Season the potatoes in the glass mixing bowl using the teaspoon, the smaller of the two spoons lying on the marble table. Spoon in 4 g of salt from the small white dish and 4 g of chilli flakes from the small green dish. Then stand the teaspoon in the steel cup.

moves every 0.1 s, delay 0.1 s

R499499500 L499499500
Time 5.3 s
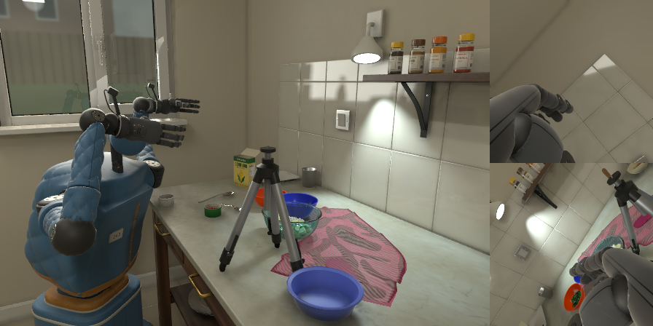C513 R437535524523511597593527475096t517487622i529606624m506607625r482607621e401586439 L440527656597510476476500403096t517513622i529394624m506393625r482393621e368575696

Lm500502500
Lm500519499r501511502
Lm500544486r504542495
Li500501500m500554464r505562468
Lm500540458r503550450
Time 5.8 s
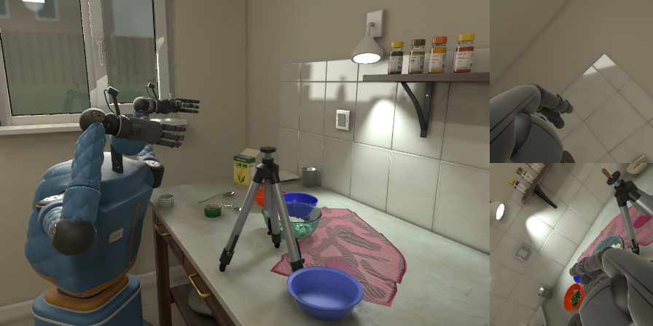C513 R437536524523511597593527475096t517487622i529606624m506607625r482607621e401586439 L440527656597510476476500403085t517513622i529394624m506429616r485425620e368575696

Lm500517471r501522458
hold
Lm500501494r500501493
Lm500500495r500499495
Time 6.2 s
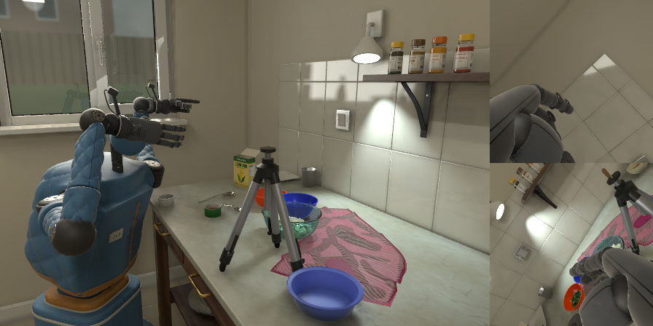C513 R437536524523511597593527475096t517487622i529606624m506607625r482607621e401586439 L440527656597510476476500403071t517513622i529395624m506456579r487461571e368575696

R498497500 L498498500
R497495500e499498500 L497495501e499495500
R497492501e497495501 L497492501e498491501
R497488501500500499500e495492501 L497489501500500499500e497487502
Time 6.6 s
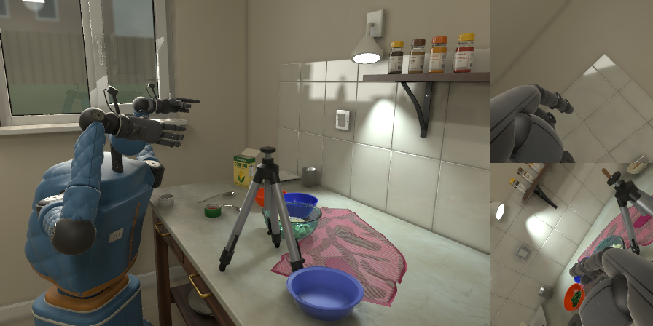C513 R437534524523511597593527475096t517487622i529606624m506607625r482607621e400584439 L440526656597510476476500403071t517513622i529395624m506456575r487460567e367573696

R498485500e494489501 L498486500e497483502
R498483500e493487502 L498483500e496479502
R498480501e493484503 L498480500e495475502
R498477501e492481503 L497477500e494472502
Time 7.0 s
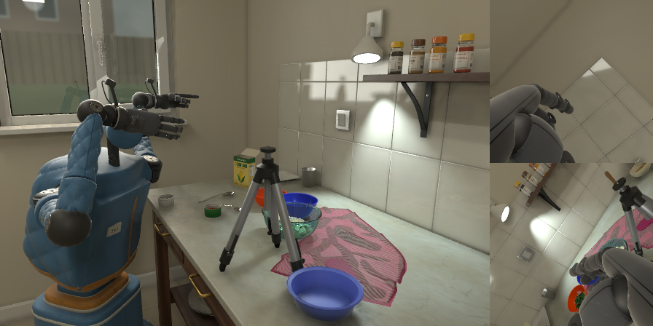C513 R436527524523511597593527475096t517487622i529606624m506607625r482607621e397578440 L439519656597509476476500403071t517513622i529395624m506456575r487460567e365565697

R498474500e493479504 L498474500e493470501
R498474499e494479504 L499473500e493470500
R499477500e494481504 L499477500e495473501
R499480501e493483503 L498480500e496476502
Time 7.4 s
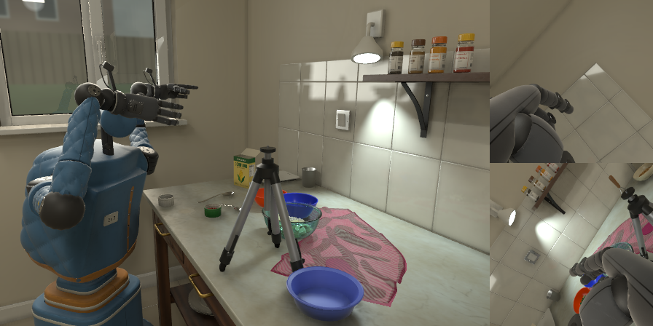C513 R436516524523511597593527475096t517487622i529606624m506607625r482607621e394568442 L439508657597510476476500403071t517513622i529395624m506456575r487460567e361552697

R499480500e493484503 L498481501e496476502
R499479499e493483503 L498480501e495475502
R498478500e493482503 L499479500e495474502
R498480500e493483503 L499479500e496474502
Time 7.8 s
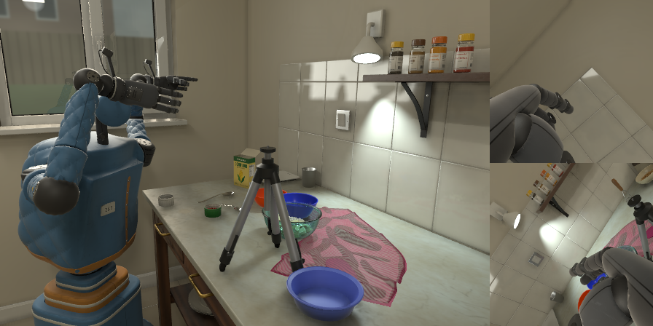C513 R436508524523511597593527475096t517487622i529606624m506607625r482607621e391560443 L438500657597510476476500403071t517513622i529395624m506456575r487460567e359542698

R499480500e493482503 L499479500e496474502
R499478500e494481503 L499478500e496473501
R499479500e494481503 L498479500e496474501
R499480500e494482503 L498480500e497475502
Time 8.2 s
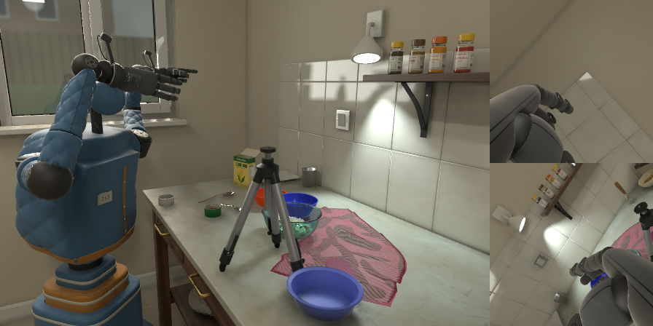C513 R436499524523511597593527475096t517487622i529606624m506607625r482607621e388551444 L439491657597510476476500403071t517513622i529395624m506456575r487460567e357530699

R499478500e494481503 L499478500e497474501
R499478500e495481503 L499478500e497474501
R499480500e495482503 L499479500e497475501
R499480500e495482503 L499480499e497475501
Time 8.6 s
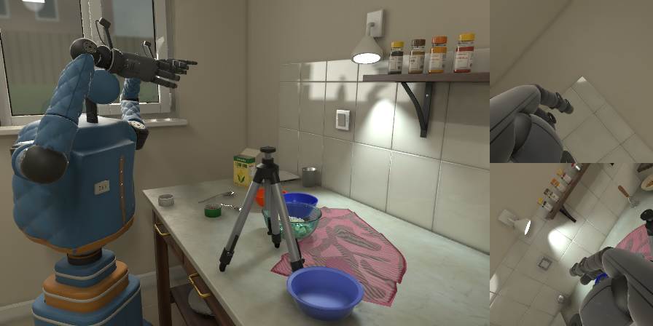C513 R436490524523511597593527475096t517487622i529606624m506607625r482607621e385543445 L439482657597510476476500403071t517513622i529395624m506456575r487460567e355519699

R499480500e495482503 L499480500e497475501
R499480500e494482502 L498480500e498475502
R499478500e495480503 L498478500e498474501
R499478499e495480503 L499478500e498474501
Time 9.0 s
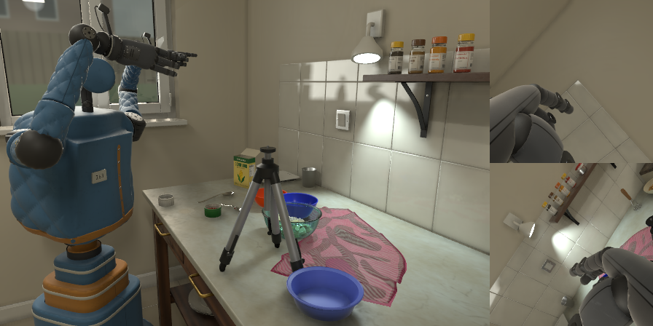C513 R436481524523511597593527475096t517487622i529606624m506607625r482607621e383534447 L439473657597510476476500403071t517513622i529395624m506456575r487460567e354508700

R499478499e495480503 L499478500e498474501
R499479500e495480502 L499479499e498474501
R499478500e496480503 L499478499e499474500
R499479500e496481503 L499479500e499476501
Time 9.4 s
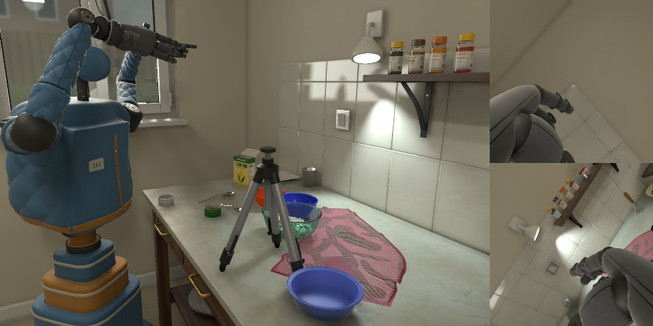C513 R436472524523511597593527475096t517487622i529606624m506607625r482607621e380525448 L439464656597510476476500403071t517513622i529395624m506456575r487460567e353497700

R499479500e496480502 L499479500e499476501
R499479500e496480502 L499478500e499475500
R498480500e496481502 L499479500e499476501
R499479500e497480503 L499478500e499476501
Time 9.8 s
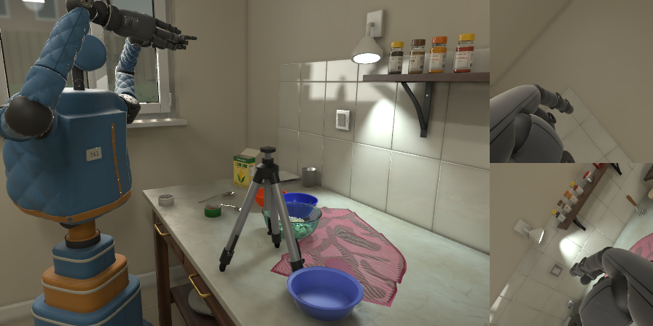C513 R436463524523511597593527475096t517487622i529606624m506607625r482607621e378516449 L439455656597510476476500403071t517513622i529395624m506456575r487460567e352486701

R499478500e497479503 L499478500e500476501
R499479500e497480502 L499479500e500476501
R499478500e497479502 L499478500e500476501
R499478500e497479502 L499478500e500476500
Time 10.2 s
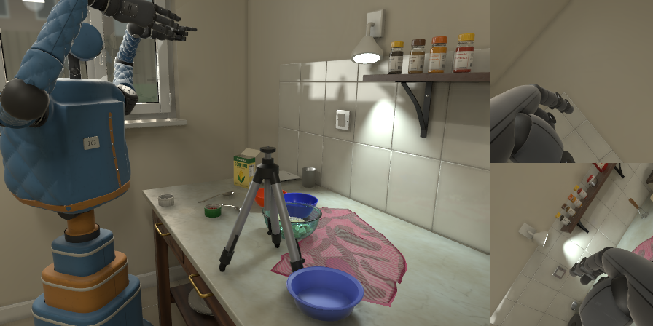C513 R437454524523511597593527475096t517487622i529606624m506607625r482607621e377507450 L439446656597510476476500403071t517513622i529395624m506456575r487460567e351476701

R499480500e497480502 L499480500e501477501
R499479499e497480502 L499479500e501477501
R499478499e498479502 L499479499e501476500
R499480500e498480502 L499479499e501477501
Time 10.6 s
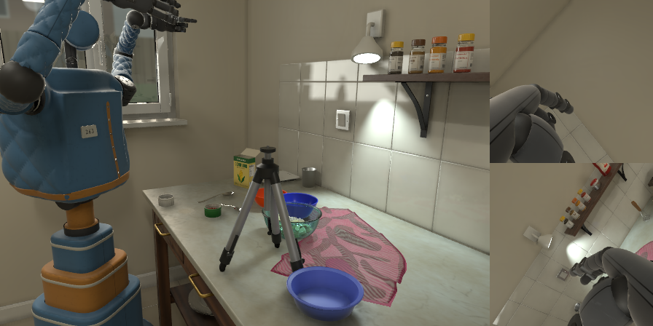C513 R437445524523511597593527475096t517487622i529606624m506607625r482607621e376497450 L440437656597510476476500403071t517513622i529395624m506456575r487460567e351466701

R499482500e497481501 L499481500e502479502
R499484500e496483500 L499484500e502480502
R499487500e497486500 L499487500e502484502
R498490500e499490500 L499490500e503489501
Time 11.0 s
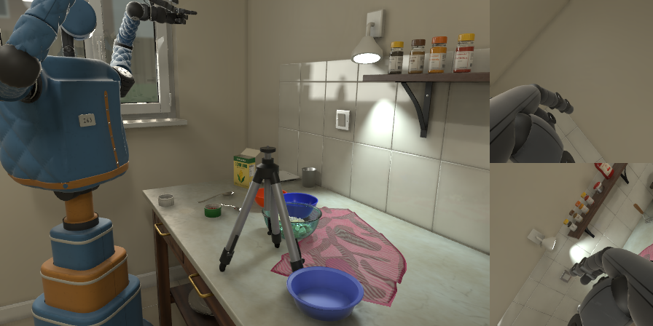C513 R437437524523511597593527475096t517487622i529606624m506607625r482607621e374490450 L440429656597510476476500403071t517513622i529395624m506456575r487460567e352457702

R499493500e500494501 L499493500e503494501
Le503498500
hold
hold
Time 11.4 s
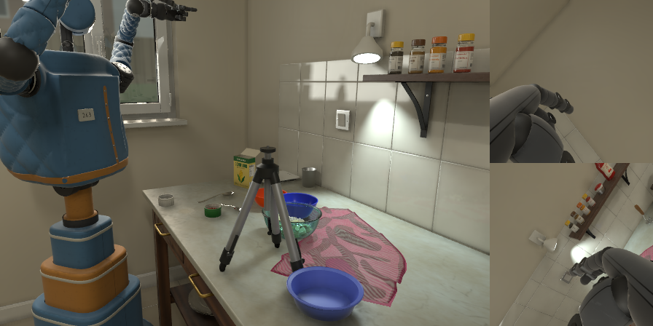C513 R437436524523511597593527475096t517487622i529606624m506607625r482607621e374489450 L440427656597510476476500403071t517513622i529395624m506456575r487460567e353456703

L498497500500500500500
hold
L498499500t500498501i499506502
L503501503t500493502i499513502
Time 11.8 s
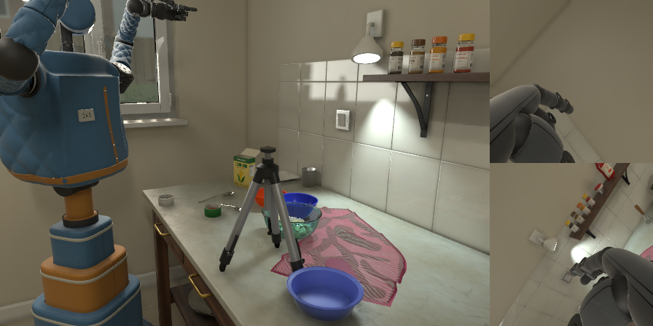C513 R437436524523511597593527475096t517487622i529606624m506607625r482607621e374489450 L440427656597510476476500403071t517513622i529395624m506456575r487460567e353456702

L507503507t500489502i499515499
L506503506t500490501i499511496
Lt500489498i499509490
L498498500500500500500t500490493i499511486
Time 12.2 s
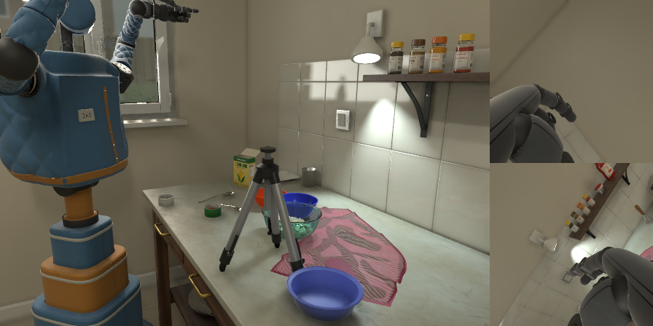C513 R437436524523511597593527475096t517487622i529606623m506607625r482607621e374489450 L443429658597510476476500403050t517501624i527413622m506456575r487460567e355458704

Lt500489487i499511489
Lt500489486i499510494
Lt500490490i499509498
Lt500490496i499505500
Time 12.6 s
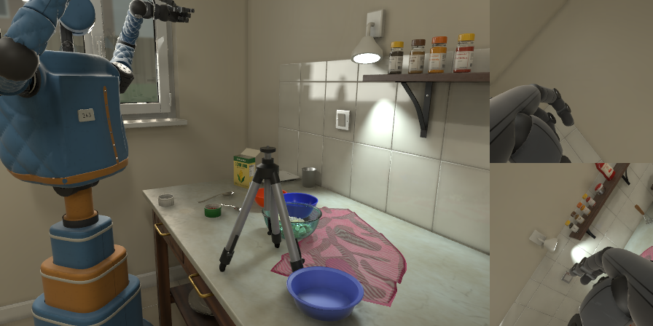C513 R437435524523511597593527475096t517487622i529606624m506607625r482607621e374489450 L443428658597510476476500403027t517486610i526428609m506456575r487460567e355458704

L500501501500500501500t500490499i500505500
L502503502500501502500t500498499i500502499
L505506504499502503500t501495498i500508497m500500498r500500498
L508509505499502504500t500499500i500502500m500499500r500499500
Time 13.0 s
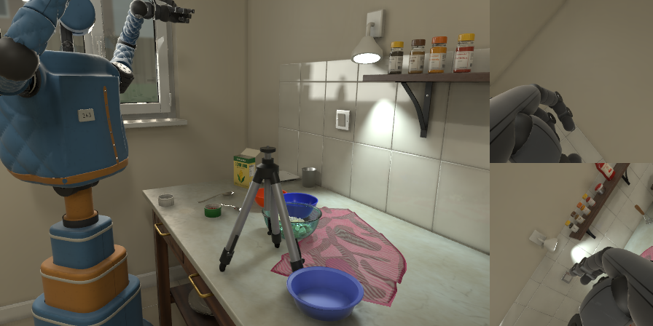C513 R437435524523511597593527475096t517487622i529606624m506607625r482607621e374489450 L444430659596512475475499403016t517477607i526434608m506456575r487460567e356459705

L511513505499502506500t500498501m500500501r500500501e515509507
L513516505499503507500i500499501m500500501r500500501e519512508
L516520505499504508500t500494498i499506498m500500498r500500498e520515508
L518523504499505509500t500498500i500499501m500501500r500501500e521517508
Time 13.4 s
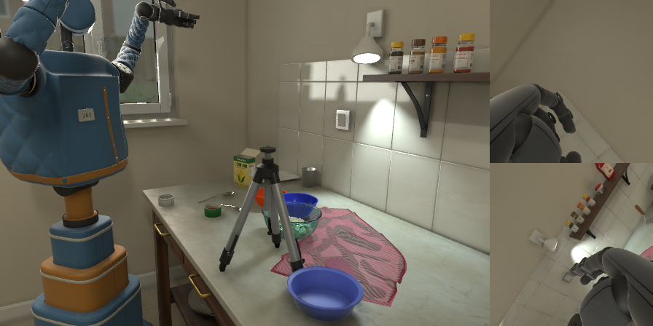C513 R437435524523511597593527475096t517487622i529606624m506607625r482607621e374489450 L450437661593521471471495404012t518474608i526436608m506456575r487460567e364465708

L520527502499507511500m500500501r500500501e524519507
L521531499499508512500m500500501r500500501e527521506
L522535495499509512500i500499500e529524505
R498499499 L523538492500510513500e532526503
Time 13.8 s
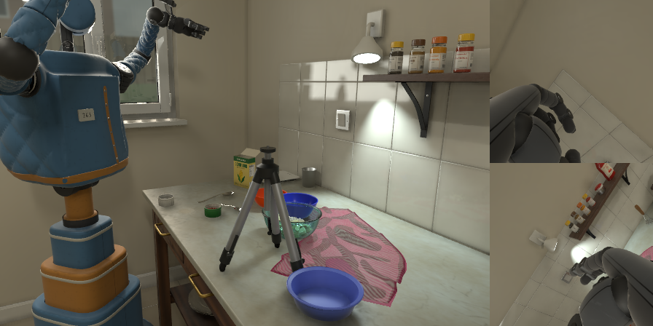C513 R437435524523511597593527475096t517487622i529606623m506607625r482607621e374489450 L459451661585536460462487408010t517472608i526435609m506456575r487460567e375475711

L523540487501512514500e534527501
L523543481501514514500e535528498
L521546475502515514500e537531495
L518549470503517514500e538532491
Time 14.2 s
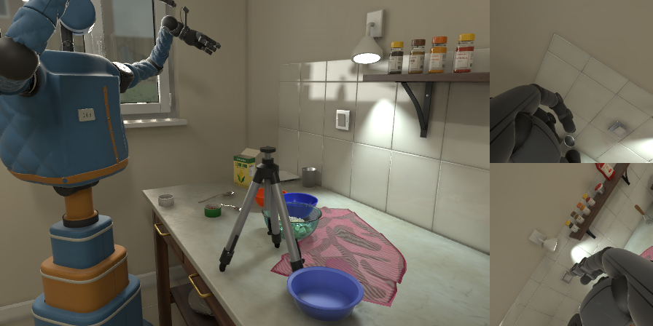C513 R437436524523511597593527475096t517487622i529606624m506607625r482607621e374489450 L470471653566552445448479417010t517472608i526435609m506456575r487460567e391487710

L516556465504519516500e538535488
L512567461506521520500e540535483
L505579461510522525500e537533480
R498499500500500501500 L495585466513522527500e533530477
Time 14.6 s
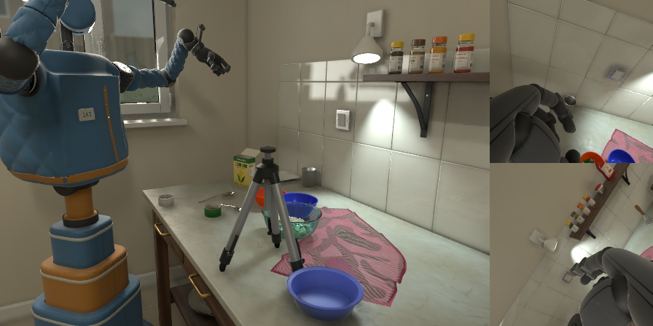C513 R437436524523511597593527475096t517487622i529606624m506607625r482607621e374489450 L476500637529571436433467433010t517472608i526435609m506456575r487460567e408502703

L485586471514522528500e527527478
L477584475514523528500e524526477
R498499499 L478582476515522525500e524530474
L488582477515516517500
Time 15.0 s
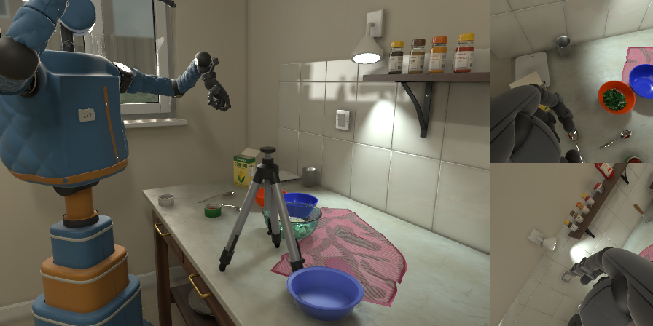C513 R437435524523511597593528475096t517487622i529606624m506607625r482607621e374488450 L467539625474584452430449449010t517472608i526435609m506456575r487460567e419514693

L502574479514507505500
L512560483512500495500
L515548486509496491500e507530474
L514542487508496489500e503530476
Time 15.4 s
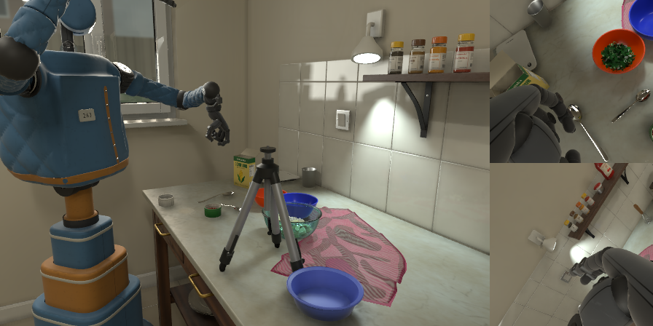C513 R437436524523511597593528475096t517487622i529606623m506607625r482607621e374488450 L469570617465589472429455446010t517472608i526435609m506456575r487460567e424528681

L512538486507497488500e501527478
L510534486506498488500e499524479
L507530486506498488500e498523480
L504527487505499489500e497521481
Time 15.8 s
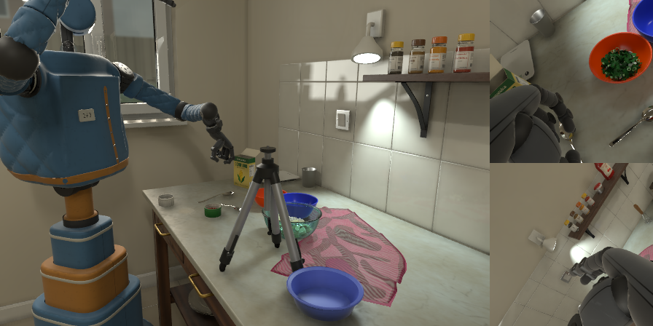C513 R437435524523511597593528475096t517487622i529606623m506607625r482607621e374488450 L474588611480596482425473440010t517472608i526435609m506456575r487460567e424539672

L503524487504500490500e495520482
L501520487504500490500e495518483
L499518488504501491500e495516485
L498515488503501493500e495514486
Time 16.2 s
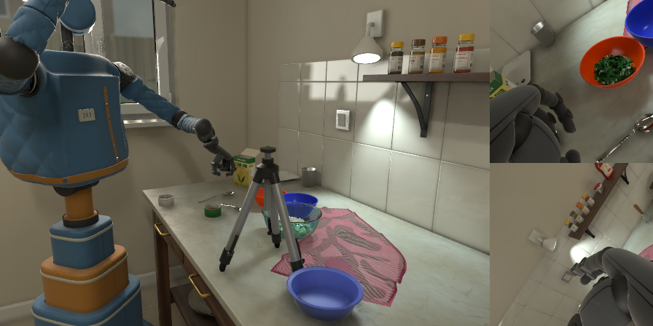C513 R437436524523511597593528475096t517487622i529606624m506607625r482607621e374488450 L476599605494599489422488439010t517472608i526435609m506456575r487460567e422547665

L498512489502501494500e496511488
L497510491501501494500e496509490
L497507493501501495500e496508492
L498504495501501497500
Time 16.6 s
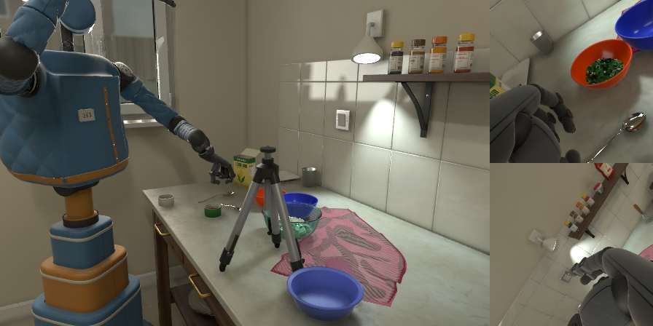C513 R437435523523511597593528475096t517487622i529606624m506607625r482607621e374488450 L476605601502600492420497440010t517472608i526435609m506456575r487460567e420551661

L498503496501501498500
hold
hold
hold
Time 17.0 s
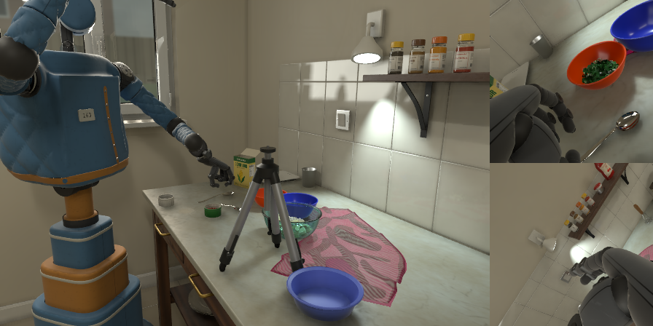C513 R437435523523511597593528475096t517487622i529606624m506607625r482607621e374488450 L476606599505600493419500441010t517472608i526435609m506456575r487460567e420552659

hold
hold
L498498501
L498497501
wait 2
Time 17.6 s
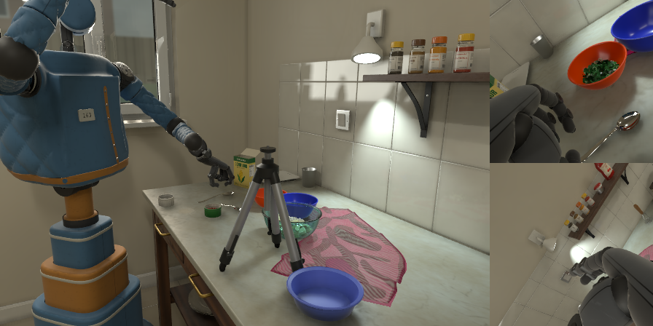C513 R437435523523511597593528475096t517487622i529606624m506607625r482607621e374488450 L475606600505600493419500441010t517472608i526435609m506456575r487460567e420552660

L501506503
L502515506
L502522508500501499500
L503525509
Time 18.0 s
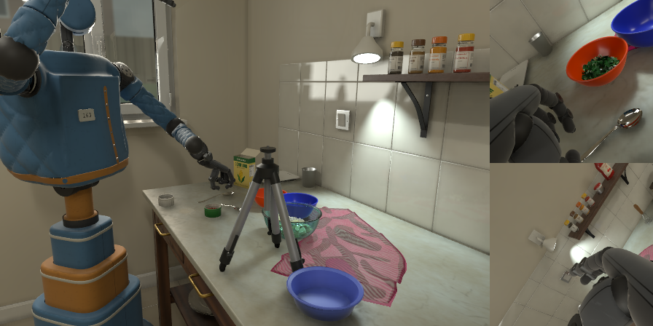C513 R437435523523511597593528475096t517487622i529606624m506607625r482607621e374488450 L476612602505600493419500441010t517472608i526435609m506456575r487460567e418553660

L503527510500501500500
L502527508499501500500
L501523505
L500518503
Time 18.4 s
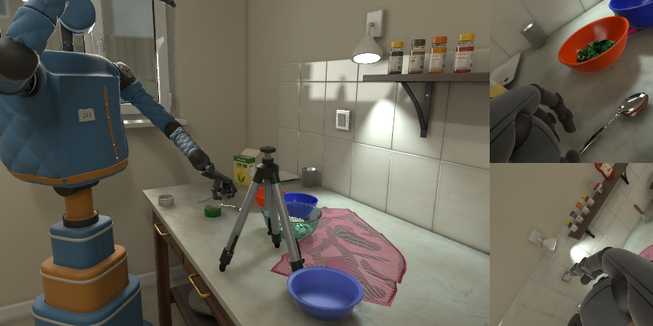C513 R437435523523511597593528475096t517487622i529606624m506607625r482607621e374488450 L478624605505600493418500442010t517472608i526435609m506456575r487460567e415556660

L500509502
L499501501
hold
hold
L499502501
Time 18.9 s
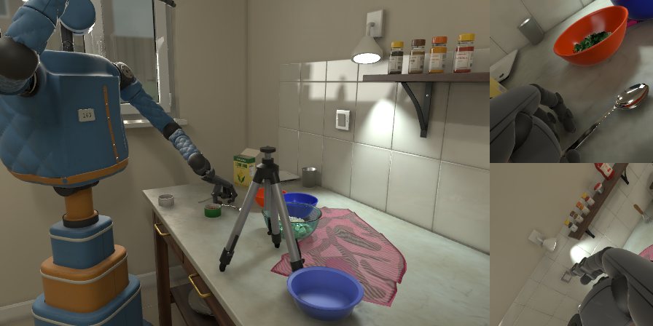C513 R437435523523511597593528475096t517487622i529606624m506607625r482607621e374488450 L478627605505600493418500442010t517472608i526435609m506456575r487460567e415557659

L499505501
L498504500
hold
hold
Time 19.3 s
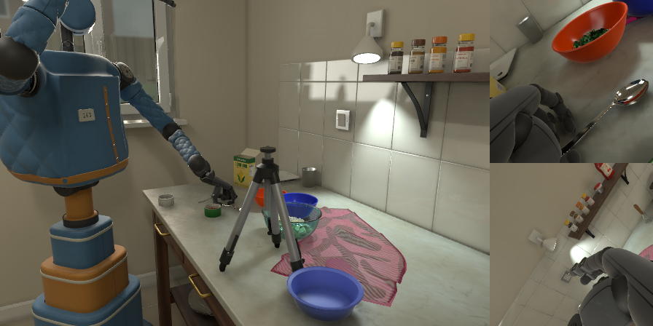C513 R437435523523511597593528475096t517487622i529606624m506607625r482607621e374488450 L478629605505600492418500442010t518472608i526435609m506456575r487460567e414557659

hold
L499500500
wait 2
Lt500497500i500503500
Lt500495500i500505500
L500500501i500505500
Li500505500
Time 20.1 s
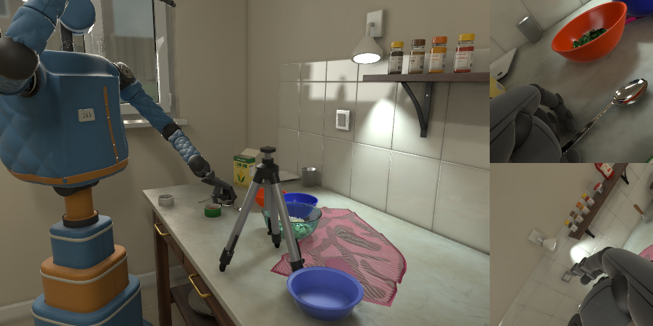C513 R437435523523511597593528475096t517487622i529606624m506607625r482607621e374488450 L478629605505600492418500442005t517469607i525439609m506456575r487460567e414557659

Li500505500
Li500505500
Lt500498500i500505500
Lt500496500i500505500
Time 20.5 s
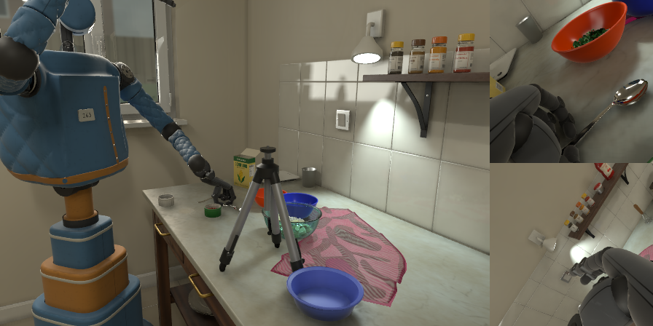C513 R437435523523511597593528475096t517487622i529606624m506607625r482607621e374488450 L478629605505600492418500442000t518467607i525445609m506456575r487460567e414557659

Lt500501500i500501500
Lt500498499i500502498m500500499r500500499
Lt501497498i500503497m500500497r500500497
hold
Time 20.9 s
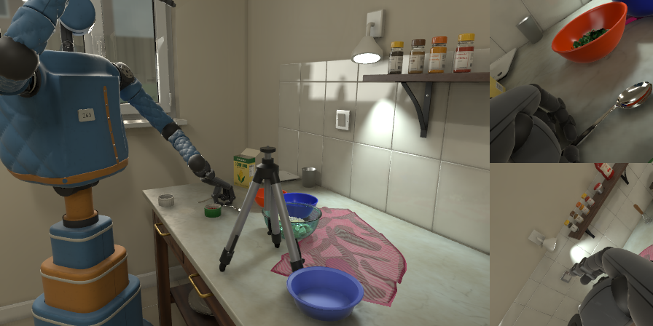C513 R437436523523511597593528475096t517487622i529606624m506607625r482607621e374488450 L478629605505600492418500442000t517467607i525447608m506456574r487460566e414557659

Lt500496499i500503499m500500497r500500497
Lm500500497r500500497
Lm500500497r500500497
Lm500500497r500500497
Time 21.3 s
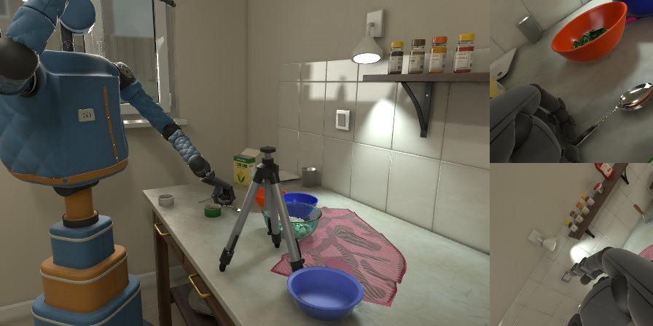C513 R437435523523511597593528475096t517487622i529606624m506607625r482607621e374488450 L478629605505600492418500442000t517467607i524447608m506456570r487460562e414557659

L499497501
L499494501m500500497r500499498e504496501
L499491500t501495499i500503499
L499489500
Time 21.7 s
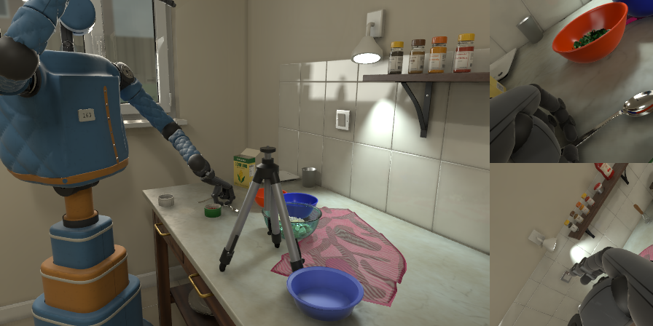C513 R437435523523511597593528475096t517487622i529606624m506607625r482607621e374488450 L478627606505600493418500442000t517466607i524447609m506456567r487459559e415556659

L499488500
L500487500i500505497m500499499r500499499
L500486500
L499485500
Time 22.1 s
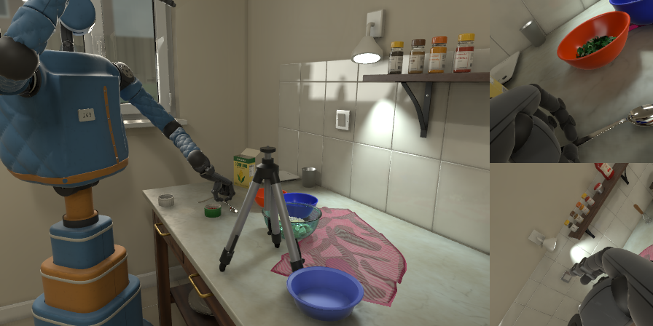C513 R437435523523511597593528475096t517487622i529606624m506607625r482607621e374488450 L478623605505600492418500442000t517465608i524447609m506455565r487458558e416555661

L499490501
hold
L499498500
hold
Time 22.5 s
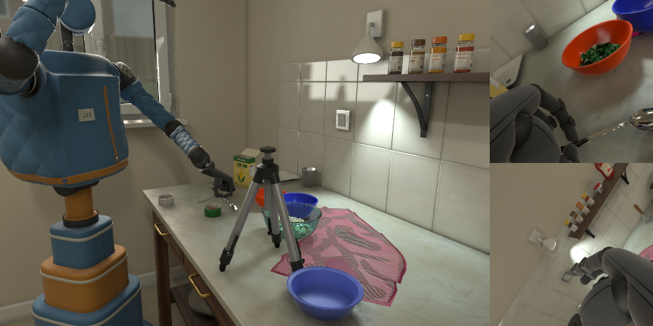C513 R437435523523511597593528475096t517487622i529606623m506607625r482607621e374488450 L478619605505600493418500442000t517465608i524447609m506455565r487458558e416554662

L499498500t501495497i500505497
L499492500t501491496i499508495
L499486500t502488494i499511493
L499483501m500500499r500500499
L499484501t503488494i499512493
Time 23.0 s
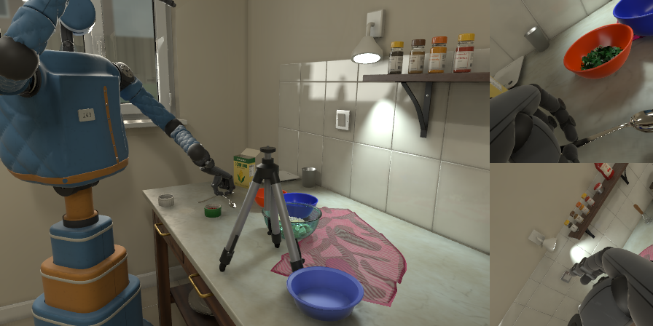C513 R437435523523511597593528475096t517487622i529606624m506607625r482607621e374488450 L478616605505600492418500442000t516465608i524447609m506455565r487458558e417553663

L499490501m500500499
L499496500r500499499
hold
hold
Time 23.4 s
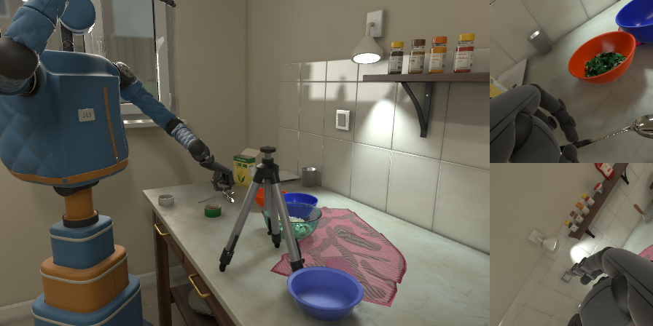C513 R437435523523511597593528475096t517487622i529606624m506607625r482607621e374488450 L477613606505600493418500442000t516465608i524448610m506455564r486457556e417553664

L495496501502504499500
L491493502504509497500
L487491503506513496500e500493513
L484489503507515496500e501491515
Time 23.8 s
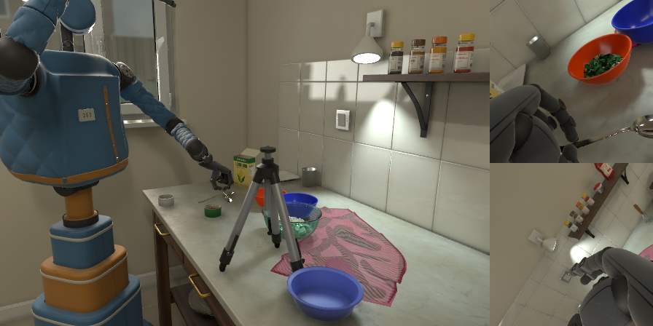C513 R437436523523511597593528475096t517487622i529606624m506607625r482607621e374488450 L475611606507600496413505450000t516465608i524448610m506455564r486457556e417551667

L483486503507516496500
L483486503507516496500
L483488503507516496500
L483489503507516496500
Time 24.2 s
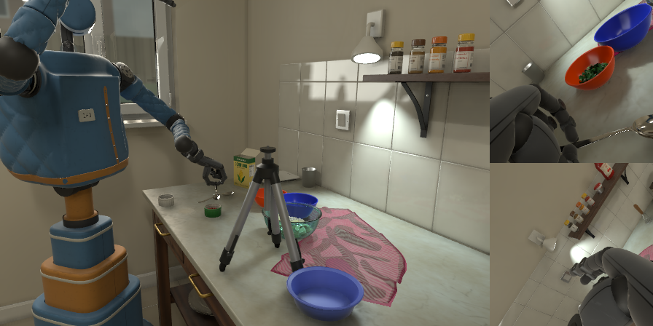C513 R437435523523511597593528475096t517487622i529606624m506607625r482607621e374488450 L468606608514599505405515474000t516465608i524448610m506455564r486457556e415547675

L484490504508516496500
L483491504508516496500
L483491503507516496500
L483491504507516496500
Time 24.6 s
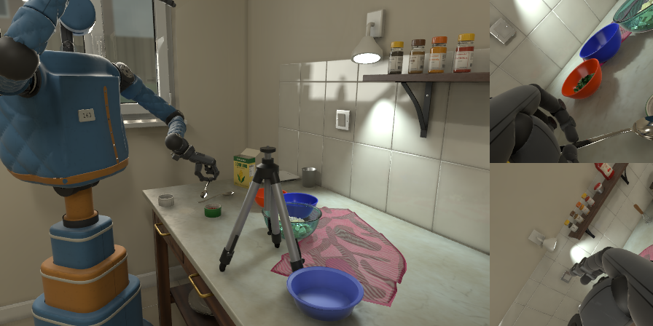C513 R437435523523511597593528475096t517487622i529606624m506607625r482607621e374488450 L461601609522597512403523501000t516465608i524448610m506455564r486457556e413543681

L483491504507516496500
L483492504507516496500
L483492504507516495500e497486513
L483492504507516495500
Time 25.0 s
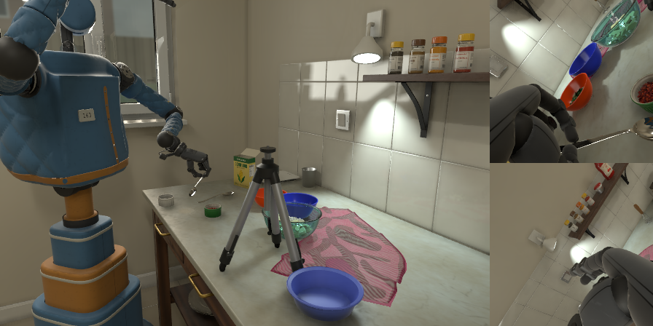C513 R437435524523511597593528475096t517487622i529606624m506607625r482607621e374488450 L454598611532593516408527527000t516465608i524448610m506455564r486457556e411538687

L483492504507516496500
L482494504508516496500t504492496i500508495r500501501
L483495504507516496500t504495498i500505497m500501502r500501502
L483495504507516496500t503495498m500501504r500501504
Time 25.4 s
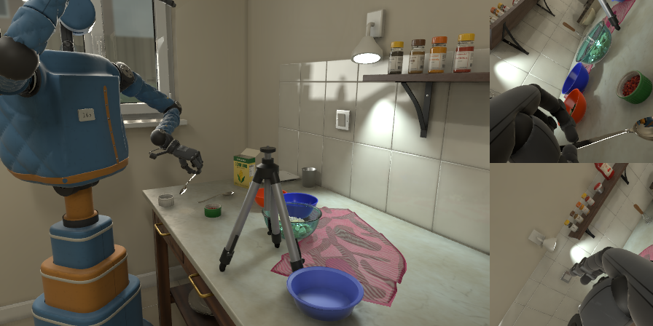C513 R437436524523511597593528475096t517487622i529606624m506607625r482607621e374488450 L448595613543589517420529552000t516465608i524448610m506455564r486457557e408533693

L483496504507516496500
L483497504507516496500m500500503r500501503
L483498504508516496500m500500502
L484498504507516496500m500500502
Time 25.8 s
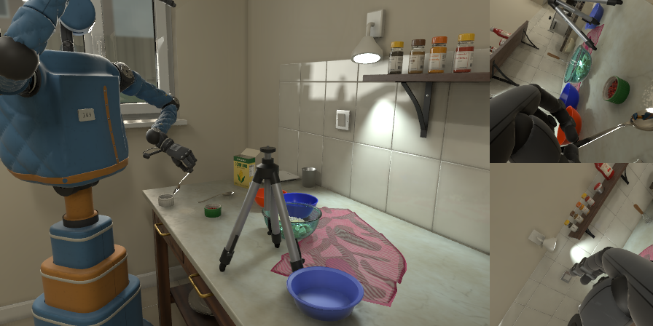C513 R437435524523511597593528475096t517487622i529606623m506607625r482607621e374488450 L441594615552584515437526573000t517466608i524448610m506456568r487459561e405527698

L486498504506514496500r500500501
L489499504505510497500
L494499502502505499500
hold
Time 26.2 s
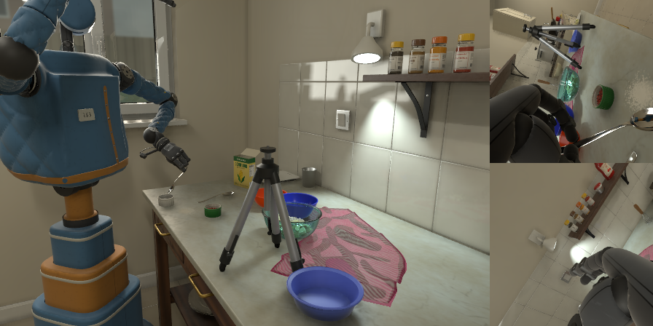C513 R437435524523511597593528475096t517487622i529606624m506607625r482607621e374488450 L436593616559580512453522586000t517466608i524448610m506456570r487459562e403524701

hold
L499499499500500500500
hold
L496500499503501497500
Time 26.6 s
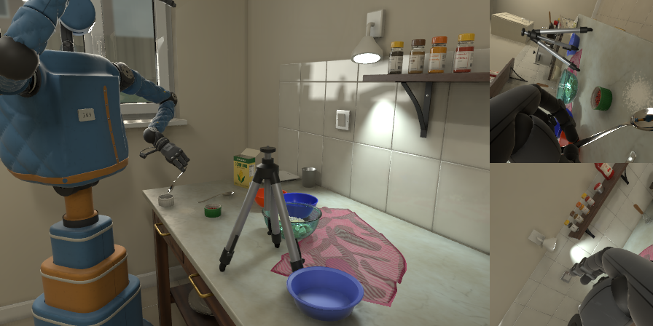C513 R437435524523511597593528475096t517487622i529606624m506607625r482607621e374488450 L436594616559580512454522586000t517466608i524448610m506456570r487459562e403524701

L492503496509503493500
L489506494511503490500
L489508495509501489500e503525486
L491510497505500491500
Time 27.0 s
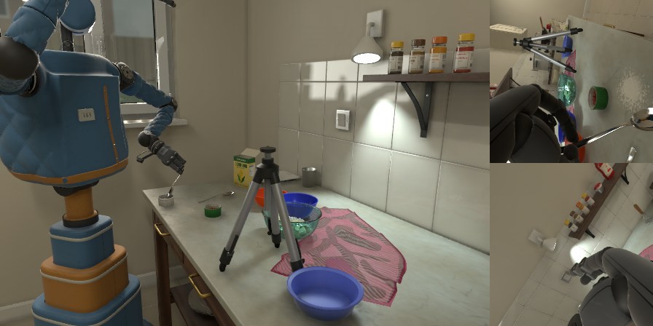C513 R437435524523511597593528475096t517487622i529606624m506607625r482607621e374488450 L432596614569569520459515590000t517466608i524448610m506456570r487459562e404532697

L495512498
L500513501499500503500
L506510504496499510500
L508507505494497514500
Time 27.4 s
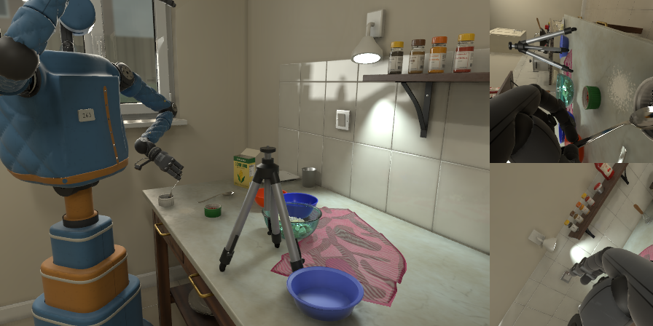C513 R437435524523511597593528475096t517487622i529606624m506607625r482607621e374488450 L433602614567572519458515589000t518466608i524448610m506456570r487459562e404534696

L505507505493496515500
L502508505493496515500
L501508505493496514500
L500510505493496514500
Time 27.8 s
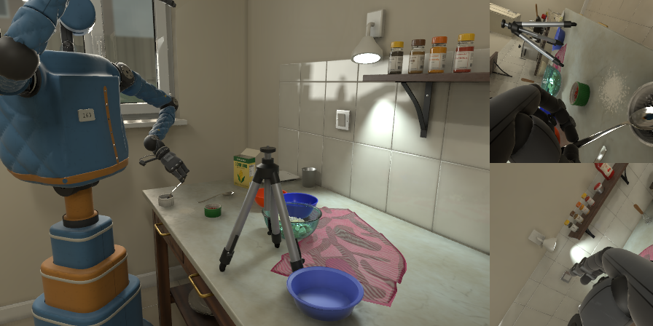C513 R437435524523511597593528475096t517487622i529606624m506607625r482607621e374488450 L434606616548586514449514585000t517466608i524448610m506456570r487459562e404528698

L499511505493495515500
L500511504493495515500
L502512505492496514500
L503511506492496513500
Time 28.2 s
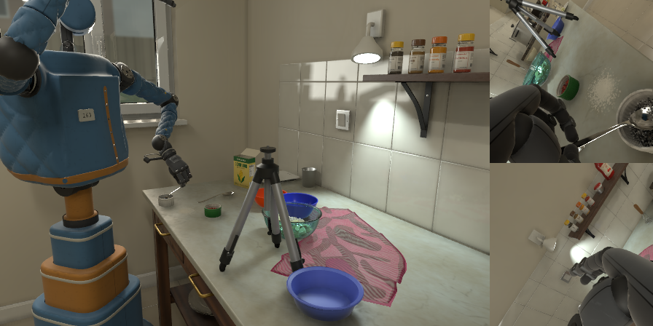C513 R437435524523511597593528475096t517487622i529606624m506607625r482607621e374488450 L434612618527596506440511580000t518466608i524448610m506456570r487459562e404525700

L503509507492495513500
L502508509492494513500
L501507510492493513500
L499506509491493512500
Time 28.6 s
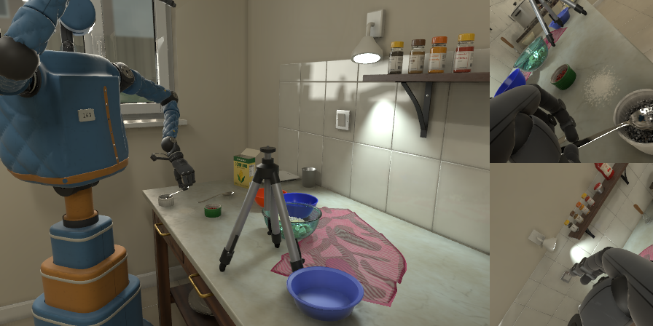C513 R437435524523511597593528475096t517487622i529606624m506607625r482607621e374488450 L434617622507600496431508572000t518466608i524448610m506456570r487459562e404522701

L498506509491492511500
L497506510491492511500
L496505510491491511500
L496505510491491510500
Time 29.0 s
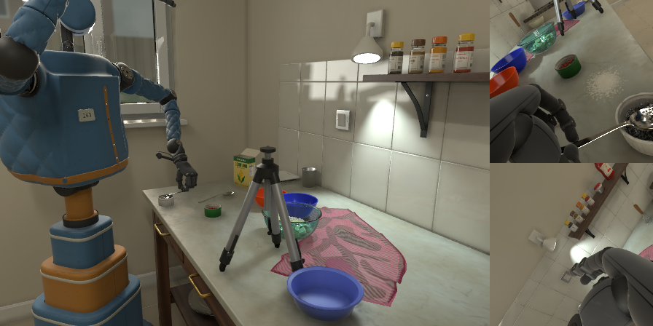C513 R437435524523511597593528475096t517487622i529606624m506607625r482607621e374488450 L433620625491598481422505562000t518466608i524448610m506456570r487459562e401521703

L497504510490490509500
L496500512491489508500
L495495513493488506500
L496493510496490503500
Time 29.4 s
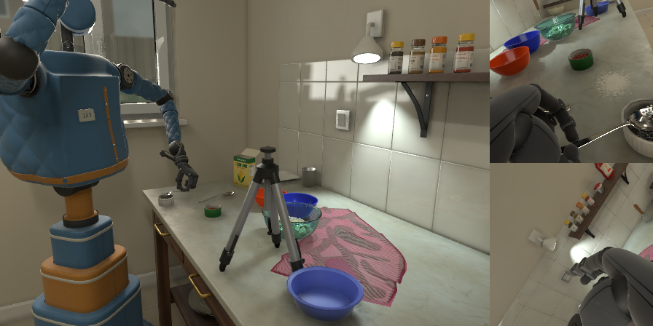C513 R437435524523511597593528475096t517487622i529606623m506607625r482607621e374488450 L431620630484593466412502548000t518466608i524448610m506456570r487459562e395520706

L497496504498495501500
hold
hold
hold
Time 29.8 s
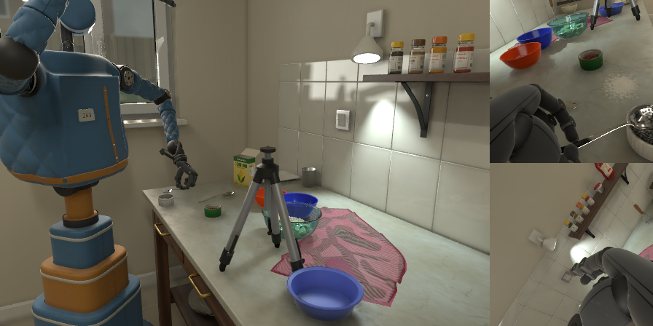C513 R437435524523511597593528475096t517487622i529606624m506607625r482607621e374488450 L431619631484592464410502544000t518466608i524448610m506456570r487459562e394520707

hold
hold
L497499500
hold
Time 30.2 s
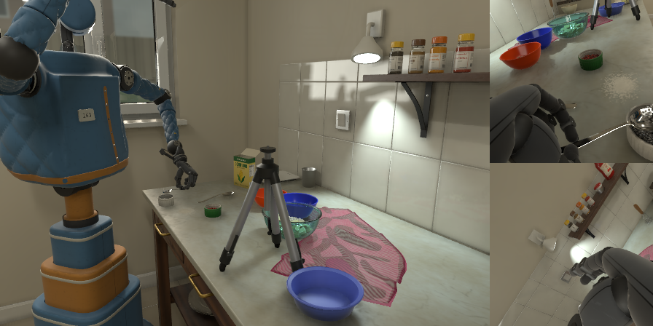C513 R437435524523511597593528475096t517487622i529606623m506607625r482607621e374488450 L431619631484592464410502544000t518466608i524448610m506456570r487459562e394520707

hold
hold
L505499495498499501500
L512498489497497503500
L519497484496495503500
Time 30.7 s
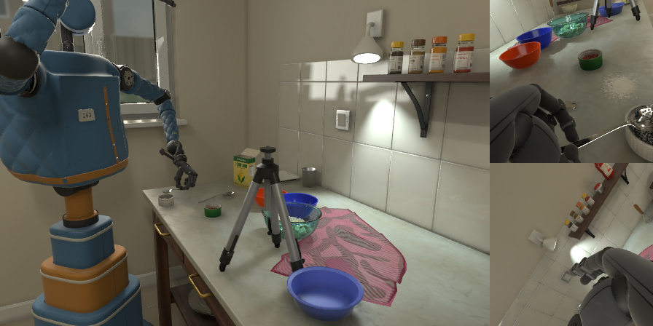C513 R437435524523511597593528475096t517487622i529606624m506607625r482607621e374488450 L432619629484591462410501543000t518466608i524448610m506456570r487459562e395522706

L526495480495494503500
L531493475496494502500
L536491470498493501500
L538490468500493500500
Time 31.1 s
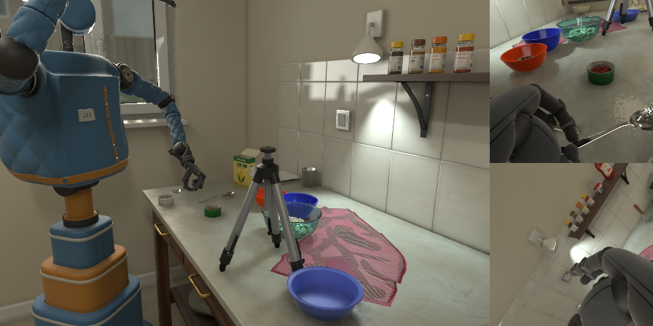C513 R437435524523511597593528475096t517487622i529606624m506607625r482607621e374488450 L445617619484588455406500534000t518466608i524448610m506456570r487459562e404526700

L538489469501493499500
L538489469501493499500
L539490469501493500500e529505473
L540490470501492500500e529504470
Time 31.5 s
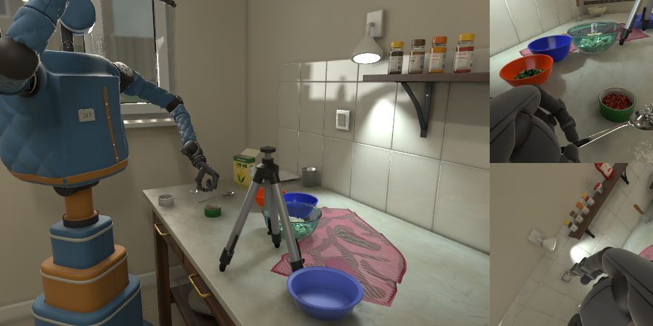C513 R437435524523511597593528475096t517487622i529606624m506607625r482607621e374488450 L463614605489588454403500524000t518466608i524448610m506456570r487459562e416529689

L540490471501492499500e526505469
L540491471501492499500e524505467
L540491471501492499500e523505465
L540491471501492499500e522504463
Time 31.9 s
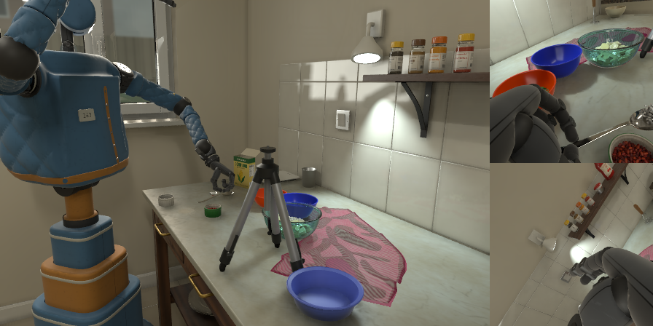C513 R437435524523511597593528475096t517487622i529606624m506607625r482607621e374488450 L482610592494589455401500512000t518466608i524448610m506456570r487459562e427531675

L540491471501492499500e521503460
L540491470501491499500e519502456
L539492470502490499500
L539492470503488499500
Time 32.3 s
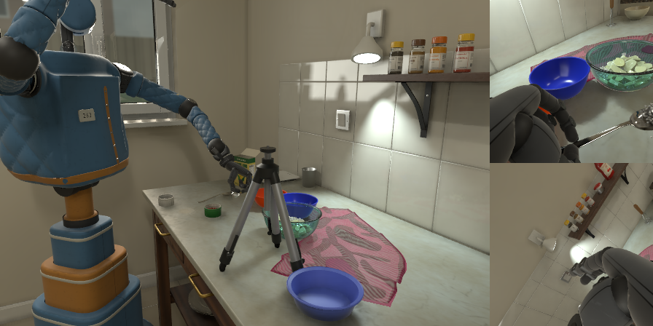C513 R437435524523511597593528475096t517487622i529606623m506607625r482607621e374488450 L501607579500590456400500499000t518466608i524448610m506456570r487459562e436531656

L538492471503487499500
L534493474502488499500
L528495478502489500500
L520495484502491499500
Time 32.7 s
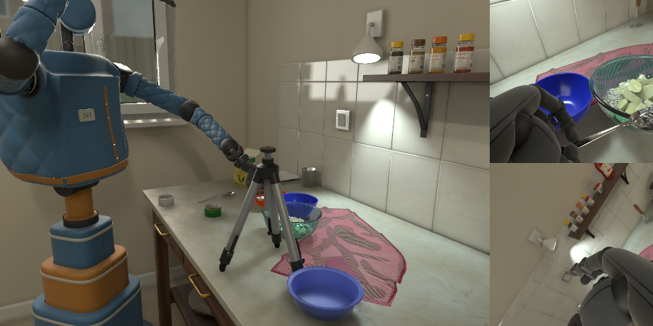C513 R437436523523511597593528475096t517487622i529606623m506607625r482607621e374488450 L517605567508591460402500482000t518466608i524448610m506456570r487459562e439532632

L513496489501494499500
L506498495
L501498499
hold
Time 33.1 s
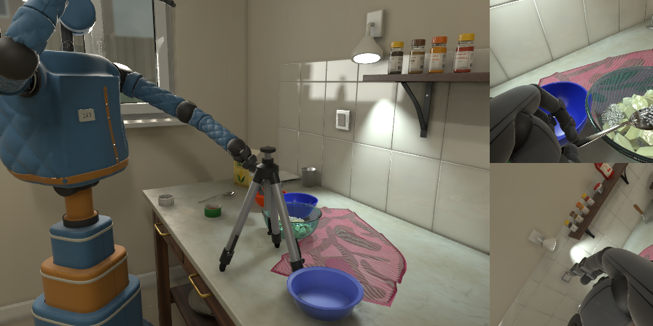C513 R437435523523511597593528475096t517487622i529606623m506607625r482607621e374488450 L523604562511592462403501475000t518466608i524448610m506456570r487459562e438532623

hold
hold
hold
L498498502
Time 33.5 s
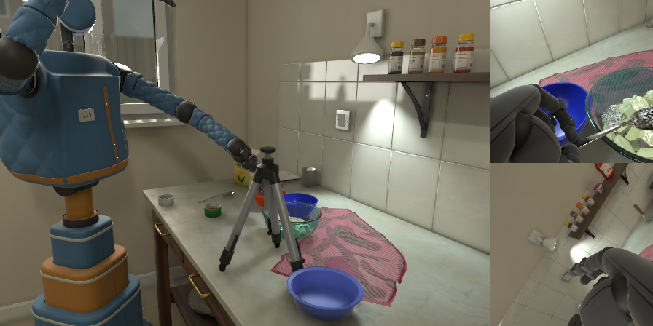C513 R437435523523511597593528475096t517487622i529606624m506607625r482607621e374488450 L523604562511592462403501475000t518466608i524448610m506456570r487459562e438532623

hold
L498498502
hold
hold
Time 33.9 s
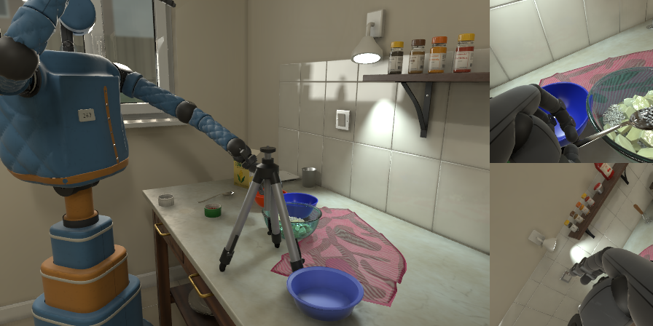C513 R437435523523511597593528475096t517487622i529606623m506607625r482607621e374488450 L523604563511592462403501475000t518466608i524448610m506456570r487459562e438532624

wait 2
R498501501 L499497501
R499504501e501506500 Le504500501
R499507501e502509500 Le506502504
R499509501e502512500 Le505505506
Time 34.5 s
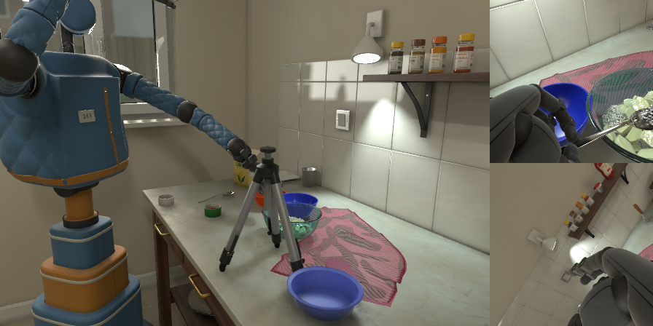C513 R437438523523511597593528475096t517487622i529606623m506607625r482607621e374490450 L523604563511592462403501474000t518466608i524448610m506456570r487459562e440532625

R499511501e502513500 Le505507507
R499513501e502515499 L498497501e506508508
R498515501e502517499 Le507509508
R498516501e503519499 L498497500500500500500e507510508
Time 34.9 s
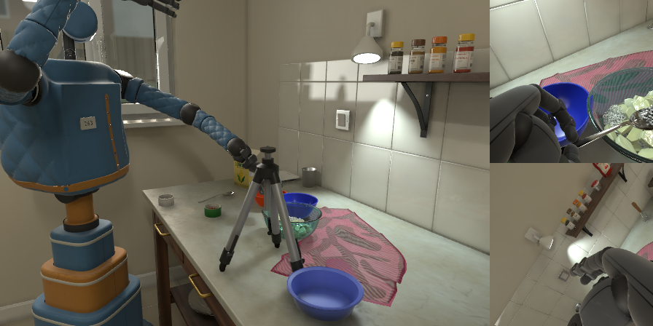C513 R437444523523511597593528475096t517487622i529606624m506607625r482607621e374497450 L523604563511592462403501474000t518466608i524448610m506456570r487459562e442535630

R499518500e503520499 L499497501e507511508
R499519501e503521499 Le507511507
R499519501e503521498 Le507511507
R499520501e503522498 Le507512506
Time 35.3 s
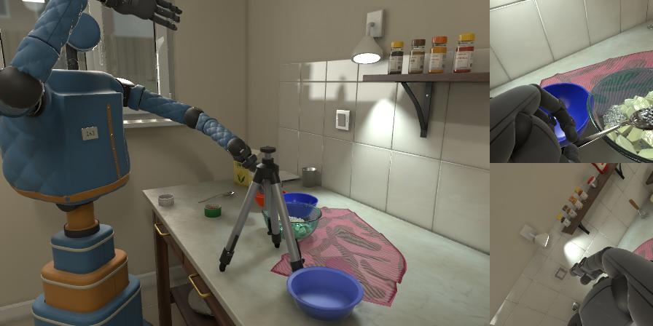C513 R438453523523511597593528475096t517487622i529606624m506607625r482607621e375506449 L523604563511592462403501474000t518466608i524448610m506456570r487459562e445540635

R499520501e504522498 Le506512506
R498519501e504522498 Le506511505
R498519501e504521498 Le506511504
R498518501e504520498 Le506511504
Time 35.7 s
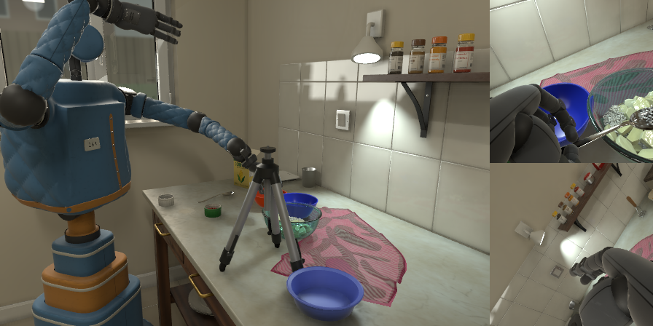C513 R438463523523511597593528475096t517487622i529606623m506607625r482607621e376515448 L523604563511592462403501474000t518466608i524448610m506456570r487459562e448545638

R498516501e505519499 Le506511504
R498514501e505517499 L499499500e506511503
R499512501e505515499 Le506510502
R499511501e504513499 Le504509501
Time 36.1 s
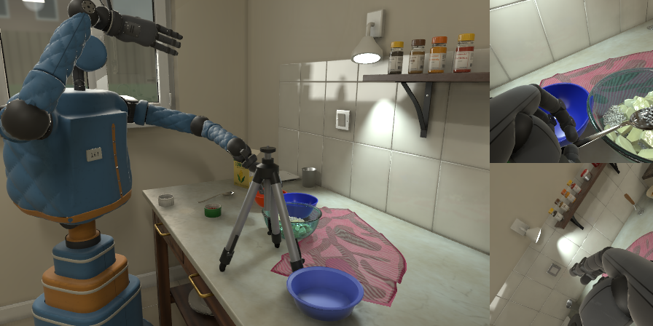C513 R438470523523511597593528475096t517487622i529606624m506607625r482607621e378522447 L523604563511592462403501474000t518466608i524448610m506456570r487459562e451550641

R498508501e503511500 L499499501e503507500
R497505501e502508500 Le502505499
R498503501e501506499
Re500503499
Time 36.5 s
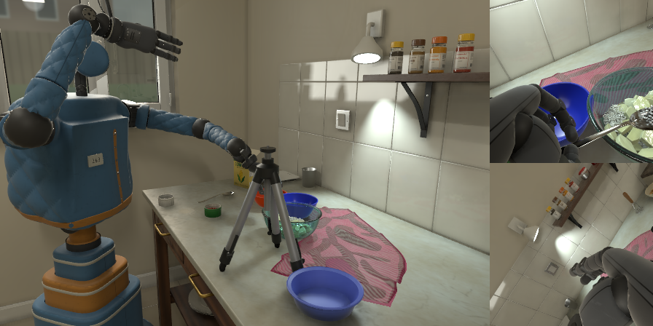C513 R437473523523511597593527475096t517487622i529606623m506607625r482607621e379525447 L523604563511592462403501474000t518466608i524448610m506456570r487459562e452552642

hold
hold
L498499500
hold
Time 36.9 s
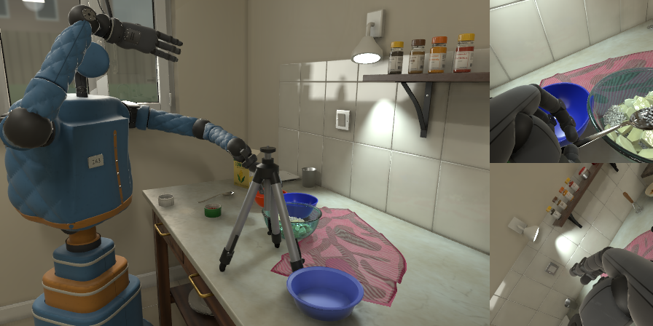C513 R437473523523511597593528475096t517487622i529606624m506607625r482607621e379525446 L523604563511592462403501474000t518466608i524448610m506456570r487459562e452552642

L499499500501500500500
L504496499504502499500
L508493498508504497500
L512492497512505496500
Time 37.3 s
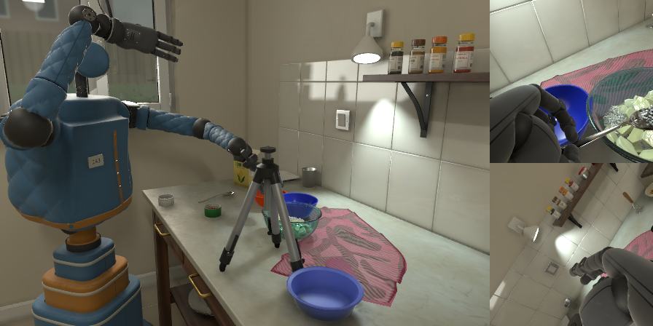C513 R437473523523511597593528475096t517487622i529606624m506607625r482607621e379525446 L525603563512594468403505477000t518466608i524448610m506456570r487459562e452551639

L515491495515506496500
L516489494516507496500
L515489495516508496500
R498499501 L513489496516508495500
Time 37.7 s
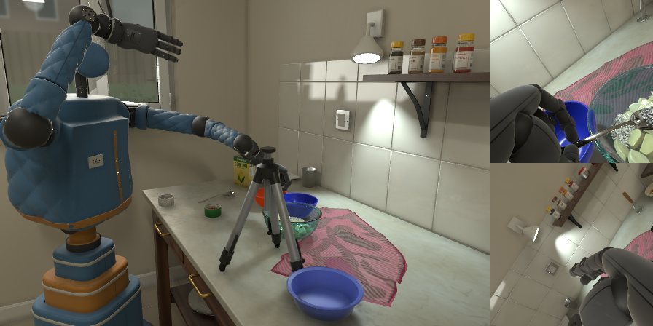C513 R437473523523511597593528475096t517487622i529606623m506607625r482607621e379525446 L533599561515598490401514490000t518466608i524448610m506456570r487459562e453546627

L511488495515508494500
L508488494515508494500
L506487494514508494500e497491477
L504488493514509494500
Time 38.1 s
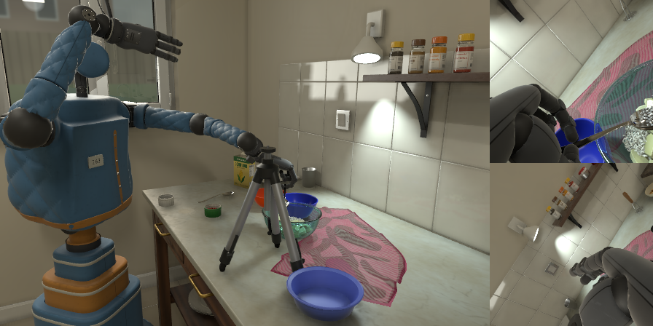C513 R437473523523511597593528475096t517487622i529606624m506607625r482607621e378525446 L537594559523597510403522507000t518466608i524448610m506456570r487459562e452542617

L504488493514510494500
L503490492513510494500t501495497i500504497
L504490492513511494500
L503490491513512495500
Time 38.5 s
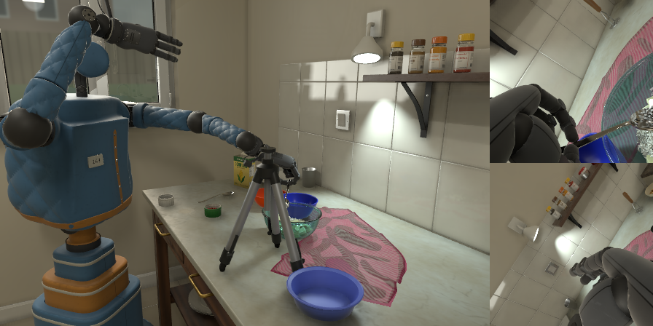C513 R437473523523511597593528475096t517487622i529606623m506607625r482607621e378525446 L540590556534590526408527528000t517466608i524448610m506456570r487459562e451540611

L503490490512512495500
L503491490512512495500
L501492489512512495500
L500493489511512494500
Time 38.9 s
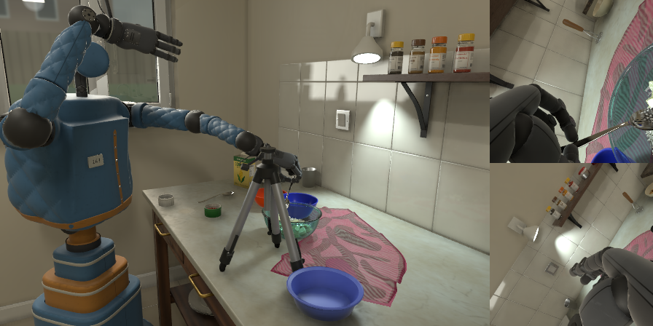C513 R437473523523511597593528475096t517487622i529606623m506607625r482607621e378525446 L543586551546581535417526550000t517466608i524447610m506456570r487459562e450540606

L500494489511513494500
L499494489511513493500
L497494489511512493500
L494494488511510492500
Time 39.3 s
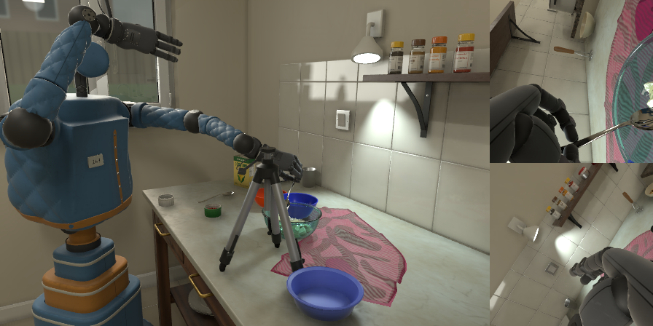C513 R437473523523511597593528475096t517487622i529606624m506607625r482607621e378525446 L543584545561570538431523569000t517466608i524447610m506456570r487459562e449539604

L493494488511509491500e497497492
L493494490510508492500
L495495494508506494500
L496498498504503497500
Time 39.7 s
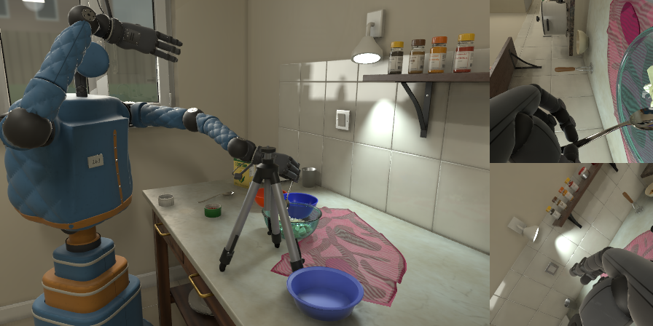C513 R437473523523511597593528475096t517487622i529606623m506607625r482607621e378525446 L542581540573556540442519580000t517466608i524447610m506456570r487459562e449538603

hold
hold
hold
hold
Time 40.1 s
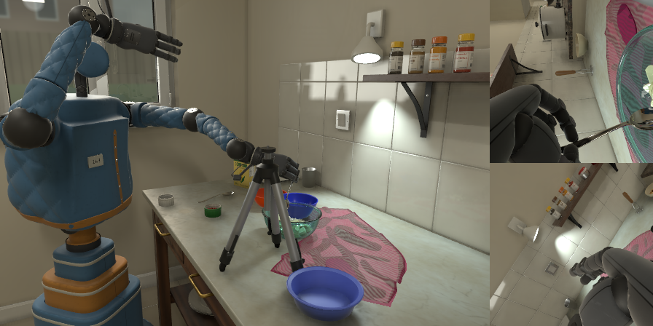C513 R437473523523511597593528475096t517487622i529606623m506607625r482607621e378525446 L541581540574555540443519580000t517466608i524447610m506456570r487459562e449538603

hold
hold
hold
hold
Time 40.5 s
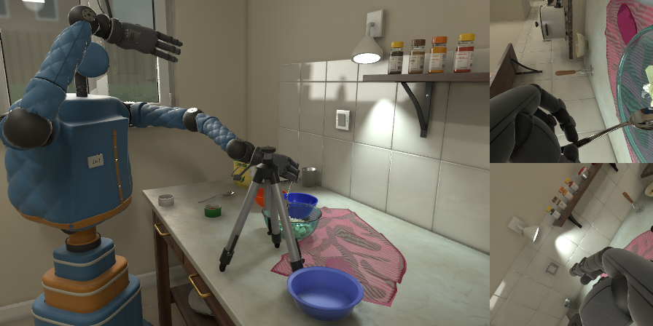C513 R437473523523511597593528475096t517487622i529606623m506607625r482607621e378525446 L541581540574555540443519580000t517466608i524447610m506456570r487459562e449538603

hold
hold
hold
L491490508
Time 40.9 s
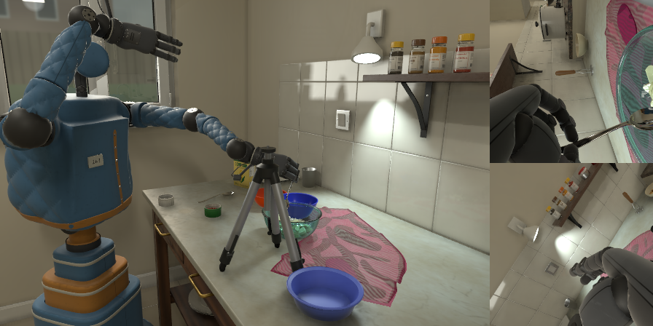C513 R437473523523511597593528475096t517487622i529606623m506607625r482607621e378525446 L541581540574555540443519580000t517466608i524447610m506456570r487459562e449538603

L482481515500499501500
L473479523499498502500
L466483528499498502500
L462490531499498502500e505482541
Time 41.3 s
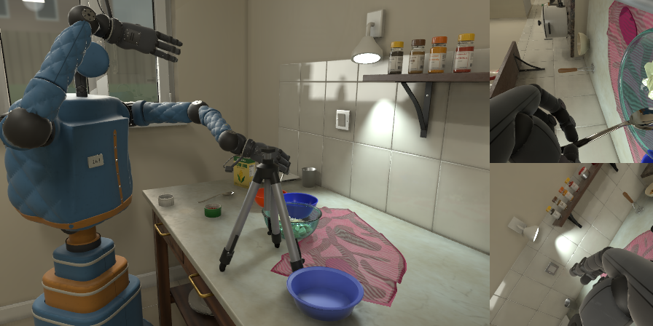C513 R437473523523511597593528475096t517487622i529606624m506607625r482607621e378525446 L530574549572556540441518579000t517466608i524447610m506456570r487459562e453529619

L460498533499497503500e503488537
L460504533499497503500e501493535
L460508533499497503500e500498531
L461511533499496503500e499501528
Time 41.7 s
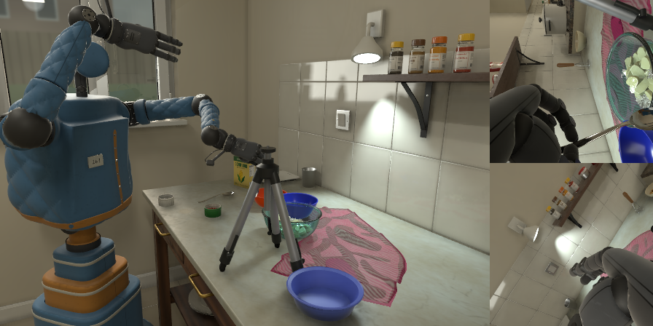C513 R437473523523511597593528475096t517487622i529606623m506607625r482607621e378525446 L513576563569560541438518577000t517466608i524447610m506456570r487459562e453525636

L461513532499497503500e498503527
L462517530499497503500e498506523
L463521530499497502500
L463520530499497502500
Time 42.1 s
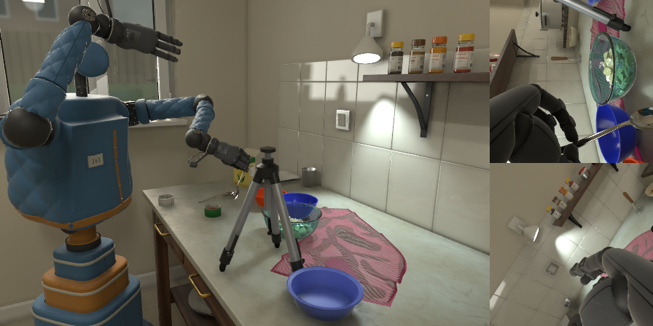C513 R437473523523511597593528475096t517487622i529606624m506607625r482607621e378525446 L496584576565563542435517574000t517466608i524447610m506456570r487459562e452528647

L463516530499497503500
L467511527500497503500e497504517
L473506522500498502500
L484502513
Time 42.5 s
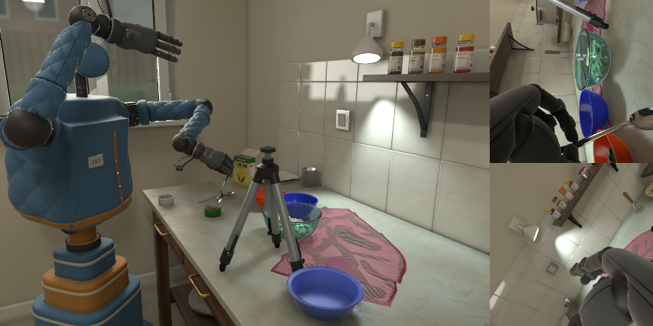C513 R437473523523511597593528475096t517487622i529606623m506607625r482607621e379525446 L482589587561566543432516572000t517466608i524447610m506456570r487459562e450531655

hold
L498499501
hold
hold
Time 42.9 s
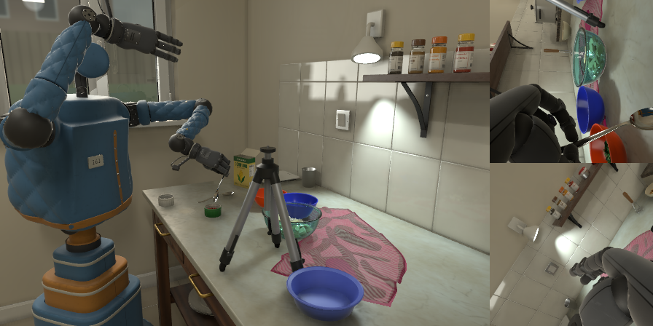C513 R437473523523511597593528475096t517487622i529606623m506607625r482607621e379525446 L481590588561566544432516571000t517466608i524447610m506456570r487459562e450531656

hold
L500499500
hold
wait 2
L498503498504497498500
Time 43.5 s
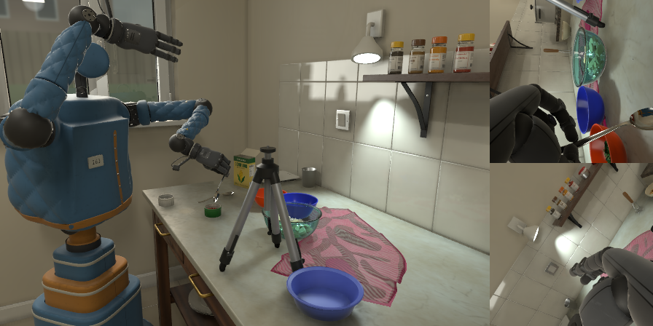C513 R437473523523511597593528475096t517487622i529606624m506607625r482607621e379525446 L481590588561566544432516571000t517466608i524447610m506456570r487459562e450531656

L496508495507496497500
L495512494507497495500
L495512496506499494500
L496513498
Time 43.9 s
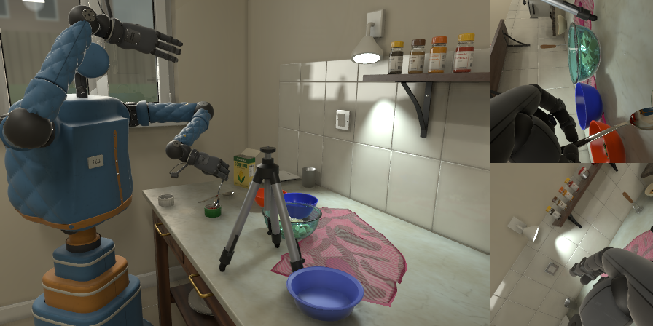C513 R437473523523511597593528475096t517487622i529606623m506607625r482607621e379525446 L480594586563557553430513570000t517466608i524447610m506456570r487459562e453535646

L499513501e500507494
L503510504496500505500e498501509
L507506507491500510500e495499524
L508506509489500513500e493499531
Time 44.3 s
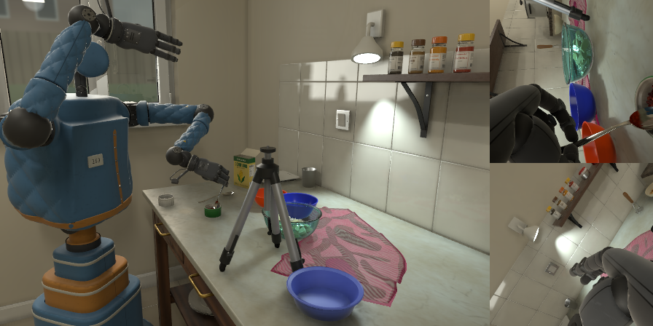C513 R437473523523511597593528475096t517487622i529606624m506607625r482607621e378525446 L481600587559564550429512569000t517466608i524447610m506456570r487459562e452536649

L507506508488500513500e492498530
L505507507488500513500e492498526
L504508505489500513500
L503509504489500512500
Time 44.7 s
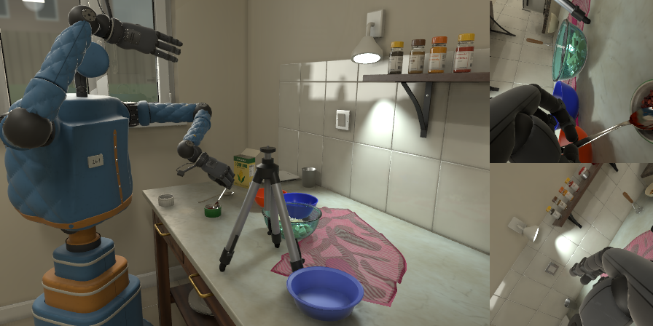C513 R437473523523511597593528475096t517487622i529606623m506607625r482607621e379525446 L483604590544582537426509567000t517466608i524447610m506456570r487459562e448536661

L502509503489500512500
L501510502489500512500
L500510501489500512500
L501512503489500512500
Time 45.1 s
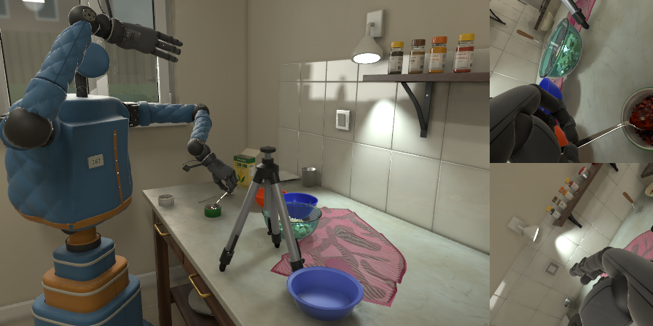C513 R437473524523511597593528475096t517487622i529606623m506607625r482607621e379525446 L484610590527594522425507565000t517466608i524447610m506456570r487459562e445538669

L503512505489500512500
L503510506489499512500
L503508507489497511500
L501507508489495511500e494500509
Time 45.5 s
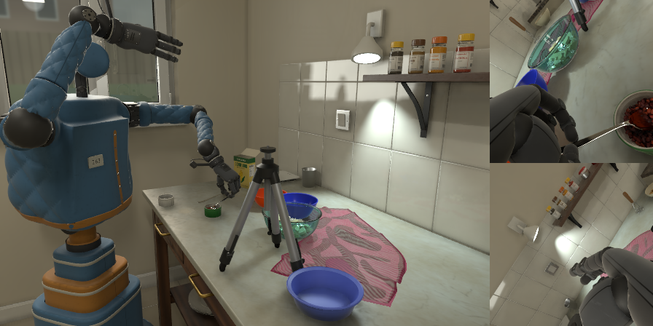C513 R437473524523511597593528475096t517487622i529606623m506607625r482607621e379525446 L485615592510599506422504563000t517466608i524447610m506456570r487459562e441540675

L500507509489495511500
L499506509489494510500
L497506509489493510500
L496505508489493510500
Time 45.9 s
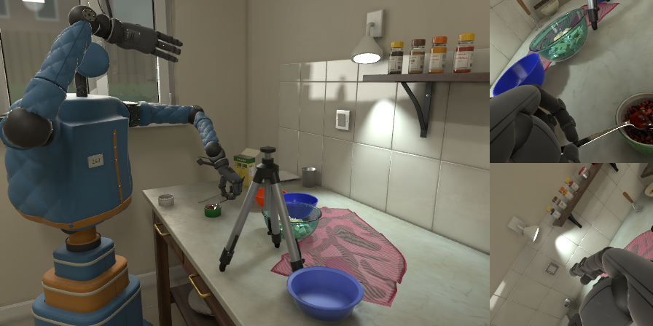C513 R437473524523511597593528475096t517487622i529606623m506607625r482607621e378525446 L484619595493599489416500555000t517466608i524447610m506456570r487459562e438540680

L496505508489492509500
L496504510489491508500t500495498
L496501511490491507500
L495496511492490505500
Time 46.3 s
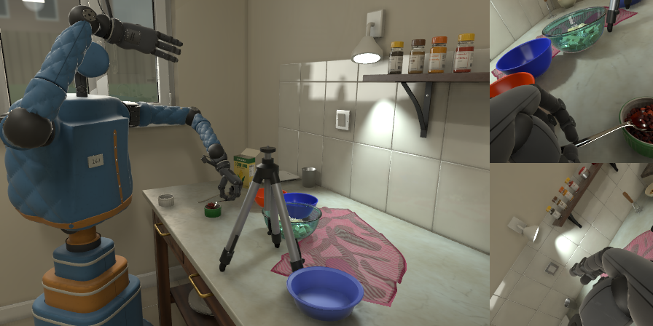C513 R437473524523511597593528475096t517487622i529606624m506607625r482607621e378525446 L482620599484594472410498544000t517466608i524447610m506456570r487459562e433542685

L494492510494490504500
L495493506497494502500t501494497i500505496
Lt501493497i500506496m500500499r500500499
hold
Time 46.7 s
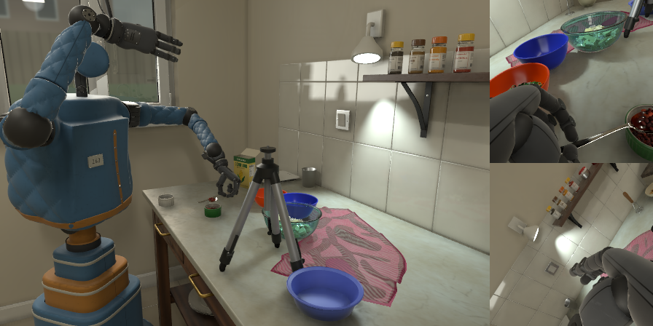C513 R437473524523511597593528475096t517487622i529606623m506607625r482607621e378525446 L481618601483592465406497535000t517466608i524447609m506456570r487459562e430543689

L500499499500500500500
hold
hold
Li499507496m500500499r500500499
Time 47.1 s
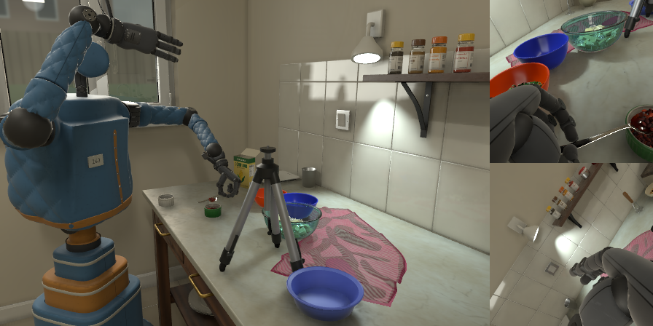C513 R437473524523511597593528475096t517487622i529606624m506607625r482607621e379525446 L481619601483592465406496535000t517466608i524447609m506456569r487459561e430543689

hold
hold
hold
L505496495499499500500
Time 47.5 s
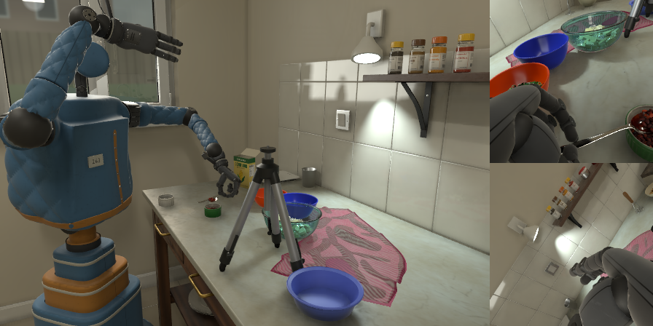C513 R437473524523511597593528475096t517487622i529606623m506607625r482607621e379525446 L481619601483592465406496535000t517466608i524448609m506456568r487459560e430543689

L513494489498497501500
L521491484497496502500
L527489480497495502500e520495477
L532487475497495501500
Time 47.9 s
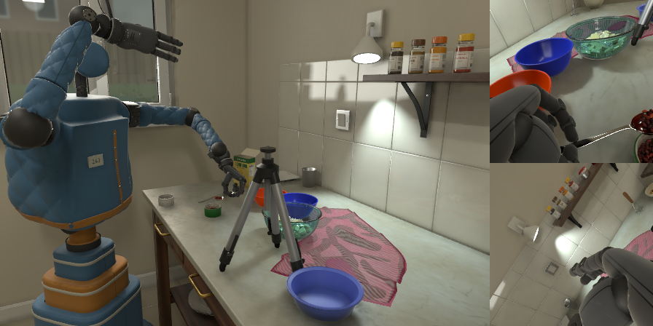C513 R437473524523511597593528475096t517487622i529606623m506607625r482607621e378525446 L490616594483590460405495530000t517466608i524448609m506456568r487459560e436542682

L536485472498494500500
L538484472500493499500
L539484472501493499500
L539487471502493499500e521497456
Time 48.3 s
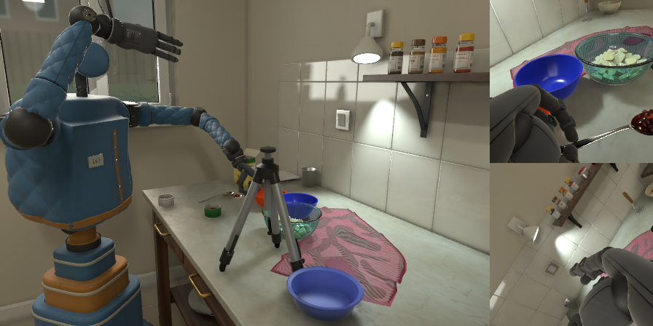C513 R437473524523511597593528475096t517487622i529606623m506607625r482607621e378525446 L508609582487590458402495521000t517466608i524448609m506456568r487459560e445541668

L539489471502493499500e519498452
L539491471503494498500e516501449
L539492471503495498500e513504444
L536493474505496497500
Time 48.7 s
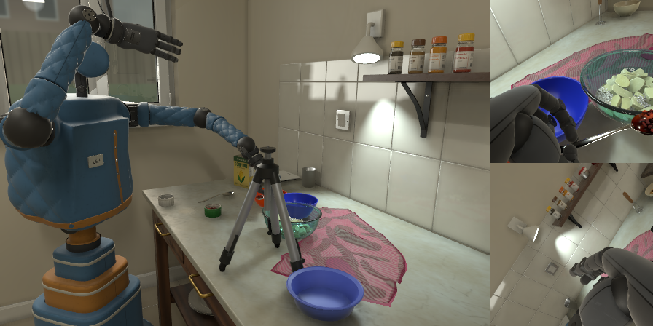C513 R437473524523511597593528475096t517487622i529606623m506607625r482607621e378525446 L526606569491591461401495512000t517466608i524448609m506456568r487459560e453541646

L532493478506497497500
L526493481507498496500
L518490486511500493500
L511487491515502490500t502492496
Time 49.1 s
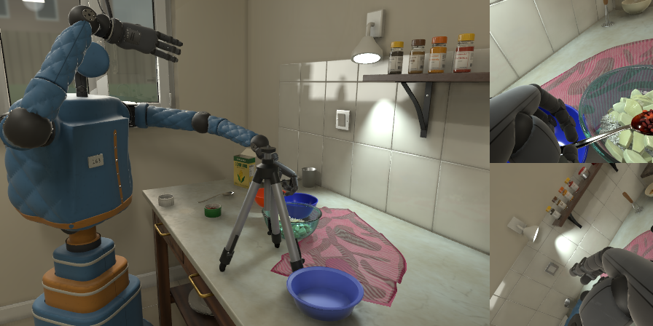C513 R437473523523511597593528475096t517487622i529606623m506607625r482607621e378525446 L538603560497596472400500509000t517466608i524448609m506456568r487459560e453542624

L505485496516503489500
L501486497516503489500
L500486497515504490500
L500486495514506490500
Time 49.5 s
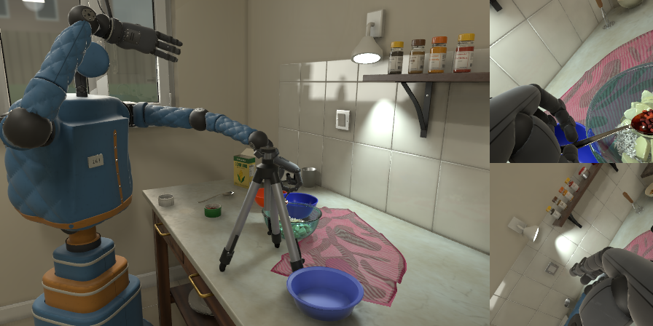C513 R437473523523511597593528475096t517487622i529606624m506607625r482607621e378525446 L541597559512599495402513516000t517466608i524448609m506456568r487459560e453538616

L500487494514507490500
L500487494514507490500
L500487493513508491500e496495483
L501488492513509491500e495496482
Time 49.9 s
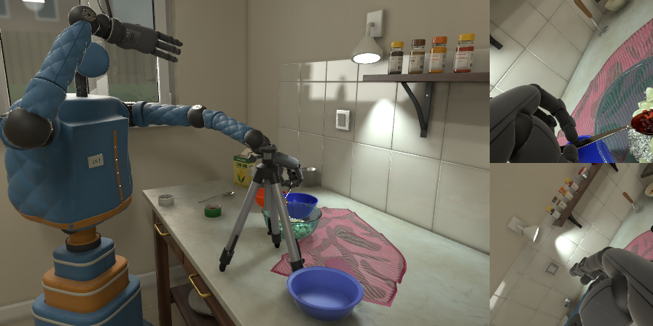C513 R437473523523511597593528475096t517487622i529606623m506607625r482607621e378525446 L543592556527595514407521531000t517466608i524448609m506456568r487459560e451534611

L501488491513510492500
L499490490513510493500
L499490490513510492500
L499490489513510492500
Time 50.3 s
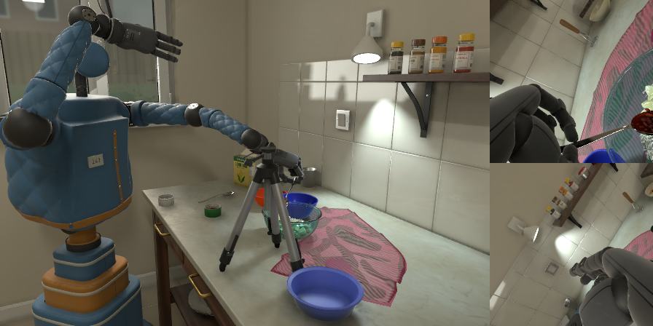C513 R437473523523511597593528475096t517487622i529606624m506607625r482607621e378525446 L544588552541587527416524550000t517466608i524448609m506456568r487459560e450533605

L498491489513510492500
L497492488513510492500
L496492488513510492500e496508490
L494493488513509492500e496509493
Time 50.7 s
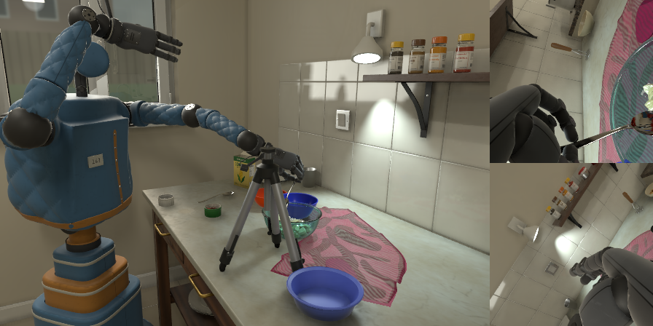C513 R437473523523511597593528475096t517487622i529606623m506607625r482607621e378525446 L544584546556574537428521566000t517466608i524448609m506456568r487459560e448534601

L492494489513508491500e497506493
L492494489512507490500e497505493
L492495491510506491500e498506494
L494496495507504494500
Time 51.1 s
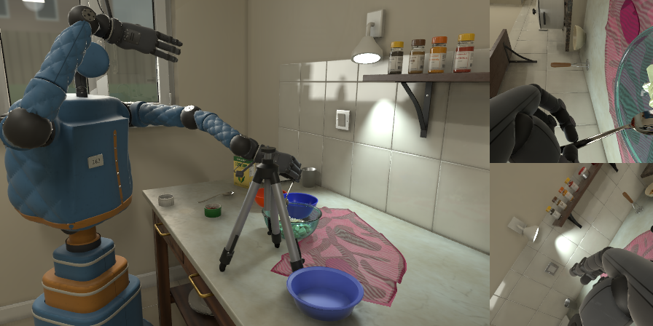C513 R437473523523511597593528475096t517487622i529606624m506607625r482607621e378525446 L542582541569558542439517577000t517466608i524448609m506456568r487459560e447535599

L496497499
hold
hold
L499498502
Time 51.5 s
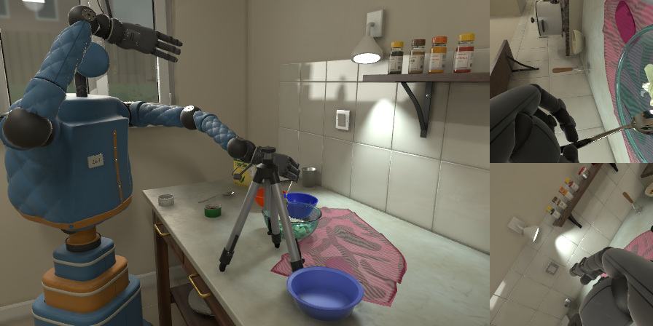C513 R437473523523511597593528475096t517487622i529606623m506607625r482607621e378525446 L542581540571556543440516579000t517466608i524448609m506456568r487459560e447535599

hold
hold
hold
hold
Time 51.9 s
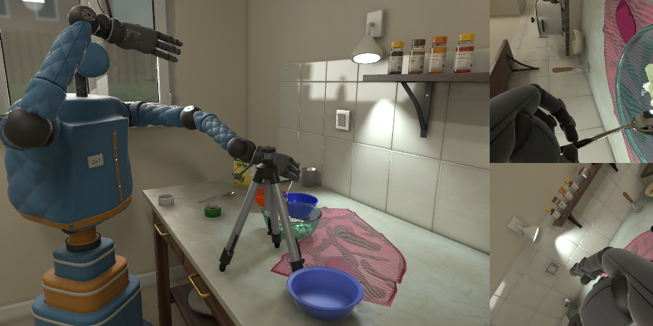C513 R437473523523511597593528475096t517487622i529606623m506607625r482607621e378525446 L542581540571556543440516579000t517466608i524448609m506456568r487459560e447535599

hold
hold
L491490507
L482482514500501501500
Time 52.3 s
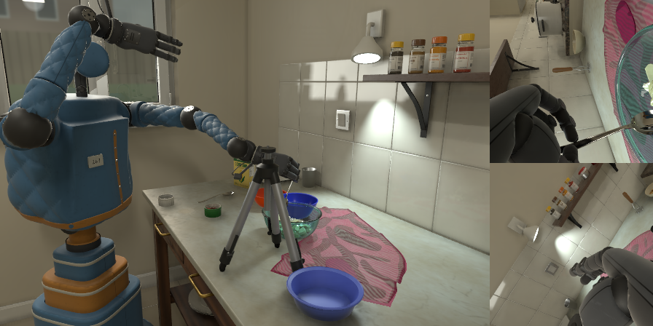C513 R437473523523511597593528475096t517487622i529606624m506607625r482607621e378525446 L540580541571556543440516579000t517466608i524448609m506456568r487459560e448533601

L474481522500502502500e512477543
L468484526500503502500e511482547
L464489529499503502500e507483548
L461497530499503503500
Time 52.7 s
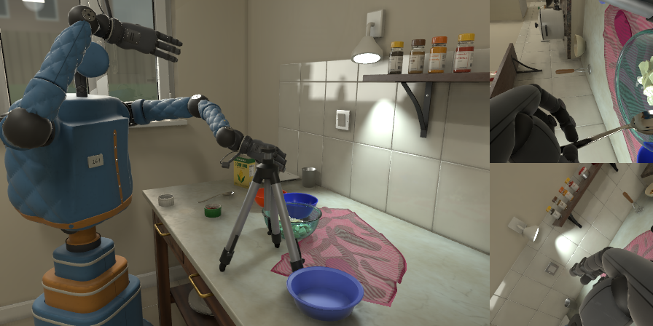C513 R437473523523511597593528475096t517487622i529606623m506607625r482607621e378525446 L527573551572558539444515581000t517466608i524448609m506456568r487459560e453523622

L460504531499503503500
L460508531499503503500
L461511531500503503500t503492496e498499535
L461513530500503503500e496498532
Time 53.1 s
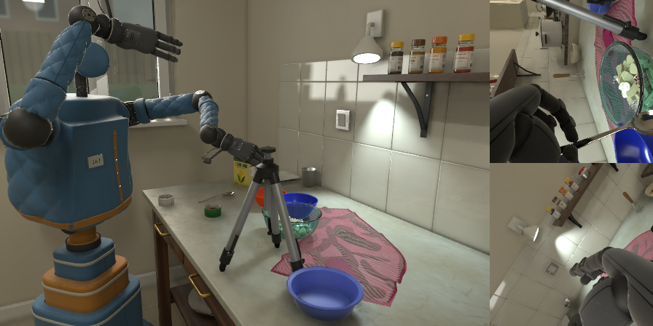C513 R437473523523511597593528475096t517487622i529606624m506607625r482607621e378525446 L510577564571561534447514584000t517466608i524448610m506456568r487459560e452521641

Re502502501 L462517528500503503500
L464521528500502503500
L464522528500502504500
L463516528499503503500e493507528
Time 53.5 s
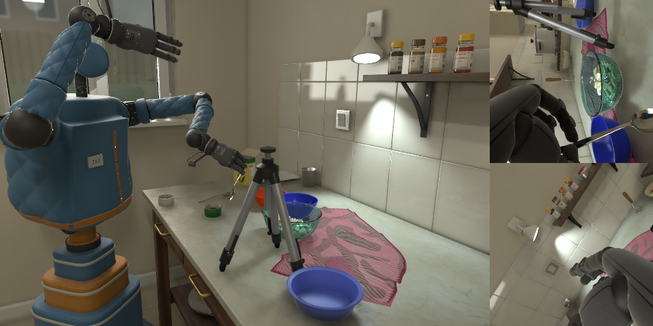C513 R437473523523511597593528475096t517487622i529606623m506607625r482607621e379525447 L494586576570564531451513586000t517466608i524448610m506456568r487459560e450525654

L466511526499503502500e492505526
L473505521500502502500e493502521
L484502512
L494500504
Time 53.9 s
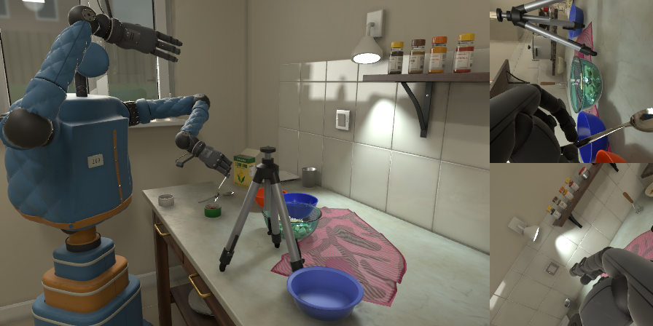C513 R437473524523511597593528475096t517487622i529606623m506607625r482607621e379526447 L482589584569567528453512588000t517466608i524448610m506456568r487459560e447526663

L499499500500500500500
L499499500
hold
L497501498501504497500
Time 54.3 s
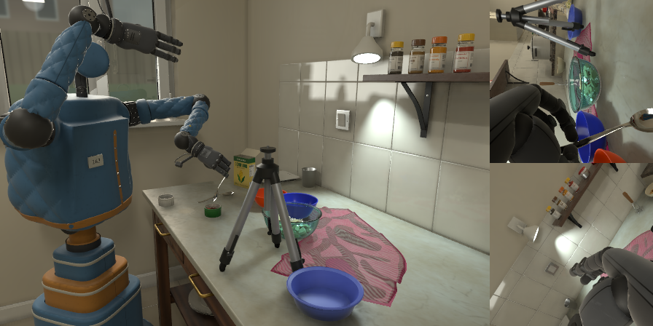C513 R437473524523511597593528475096t517487622i529606623m506607625r482607621e379525447 L482589584569567528453512588000t517466608i524448610m506456568r487459560e447526663

L495505495502509494500
L493508494502512492500
L493508495501512491500e498519507
L493508496501512491500e496522510
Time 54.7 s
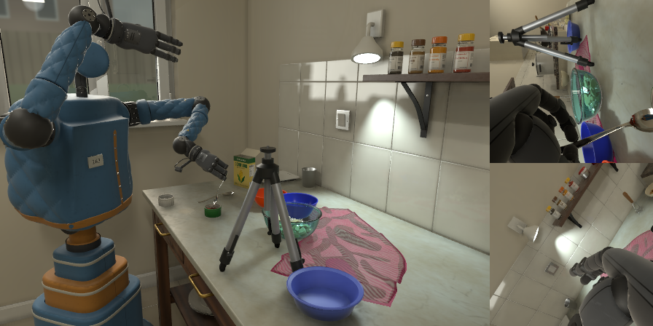C513 R437473523523511597593528475096t517487622i529606623m506607625r482607621e379525447 L480593582580557517469514594000t517466608i524448610m506456568r487459560e447531665

L493509496501512491500e495522512
L493509497501511492500e494521511
L494510498500509493500
L499507500500506501500
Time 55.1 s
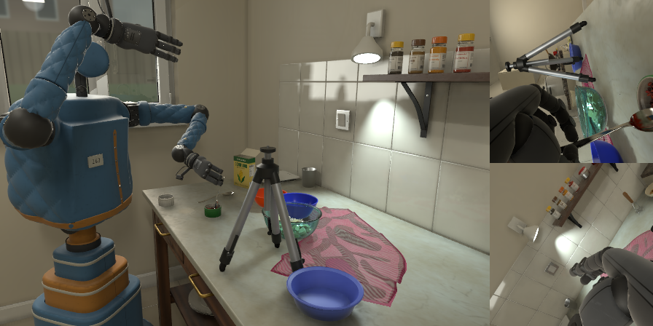C513 R437473524523511597593528475096t517487622i529606623m506607625r482607621e379525447 L478597580588547504487516598000t517466608i524448610m506456568r487459560e444540670

L504505503500503511500
L507502504499498516500
L507503505498493516500
L505504506498489515500
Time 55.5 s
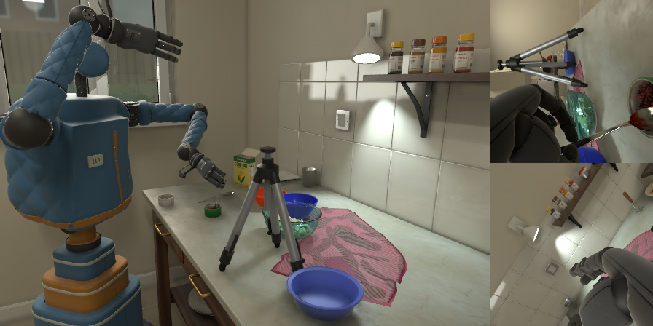C513 R437473524523511597593528475096t517487622i529606623m506607625r482607621e379525447 L481600581577564506481514597000t517466608i524448610m506456568r487459560e443536672

L504504506498487514500
L504504507498486512500e504495493
L505505508497486512500e504494492
L504506508496486512500
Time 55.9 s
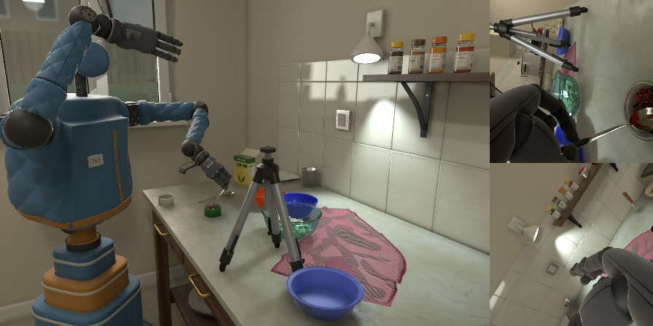C513 R437473524523511597593528475096t517487622i529606623m506607625r482607621e379525447 L483603585560578517459512590000t517466608i524448610m506456568r487459560e444534670

L503506509496486511500
L502506510495485511500
L500507511495485511500
L499507510494486510500
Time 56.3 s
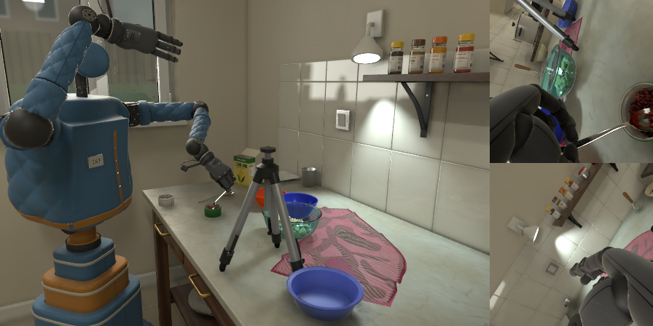C513 R437473524523511597593528475096t517487622i529606623m506607625r482607621e379525447 L483607589541589522438509578000t517466608i524448610m506456568r487459560e444535670

L499508509493486510500
L498508508493486509500
L498508507493487509500
L500507503493489508500
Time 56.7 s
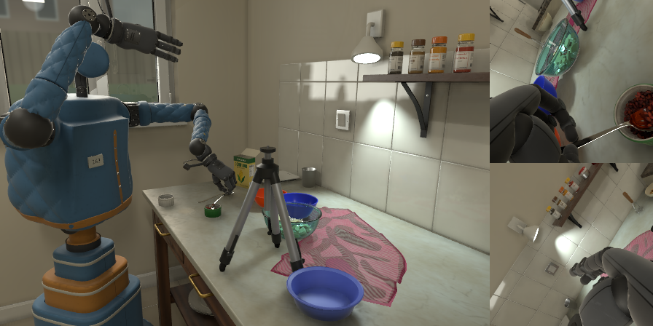C513 R437473524523511597593528475096t517487622i529606623m506607625r482607621e379525447 L482611593523596519422506562000t517466608i524448610m506456568r487459560e443537672

L502507500493491507500
L503506502492494507500e498501503
L502507506490495509500
L500506508489495510500
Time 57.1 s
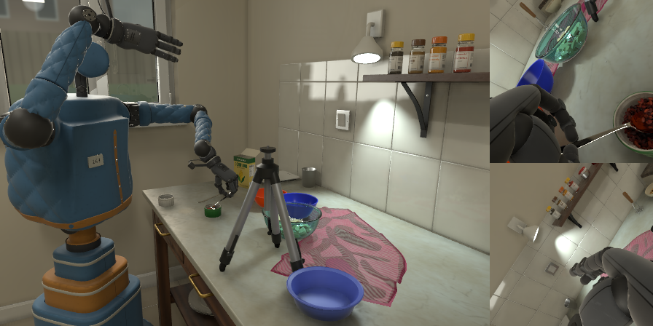C513 R437473523523511597593528475096t517487622i529606623m506607625r482607621e379525447 L483615593509599508415503552000t517466608i524448610m506456568r487459560e442538674

L499506509488495509500
L498506508488494509500
L496506508489494509500
L496505508489493508500
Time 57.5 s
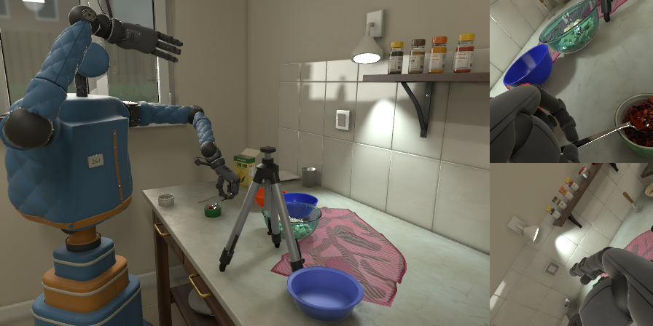C513 R437473524523511597593528475096t517487622i529606623m506607625r482607621e379525447 L482619596494599491410499544000t517466608i524448610m506456568r487459560e437541680

L496504508488492507500
L495503509488492507500
L495501510489492507500
L494497510491490505500
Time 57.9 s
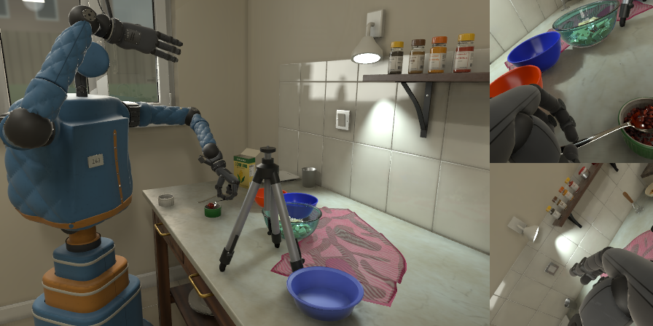C513 R437473524523511597593528475096t517487622i529606623m506607625r482607621e379525447 L480620600486595472406496533000t517466608i524448610m506456568r487459560e432543687

L493493510494489503500
L495493507497493502500
hold
hold
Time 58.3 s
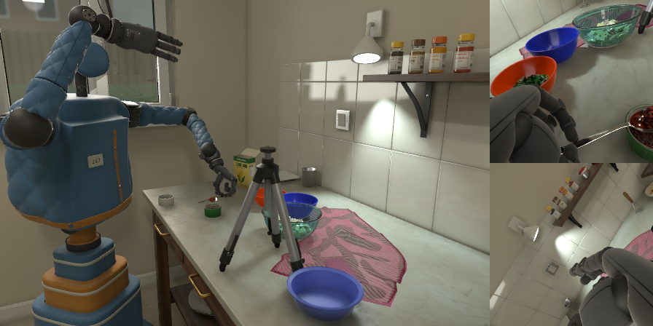C513 R437473524523511597593528475096t517487622i529606623m506607625r482607621e379525447 L478618602486593465403495523000t517466608i524448610m506456568r487459560e428543690

L499499499500500500500
hold
hold
hold
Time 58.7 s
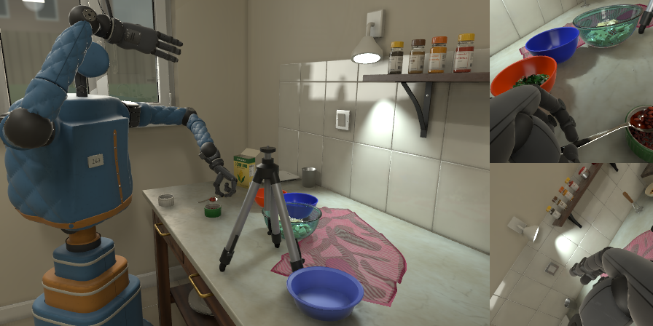C513 R437473524523511597593528475096t517487622i529606623m506607625r482607621e379525447 L478618602486593465403494523000t517466608i524448610m506456568r487459560e429543690

L499499500499500499500
L503499497497499498500
L508498493495498498500
L516495486493497497500
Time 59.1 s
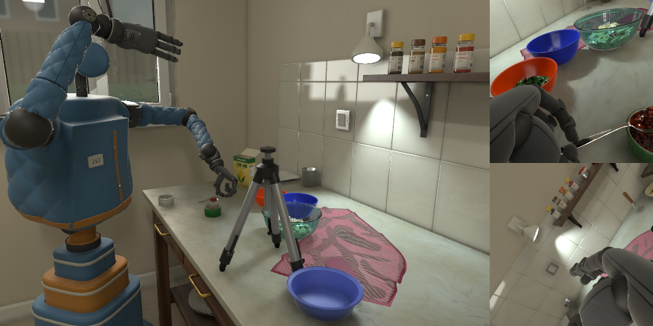C513 R437473524523511597593528475096t517487622i529606623m506607625r482607621e379525447 L480618600489591461403497522000t517466608i524448610m506456568r487459560e429544690

L524492481492497496500e513504486
L532488476494496496500e519501479
L537485473496495497500
L539485471498495498500
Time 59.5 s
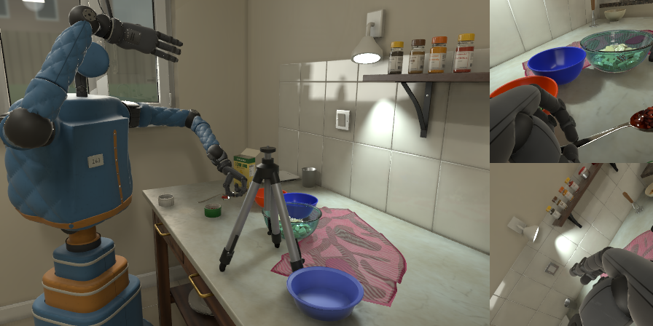C513 R437473524523511597593528475096t517487622i529606623m506607625r482607621e379525447 L495614590496588452401504516000t517466608i524448610m506456568r487459560e436545681

L539485471500496499500
L539485471501496499500
L539486472502496498500e523493457
L540488472504496498500
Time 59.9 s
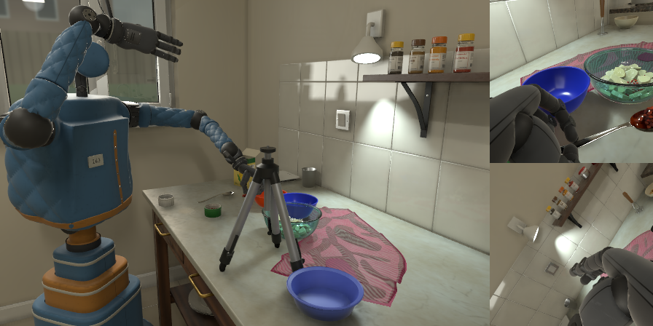C513 R437473524523511597593528475096t517487622i529606623m506607625r482607621e379525447 L513609577499588453401505510000t517466608i524448610m506456568r487459560e447543665

L541490471504496498500
L541492471505496498500
L540492473507497498500
L534489476511498497500
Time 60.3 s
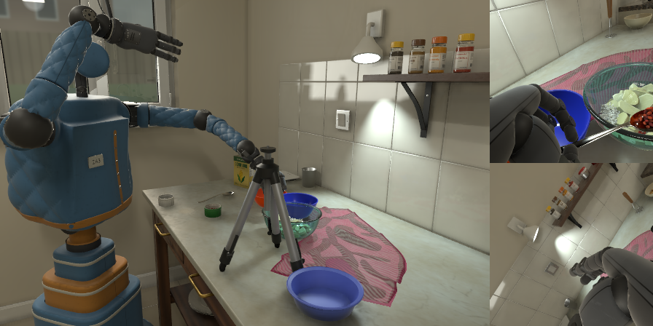C513 R437473524523511597593528475096t517487622i529606623m506607625r482607621e379525447 L532605565503592461400506506000t517466608i524448610m506456568r487459560e453542641

L527487480515500495500
L515485487517501494500
L505485494518502495500
L502485498518503494500e496489470
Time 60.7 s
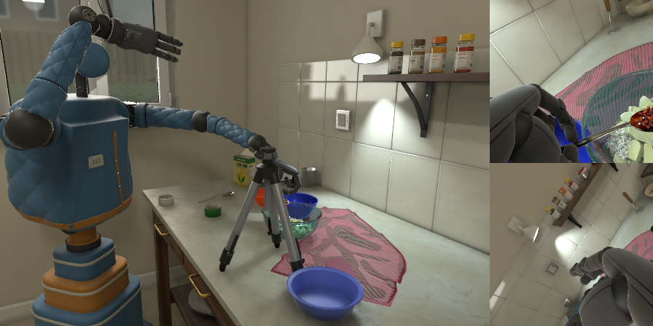C513 R437473523523511597593528475096t517487622i529606623m506607625r482607621e379525447 L540600559509598484401511510000t517466608i524448610m506456568r487459560e453540621

L500486497518504493500
L500485495516506492500
L500486493515507491500
L501487493515508491500
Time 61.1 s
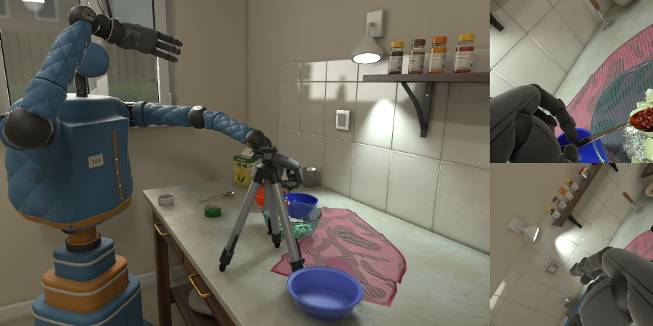C513 R437473523523511597593528475096t517487622i529606623m506607625r482607621e379525447 L542594557520598508404518522000t517466608i524448610m506456568r487459560e452536612

L500488492514509491500
L500488492513509491500
L500488491513510491500
L500489490514510492500
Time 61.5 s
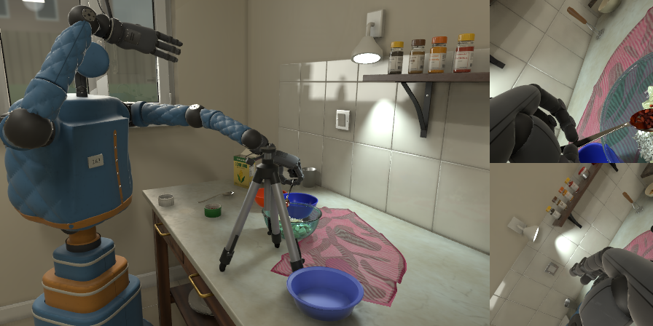C513 R437473523523511597593528475096t517487622i529606623m506607625r482607621e379525447 L544589554536590524411524540000t517466608i524448610m506456568r487459560e450534607

L499491489514510493500
L498492488513511492500
L498492488513511492500
L496492488513510492500
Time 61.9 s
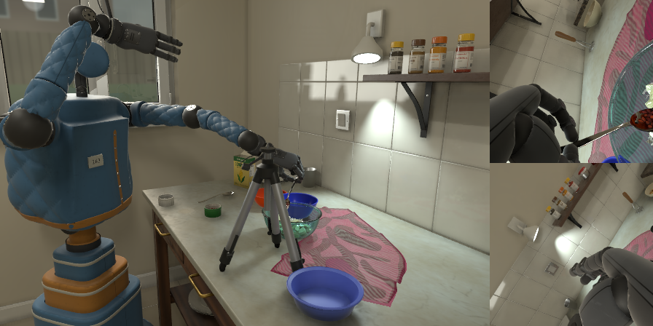C513 R437473523523511597593528475096t517487622i529606623m506607625r482607621e379525447 L545585548550579535422523559000t517466608i524448610m506456568r487459560e448535601

L494493488513510491500e497505492
L493492488513509490500e497507494
L492494489513508490500e498508493
L492495491511506491500e498508494
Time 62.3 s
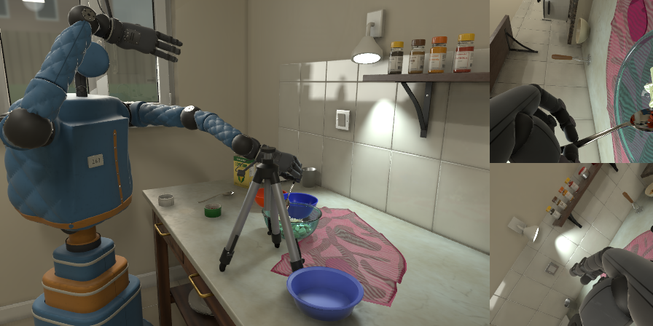C513 R437473523523511597593528475096t517487622i529606623m506607625r482607621e379525446 L543582542566562542435520573000t517466608i524448610m506456568r487459560e447536599

L493496493508504493500e498508495
L496496497504502496500e498506496
hold
hold
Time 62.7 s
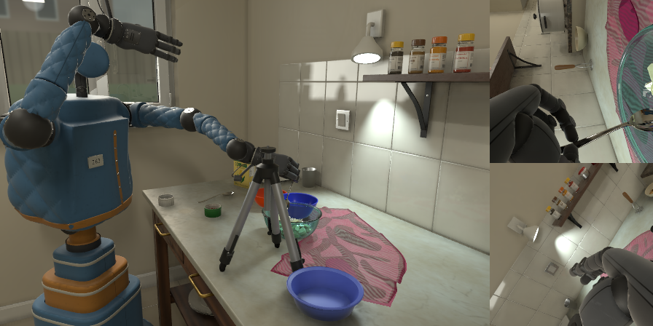C513 R437473523523511597593528475096t517487622i529606623m506607625r482607621e379525447 L542581540571554544439518577000t517466608i524448610m506456568r487459560e447537598

L498499502500500500500
hold
hold
hold
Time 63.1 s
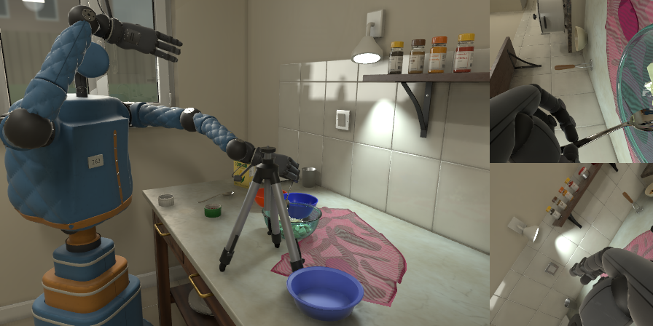C513 R437473523523511597593528475096t517487622i529606623m506607625r482607621e379525447 L542581540571554544439518577000t517466608i524448610m506456568r487459560e447537598

hold
hold
hold
hold
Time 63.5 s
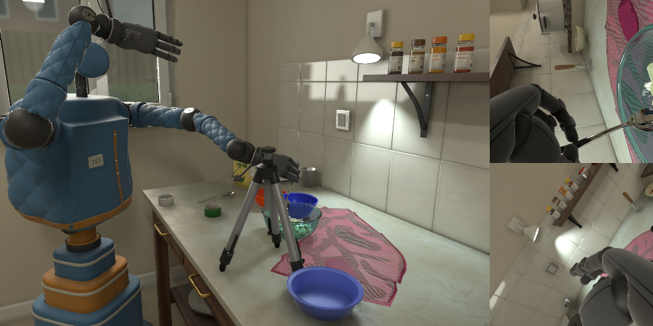C513 R437473523523511597593528475096t517487622i529606623m506607625r482607621e379525447 L542581540571554544439518577000t517466608i524448610m506456568r487459560e447537598

hold
hold
hold
hold
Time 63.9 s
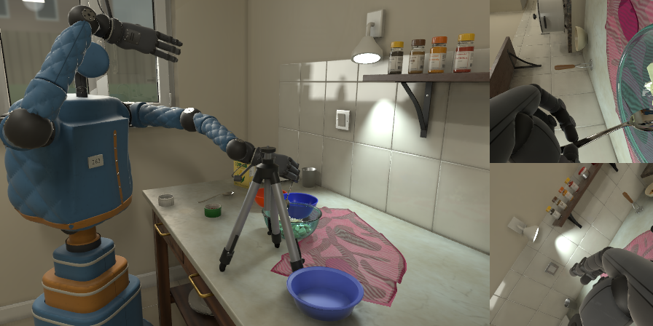C513 R437473523523511597593528475096t517487622i529606623m506607625r482607621e379525447 L542581540571554544439518577000t517466608i524448610m506456568r487459560e447537598

hold
hold
hold
hold
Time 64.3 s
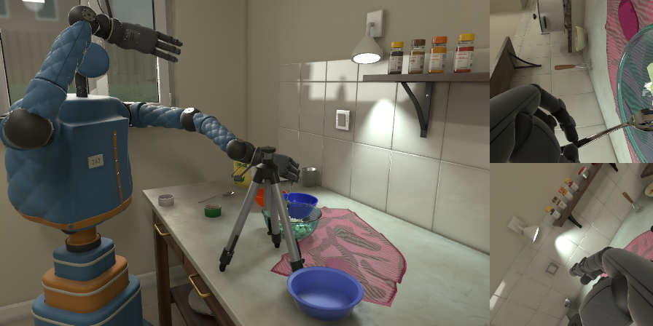C513 R437473523523511597593528475096t517487622i529606623m506607625r482607621e379525447 L542581540571554544439518577000t517466608i524448610m506456568r487459560e447537598

hold
hold
hold
hold
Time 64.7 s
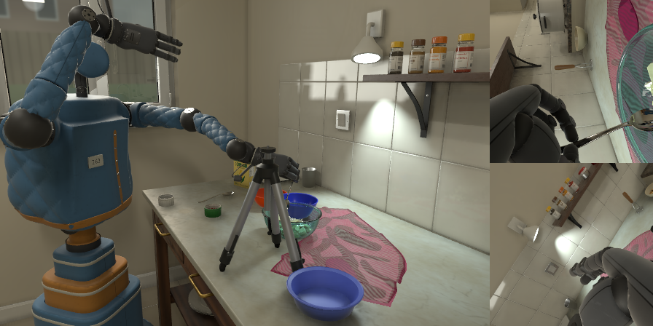C513 R437473523523511597593528475096t517487622i529606623m506607625r482607621e379525447 L542581540571554544439518577000t517466608i524448610m506456568r487459560e447537598

hold
hold
hold
hold
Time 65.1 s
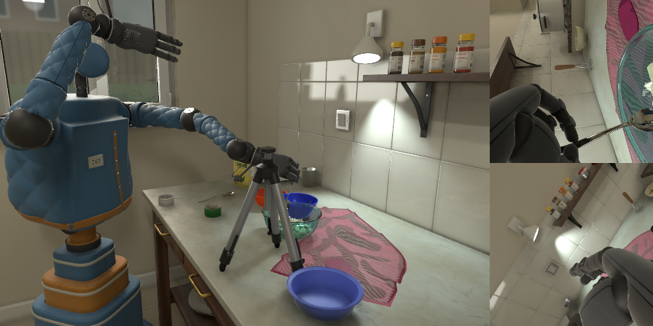C513 R437473523523511597593528475096t517487622i529606623m506607625r482607621e379525447 L542581540571554544439518577000t517466608i524448610m506456568r487459560e447537598

hold
hold
hold
hold
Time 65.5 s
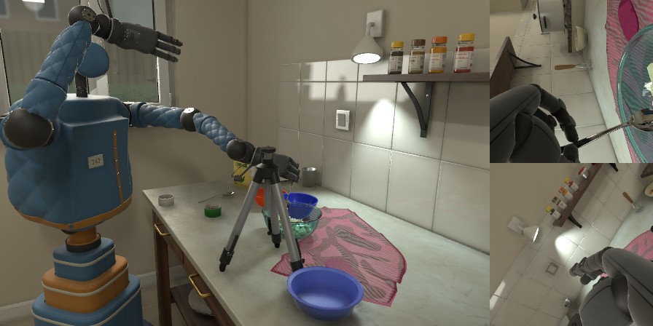C513 R437473523523511597593528475096t517487622i529606623m506607625r482607621e379525447 L542581540571554544439518577000t517466608i524448610m506456568r487459560e447537598

hold
hold
hold
hold
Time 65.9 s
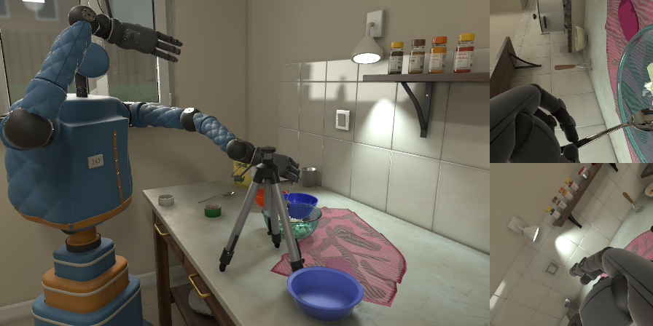C513 R437473523523511597593528475096t517487622i529606623m506607625r482607621e379525447 L542581540571554544439518577000t517466608i524448610m506456568r487459560e447537598

hold
hold
hold
hold
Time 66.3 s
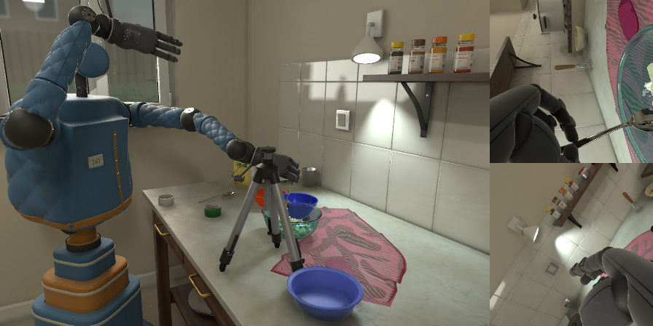C513 R437473523523511597593528475096t517487622i529606623m506607625r482607621e379525447 L542581540571554544439518577000t517466608i524448610m506456568r487459560e447537598

hold
hold
hold
hold
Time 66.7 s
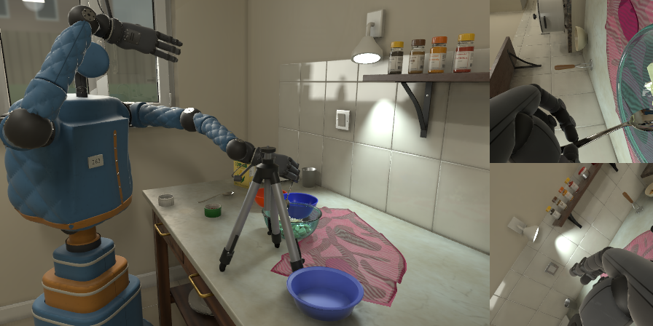C513 R437473523523511597593528475096t517487622i529606623m506607625r482607621e379525447 L542581540571554544439518577000t517466608i524448610m506456568r487459560e447537598

hold
hold
hold
hold
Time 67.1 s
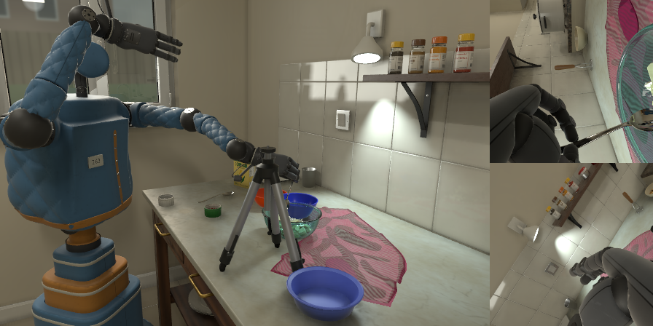C513 R437473523523511597593528475096t517487622i529606623m506607625r482607621e379525447 L542581540571554544439518577000t517466608i524448610m506456568r487459560e447537598

hold
hold
L491489508500499501500
L481481516
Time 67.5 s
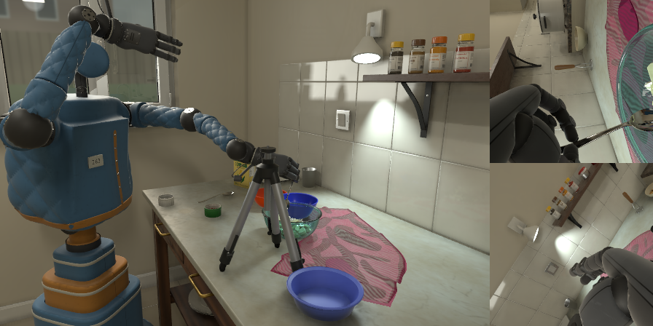C513 R437473523523511597593528475096t517487622i529606623m506607625r482607621e379525447 L540580541571555545438517577000t517466608i524448610m506456568r487459560e448535601

L473480523499498501500
L467483528499497502500
L463489531499497503500e506478538
L461498532499497503500e503482536
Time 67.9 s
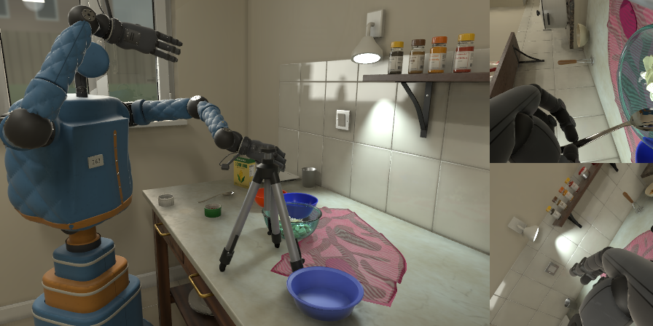C513 R437473523523511597593528475096t517487622i529606623m506607625r482607621e379525447 L527573552568557546436517575000t517466608i524448610m506456568r487459560e452524619

L460504533499497503500
L460508533499496503500
L460511532499496503500
L461512532499497503500e500501525
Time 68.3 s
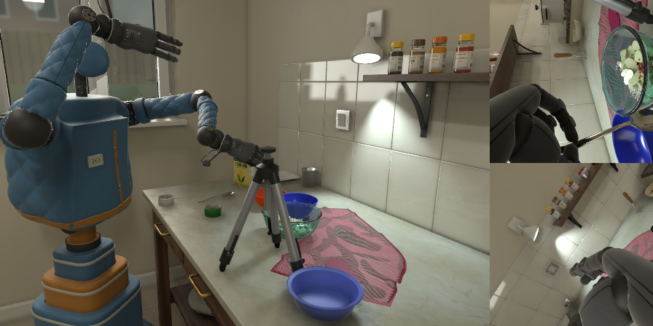C513 R437473523523511597593528475096t517487622i529606623m506607625r482607621e379525446 L509577566564561547432516572000t517466608i524448610m506456568r487459560e453521634

L462516531499497503500e499501521
L463520530499496503500e499505517
L462520530499496502500
L462518531499497502500
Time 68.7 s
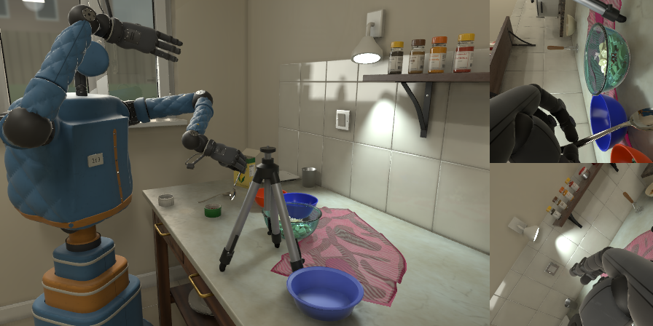C513 R437473523523511597593528475096t517487622i529606623m506607625r482607621e378525446 L492586579560564549428515568000t517466608i524448610m506456568r487459560e452523643

L467512528500497503500
L473506522500497502500e499501512
L482502513e500500507
L493499505e500501502
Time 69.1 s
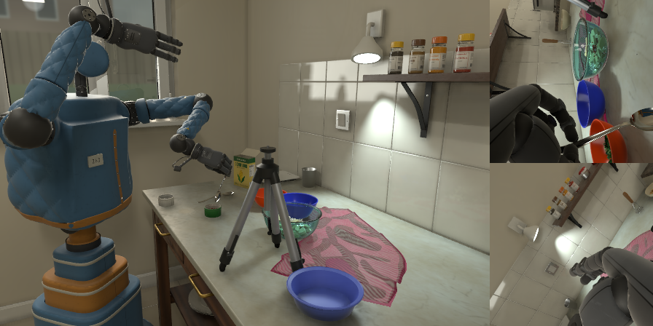C513 R437473523523511597593528475096t517487622i529606623m506607625r482607621e379526447 L481590588557565550426514566000t517466608i524448610m506456568r487459560e451525649

hold
hold
L499499500500500501500
hold
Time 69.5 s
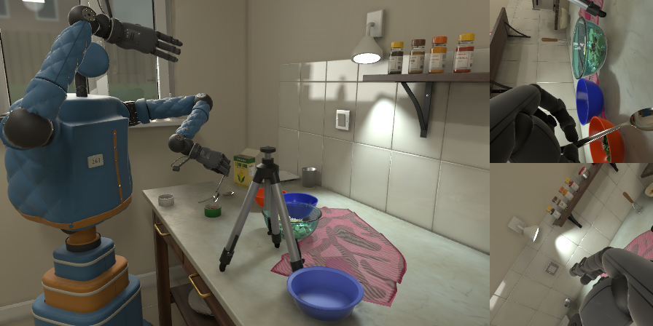C513 R437473523523511597593528475096t517487622i529606623m506607625r482607621e379525447 L481589589556566550426514566000t517466608i524448610m506456568r487459560e451525649

hold
L499499501
hold
hold
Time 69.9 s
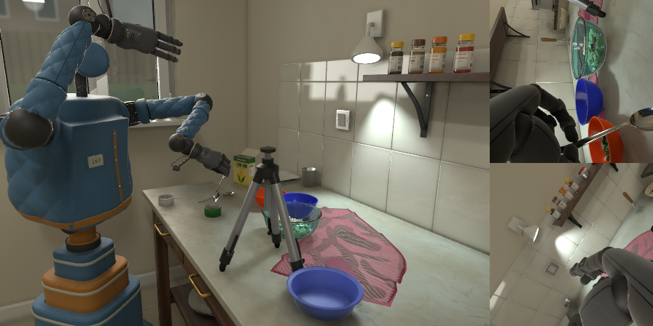C513 R437473523523511597593528475096t517487622i529606623m506607625r482607621e379525447 L481589589556566550426513566000t517466608i524448610m506456568r487459560e451525650

hold
hold
hold
L497504499501501498500
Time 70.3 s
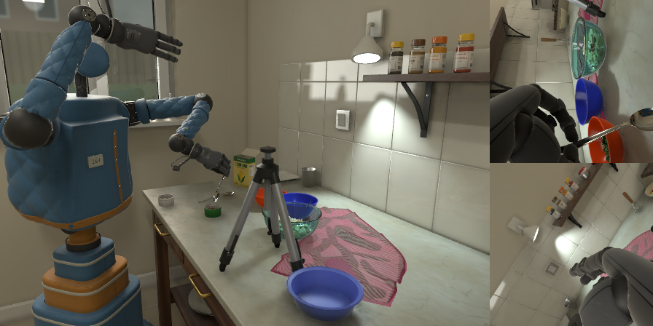C513 R437473523523511597593528475096t517487622i529606623m506607625r482607621e379525447 L481590589556566550426513566000t517466608i524448610m506456568r487459560e451525650

L495510497503502496500
L494513497504501495500
L494513497504501495500
L495512497503502495500
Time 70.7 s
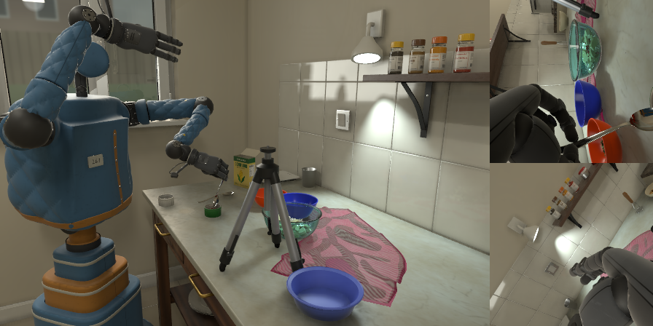C513 R437473523523511597593528475096t517487622i529606623m506607625r482607621e379525447 L479595587562559552428515568000t517466608i524448610m506456568r487459560e453529644

L496512498502501497500
L498508501499495501500e501507492
L502504504495489505500e500505497
L503502504493486506500e500507500
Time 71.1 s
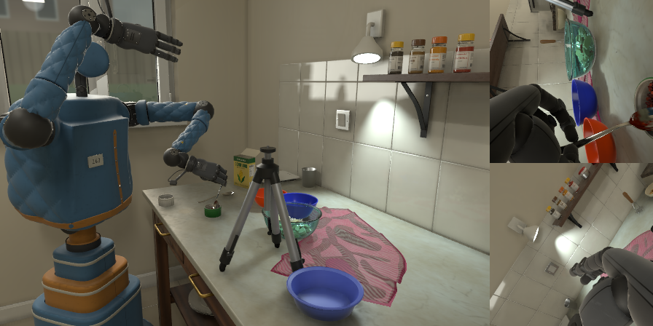C513 R437473523523511597593528475096t517487622i529606623m506607625r482607621e379525447 L479599587557561555423515562000t517466608i524448610m506456568r487459560e453533641

L502503505492486507500e500507503
L502504506490488507500
L502504508489490507500
L502505508488493507500
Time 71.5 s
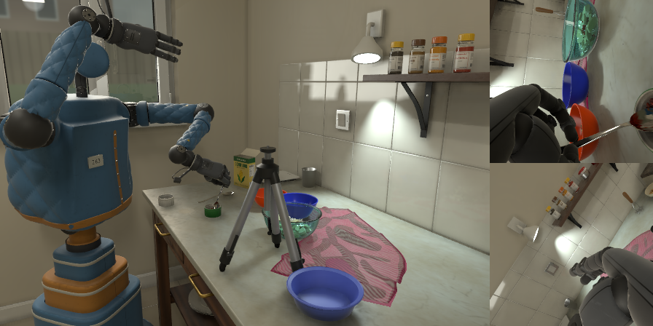C513 R437473523523511597593528475096t517487622i529606623m506607625r482607621e379525447 L479602590539574555412514545000t517466608i524448610m506456568r487459560e453536645

L502506507488495507500
L504507505489502507500
L506508503489509506500
L507507501489512506500
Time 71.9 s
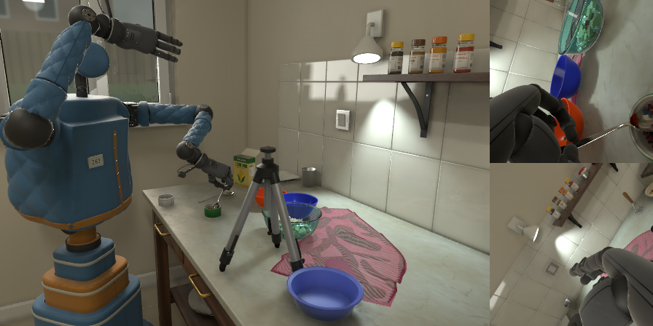C513 R437473523523511597593528475096t517487622i529606623m506607625r482607621e379525447 L481606591532586540411512544000t517466608i524448610m506456568r487459560e450537656

L508507500490512507500e490498527
L508508499490512508500e490498524
L507508499490512508500
L505509500491511508500
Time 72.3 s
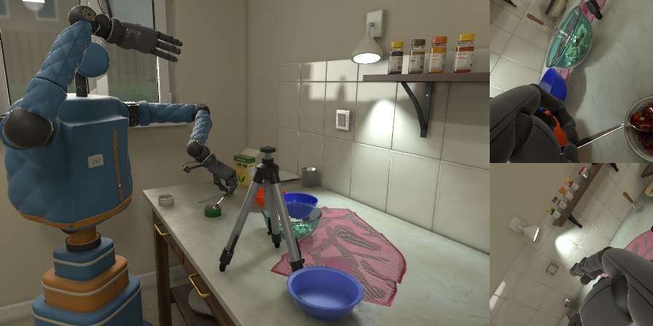C513 R437473523523511597593528475096t517487622i529606623m506607625r482607621e379525447 L485610590527594521419510558000t517466608i524448610m506456568r487459560e446537668

L504508500492510508500
L501506501493508507500
L497504503495506505500
L493502508498502503500
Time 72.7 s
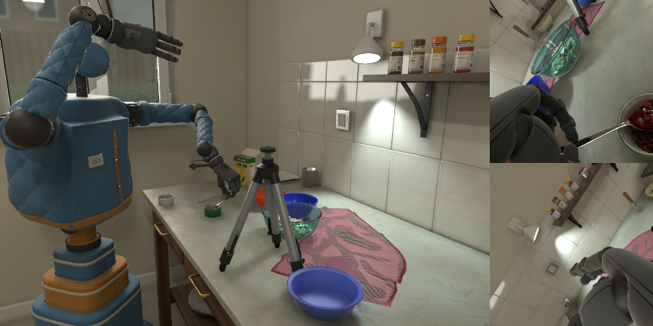C513 R437473524523511597593528475096t517487622i529606623m506607625r482607621e379525447 L485614590518598509426508567000t517466608i524447610m506456568r487459560e442538674

L492500511499498502500
L496502511495495505500
L500505509490494510500
L501507509488493512500
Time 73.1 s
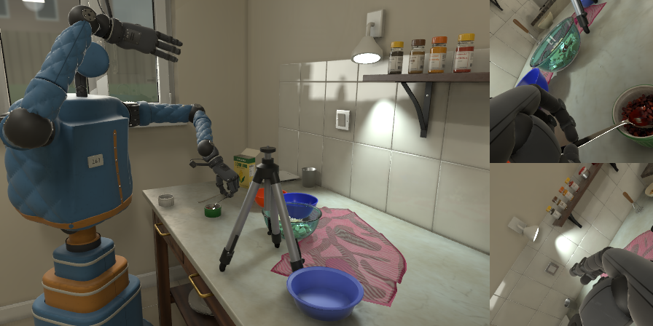C513 R437473524523511597593528475096t517487622i529606623m506607625r482607621e379525447 L483616594509600501422506562000t518466608i524447610m506456568r487459560e439539679

L499508509488493512500
L497507509488493512500
L496506510488492512500e493501509
L496505511488491511500e492501510
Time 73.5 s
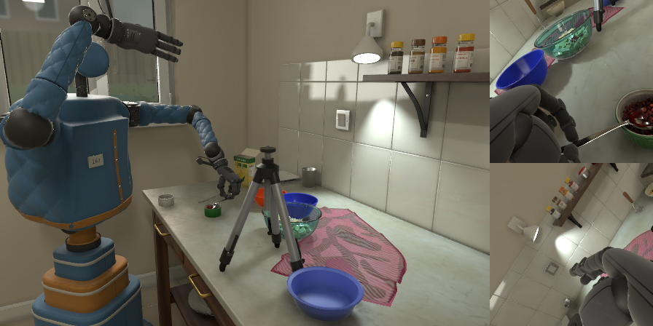C513 R437473524523511597593528475096t517487622i529606623m506607625r482607621e379525447 L482619598491598483415502552000t518466608i524447610m506456568r487459560e435540684

L496503513488490509500e490503511
L494498514490488507500
L493492512493488504500
L495493507497493502500
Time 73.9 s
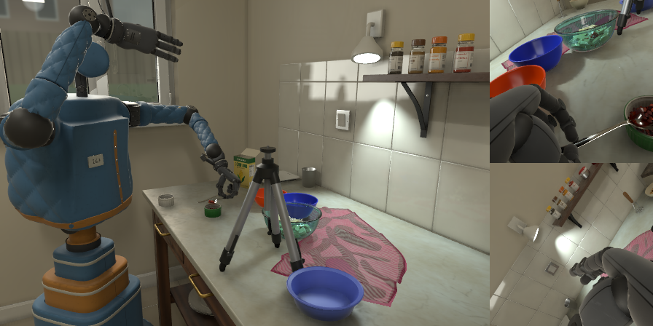C513 R437473524523511597593528475096t517487622i529606623m506607625r482607621e379525447 L480619603486593466407499536000t518466608i524447610m506456568r487459560e429541690

hold
hold
L499498500500500500500
L499498500
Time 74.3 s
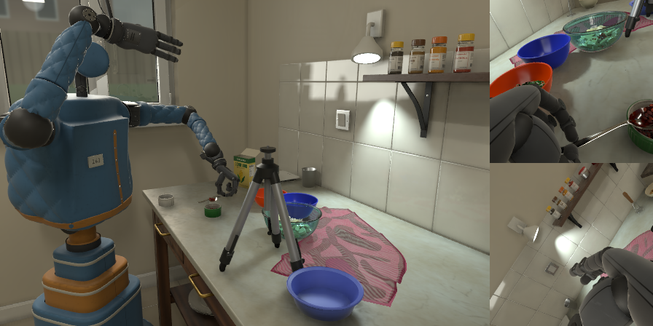C513 R437473524523511597593528475096t517487622i529606623m506607625r482607621e379525447 L480618603486593465406498535000t518466608i524447610m506456568r487459560e428541691

hold
hold
L504499495497499500500
L510498490494497500500
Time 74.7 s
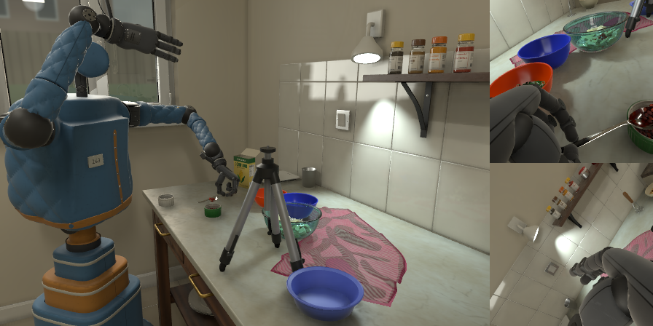C513 R437473524523511597593528475096t517487622i529606623m506607625r482607621e379525447 L481618603486592463406499534000t518466608i524447610m506456568r487459560e429541690

L518495485493496499500
L526491480493495499500
L532488475495494499500
L536485472498493499500e524500470
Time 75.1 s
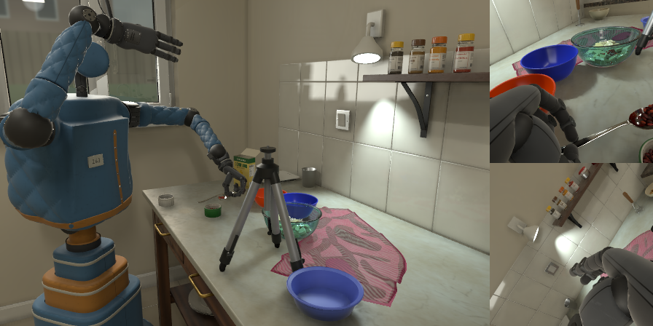C513 R437473524523511597593528475096t517487622i529606623m506607625r482607621e379525447 L492615594490588454404503527000t518466608i524447610m506456568r487459560e435544683

L537484471500493499500e525497466
L538484471500493499500e524497463
L538486470501493498500e522498460
L538487470503493498500e521498456
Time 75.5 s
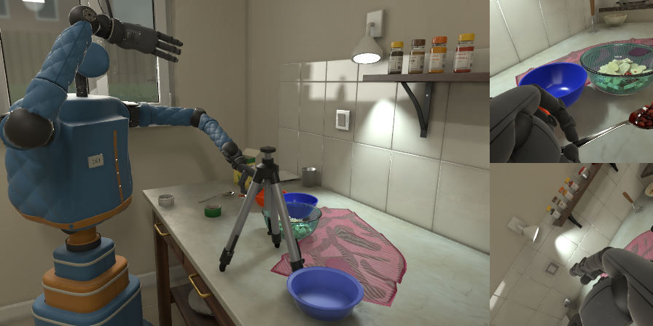C513 R437473524523511597593528475096t517487622i529606623m506607625r482607621e379525447 L510610581495588454401504517000t518466608i524447610m506456568r487459560e445542668

L538488470503493498500e519498453
L539491470504493498500e517499447
L540492471506495498500
L539491472508496497500
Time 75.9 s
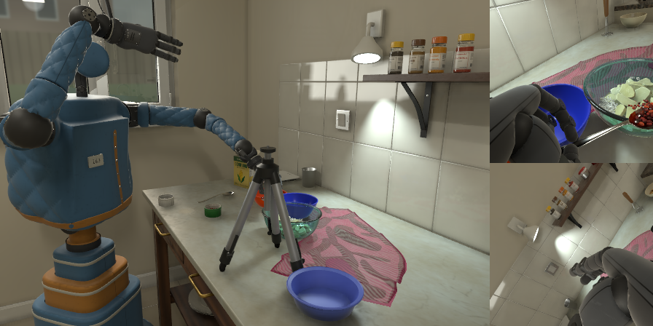C513 R437473524523511597593528475096t517487622i529606623m506607625r482607621e379525447 L528606568501591459400504508000t518466608i524447610m506456568r487459560e453541645

L532489476511498495500
L522487482515500493500
L512485490517501492500
L505484495517503492500
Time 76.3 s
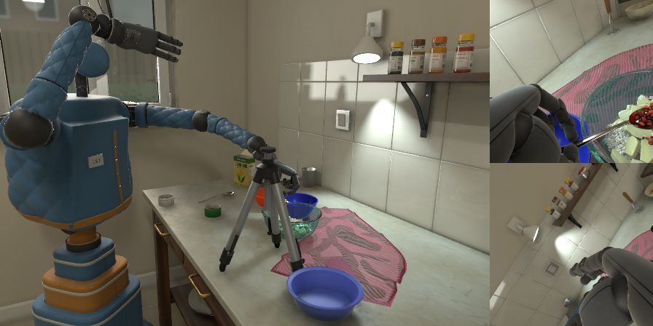C513 R437473523523511597593528475096t517487622i529606623m506607625r482607621e379525447 L540601560509597479401511509000t518466608i524447610m506456568r487459560e453540624

L502485497517504492500
L501485497517504492500
L500486495516506491500e497491480
L500486493514507490500
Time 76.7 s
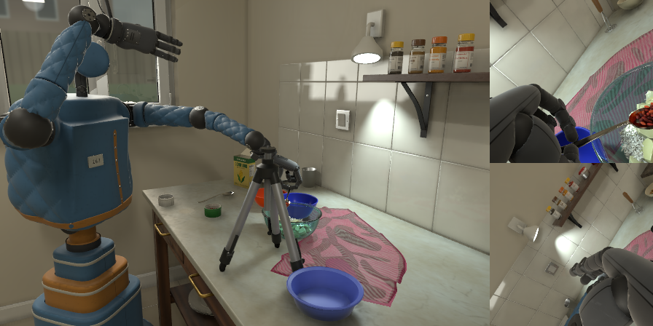C513 R437473523523511597593528475096t517487622i529606623m506607625r482607621e379525447 L541595558520598503404519520000t518466608i524447610m506456568r487459560e452535616

L500487492514508490500
L500488493514509491500
L500488492514509492500
L501488490513510492500
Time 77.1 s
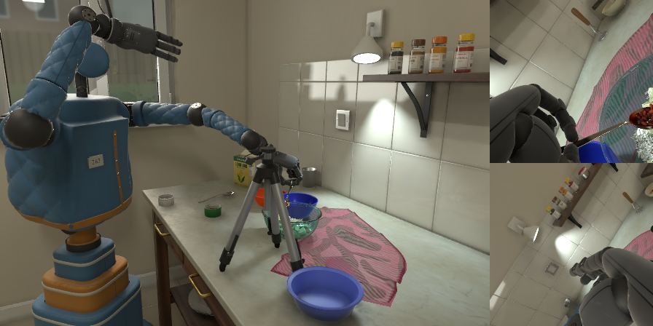C513 R437473523523511597593528475096t517487622i529606623m506607625r482607621e379525447 L543590555535592520411526538000t518466608i524447610m506456568r487459560e451533611

L500490489513510492500
L499491489513510492500
L499491489513511492500
L498491488513511492500
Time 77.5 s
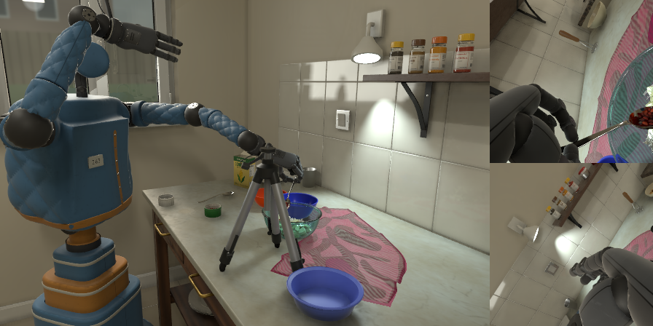C513 R437473523523511597593528475096t517487622i529606623m506607625r482607621e379525447 L544586550550581531422526557000t518466608i524447610m506456568r487459560e450533605

L496492488513510492500e497509490
L495493488513509492500e496510492
L494494489513509491500e497507491
L492494488513508490500e497506492
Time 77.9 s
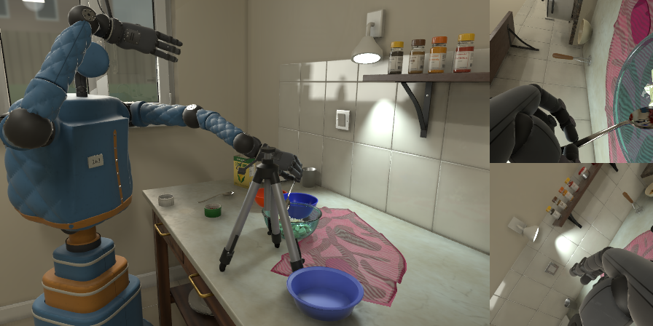C513 R437473523523511597593528475096t517487622i529606623m506607625r482607621e379525447 L544583544564567538435522572000t518466608i524447610m506456568r487459560e448534602

L491495490511506491500e497506493
L493496493508504493500
L496496497504502496500
hold
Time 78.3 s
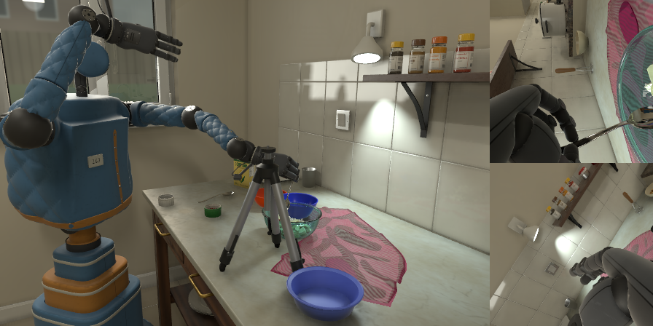C513 R437473523523511597593528475096t517487622i529606623m506607625r482607621e379525446 L541581540573554541442518579000t518466608i524447610m506456568r487459560e448535601

hold
hold
hold
L498497502
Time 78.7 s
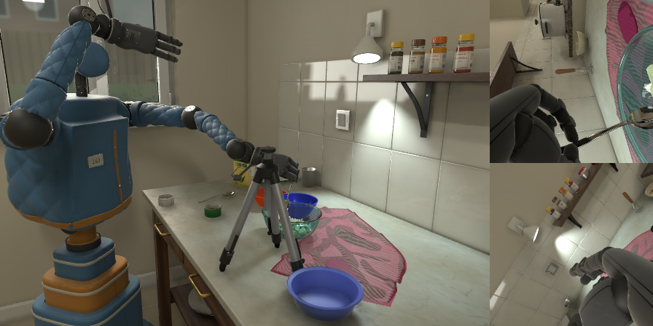C513 R437473523523511597593528475096t517487622i529606623m506607625r482607621e379525446 L541581540573554541442518579000t518466608i524447610m506456568r487459560e448535601

L498497503
hold
hold
hold
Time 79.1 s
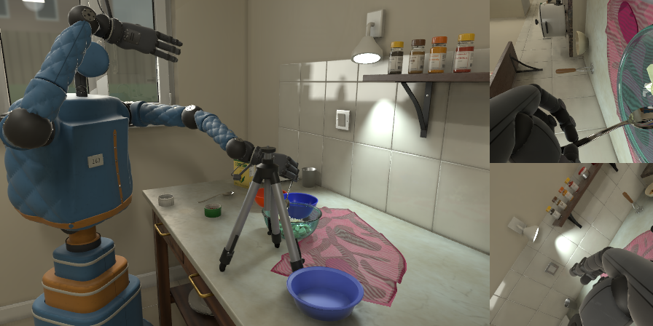C513 R437473523523511597593528475096t517487622i529606623m506607625r482607621e379525446 L541581540573554541442519579000t518466608i524447610m506456568r487459560e448535601

hold
hold
L491490507500502500500
L482483513500504500500
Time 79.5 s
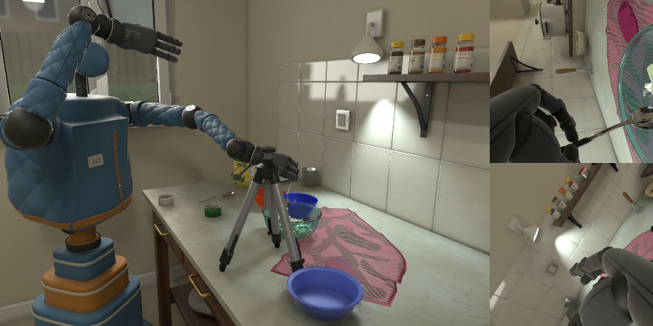C513 R437473523523511597593528475096t517487622i529606623m506607625r482607621e379525446 L540580541574554540443518580000t518466608i524447610m506456568r487459560e449533604

L475481520500506501500e512481544
L468483524500507501500
L464488527500508501500
L461496528500509502500
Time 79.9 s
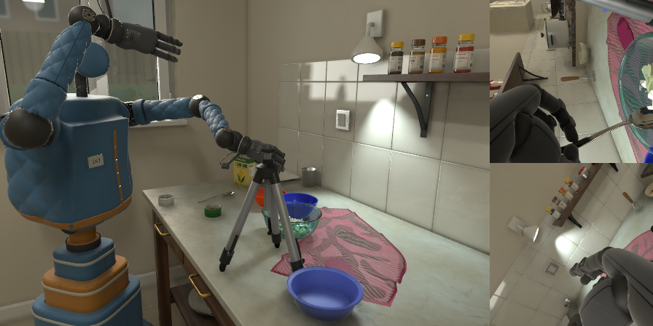C513 R437473523523511597593528475096t517487622i529606623m506607625r482607621e379525446 L527573550577555532452518586000t518466608i524447610m506456568r487459560e453524626

L461504529501509502500
L461507529501509502500e497496542
L461510528500509502500e495499540
L461513527500509502500e493502540
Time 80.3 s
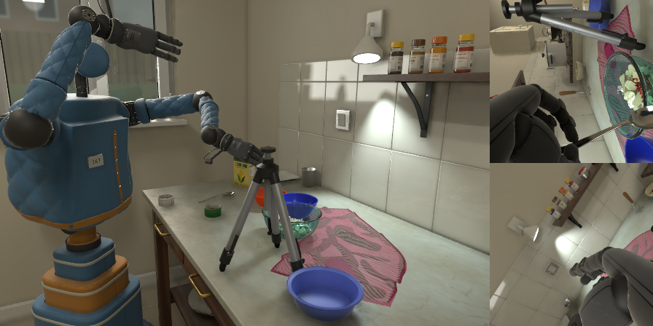C513 R437473523523511597593528475096t517487622i529606623m506607625r482607621e379525447 L510576562580557521464517592000t518466608i524447610m506456568r487459560e452522646

L463517527501509502500
L464520526500508502500
L464520527500508502500
L464516526500508502500e487511535
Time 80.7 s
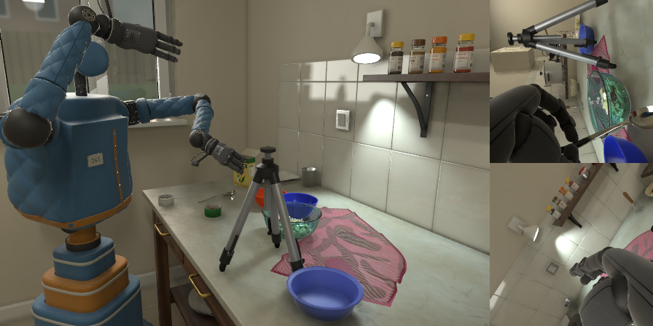C513 R437473523523511597593528475096t517487622i529606623m506607625r482607621e378525446 L494584573580559510476516596000t518466608i524447610m506456568r487459560e447527663

L467511523500508501500e487505529
L473506519501506501500e488503524
L484501511501504501500
L494499504
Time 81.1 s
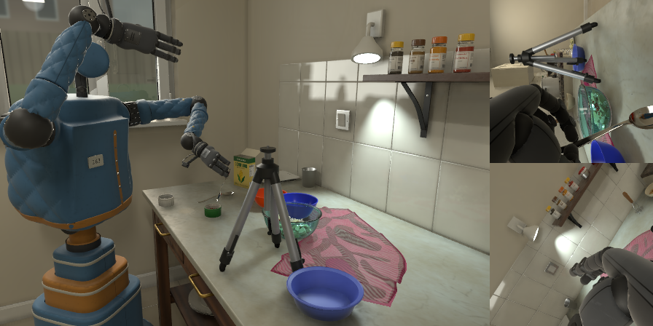C513 R437473524523511597593528475096t517487622i529606623m506607625r482607621e379525447 L483588581580560503485515598000t518466608i524447610m506456568r487459560e442529674

hold
hold
hold
hold
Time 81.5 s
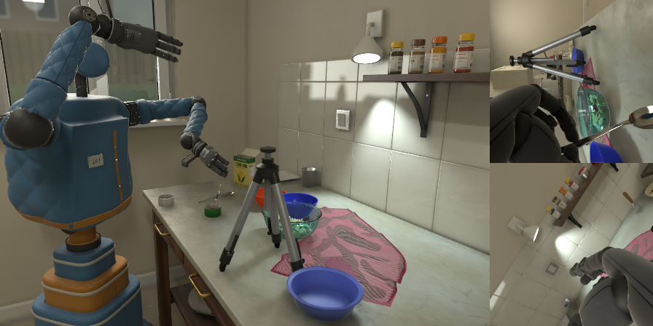C513 R437473524523511597593528475096t517487622i529606623m506607625r482607621e379525447 L483588581580560503485515598000t518466608i524447610m506456568r487459560e442529675

hold
L499499499
hold
hold
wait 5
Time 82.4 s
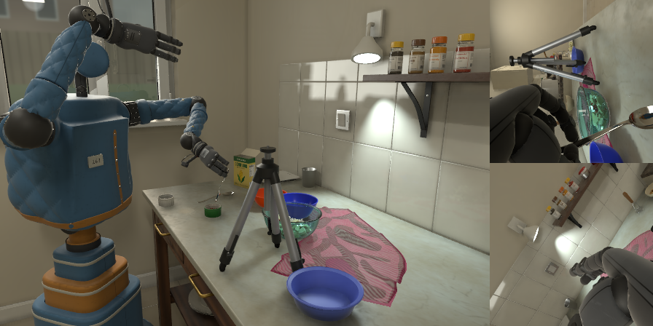C513 R437473524523511597593528475096t517487622i529606623m506607625r482607621e379525447 L483588580580560503485515598000t518466608i524447610m506456568r487459560e442529674

hold
hold
hold
hold
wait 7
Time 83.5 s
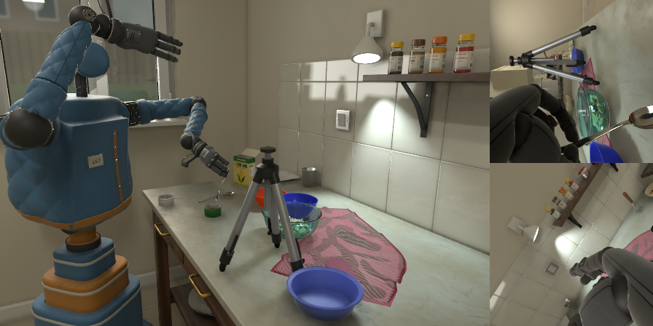C513 R437473524523511597593528475096t517487622i529606623m506607625r482607621e379525447 L483588580580560503485515598000t518466608i524447610m506456568r487459560e442529674

hold
hold
hold
hold
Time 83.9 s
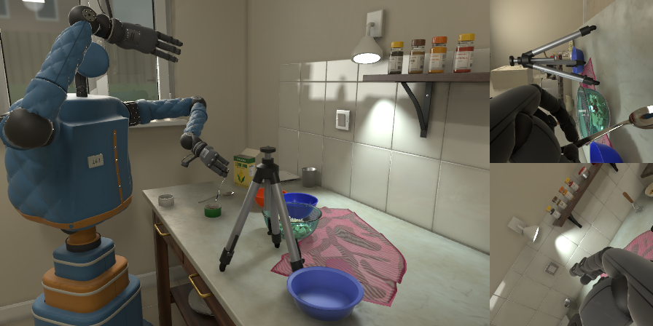C513 R437473524523511597593528475096t517487622i529606623m506607625r482607621e379525447 L483588580580560503485515598000t518466608i524447610m506456568r487459560e442529674

hold
hold
hold
hold
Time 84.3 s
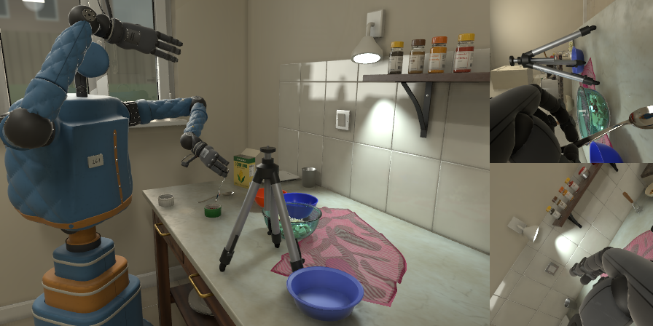C513 R437473524523511597593528475096t517487622i529606623m506607625r482607621e379525447 L483588580580560503485515598000t518466608i524447610m506456568r487459560e442529674

hold
hold
hold
hold
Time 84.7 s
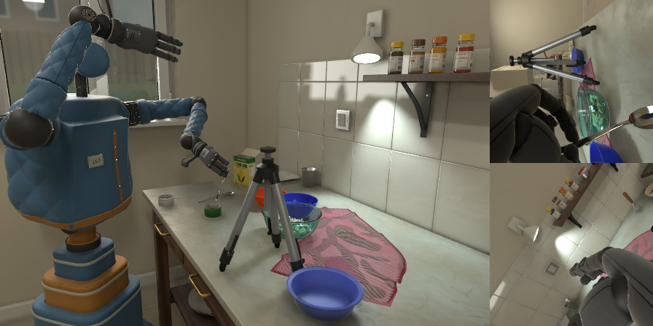C513 R437473524523511597593528475096t517487622i529606623m506607625r482607621e379525447 L483588580580560503485515598000t518466608i524447610m506456568r487459560e442529674

hold
hold
hold
hold
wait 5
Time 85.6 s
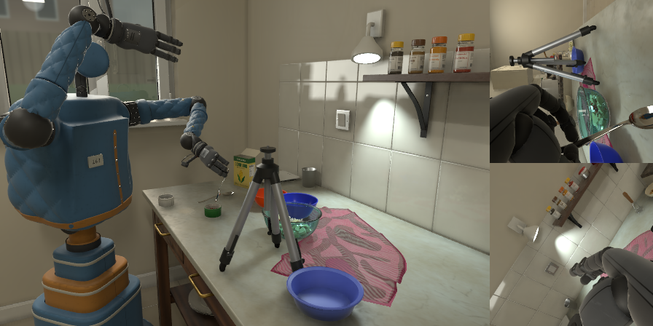C513 R437473524523511597593528475096t517487622i529606623m506607625r482607621e379525447 L483588580580560503485515598000t518466608i524447610m506456568r487459560e442529674

hold
hold
hold
hold
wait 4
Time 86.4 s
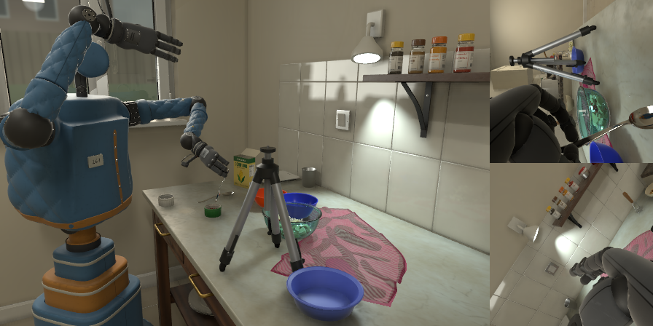C513 R437473524523511597593528475096t517487622i529606623m506607625r482607621e379525447 L483588580580560503485515598000t518466608i524447610m506456568r487459560e442529674

hold
Lt501492497m500500499
hold
hold
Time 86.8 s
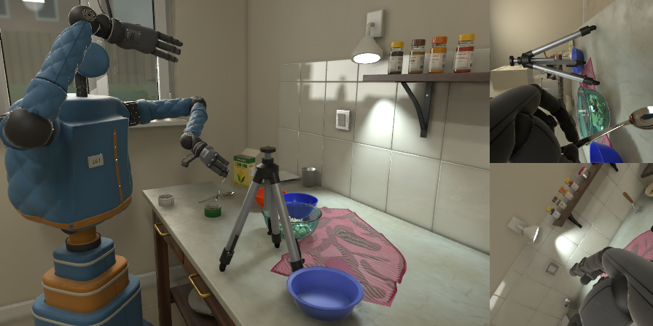C513 R437473524523511597593528475096t517487622i529606623m506607625r482607621e379525447 L483588580580560503485515598000t517465608i524447610m506456567r487459560e442529674

hold
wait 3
Lt501494497
Lt501495497i499505496m500500501r500500501
hold
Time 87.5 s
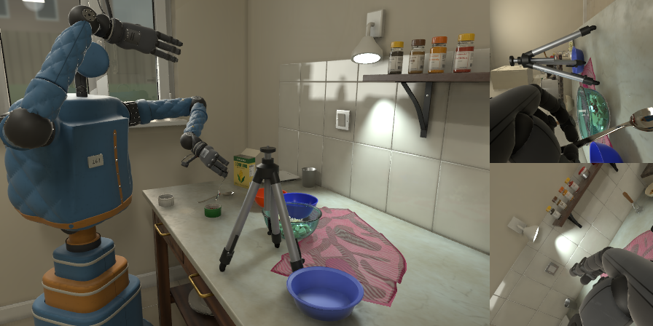C513 R437473524523511597593528475096t517487622i529606623m506607625r482607621e379525447 L483588580580560503485515598000t517466608i524448610m506456567r487459560e442529674

Lm500500502
hold
hold
hold
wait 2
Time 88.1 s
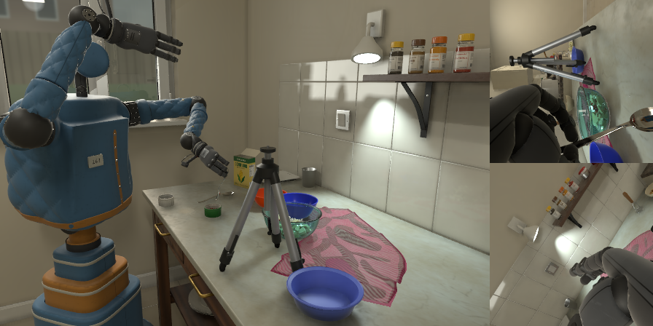C513 R437473524523511597593528475096t517487622i529606623m506607625r482607621e379525447 L483588580580560503485515598000t517466608i524448609m506456569r487459561e442529674

hold
hold
hold
hold
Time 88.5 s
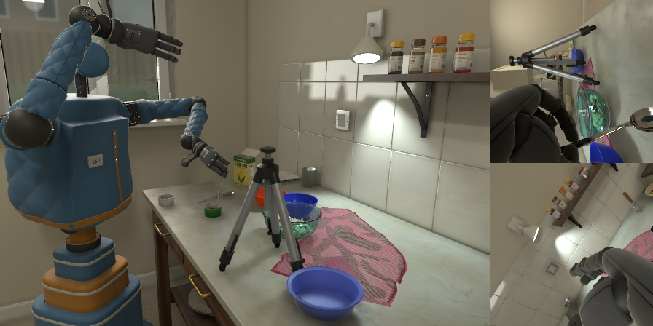C513 R437473524523511597593528475096t517487622i529606623m506607625r482607621e379525447 L483588580580560503485515598000t517466608i524448609m506456569r487459561e442529674

hold
hold
hold
hold
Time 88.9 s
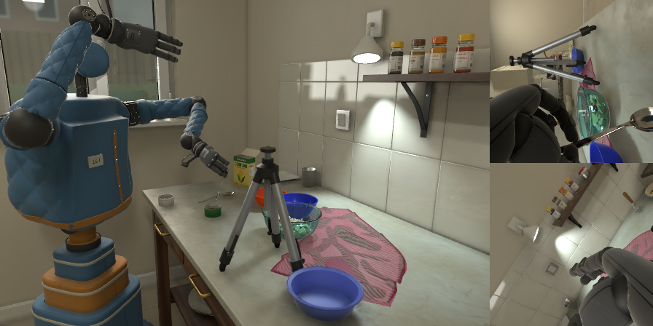C513 R437473524523511597593528475096t517487622i529606623m506607625r482607621e379525447 L483588580580560503485515598000t517466608i524448609m506456569r487459561e442529674

hold
L495504499501500496500
L491510498503500492500
L488513498503501491500
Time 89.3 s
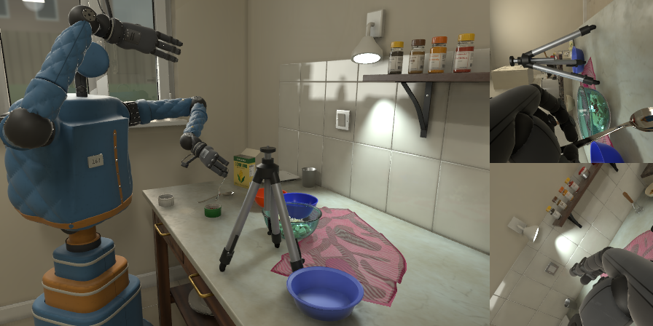C513 R437473524523511597593528475096t517487622i529606623m506607625r482607621e379525447 L482590580582557503486514598000t517466608i524448609m506456569r487459561e443532672

L488513499502501491500
L489513499502500491500e503524496
L492512500501501494500
L498508502500504502500
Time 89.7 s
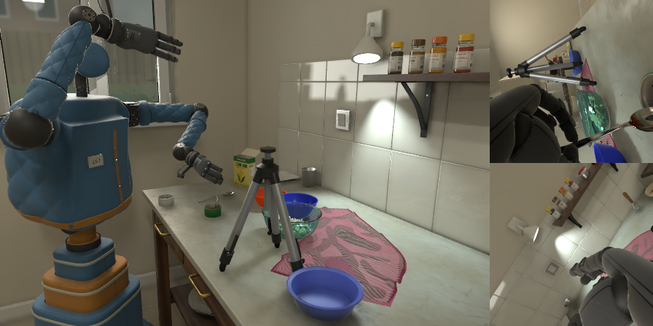C513 R437473524523511597593528475096t517487622i529606623m506607625r482607621e379525447 L478596579589546504489512599000t517466608i524448609m506456569r487459561e444541670

L504504503500506510500
L507503503499503516500
L509503503499498518500
L509503504499494517500
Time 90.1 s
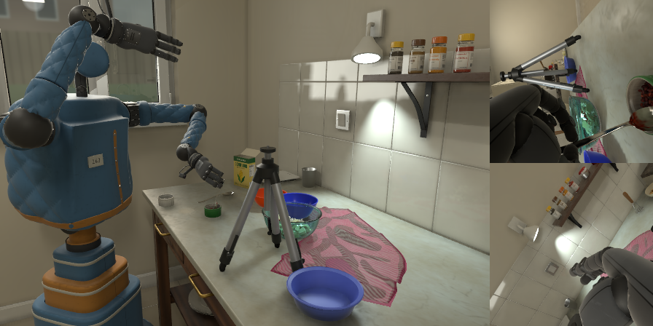C513 R437473524523511597593528475096t517487622i529606623m506607625r482607621e379525447 L480599581580560500491512599000t517466608i524448609m506456569r487459561e442536674

L507505505498492516500
L506506505498490515500e504491493
L506506506498489514500e504491493
L505506507497489514500
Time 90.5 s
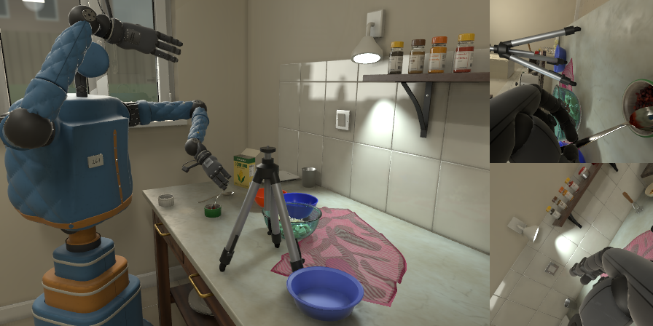C513 R437473524523511597593528475096t517487622i529606623m506607625r482607621e379525447 L483603583563577508475511596000t517466608i524448609m506456569r487459561e443532673

L505506508496488514500
L504508509496487513500
L502508509496487511500
L500507510496486510500
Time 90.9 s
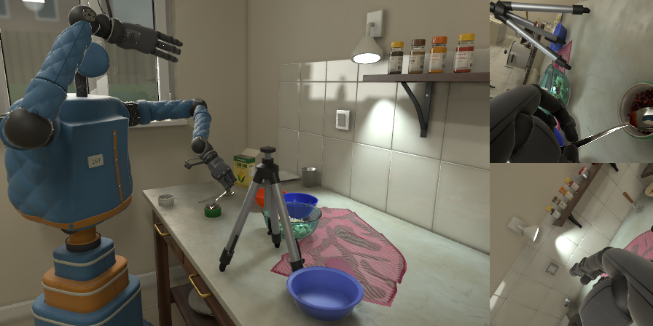C513 R437473524523511597593528475096t517487622i529606623m506607625r482607621e379525447 L484607587544589513456509589000t517466608i524448609m506456569r487459561e443532673

L499506510495485509500
L498507510495485509500
L497508509495485509500e500502501
L498506506494485507500
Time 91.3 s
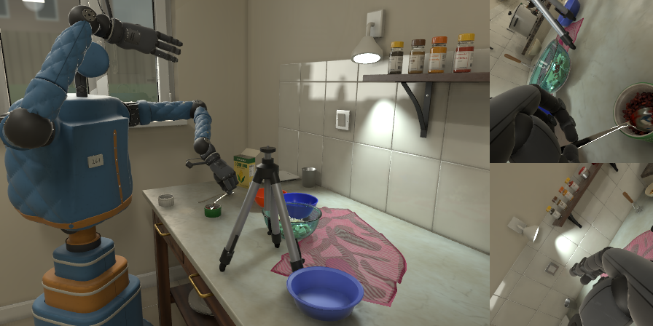C513 R437473524523511597593528475096t517487622i529606623m506607625r482607621e379525447 L484611591527595514435507576000t517466608i524448609m506456569r487459561e442534674

L498505503495486506500
L501504501496489505500t502494497i500505498m500500501r500500501
L503503499496492504500
L502504503493494506500
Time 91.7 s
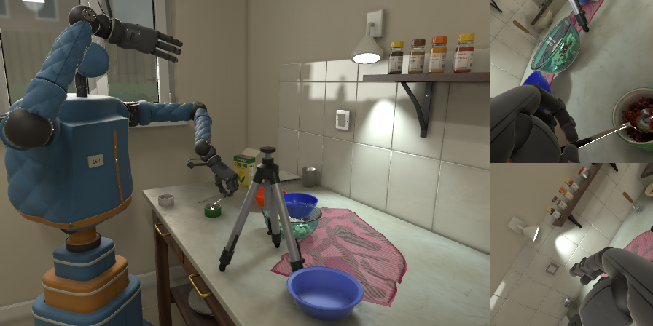C513 R437473524523511597593528475096t517487622i529606623m506607625r482607621e379525447 L484614592516598510421506561000t517466608i524448610m506456570r487459562e443536673

L500506508489495510500
L499507510487494511500
L498508509487493511500t501493497i499506496m500500499
L497507509486492510500
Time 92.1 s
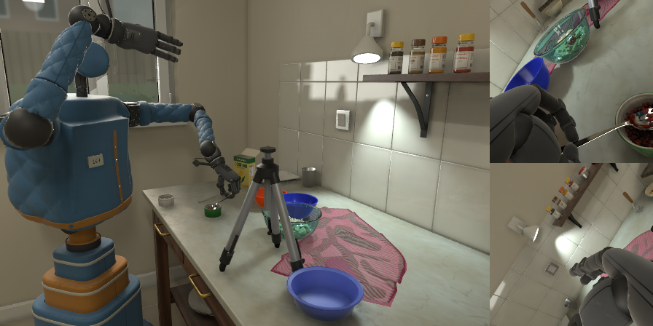C513 R437473524523511597593528475096t517487622i529606623m506607625r482607621e379525447 L483617595501600495415504553000t518465608i524447610m506456570r487459562e439539679

L496506509486492510500t501492497i499508495m500500498r500500499
L495506511486491509500
L495503512487490508500t502491496i499509494m500500498r500500498e489505512
L494497512490489506500e488502513
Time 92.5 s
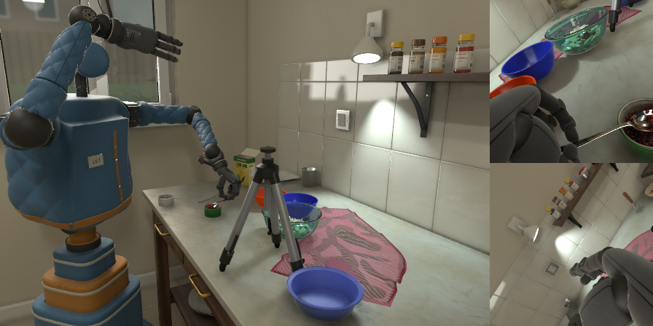C513 R437473524523511597593528475096t517487622i529606623m506607625r482607621e379525447 L481620598489596473409501541000t517465608i524447610m506456568r487459561e433541686

L493491511493488503500t502490495i499510493m500500498r500499498e487503513
L494493507496492502500e492501508
Lt502489495i499511492r500499498
hold
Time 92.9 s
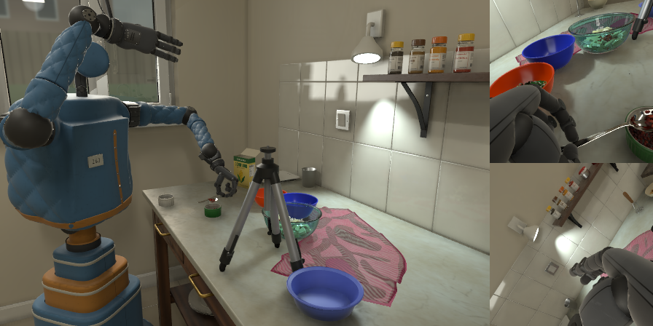C513 R437473524523511597593528475096t517487622i529606623m506607625r482607621e379525447 L479618602488592463404499528000t517465608i524447610m506456566r487458559e429542690

Lt502488494i499512491m500499498
L499498500
hold
hold
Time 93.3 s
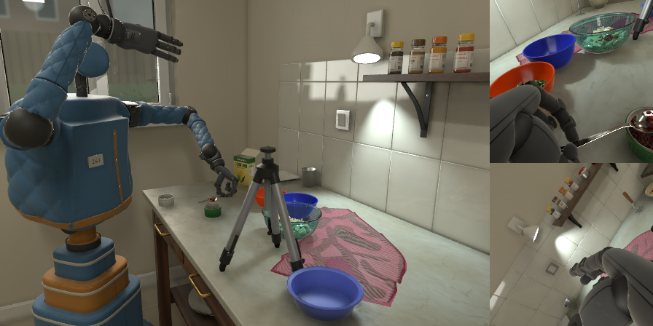C513 R437473524523511597593528475096t517487622i529606623m506607625r482607621e379525447 L479618602488592463404499528000t517465608i524447610m506455564r487457558e429542690

Lt503487494i499513491m500500499r500500499
hold
hold
L503498496498499500500
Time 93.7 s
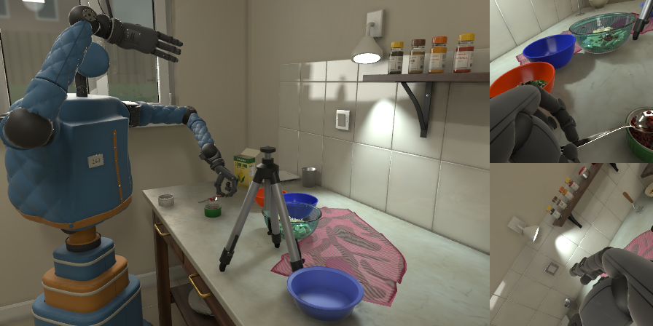C513 R437473524523511597593528475096t517487622i529606623m506607625r482607621e379525447 L479618602488592463404499528000t517465608i524447610m506455563r486458557e429542690

L510498491495498500500
L518496485494498500500
L524493481494497500500
L530489477495496500500
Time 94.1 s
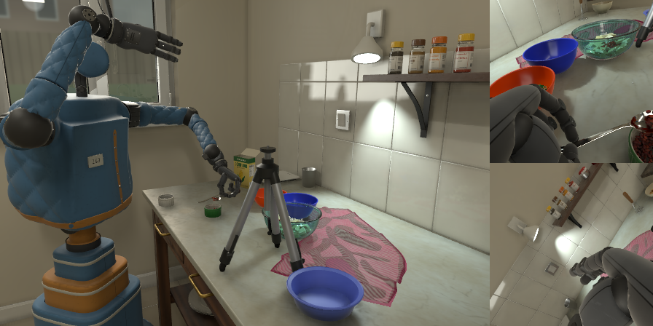C513 R437473524523511597593528475096t517487622i529606623m506607625r482607621e379525447 L486617597489589456403501525000t517465608i524447610m506455563r486458557e433543685

L535486474498496500500
L538484471499496500500e526492464
L539484471500495499500e525491461
L539485472502495499500
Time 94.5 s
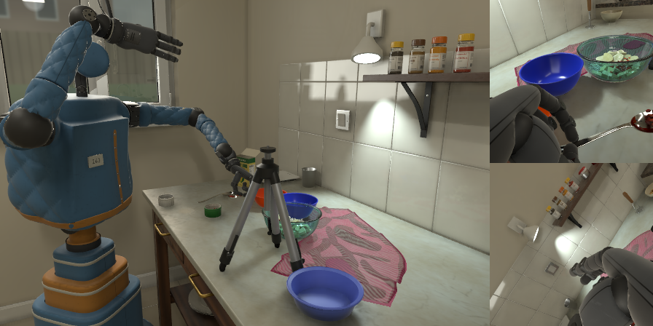C513 R437473524523511597593528475096t517487622i529606623m506607625r482607621e379525447 L502612585491588452402501519000t517465608i524447610m506455563r486458557e444540671

L539487472503496499500
L539488472503496498500
L539490472504495498500
L539492473505496498500
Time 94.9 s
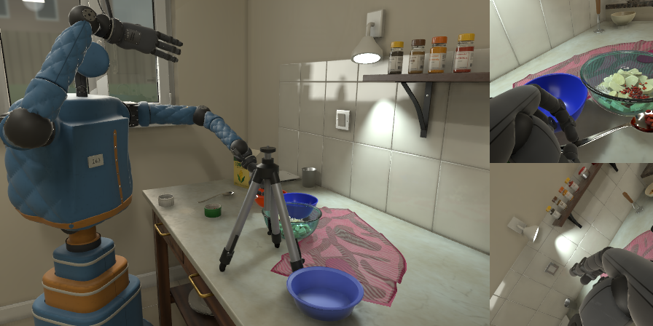C513 R437473524523511597593528475096t517487622i529606623m506607625r482607621e379525447 L521607572495590456401501513000t517465608i524447610m506455563r486458557e452539651

L538493473507497497500
L532491477510499495500e504504441
L523488482513501493500e501500446
L515485489515501492500
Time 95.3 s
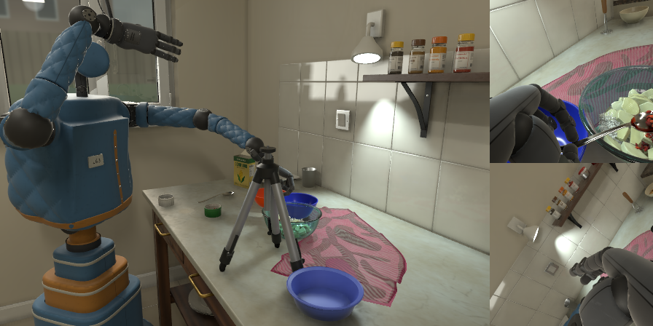C513 R437473523523511597593528475096t517487622i529606623m506607625r482607621e379525447 L537604562501595467401504511000t517465608i524447610m506455563r486458557e454540627

L506485495517502491500
L502485497517503490500
L500486497516504491500
L500486495515506491500
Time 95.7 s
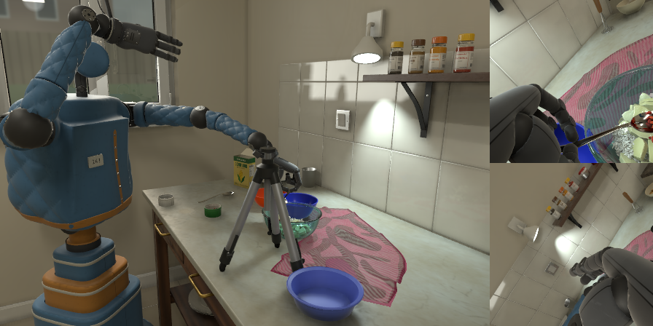C513 R437473523523511597593528475096t517487622i529606623m506607625r482607621e379525447 L541598559513599491403514517000t517465608i524447611m506455563r486458557e453535618

L501487494515507490500
L500487493514508490500
L500487493513508491500t503488494i499514489
L500487492513509491500
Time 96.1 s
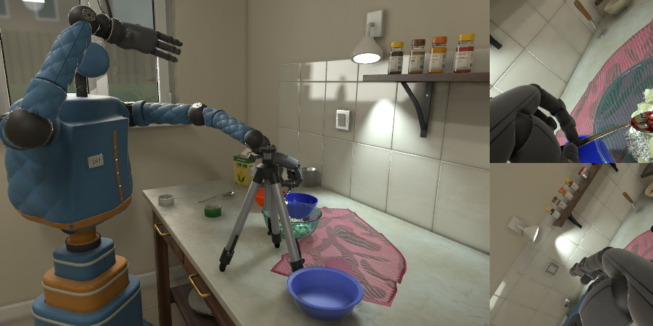C513 R437473523523511597593528475096t517487622i529606623m506607625r482607621e379525447 L542592557527596511408522532000t517465608i524447610m506455563r486458557e452532612

L500489491514509491500
L500490490514510492500
L500490489513510493500e496510486
L499491489513510493500
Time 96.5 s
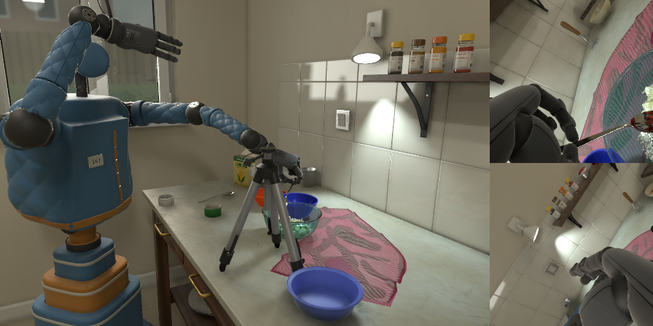C513 R437473523523511597593528475096t517487622i529606623m506607625r482607621e379525447 L544587552541587526417525550000t517465608i524447610m506455563r486458557e450533607

L498493489513511492500
L497491488513511492500
L495492487513510492500
L494492487513509491500e496506490
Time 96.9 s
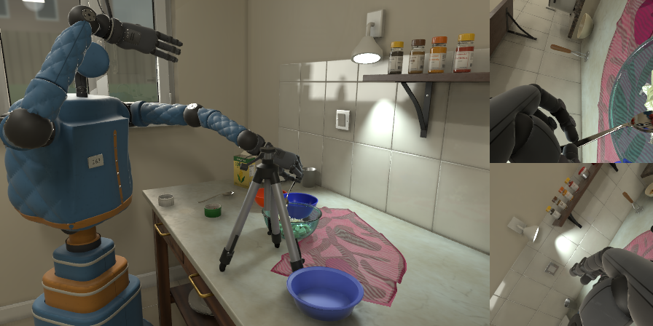C513 R437473523523511597593528475096t517487622i529606623m506607625r482607621e379525447 L544584547556576535429521567000t517465608i524447610m506455563r486458557e449533603

L492493488513508490500e497508493
L492495490512507490500e497507494
L493495492509505492500
L494497495506503495500
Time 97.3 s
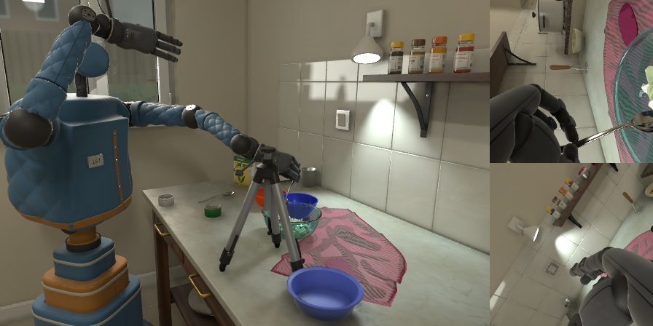C513 R437473523523511597593528475096t517487622i529606623m506607625r482607621e379525447 L542581541570559540441516579000t517465608i524447610m506455563r486458557e448535601

hold
hold
L498498502500500500500
hold
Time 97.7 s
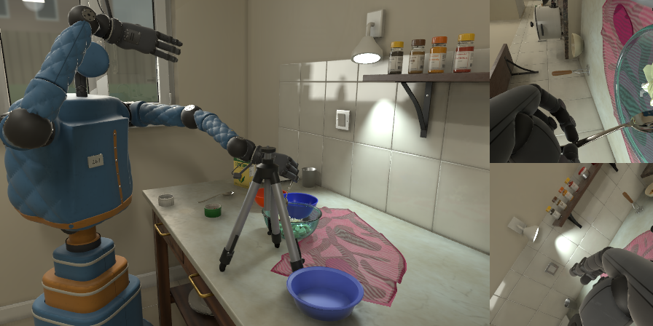C513 R437473523523511597593528475096t517487622i529606623m506607625r482607621e379525447 L542581540572555541442515580000t517465608i524447610m506455563r486458557e448534600

hold
hold
hold
L498499503
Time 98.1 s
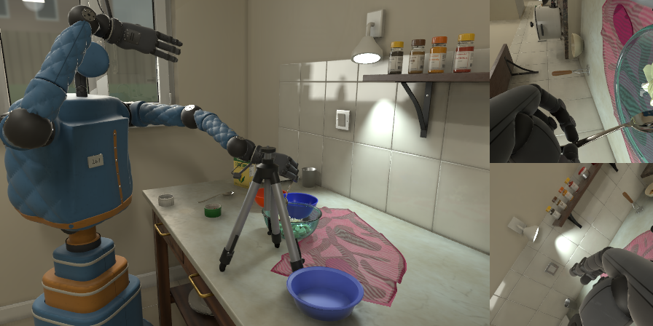C513 R437473523523511597593528475096t517487622i529606623m506607625r482607621e379525447 L541581540572555541442515580000t517465608i524447610m506455563r486458557e448534600

hold
hold
hold
hold
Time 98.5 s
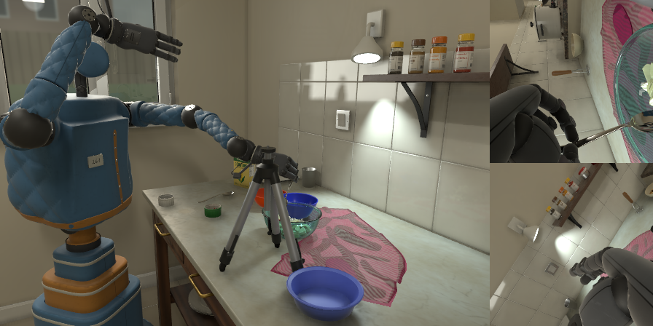C513 R437473523523511597593528475096t517487622i529606623m506607625r482607621e379525447 L541581540572555541442515580000t517465608i524447610m506455563r486458557e448534601

hold
L491490508500499500500
L481482515499498501500
L472479524499497502500
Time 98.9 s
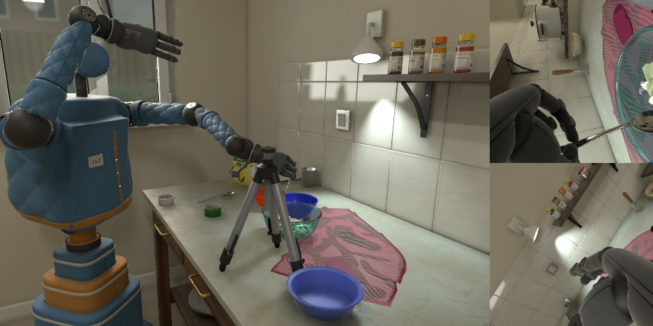C513 R437473523523511597593528475096t517487622i529606623m506607625r482607621e379525447 L538577543571556542441515580000t517465608i524447610m506455563r486458557e450529607

L464483529499497502500e509482543
L461490532499496502500
L460498533499495503500
L460504532499496503500t503489495
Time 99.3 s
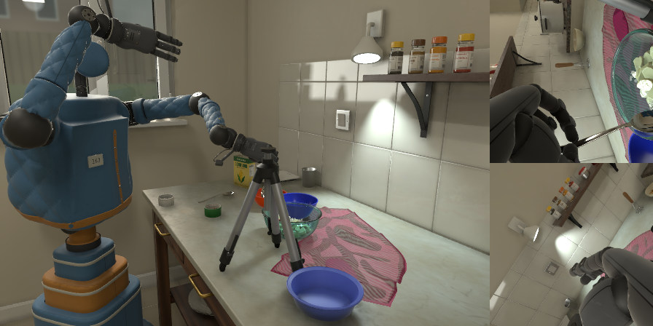C513 R437473523523511597593528475096t517487622i529606623m506607625r482607621e379525446 L521574556567559544437515576000t517465608i524447610m506455563r486458557e453522625

L460507532499496503500e501496527
L460510532499495503500e500498524
L461513532499495503500e499500523
L462516531499495502500e499503520
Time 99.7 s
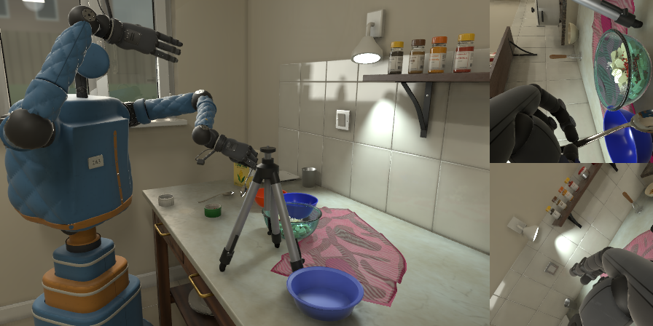C513 R437473523523511597593528475096t517487622i529606623m506607625r482607621e379525447 L504579570563562547432514572000t517465608i524448610m506455563r486458557e453521638

L462520530499496502500
L463522530500496503500
L464517530499495503500t502492496i499509493m500500501
L467511526499496502500t502494497i499505496m500500502r500500501e499505514
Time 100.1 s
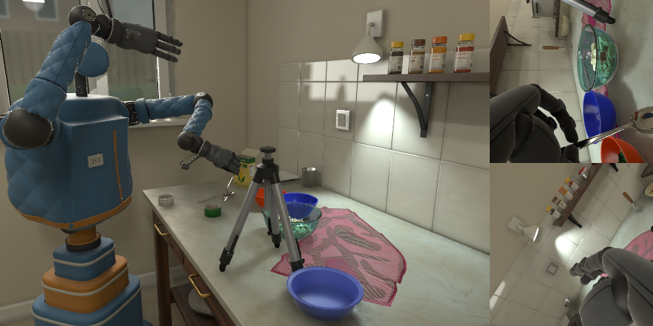C513 R437473523523511597593528475096t517487622i529606623m506607625r482607621e379525446 L487587582558565549428513568000t517466609i524449609m506455563r486458557e452525647

L474505520500497502500t502495497i500505497m500501504r500501503
L485501512
Lm500501504r500501503
hold
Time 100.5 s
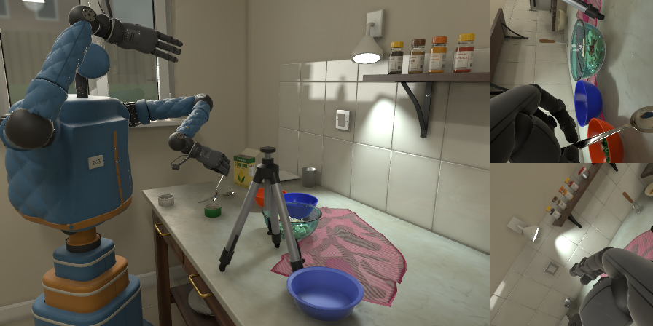C513 R437473523523511597593528475096t517487622i529606623m506607625r482607621e379526447 L480589588556566550426512566000t517467609i524449609m506456568r487459560e452525650

hold
L499499500
hold
L499499499
hold
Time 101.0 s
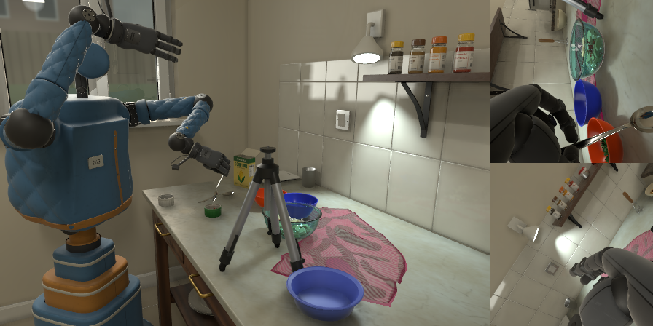C513 R437473523523511597593528475096t517487622i529606623m506607625r482607621e379526447 L480589588555566550426512566000t517467609i524449609m506456569r487459561e452526649

hold
hold
L500506500502494501500t502494497i500504498m500500501r500500501
L500512499505488501500
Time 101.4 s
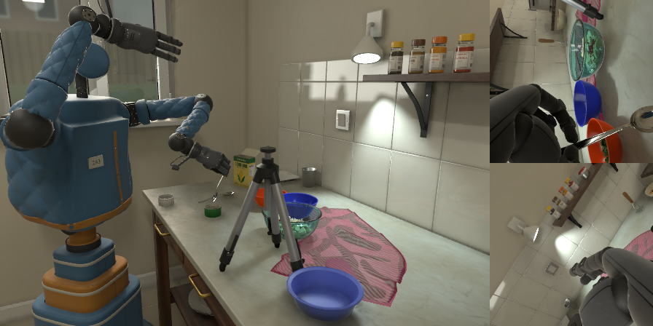C513 R437473524523511597593528475096t517487622i529606623m506607625r482607621e379526447 L480590588553566553423510563000t517466609i524449609m506457570r487459561e452526647

L499514497506486501500
L499514498506486502500
L498515499505488502500
L498514499504489501500
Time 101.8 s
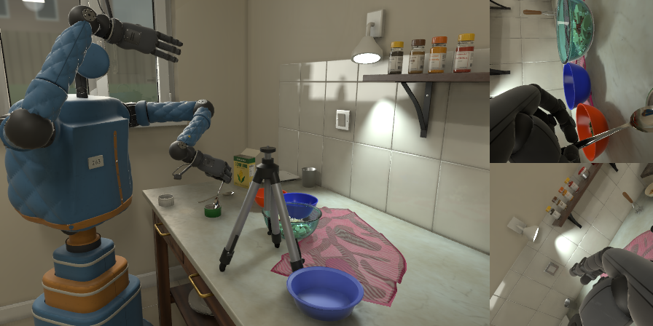C513 R437473523523511597593528475096t517487622i529606623m506607625r482607621e379526447 L480597587539562568412503547000t517466609i524449609m506456570r487459562e454533635

L500509502500488503500e500508489
L501505505494487506500e499503500
L500503507492486506500e500499505
L500504508491486506500e500497504
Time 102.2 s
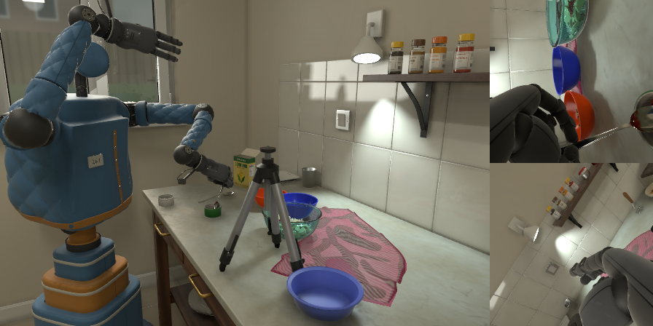C513 R437473523523511597593527475096t517487622i529606623m506607625r482607621e379525447 L479601589520568571404498528000t517466609i524449609m506456570r487459562e454535633

L500505508489487506500e500499511
L500506509488489507500
L501507508488494507500
L503507506487500506500
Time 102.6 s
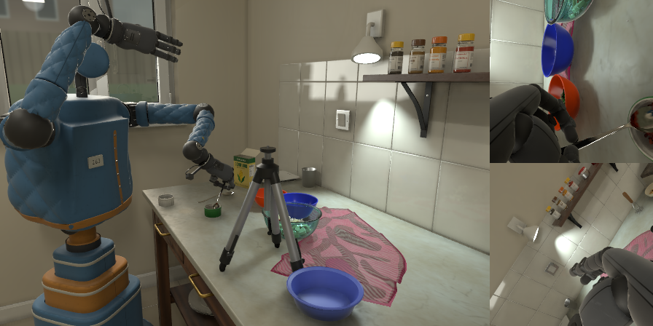C513 R437473523523511597593528475096t517487622i529606623m506607625r482607621e379525447 L479605592502580560401492514000t517466609i524449609m506456570r487459562e454536640

L504509504487505507500
L506510503488509507500
L507509501489512507500
L506507500490514507500
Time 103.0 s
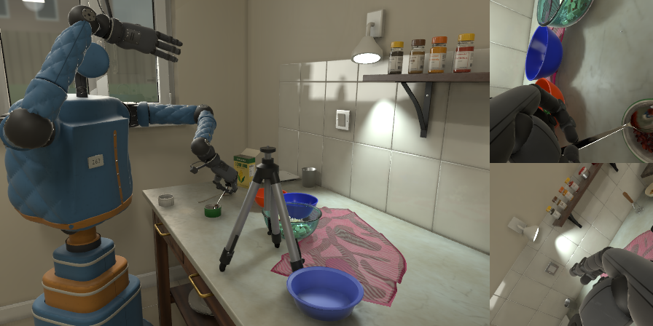C513 R437473523523511597593528475096t517487622i529606623m506607625r482607621e379525447 L482610592499590544405485528000t517466609i524449609m506456570r487459562e451538653

L505507499491515506500t502493496i500503498
L505507497492515506500
L504505497494515505500
L502504499495513505500
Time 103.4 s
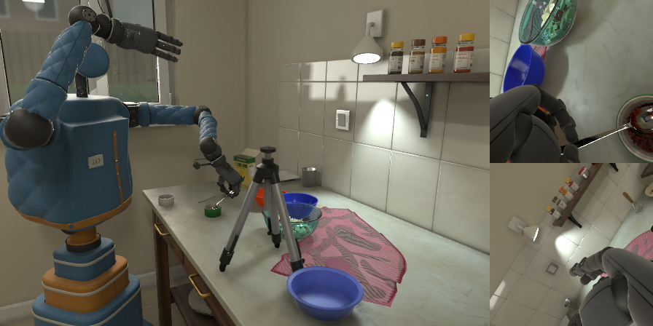C513 R437473524523511597593528475096t517487622i529606623m506607625r482607621e379525447 L485613591499594534416481551000t517465608i524448609m506456570r487459562e449539661

L501505503492506508500
L501507508489498512500
L500508510488494513500
L499507510488493512500
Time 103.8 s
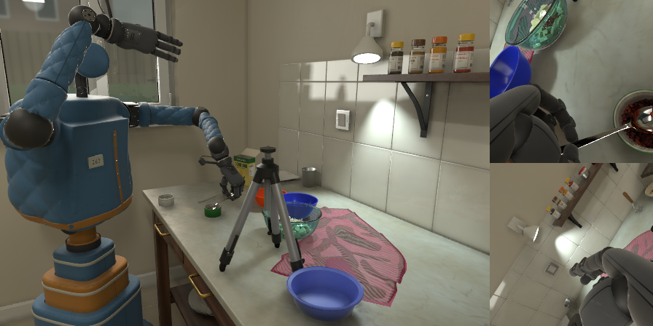C513 R437473524523511597593528475096t517487622i529606623m506607625r482607621e379525447 L485617593484597520420476555000t517465608i524448609m506456570r487459562e446541667

L498507510488492512500
L497506510488491512500
L496505511488491511500
L496503512489490510500
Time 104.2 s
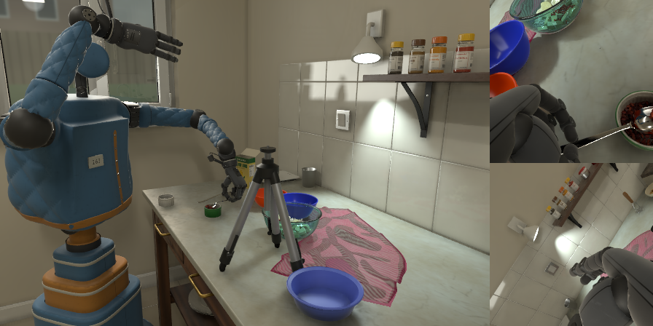C513 R437473524523511597593528475096t517487622i529606623m506607625r482607621e379525447 L483620596466594498418471549000t517465608i524448609m506456570r487459562e441545674

L495497513491489507500
L495491512493488505500
L496492507496492503500
L497497502
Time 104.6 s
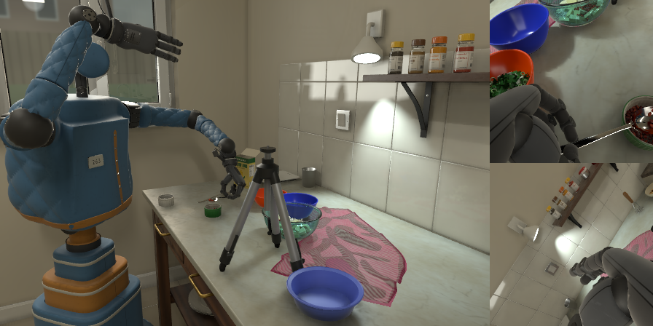C513 R437473524523511597593528475096t517487622i529606623m506607625r482607621e379525447 L482618600460590483414469540000t517465608i524448609m506456570r487459562e437545681

hold
hold
hold
hold
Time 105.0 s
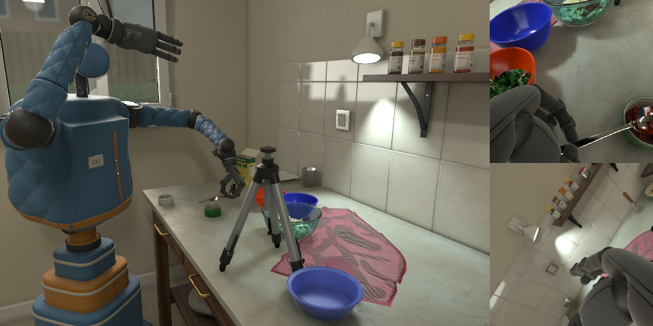C513 R437473524523511597593528475096t517487622i529606623m506607625r482607621e379525447 L481618600460590483414469540000t517465608i524448609m506456570r487459562e437545681

R498500500 L499498500
R499502500
R499504499e502507500 Le502501499
R499506499e503509500 L499498500e502503500
R499509500e503511499 Le502506501
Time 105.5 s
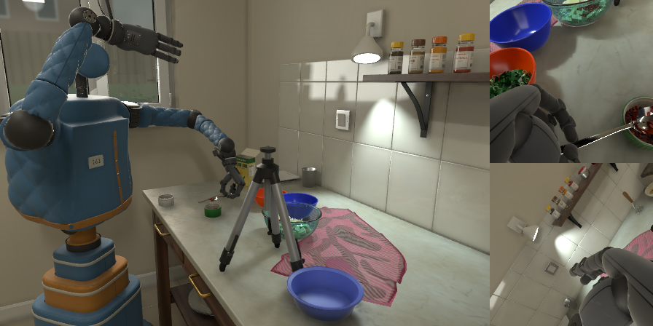C513 R437475523523511597593528475096t517487622i529606623m506607625r482607621e379528446 L481618601460590483414469540000t517465608i524448609m506456570r487459562e437546681

R498510501e503512499 L499497500e502508502
R499512500e504514499 Le502510502
R499513500e505516499 L499497500e502511502
R498515500e505518498 Le502512502
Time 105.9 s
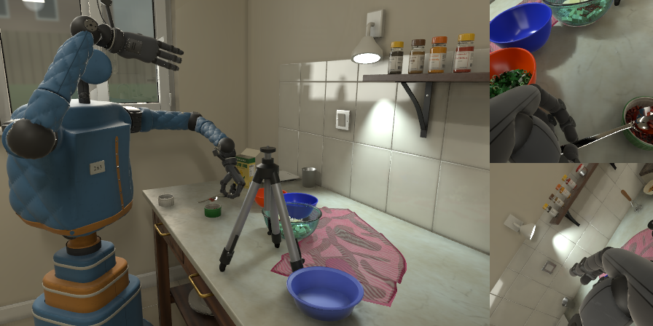C513 R438481523523511597593528475096t517487622i529606623m506607625r482607621e381534446 L481618601460590483414469540000t517465608i524448609m506456570r487459562e437550683

R498516500e505519498 Le502513502
R499517499e505519497 Le502512502
R499519500e505521497 Le503513502
R499520500e506522497 Le503515502
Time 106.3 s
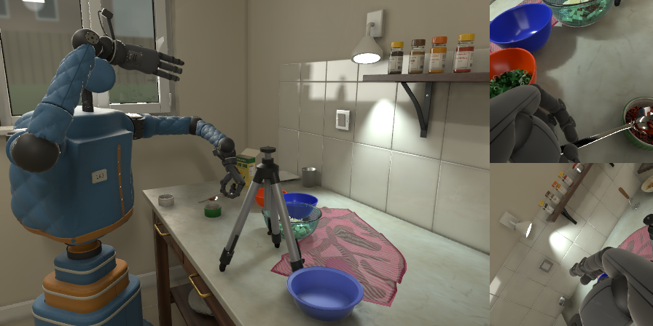C513 R438489523523511597593528475096t517487622i529606623m506607625r482607621e383542444 L481618601460590483414469539000t517465608i524448609m506456570r487459562e438555685

R499520500e506522497 Li500503500e503515502
R498521500e506522497 Le503515502
R498521500e506522497 Le504515501
R498520500e506522497 Le504515501
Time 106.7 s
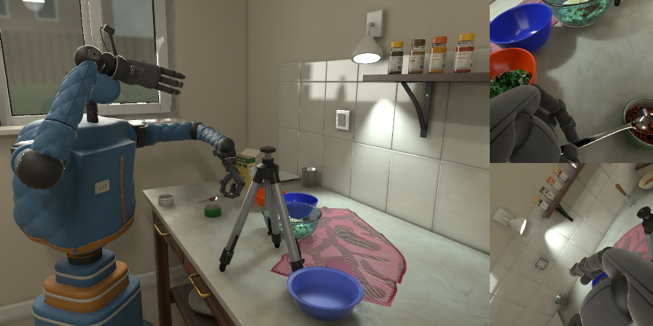C513 R438499523523511597593528475096t517487622i529606623m506607625r482607621e385552443 L481618601460590483413469539000t517465608i524448610m506456570r487459562e438562686

R498518500e507520497 Le504515501
R498517500e508520497 Li500505496e505516500
R499518500e509520498 L499499500500500500500e505517500
R499517500e509520498 Lt501494497i499506495m500500498r500500499e505517500
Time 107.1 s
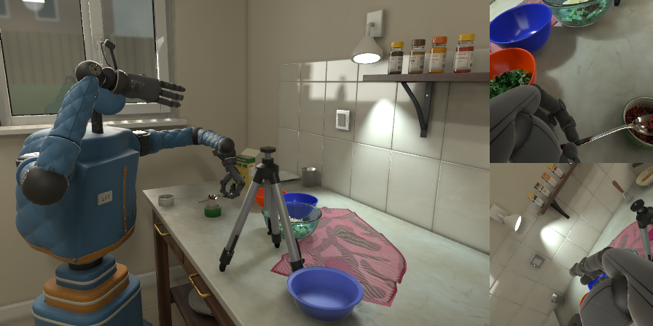C513 R438508523523511597593528474096t517487622i529606623m506607625r482607621e388560441 L481618601460590483414469539000t518464607i524447611m506456570r487459562e440569687

R498516501e508518498 Le506516499
R497515501e509517498 Lt501493497i499508495r500500498e506516499
R497513500e508516498 Le506514499
R498511500e506514499 Lt502496499i500505497e506512498
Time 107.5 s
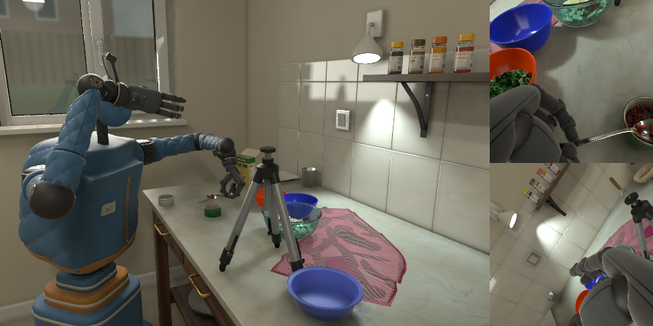C513 R438516523523511597593528474096t517487622i529606623m506607625r482607621e391567440 L481618601460590483413469539000t517464607i524447610m506456568r487459560e441576688

R498508500e504511499 Le505509498
R497507501e503510499 L498500500m500500501r500500502e504507498
R498506500e503509499 Le504506498
R498503500e503507499
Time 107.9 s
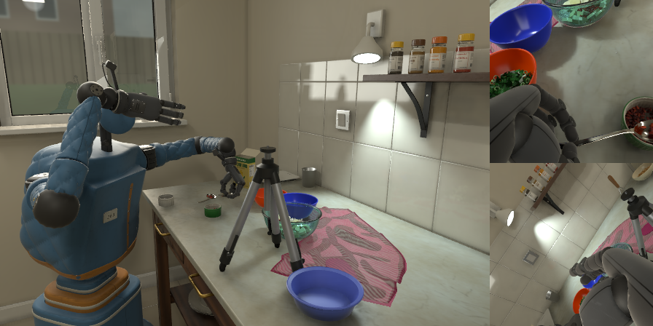C513 R437519524523511597593527475096t517487622i529606623m506607625r482607621e392571440 L481618601460590483413469539000t517464607i524447610m506457569r487459561e442579688

R498501500
hold
hold
hold
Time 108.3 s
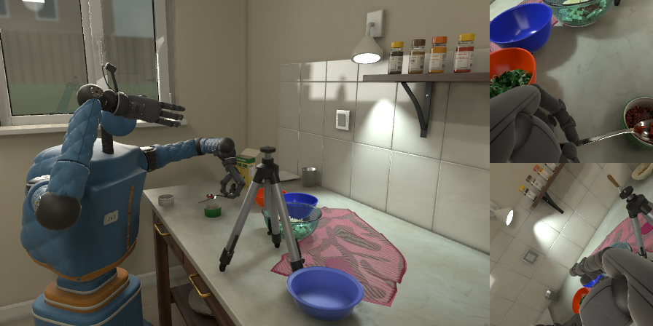C513 R437520524523511597593527475096t517487622i529606623m506607625r482607621e393571440 L481618601460590483414469540000t517464607i524447610m506456569r487459562e442579688

hold
hold
hold
hold
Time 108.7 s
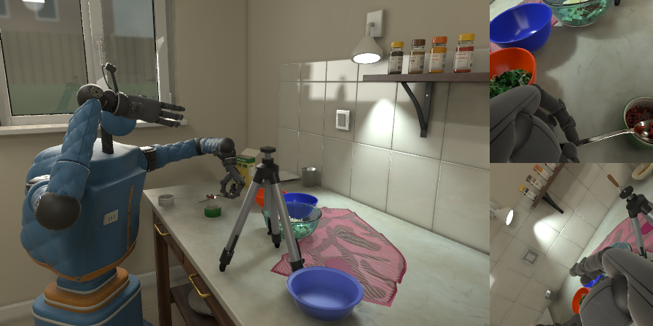C513 R437520524523511597593528475096t517487622i529606623m506607625r482607621e393571440 L481618601460590483414469539000t517464607i524447610m506456569r487459562e442580688

hold
hold
hold
Lt502497499i500506496m500500501
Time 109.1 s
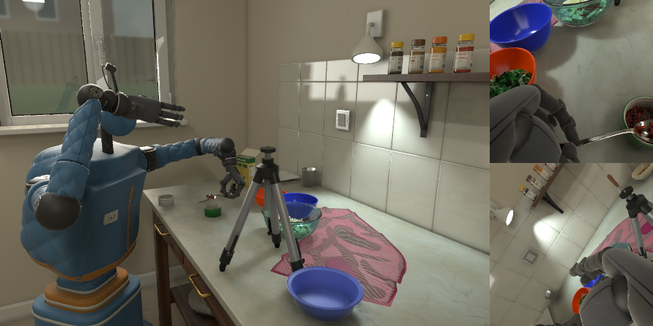C513 R437520524523511597593528475096t517487622i529606623m506607625r482607621e393571440 L481618601460590483414469539000t517464607i524447610m506456569r487459562e442580688

hold
hold
hold
hold
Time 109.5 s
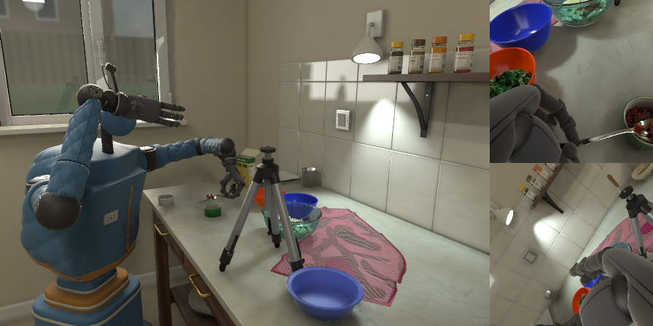C513 R437520524523511597593528475096t517487622i529606623m506607625r482607621e393571440 L481618601460590483414469540000t517464607i524448610m506456570r487459562e442580688

hold
hold
L502493498499499497500
L505487496497498493500
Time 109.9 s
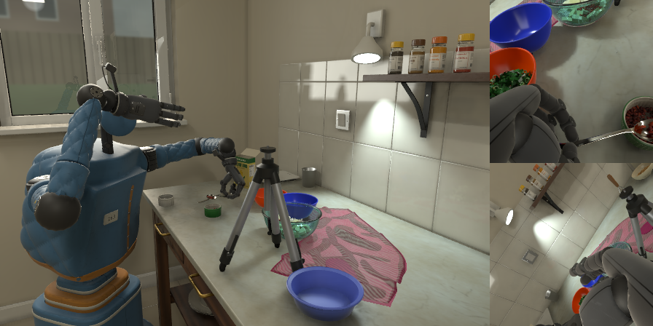C513 R437520524523511597593528475096t517487622i529606623m506607625r482607621e393571440 L482618600460590483413469539000t517464607i524448610m506456570r487459562e442579688

L510482493495497490500
L516478489494497488500
L525477482494496487500
L533479477494495488500
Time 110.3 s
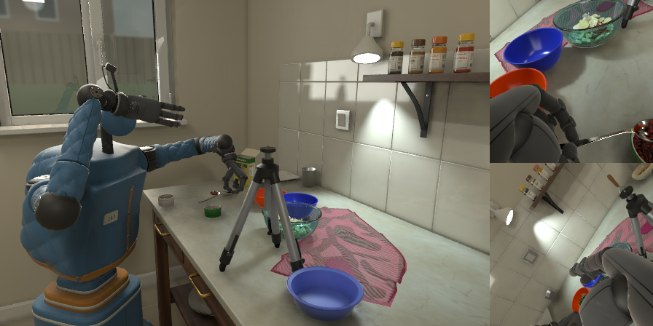C513 R437520524523511597593528475096t517487622i529606623m506607625r482607621e393571440 L489610596476594474408487537000t517464607i524448610m506456570r487459562e444578686

L537484474495495490500e522495477
L538489473496494493500e524495473
L539492472498494495500e525496469
L540493471498495495500e525497465
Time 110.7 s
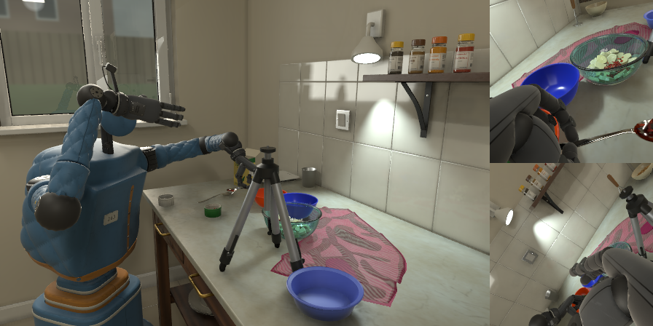C513 R437520524523511597593528475096t517487622i529606623m506607625r482607621e393571440 L506604584491594467404501530000t517464607i524448610m506456570r487459562e454576675

L540495471499496496500e524497462
L540498471500496498500
L541498471500496498500
L541499471500496497500
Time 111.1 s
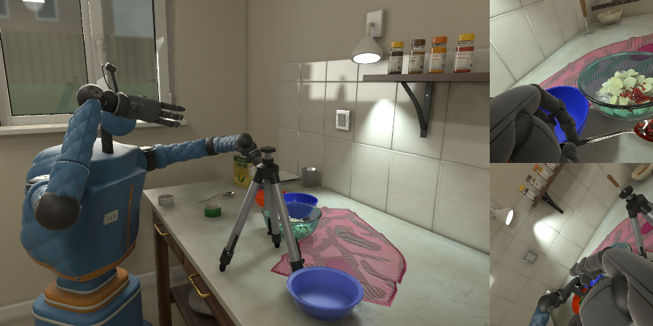C513 R437520524523511597593528475096t517487622i529606623m506607625r482607621e393571440 L525603571496594466403505524000t517464607i524448610m506456570r487459562e463575658

L540500471500497496500
L538500472501498495500e512499453
L532497477504499491500e508495459
L524492482508499487500
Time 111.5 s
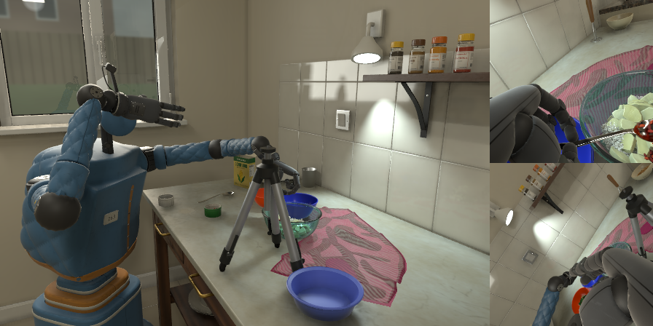C513 R437520523523511597593528475096t517487622i529606623m506607625r482607621e393571440 L543603559503594467403510521000t517464607i524448610m506456570r487459562e469574639

L512490489510500486500
L502487495512500486500
L498487498513500487500
L496487497514500488500
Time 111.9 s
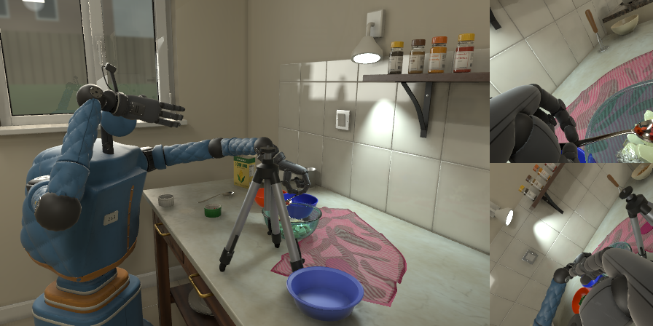C513 R437520523523511597593528475096t517487622i529606623m506607625r482607621e393571440 L549599555522596483406526524000t517464607i524448610m506456570r487459562e469569633

L495487496515499489500
L495485495515499489500
L494486494515500490500
L493486494515499490500e497487480
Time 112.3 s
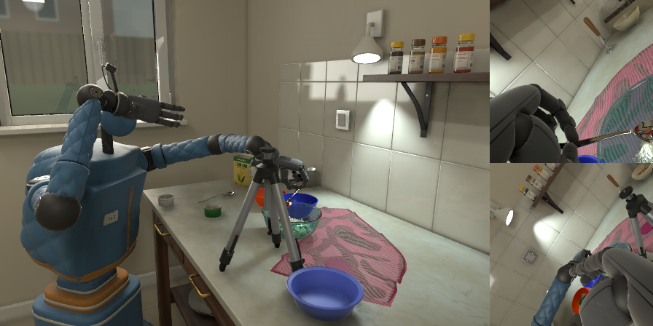C513 R437520523523511597593528475096t517487622i529606623m506607625r482607621e393571440 L548593554539592505412535530000t517464607i524448610m506456570r487459562e468565627

L493486493516499490500
L492486492516499490500
L492488491515498491500
L492489490515498491500
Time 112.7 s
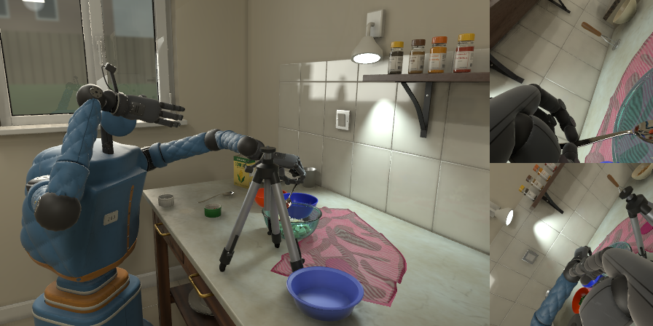C513 R437520523523511597593528475096t517487622i529606623m506607625r482607621e393571440 L545587551551581527417540538000t517464607i524448610m506456570r487459562e466559619

L491490490516499491500
L491491489516499491500
L491492488515498491500
L491493488515499491500e492496472
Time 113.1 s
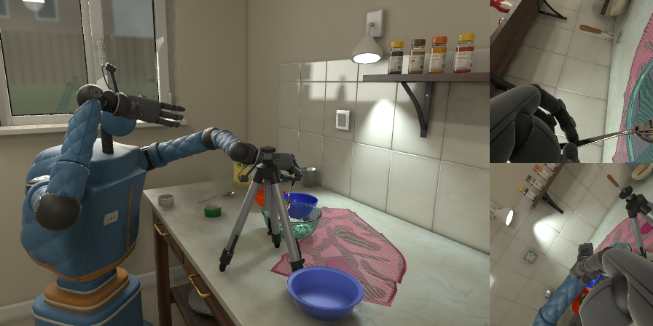C513 R437520523523511597593528475096t517487622i529606623m506607625r482607621e393571440 L543583547561565546421541546000t517464607i524448610m506456570r487459562e464557608

L492494490513499492500e492497477
L494494494510499494500e495501481
L496497497e498503489
L498498500502500499500e500504494
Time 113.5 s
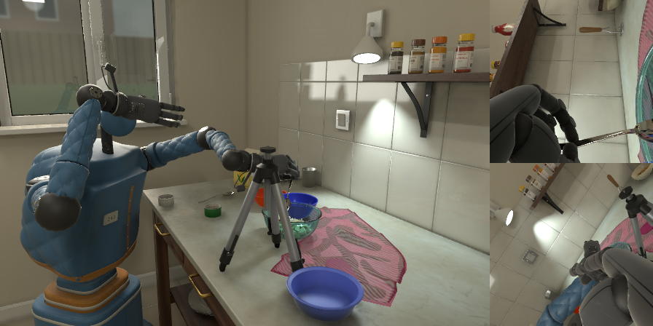C513 R437520523523511597593528475096t517487622i529606623m506607625r482607621e393571440 L540580543566549557425540552000t517464607i524448610m506456570r487459562e461556601

hold
Lt501497499i500506495
hold
hold
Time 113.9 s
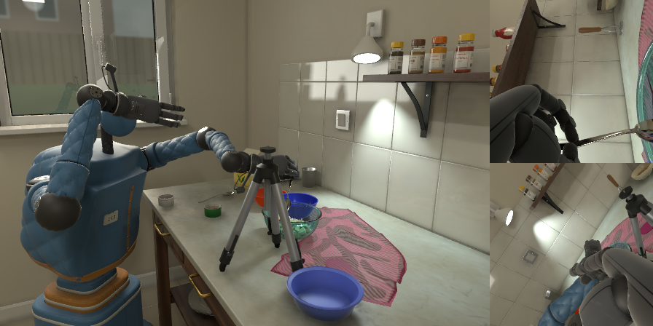C513 R437520523523511597593528475096t517487622i529606623m506607625r482607621e393571440 L540580543566548558425540553000t517464607i524448610m506456570r487459562e462556601

hold
L499499503
hold
L499498502
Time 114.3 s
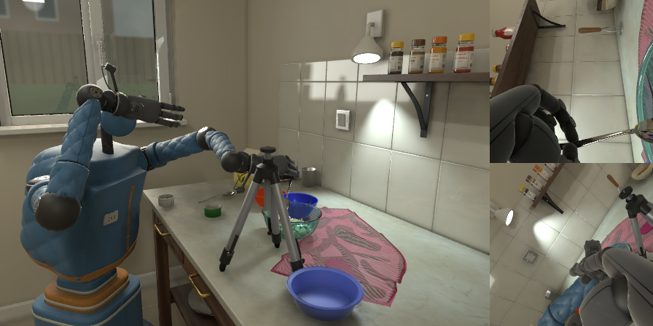C513 R437520523523511597593528475096t517487622i529606623m506607625r482607621e393571440 L540580543566548558425540553000t517465607i524448610m506456570r487459562e462556602

hold
hold
hold
hold
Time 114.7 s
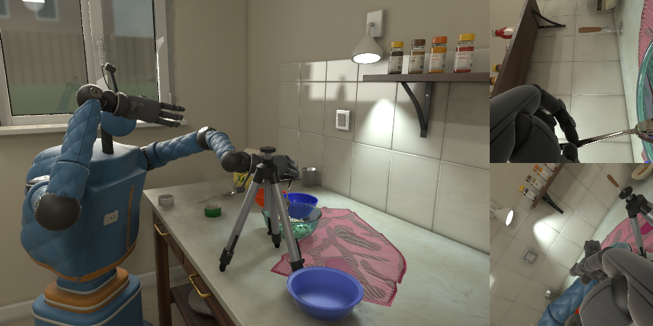C513 R437520523523511597593528475096t517487622i529606623m506607625r482607621e393571440 L540580543566548558425540553000t517465607i524448610m506456570r487459562e462556602

L500491513
L501484526501499500500
L501479539502498500500
L501480546503497499500e503488535
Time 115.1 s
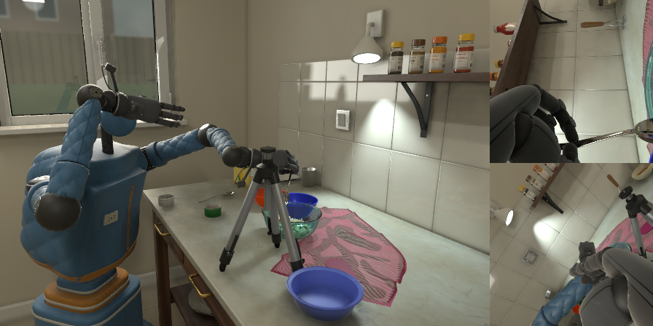C513 R437520523523511597593528475096t517487622i529606623m506607625r482607621e393571440 L540575553565547560424539552000t517465607i524448610m506456570r487459562e463552611

Re499502499 L502483551504495499500e500488536
L502487553506495499500e499490533
L504493553507495499500
L505493553506494498500
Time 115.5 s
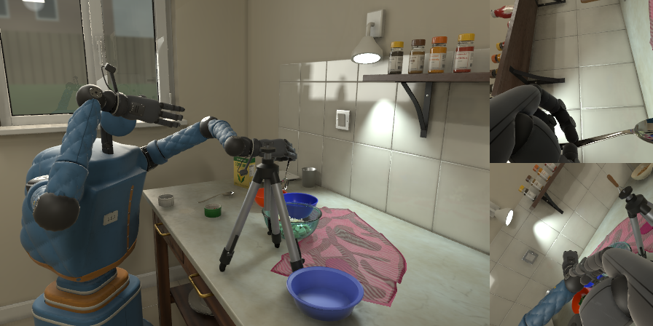C513 R437520523523511597593528475096t517487622i529606623m506607625r482607621e393571440 L542569576562540568422536550000t517465607i524448610m506456570r487459562e462547628

L506495553506494498500
L507496553507494499500e497501529
L509497552507494499500e496501526
L511497552506494498500e496503525
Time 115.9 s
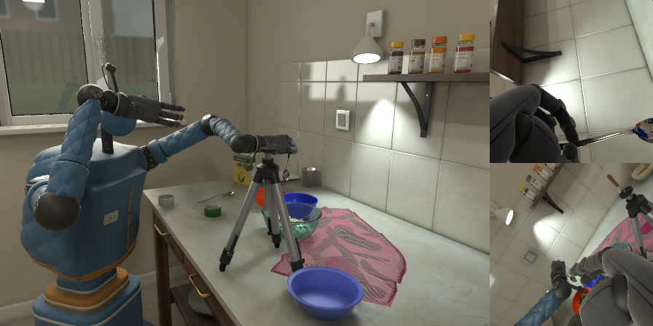C513 R437520523523511597593528475096t517487622i529606623m506607625r482607621e392571440 L545568600556532576418533547000t517465607i524448610m506456570r487459562e460547643

L514498551506494498500e496504522
L515498551507494498500e498508520
L517498550507494498500e501518521
L518498550506494498500e502518517
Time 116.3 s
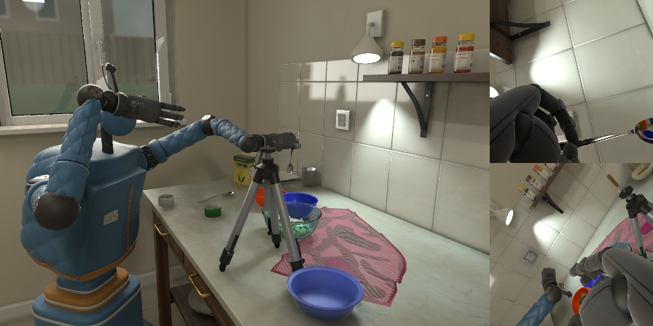C513 R437520523523511597593527475096t517487622i529606623m506607625r482607621e392571440 L552567623550522584415531542000t517465608i524448609m506456570r487459562e459551654

L521499549506494499500e502518514
L522497548507494498500e503518510
L523500547507494498500e504515505
L525501546507495498500e504511499
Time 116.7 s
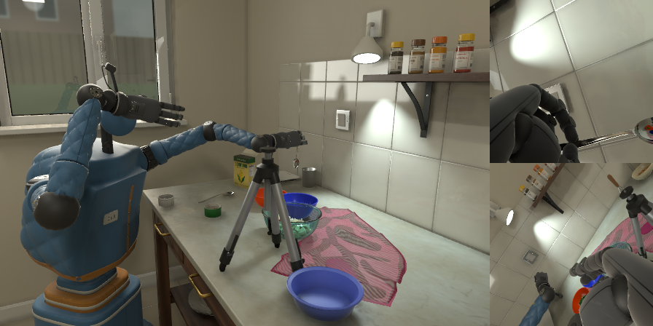C513 R437520524523511597593528475096t517487622i529606623m506607625r482607621e392571440 L562567645542512590412529537000t517465608i524449609m506456570r487459562e459558659

L526501545506496498500e506515497
L525502544506496498500e509520494
L523504540505496499500
L519503533503498499500
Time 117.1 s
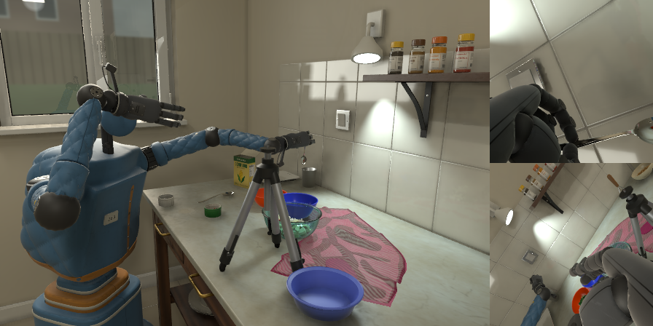C513 R437520524523511597593528475096t517487622i529606623m506607625r482607621e392571440 L573569664535504594410527533000t517465608i524449609m506456570r487459562e462564658

L514502524502499499500
L510501517
L505500508
hold
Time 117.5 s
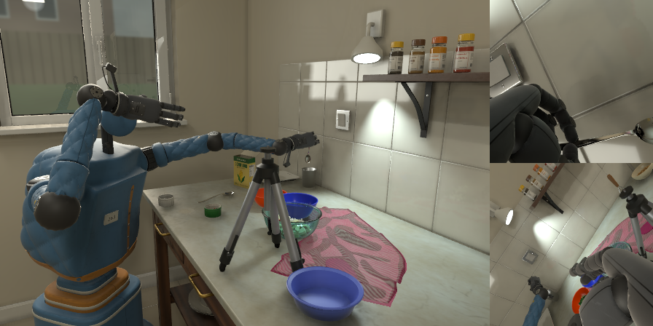C513 R437520524523511597593528475096t517487622i529606623m506607625r482607621e392571440 L579570673534502594409527532000t517465608i524449609m506456570r487459562e464568655

hold
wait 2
L498498500
L497497499
hold
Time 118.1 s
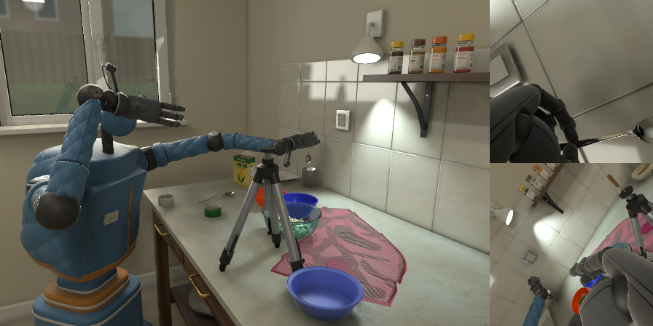C513 R437520524523511597593528475096t517487622i529606623m506607625r482607621e392571440 L578570673534502594409527532000t517465608i524449609m506456570r487459562e464568655

hold
L498498499
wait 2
L500507498499498499500
L502517497498497499500
L502525498498497499500
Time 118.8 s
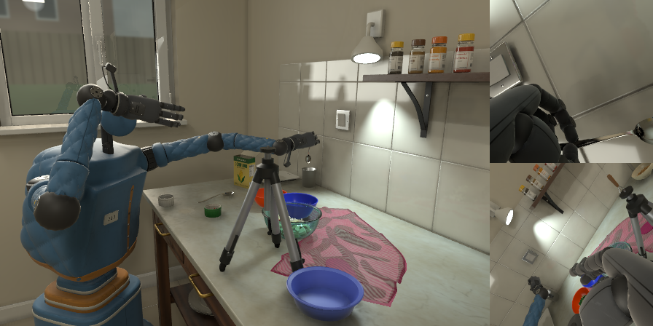C513 R437520524523511597593528475096t517487622i529606623m506607625r482607621e392571440 L579572672532503595409528530000t517465608i524449609m506456570r487459562e465570652

L500529501498497499500
L499532503499498499500
L498531503
L498526502e503514491
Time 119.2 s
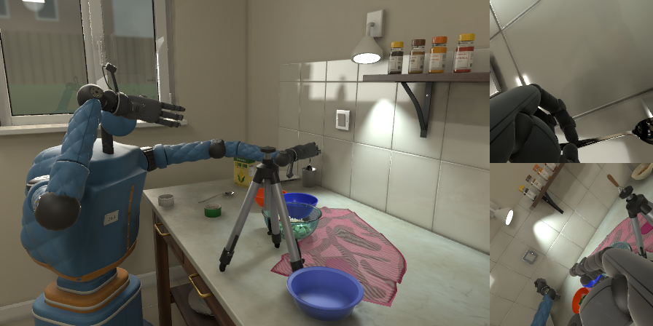C513 R437520524523511597593528475096t517487622i529606623m506607625r482607621e393571440 L580586673529504596408530527000t517465608i524449609m506456570r487459562e467578649

L497520503
L497514501
L497511501
L498505500
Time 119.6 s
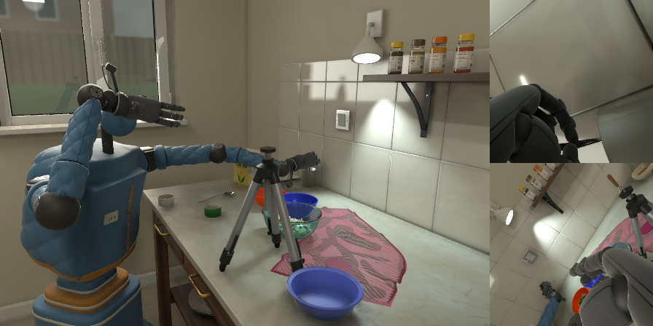C513 R437520524523511597593528475096t517487622i529606623m506607625r482607621e392571440 L580596673529504596408530527000t517465608i524449609m506456570r487459562e467581648

hold
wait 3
Lt501497499i500504497
Lt500499500i500501499
Lt500501500i500499500
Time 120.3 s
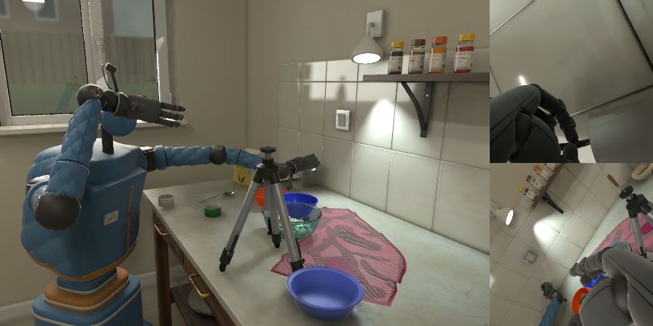C513 R437520524523511597593528475096t517487622i529606623m506607625r482607621e392571440 L580597673529504596408530527000t517465608i524449609m506456570r487459562e468582648

Lt500502500
Lt500503500i500498500
Lt500503500i500497500
Lt500505500i501491500m500500501r500500501
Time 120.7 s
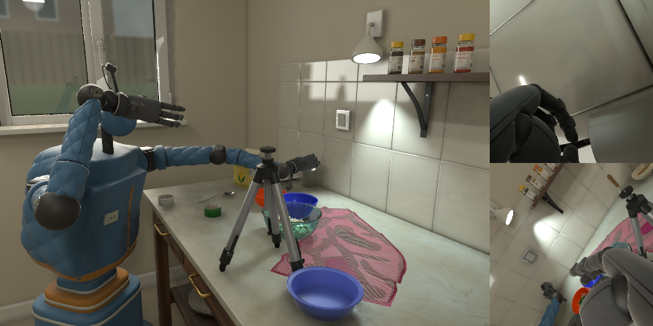C513 R437520524523511597593528475096t517487622i529606623m506607625r482607621e392571440 L580597673529504596408530527000t517467608i524447609m506456570r487459562e468582648

Lt500510501i501487500m500500503r500501503
Lt500508500i501489500m500500504r500501504
Lt500503500
Lr500500502
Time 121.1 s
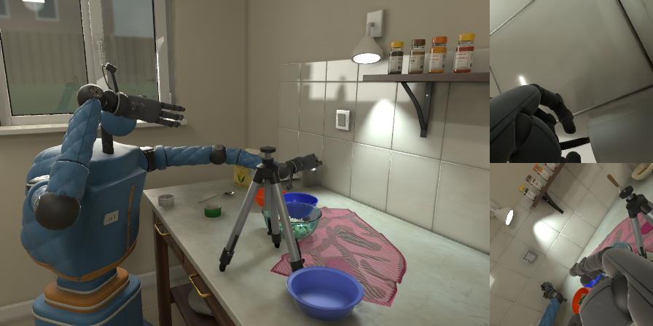C513 R437520524523511597593528475096t517487622i529606623m506607625r482607621e392571440 L580597674529504596408530527014t517476608i526434609m506457574r487460565e468582648

Li500499500
L497497499t500502500i500497500
L496493496t500503500i500496500
L495487491m500500501
L493480486
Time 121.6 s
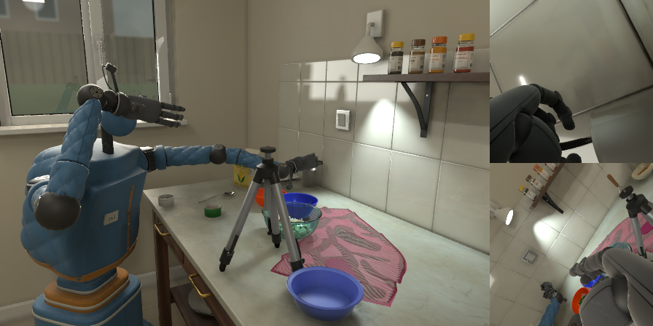C513 R437520524523511597593528475096t517487622i529606623m506607625r482607621e392571440 L579595672529504595408530527018t517477608i526430609m506457574r487460567e467580649

L492475483
L491472479
L491470475
L490470472e501484489
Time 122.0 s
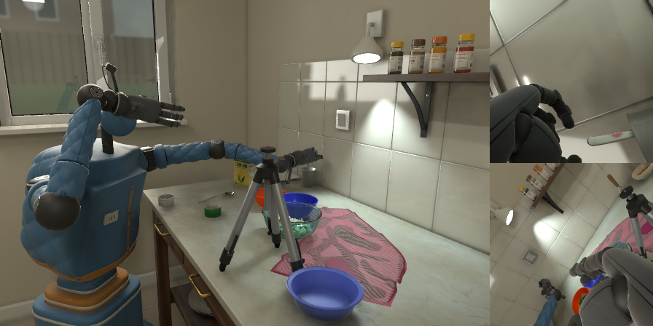C513 R437520524523511597593528475096t517487622i529606623m506607625r482607621e392571440 L577585664529504595409530527019t517478608i526429609m506457575r487460567e466573650

L489472471
L490476475
L493483482
L496490490
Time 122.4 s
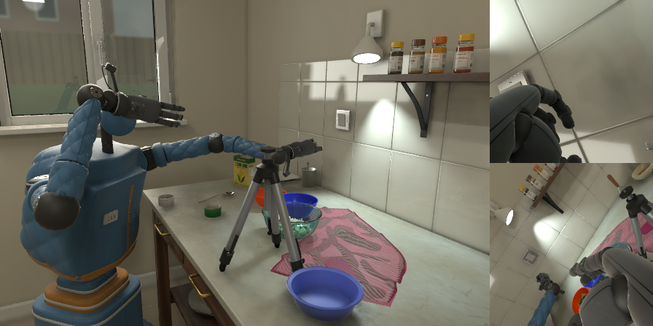C513 R437520524523511597593528475096t517487622i529606623m506607625r482607621e392571440 L573574652529504595409530527019t517478608i526429609m506457575r487460567e466567647

hold
hold
hold
hold
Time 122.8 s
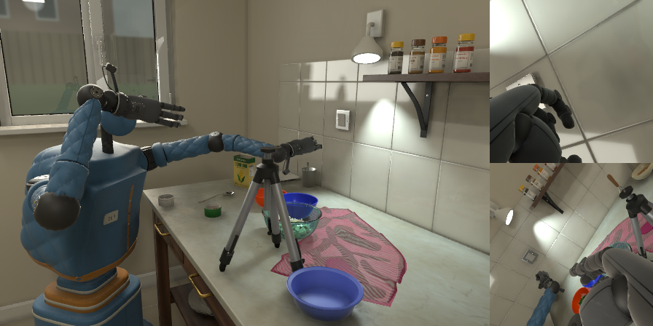C513 R437520524523511597593528475096t517487622i529606623m506607625r482607621e392571440 L573573651529504596408530527019t517478608i526429609m506457575r487460567e466567647

hold
hold
hold
hold
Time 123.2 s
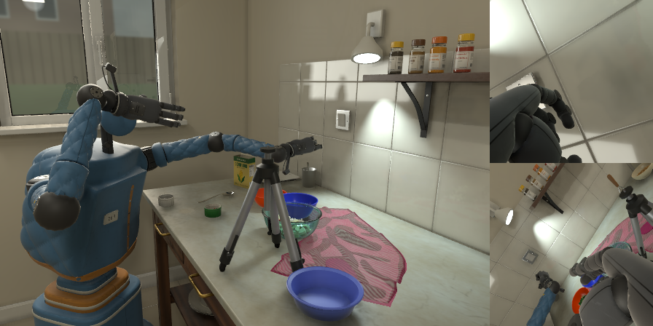C513 R437520524523511597593528475096t517487622i529606623m506607625r482607621e392571440 L573573651529504596408530527019t517478608i526429609m506457575r487460567e466567647

hold
hold
hold
hold
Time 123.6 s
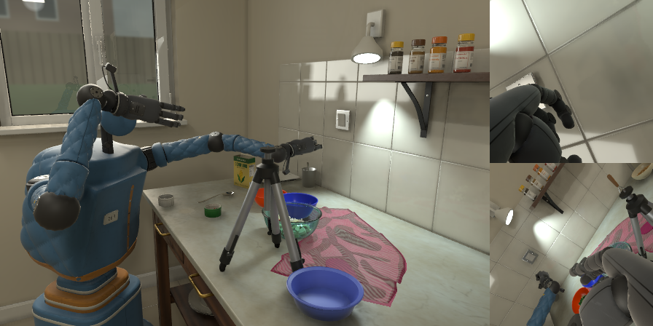C513 R437520524523511597593528475096t517487622i529606623m506607625r482607621e392571440 L573573651529504596408530527019t517478608i526429609m506457575r487460567e466567647

done
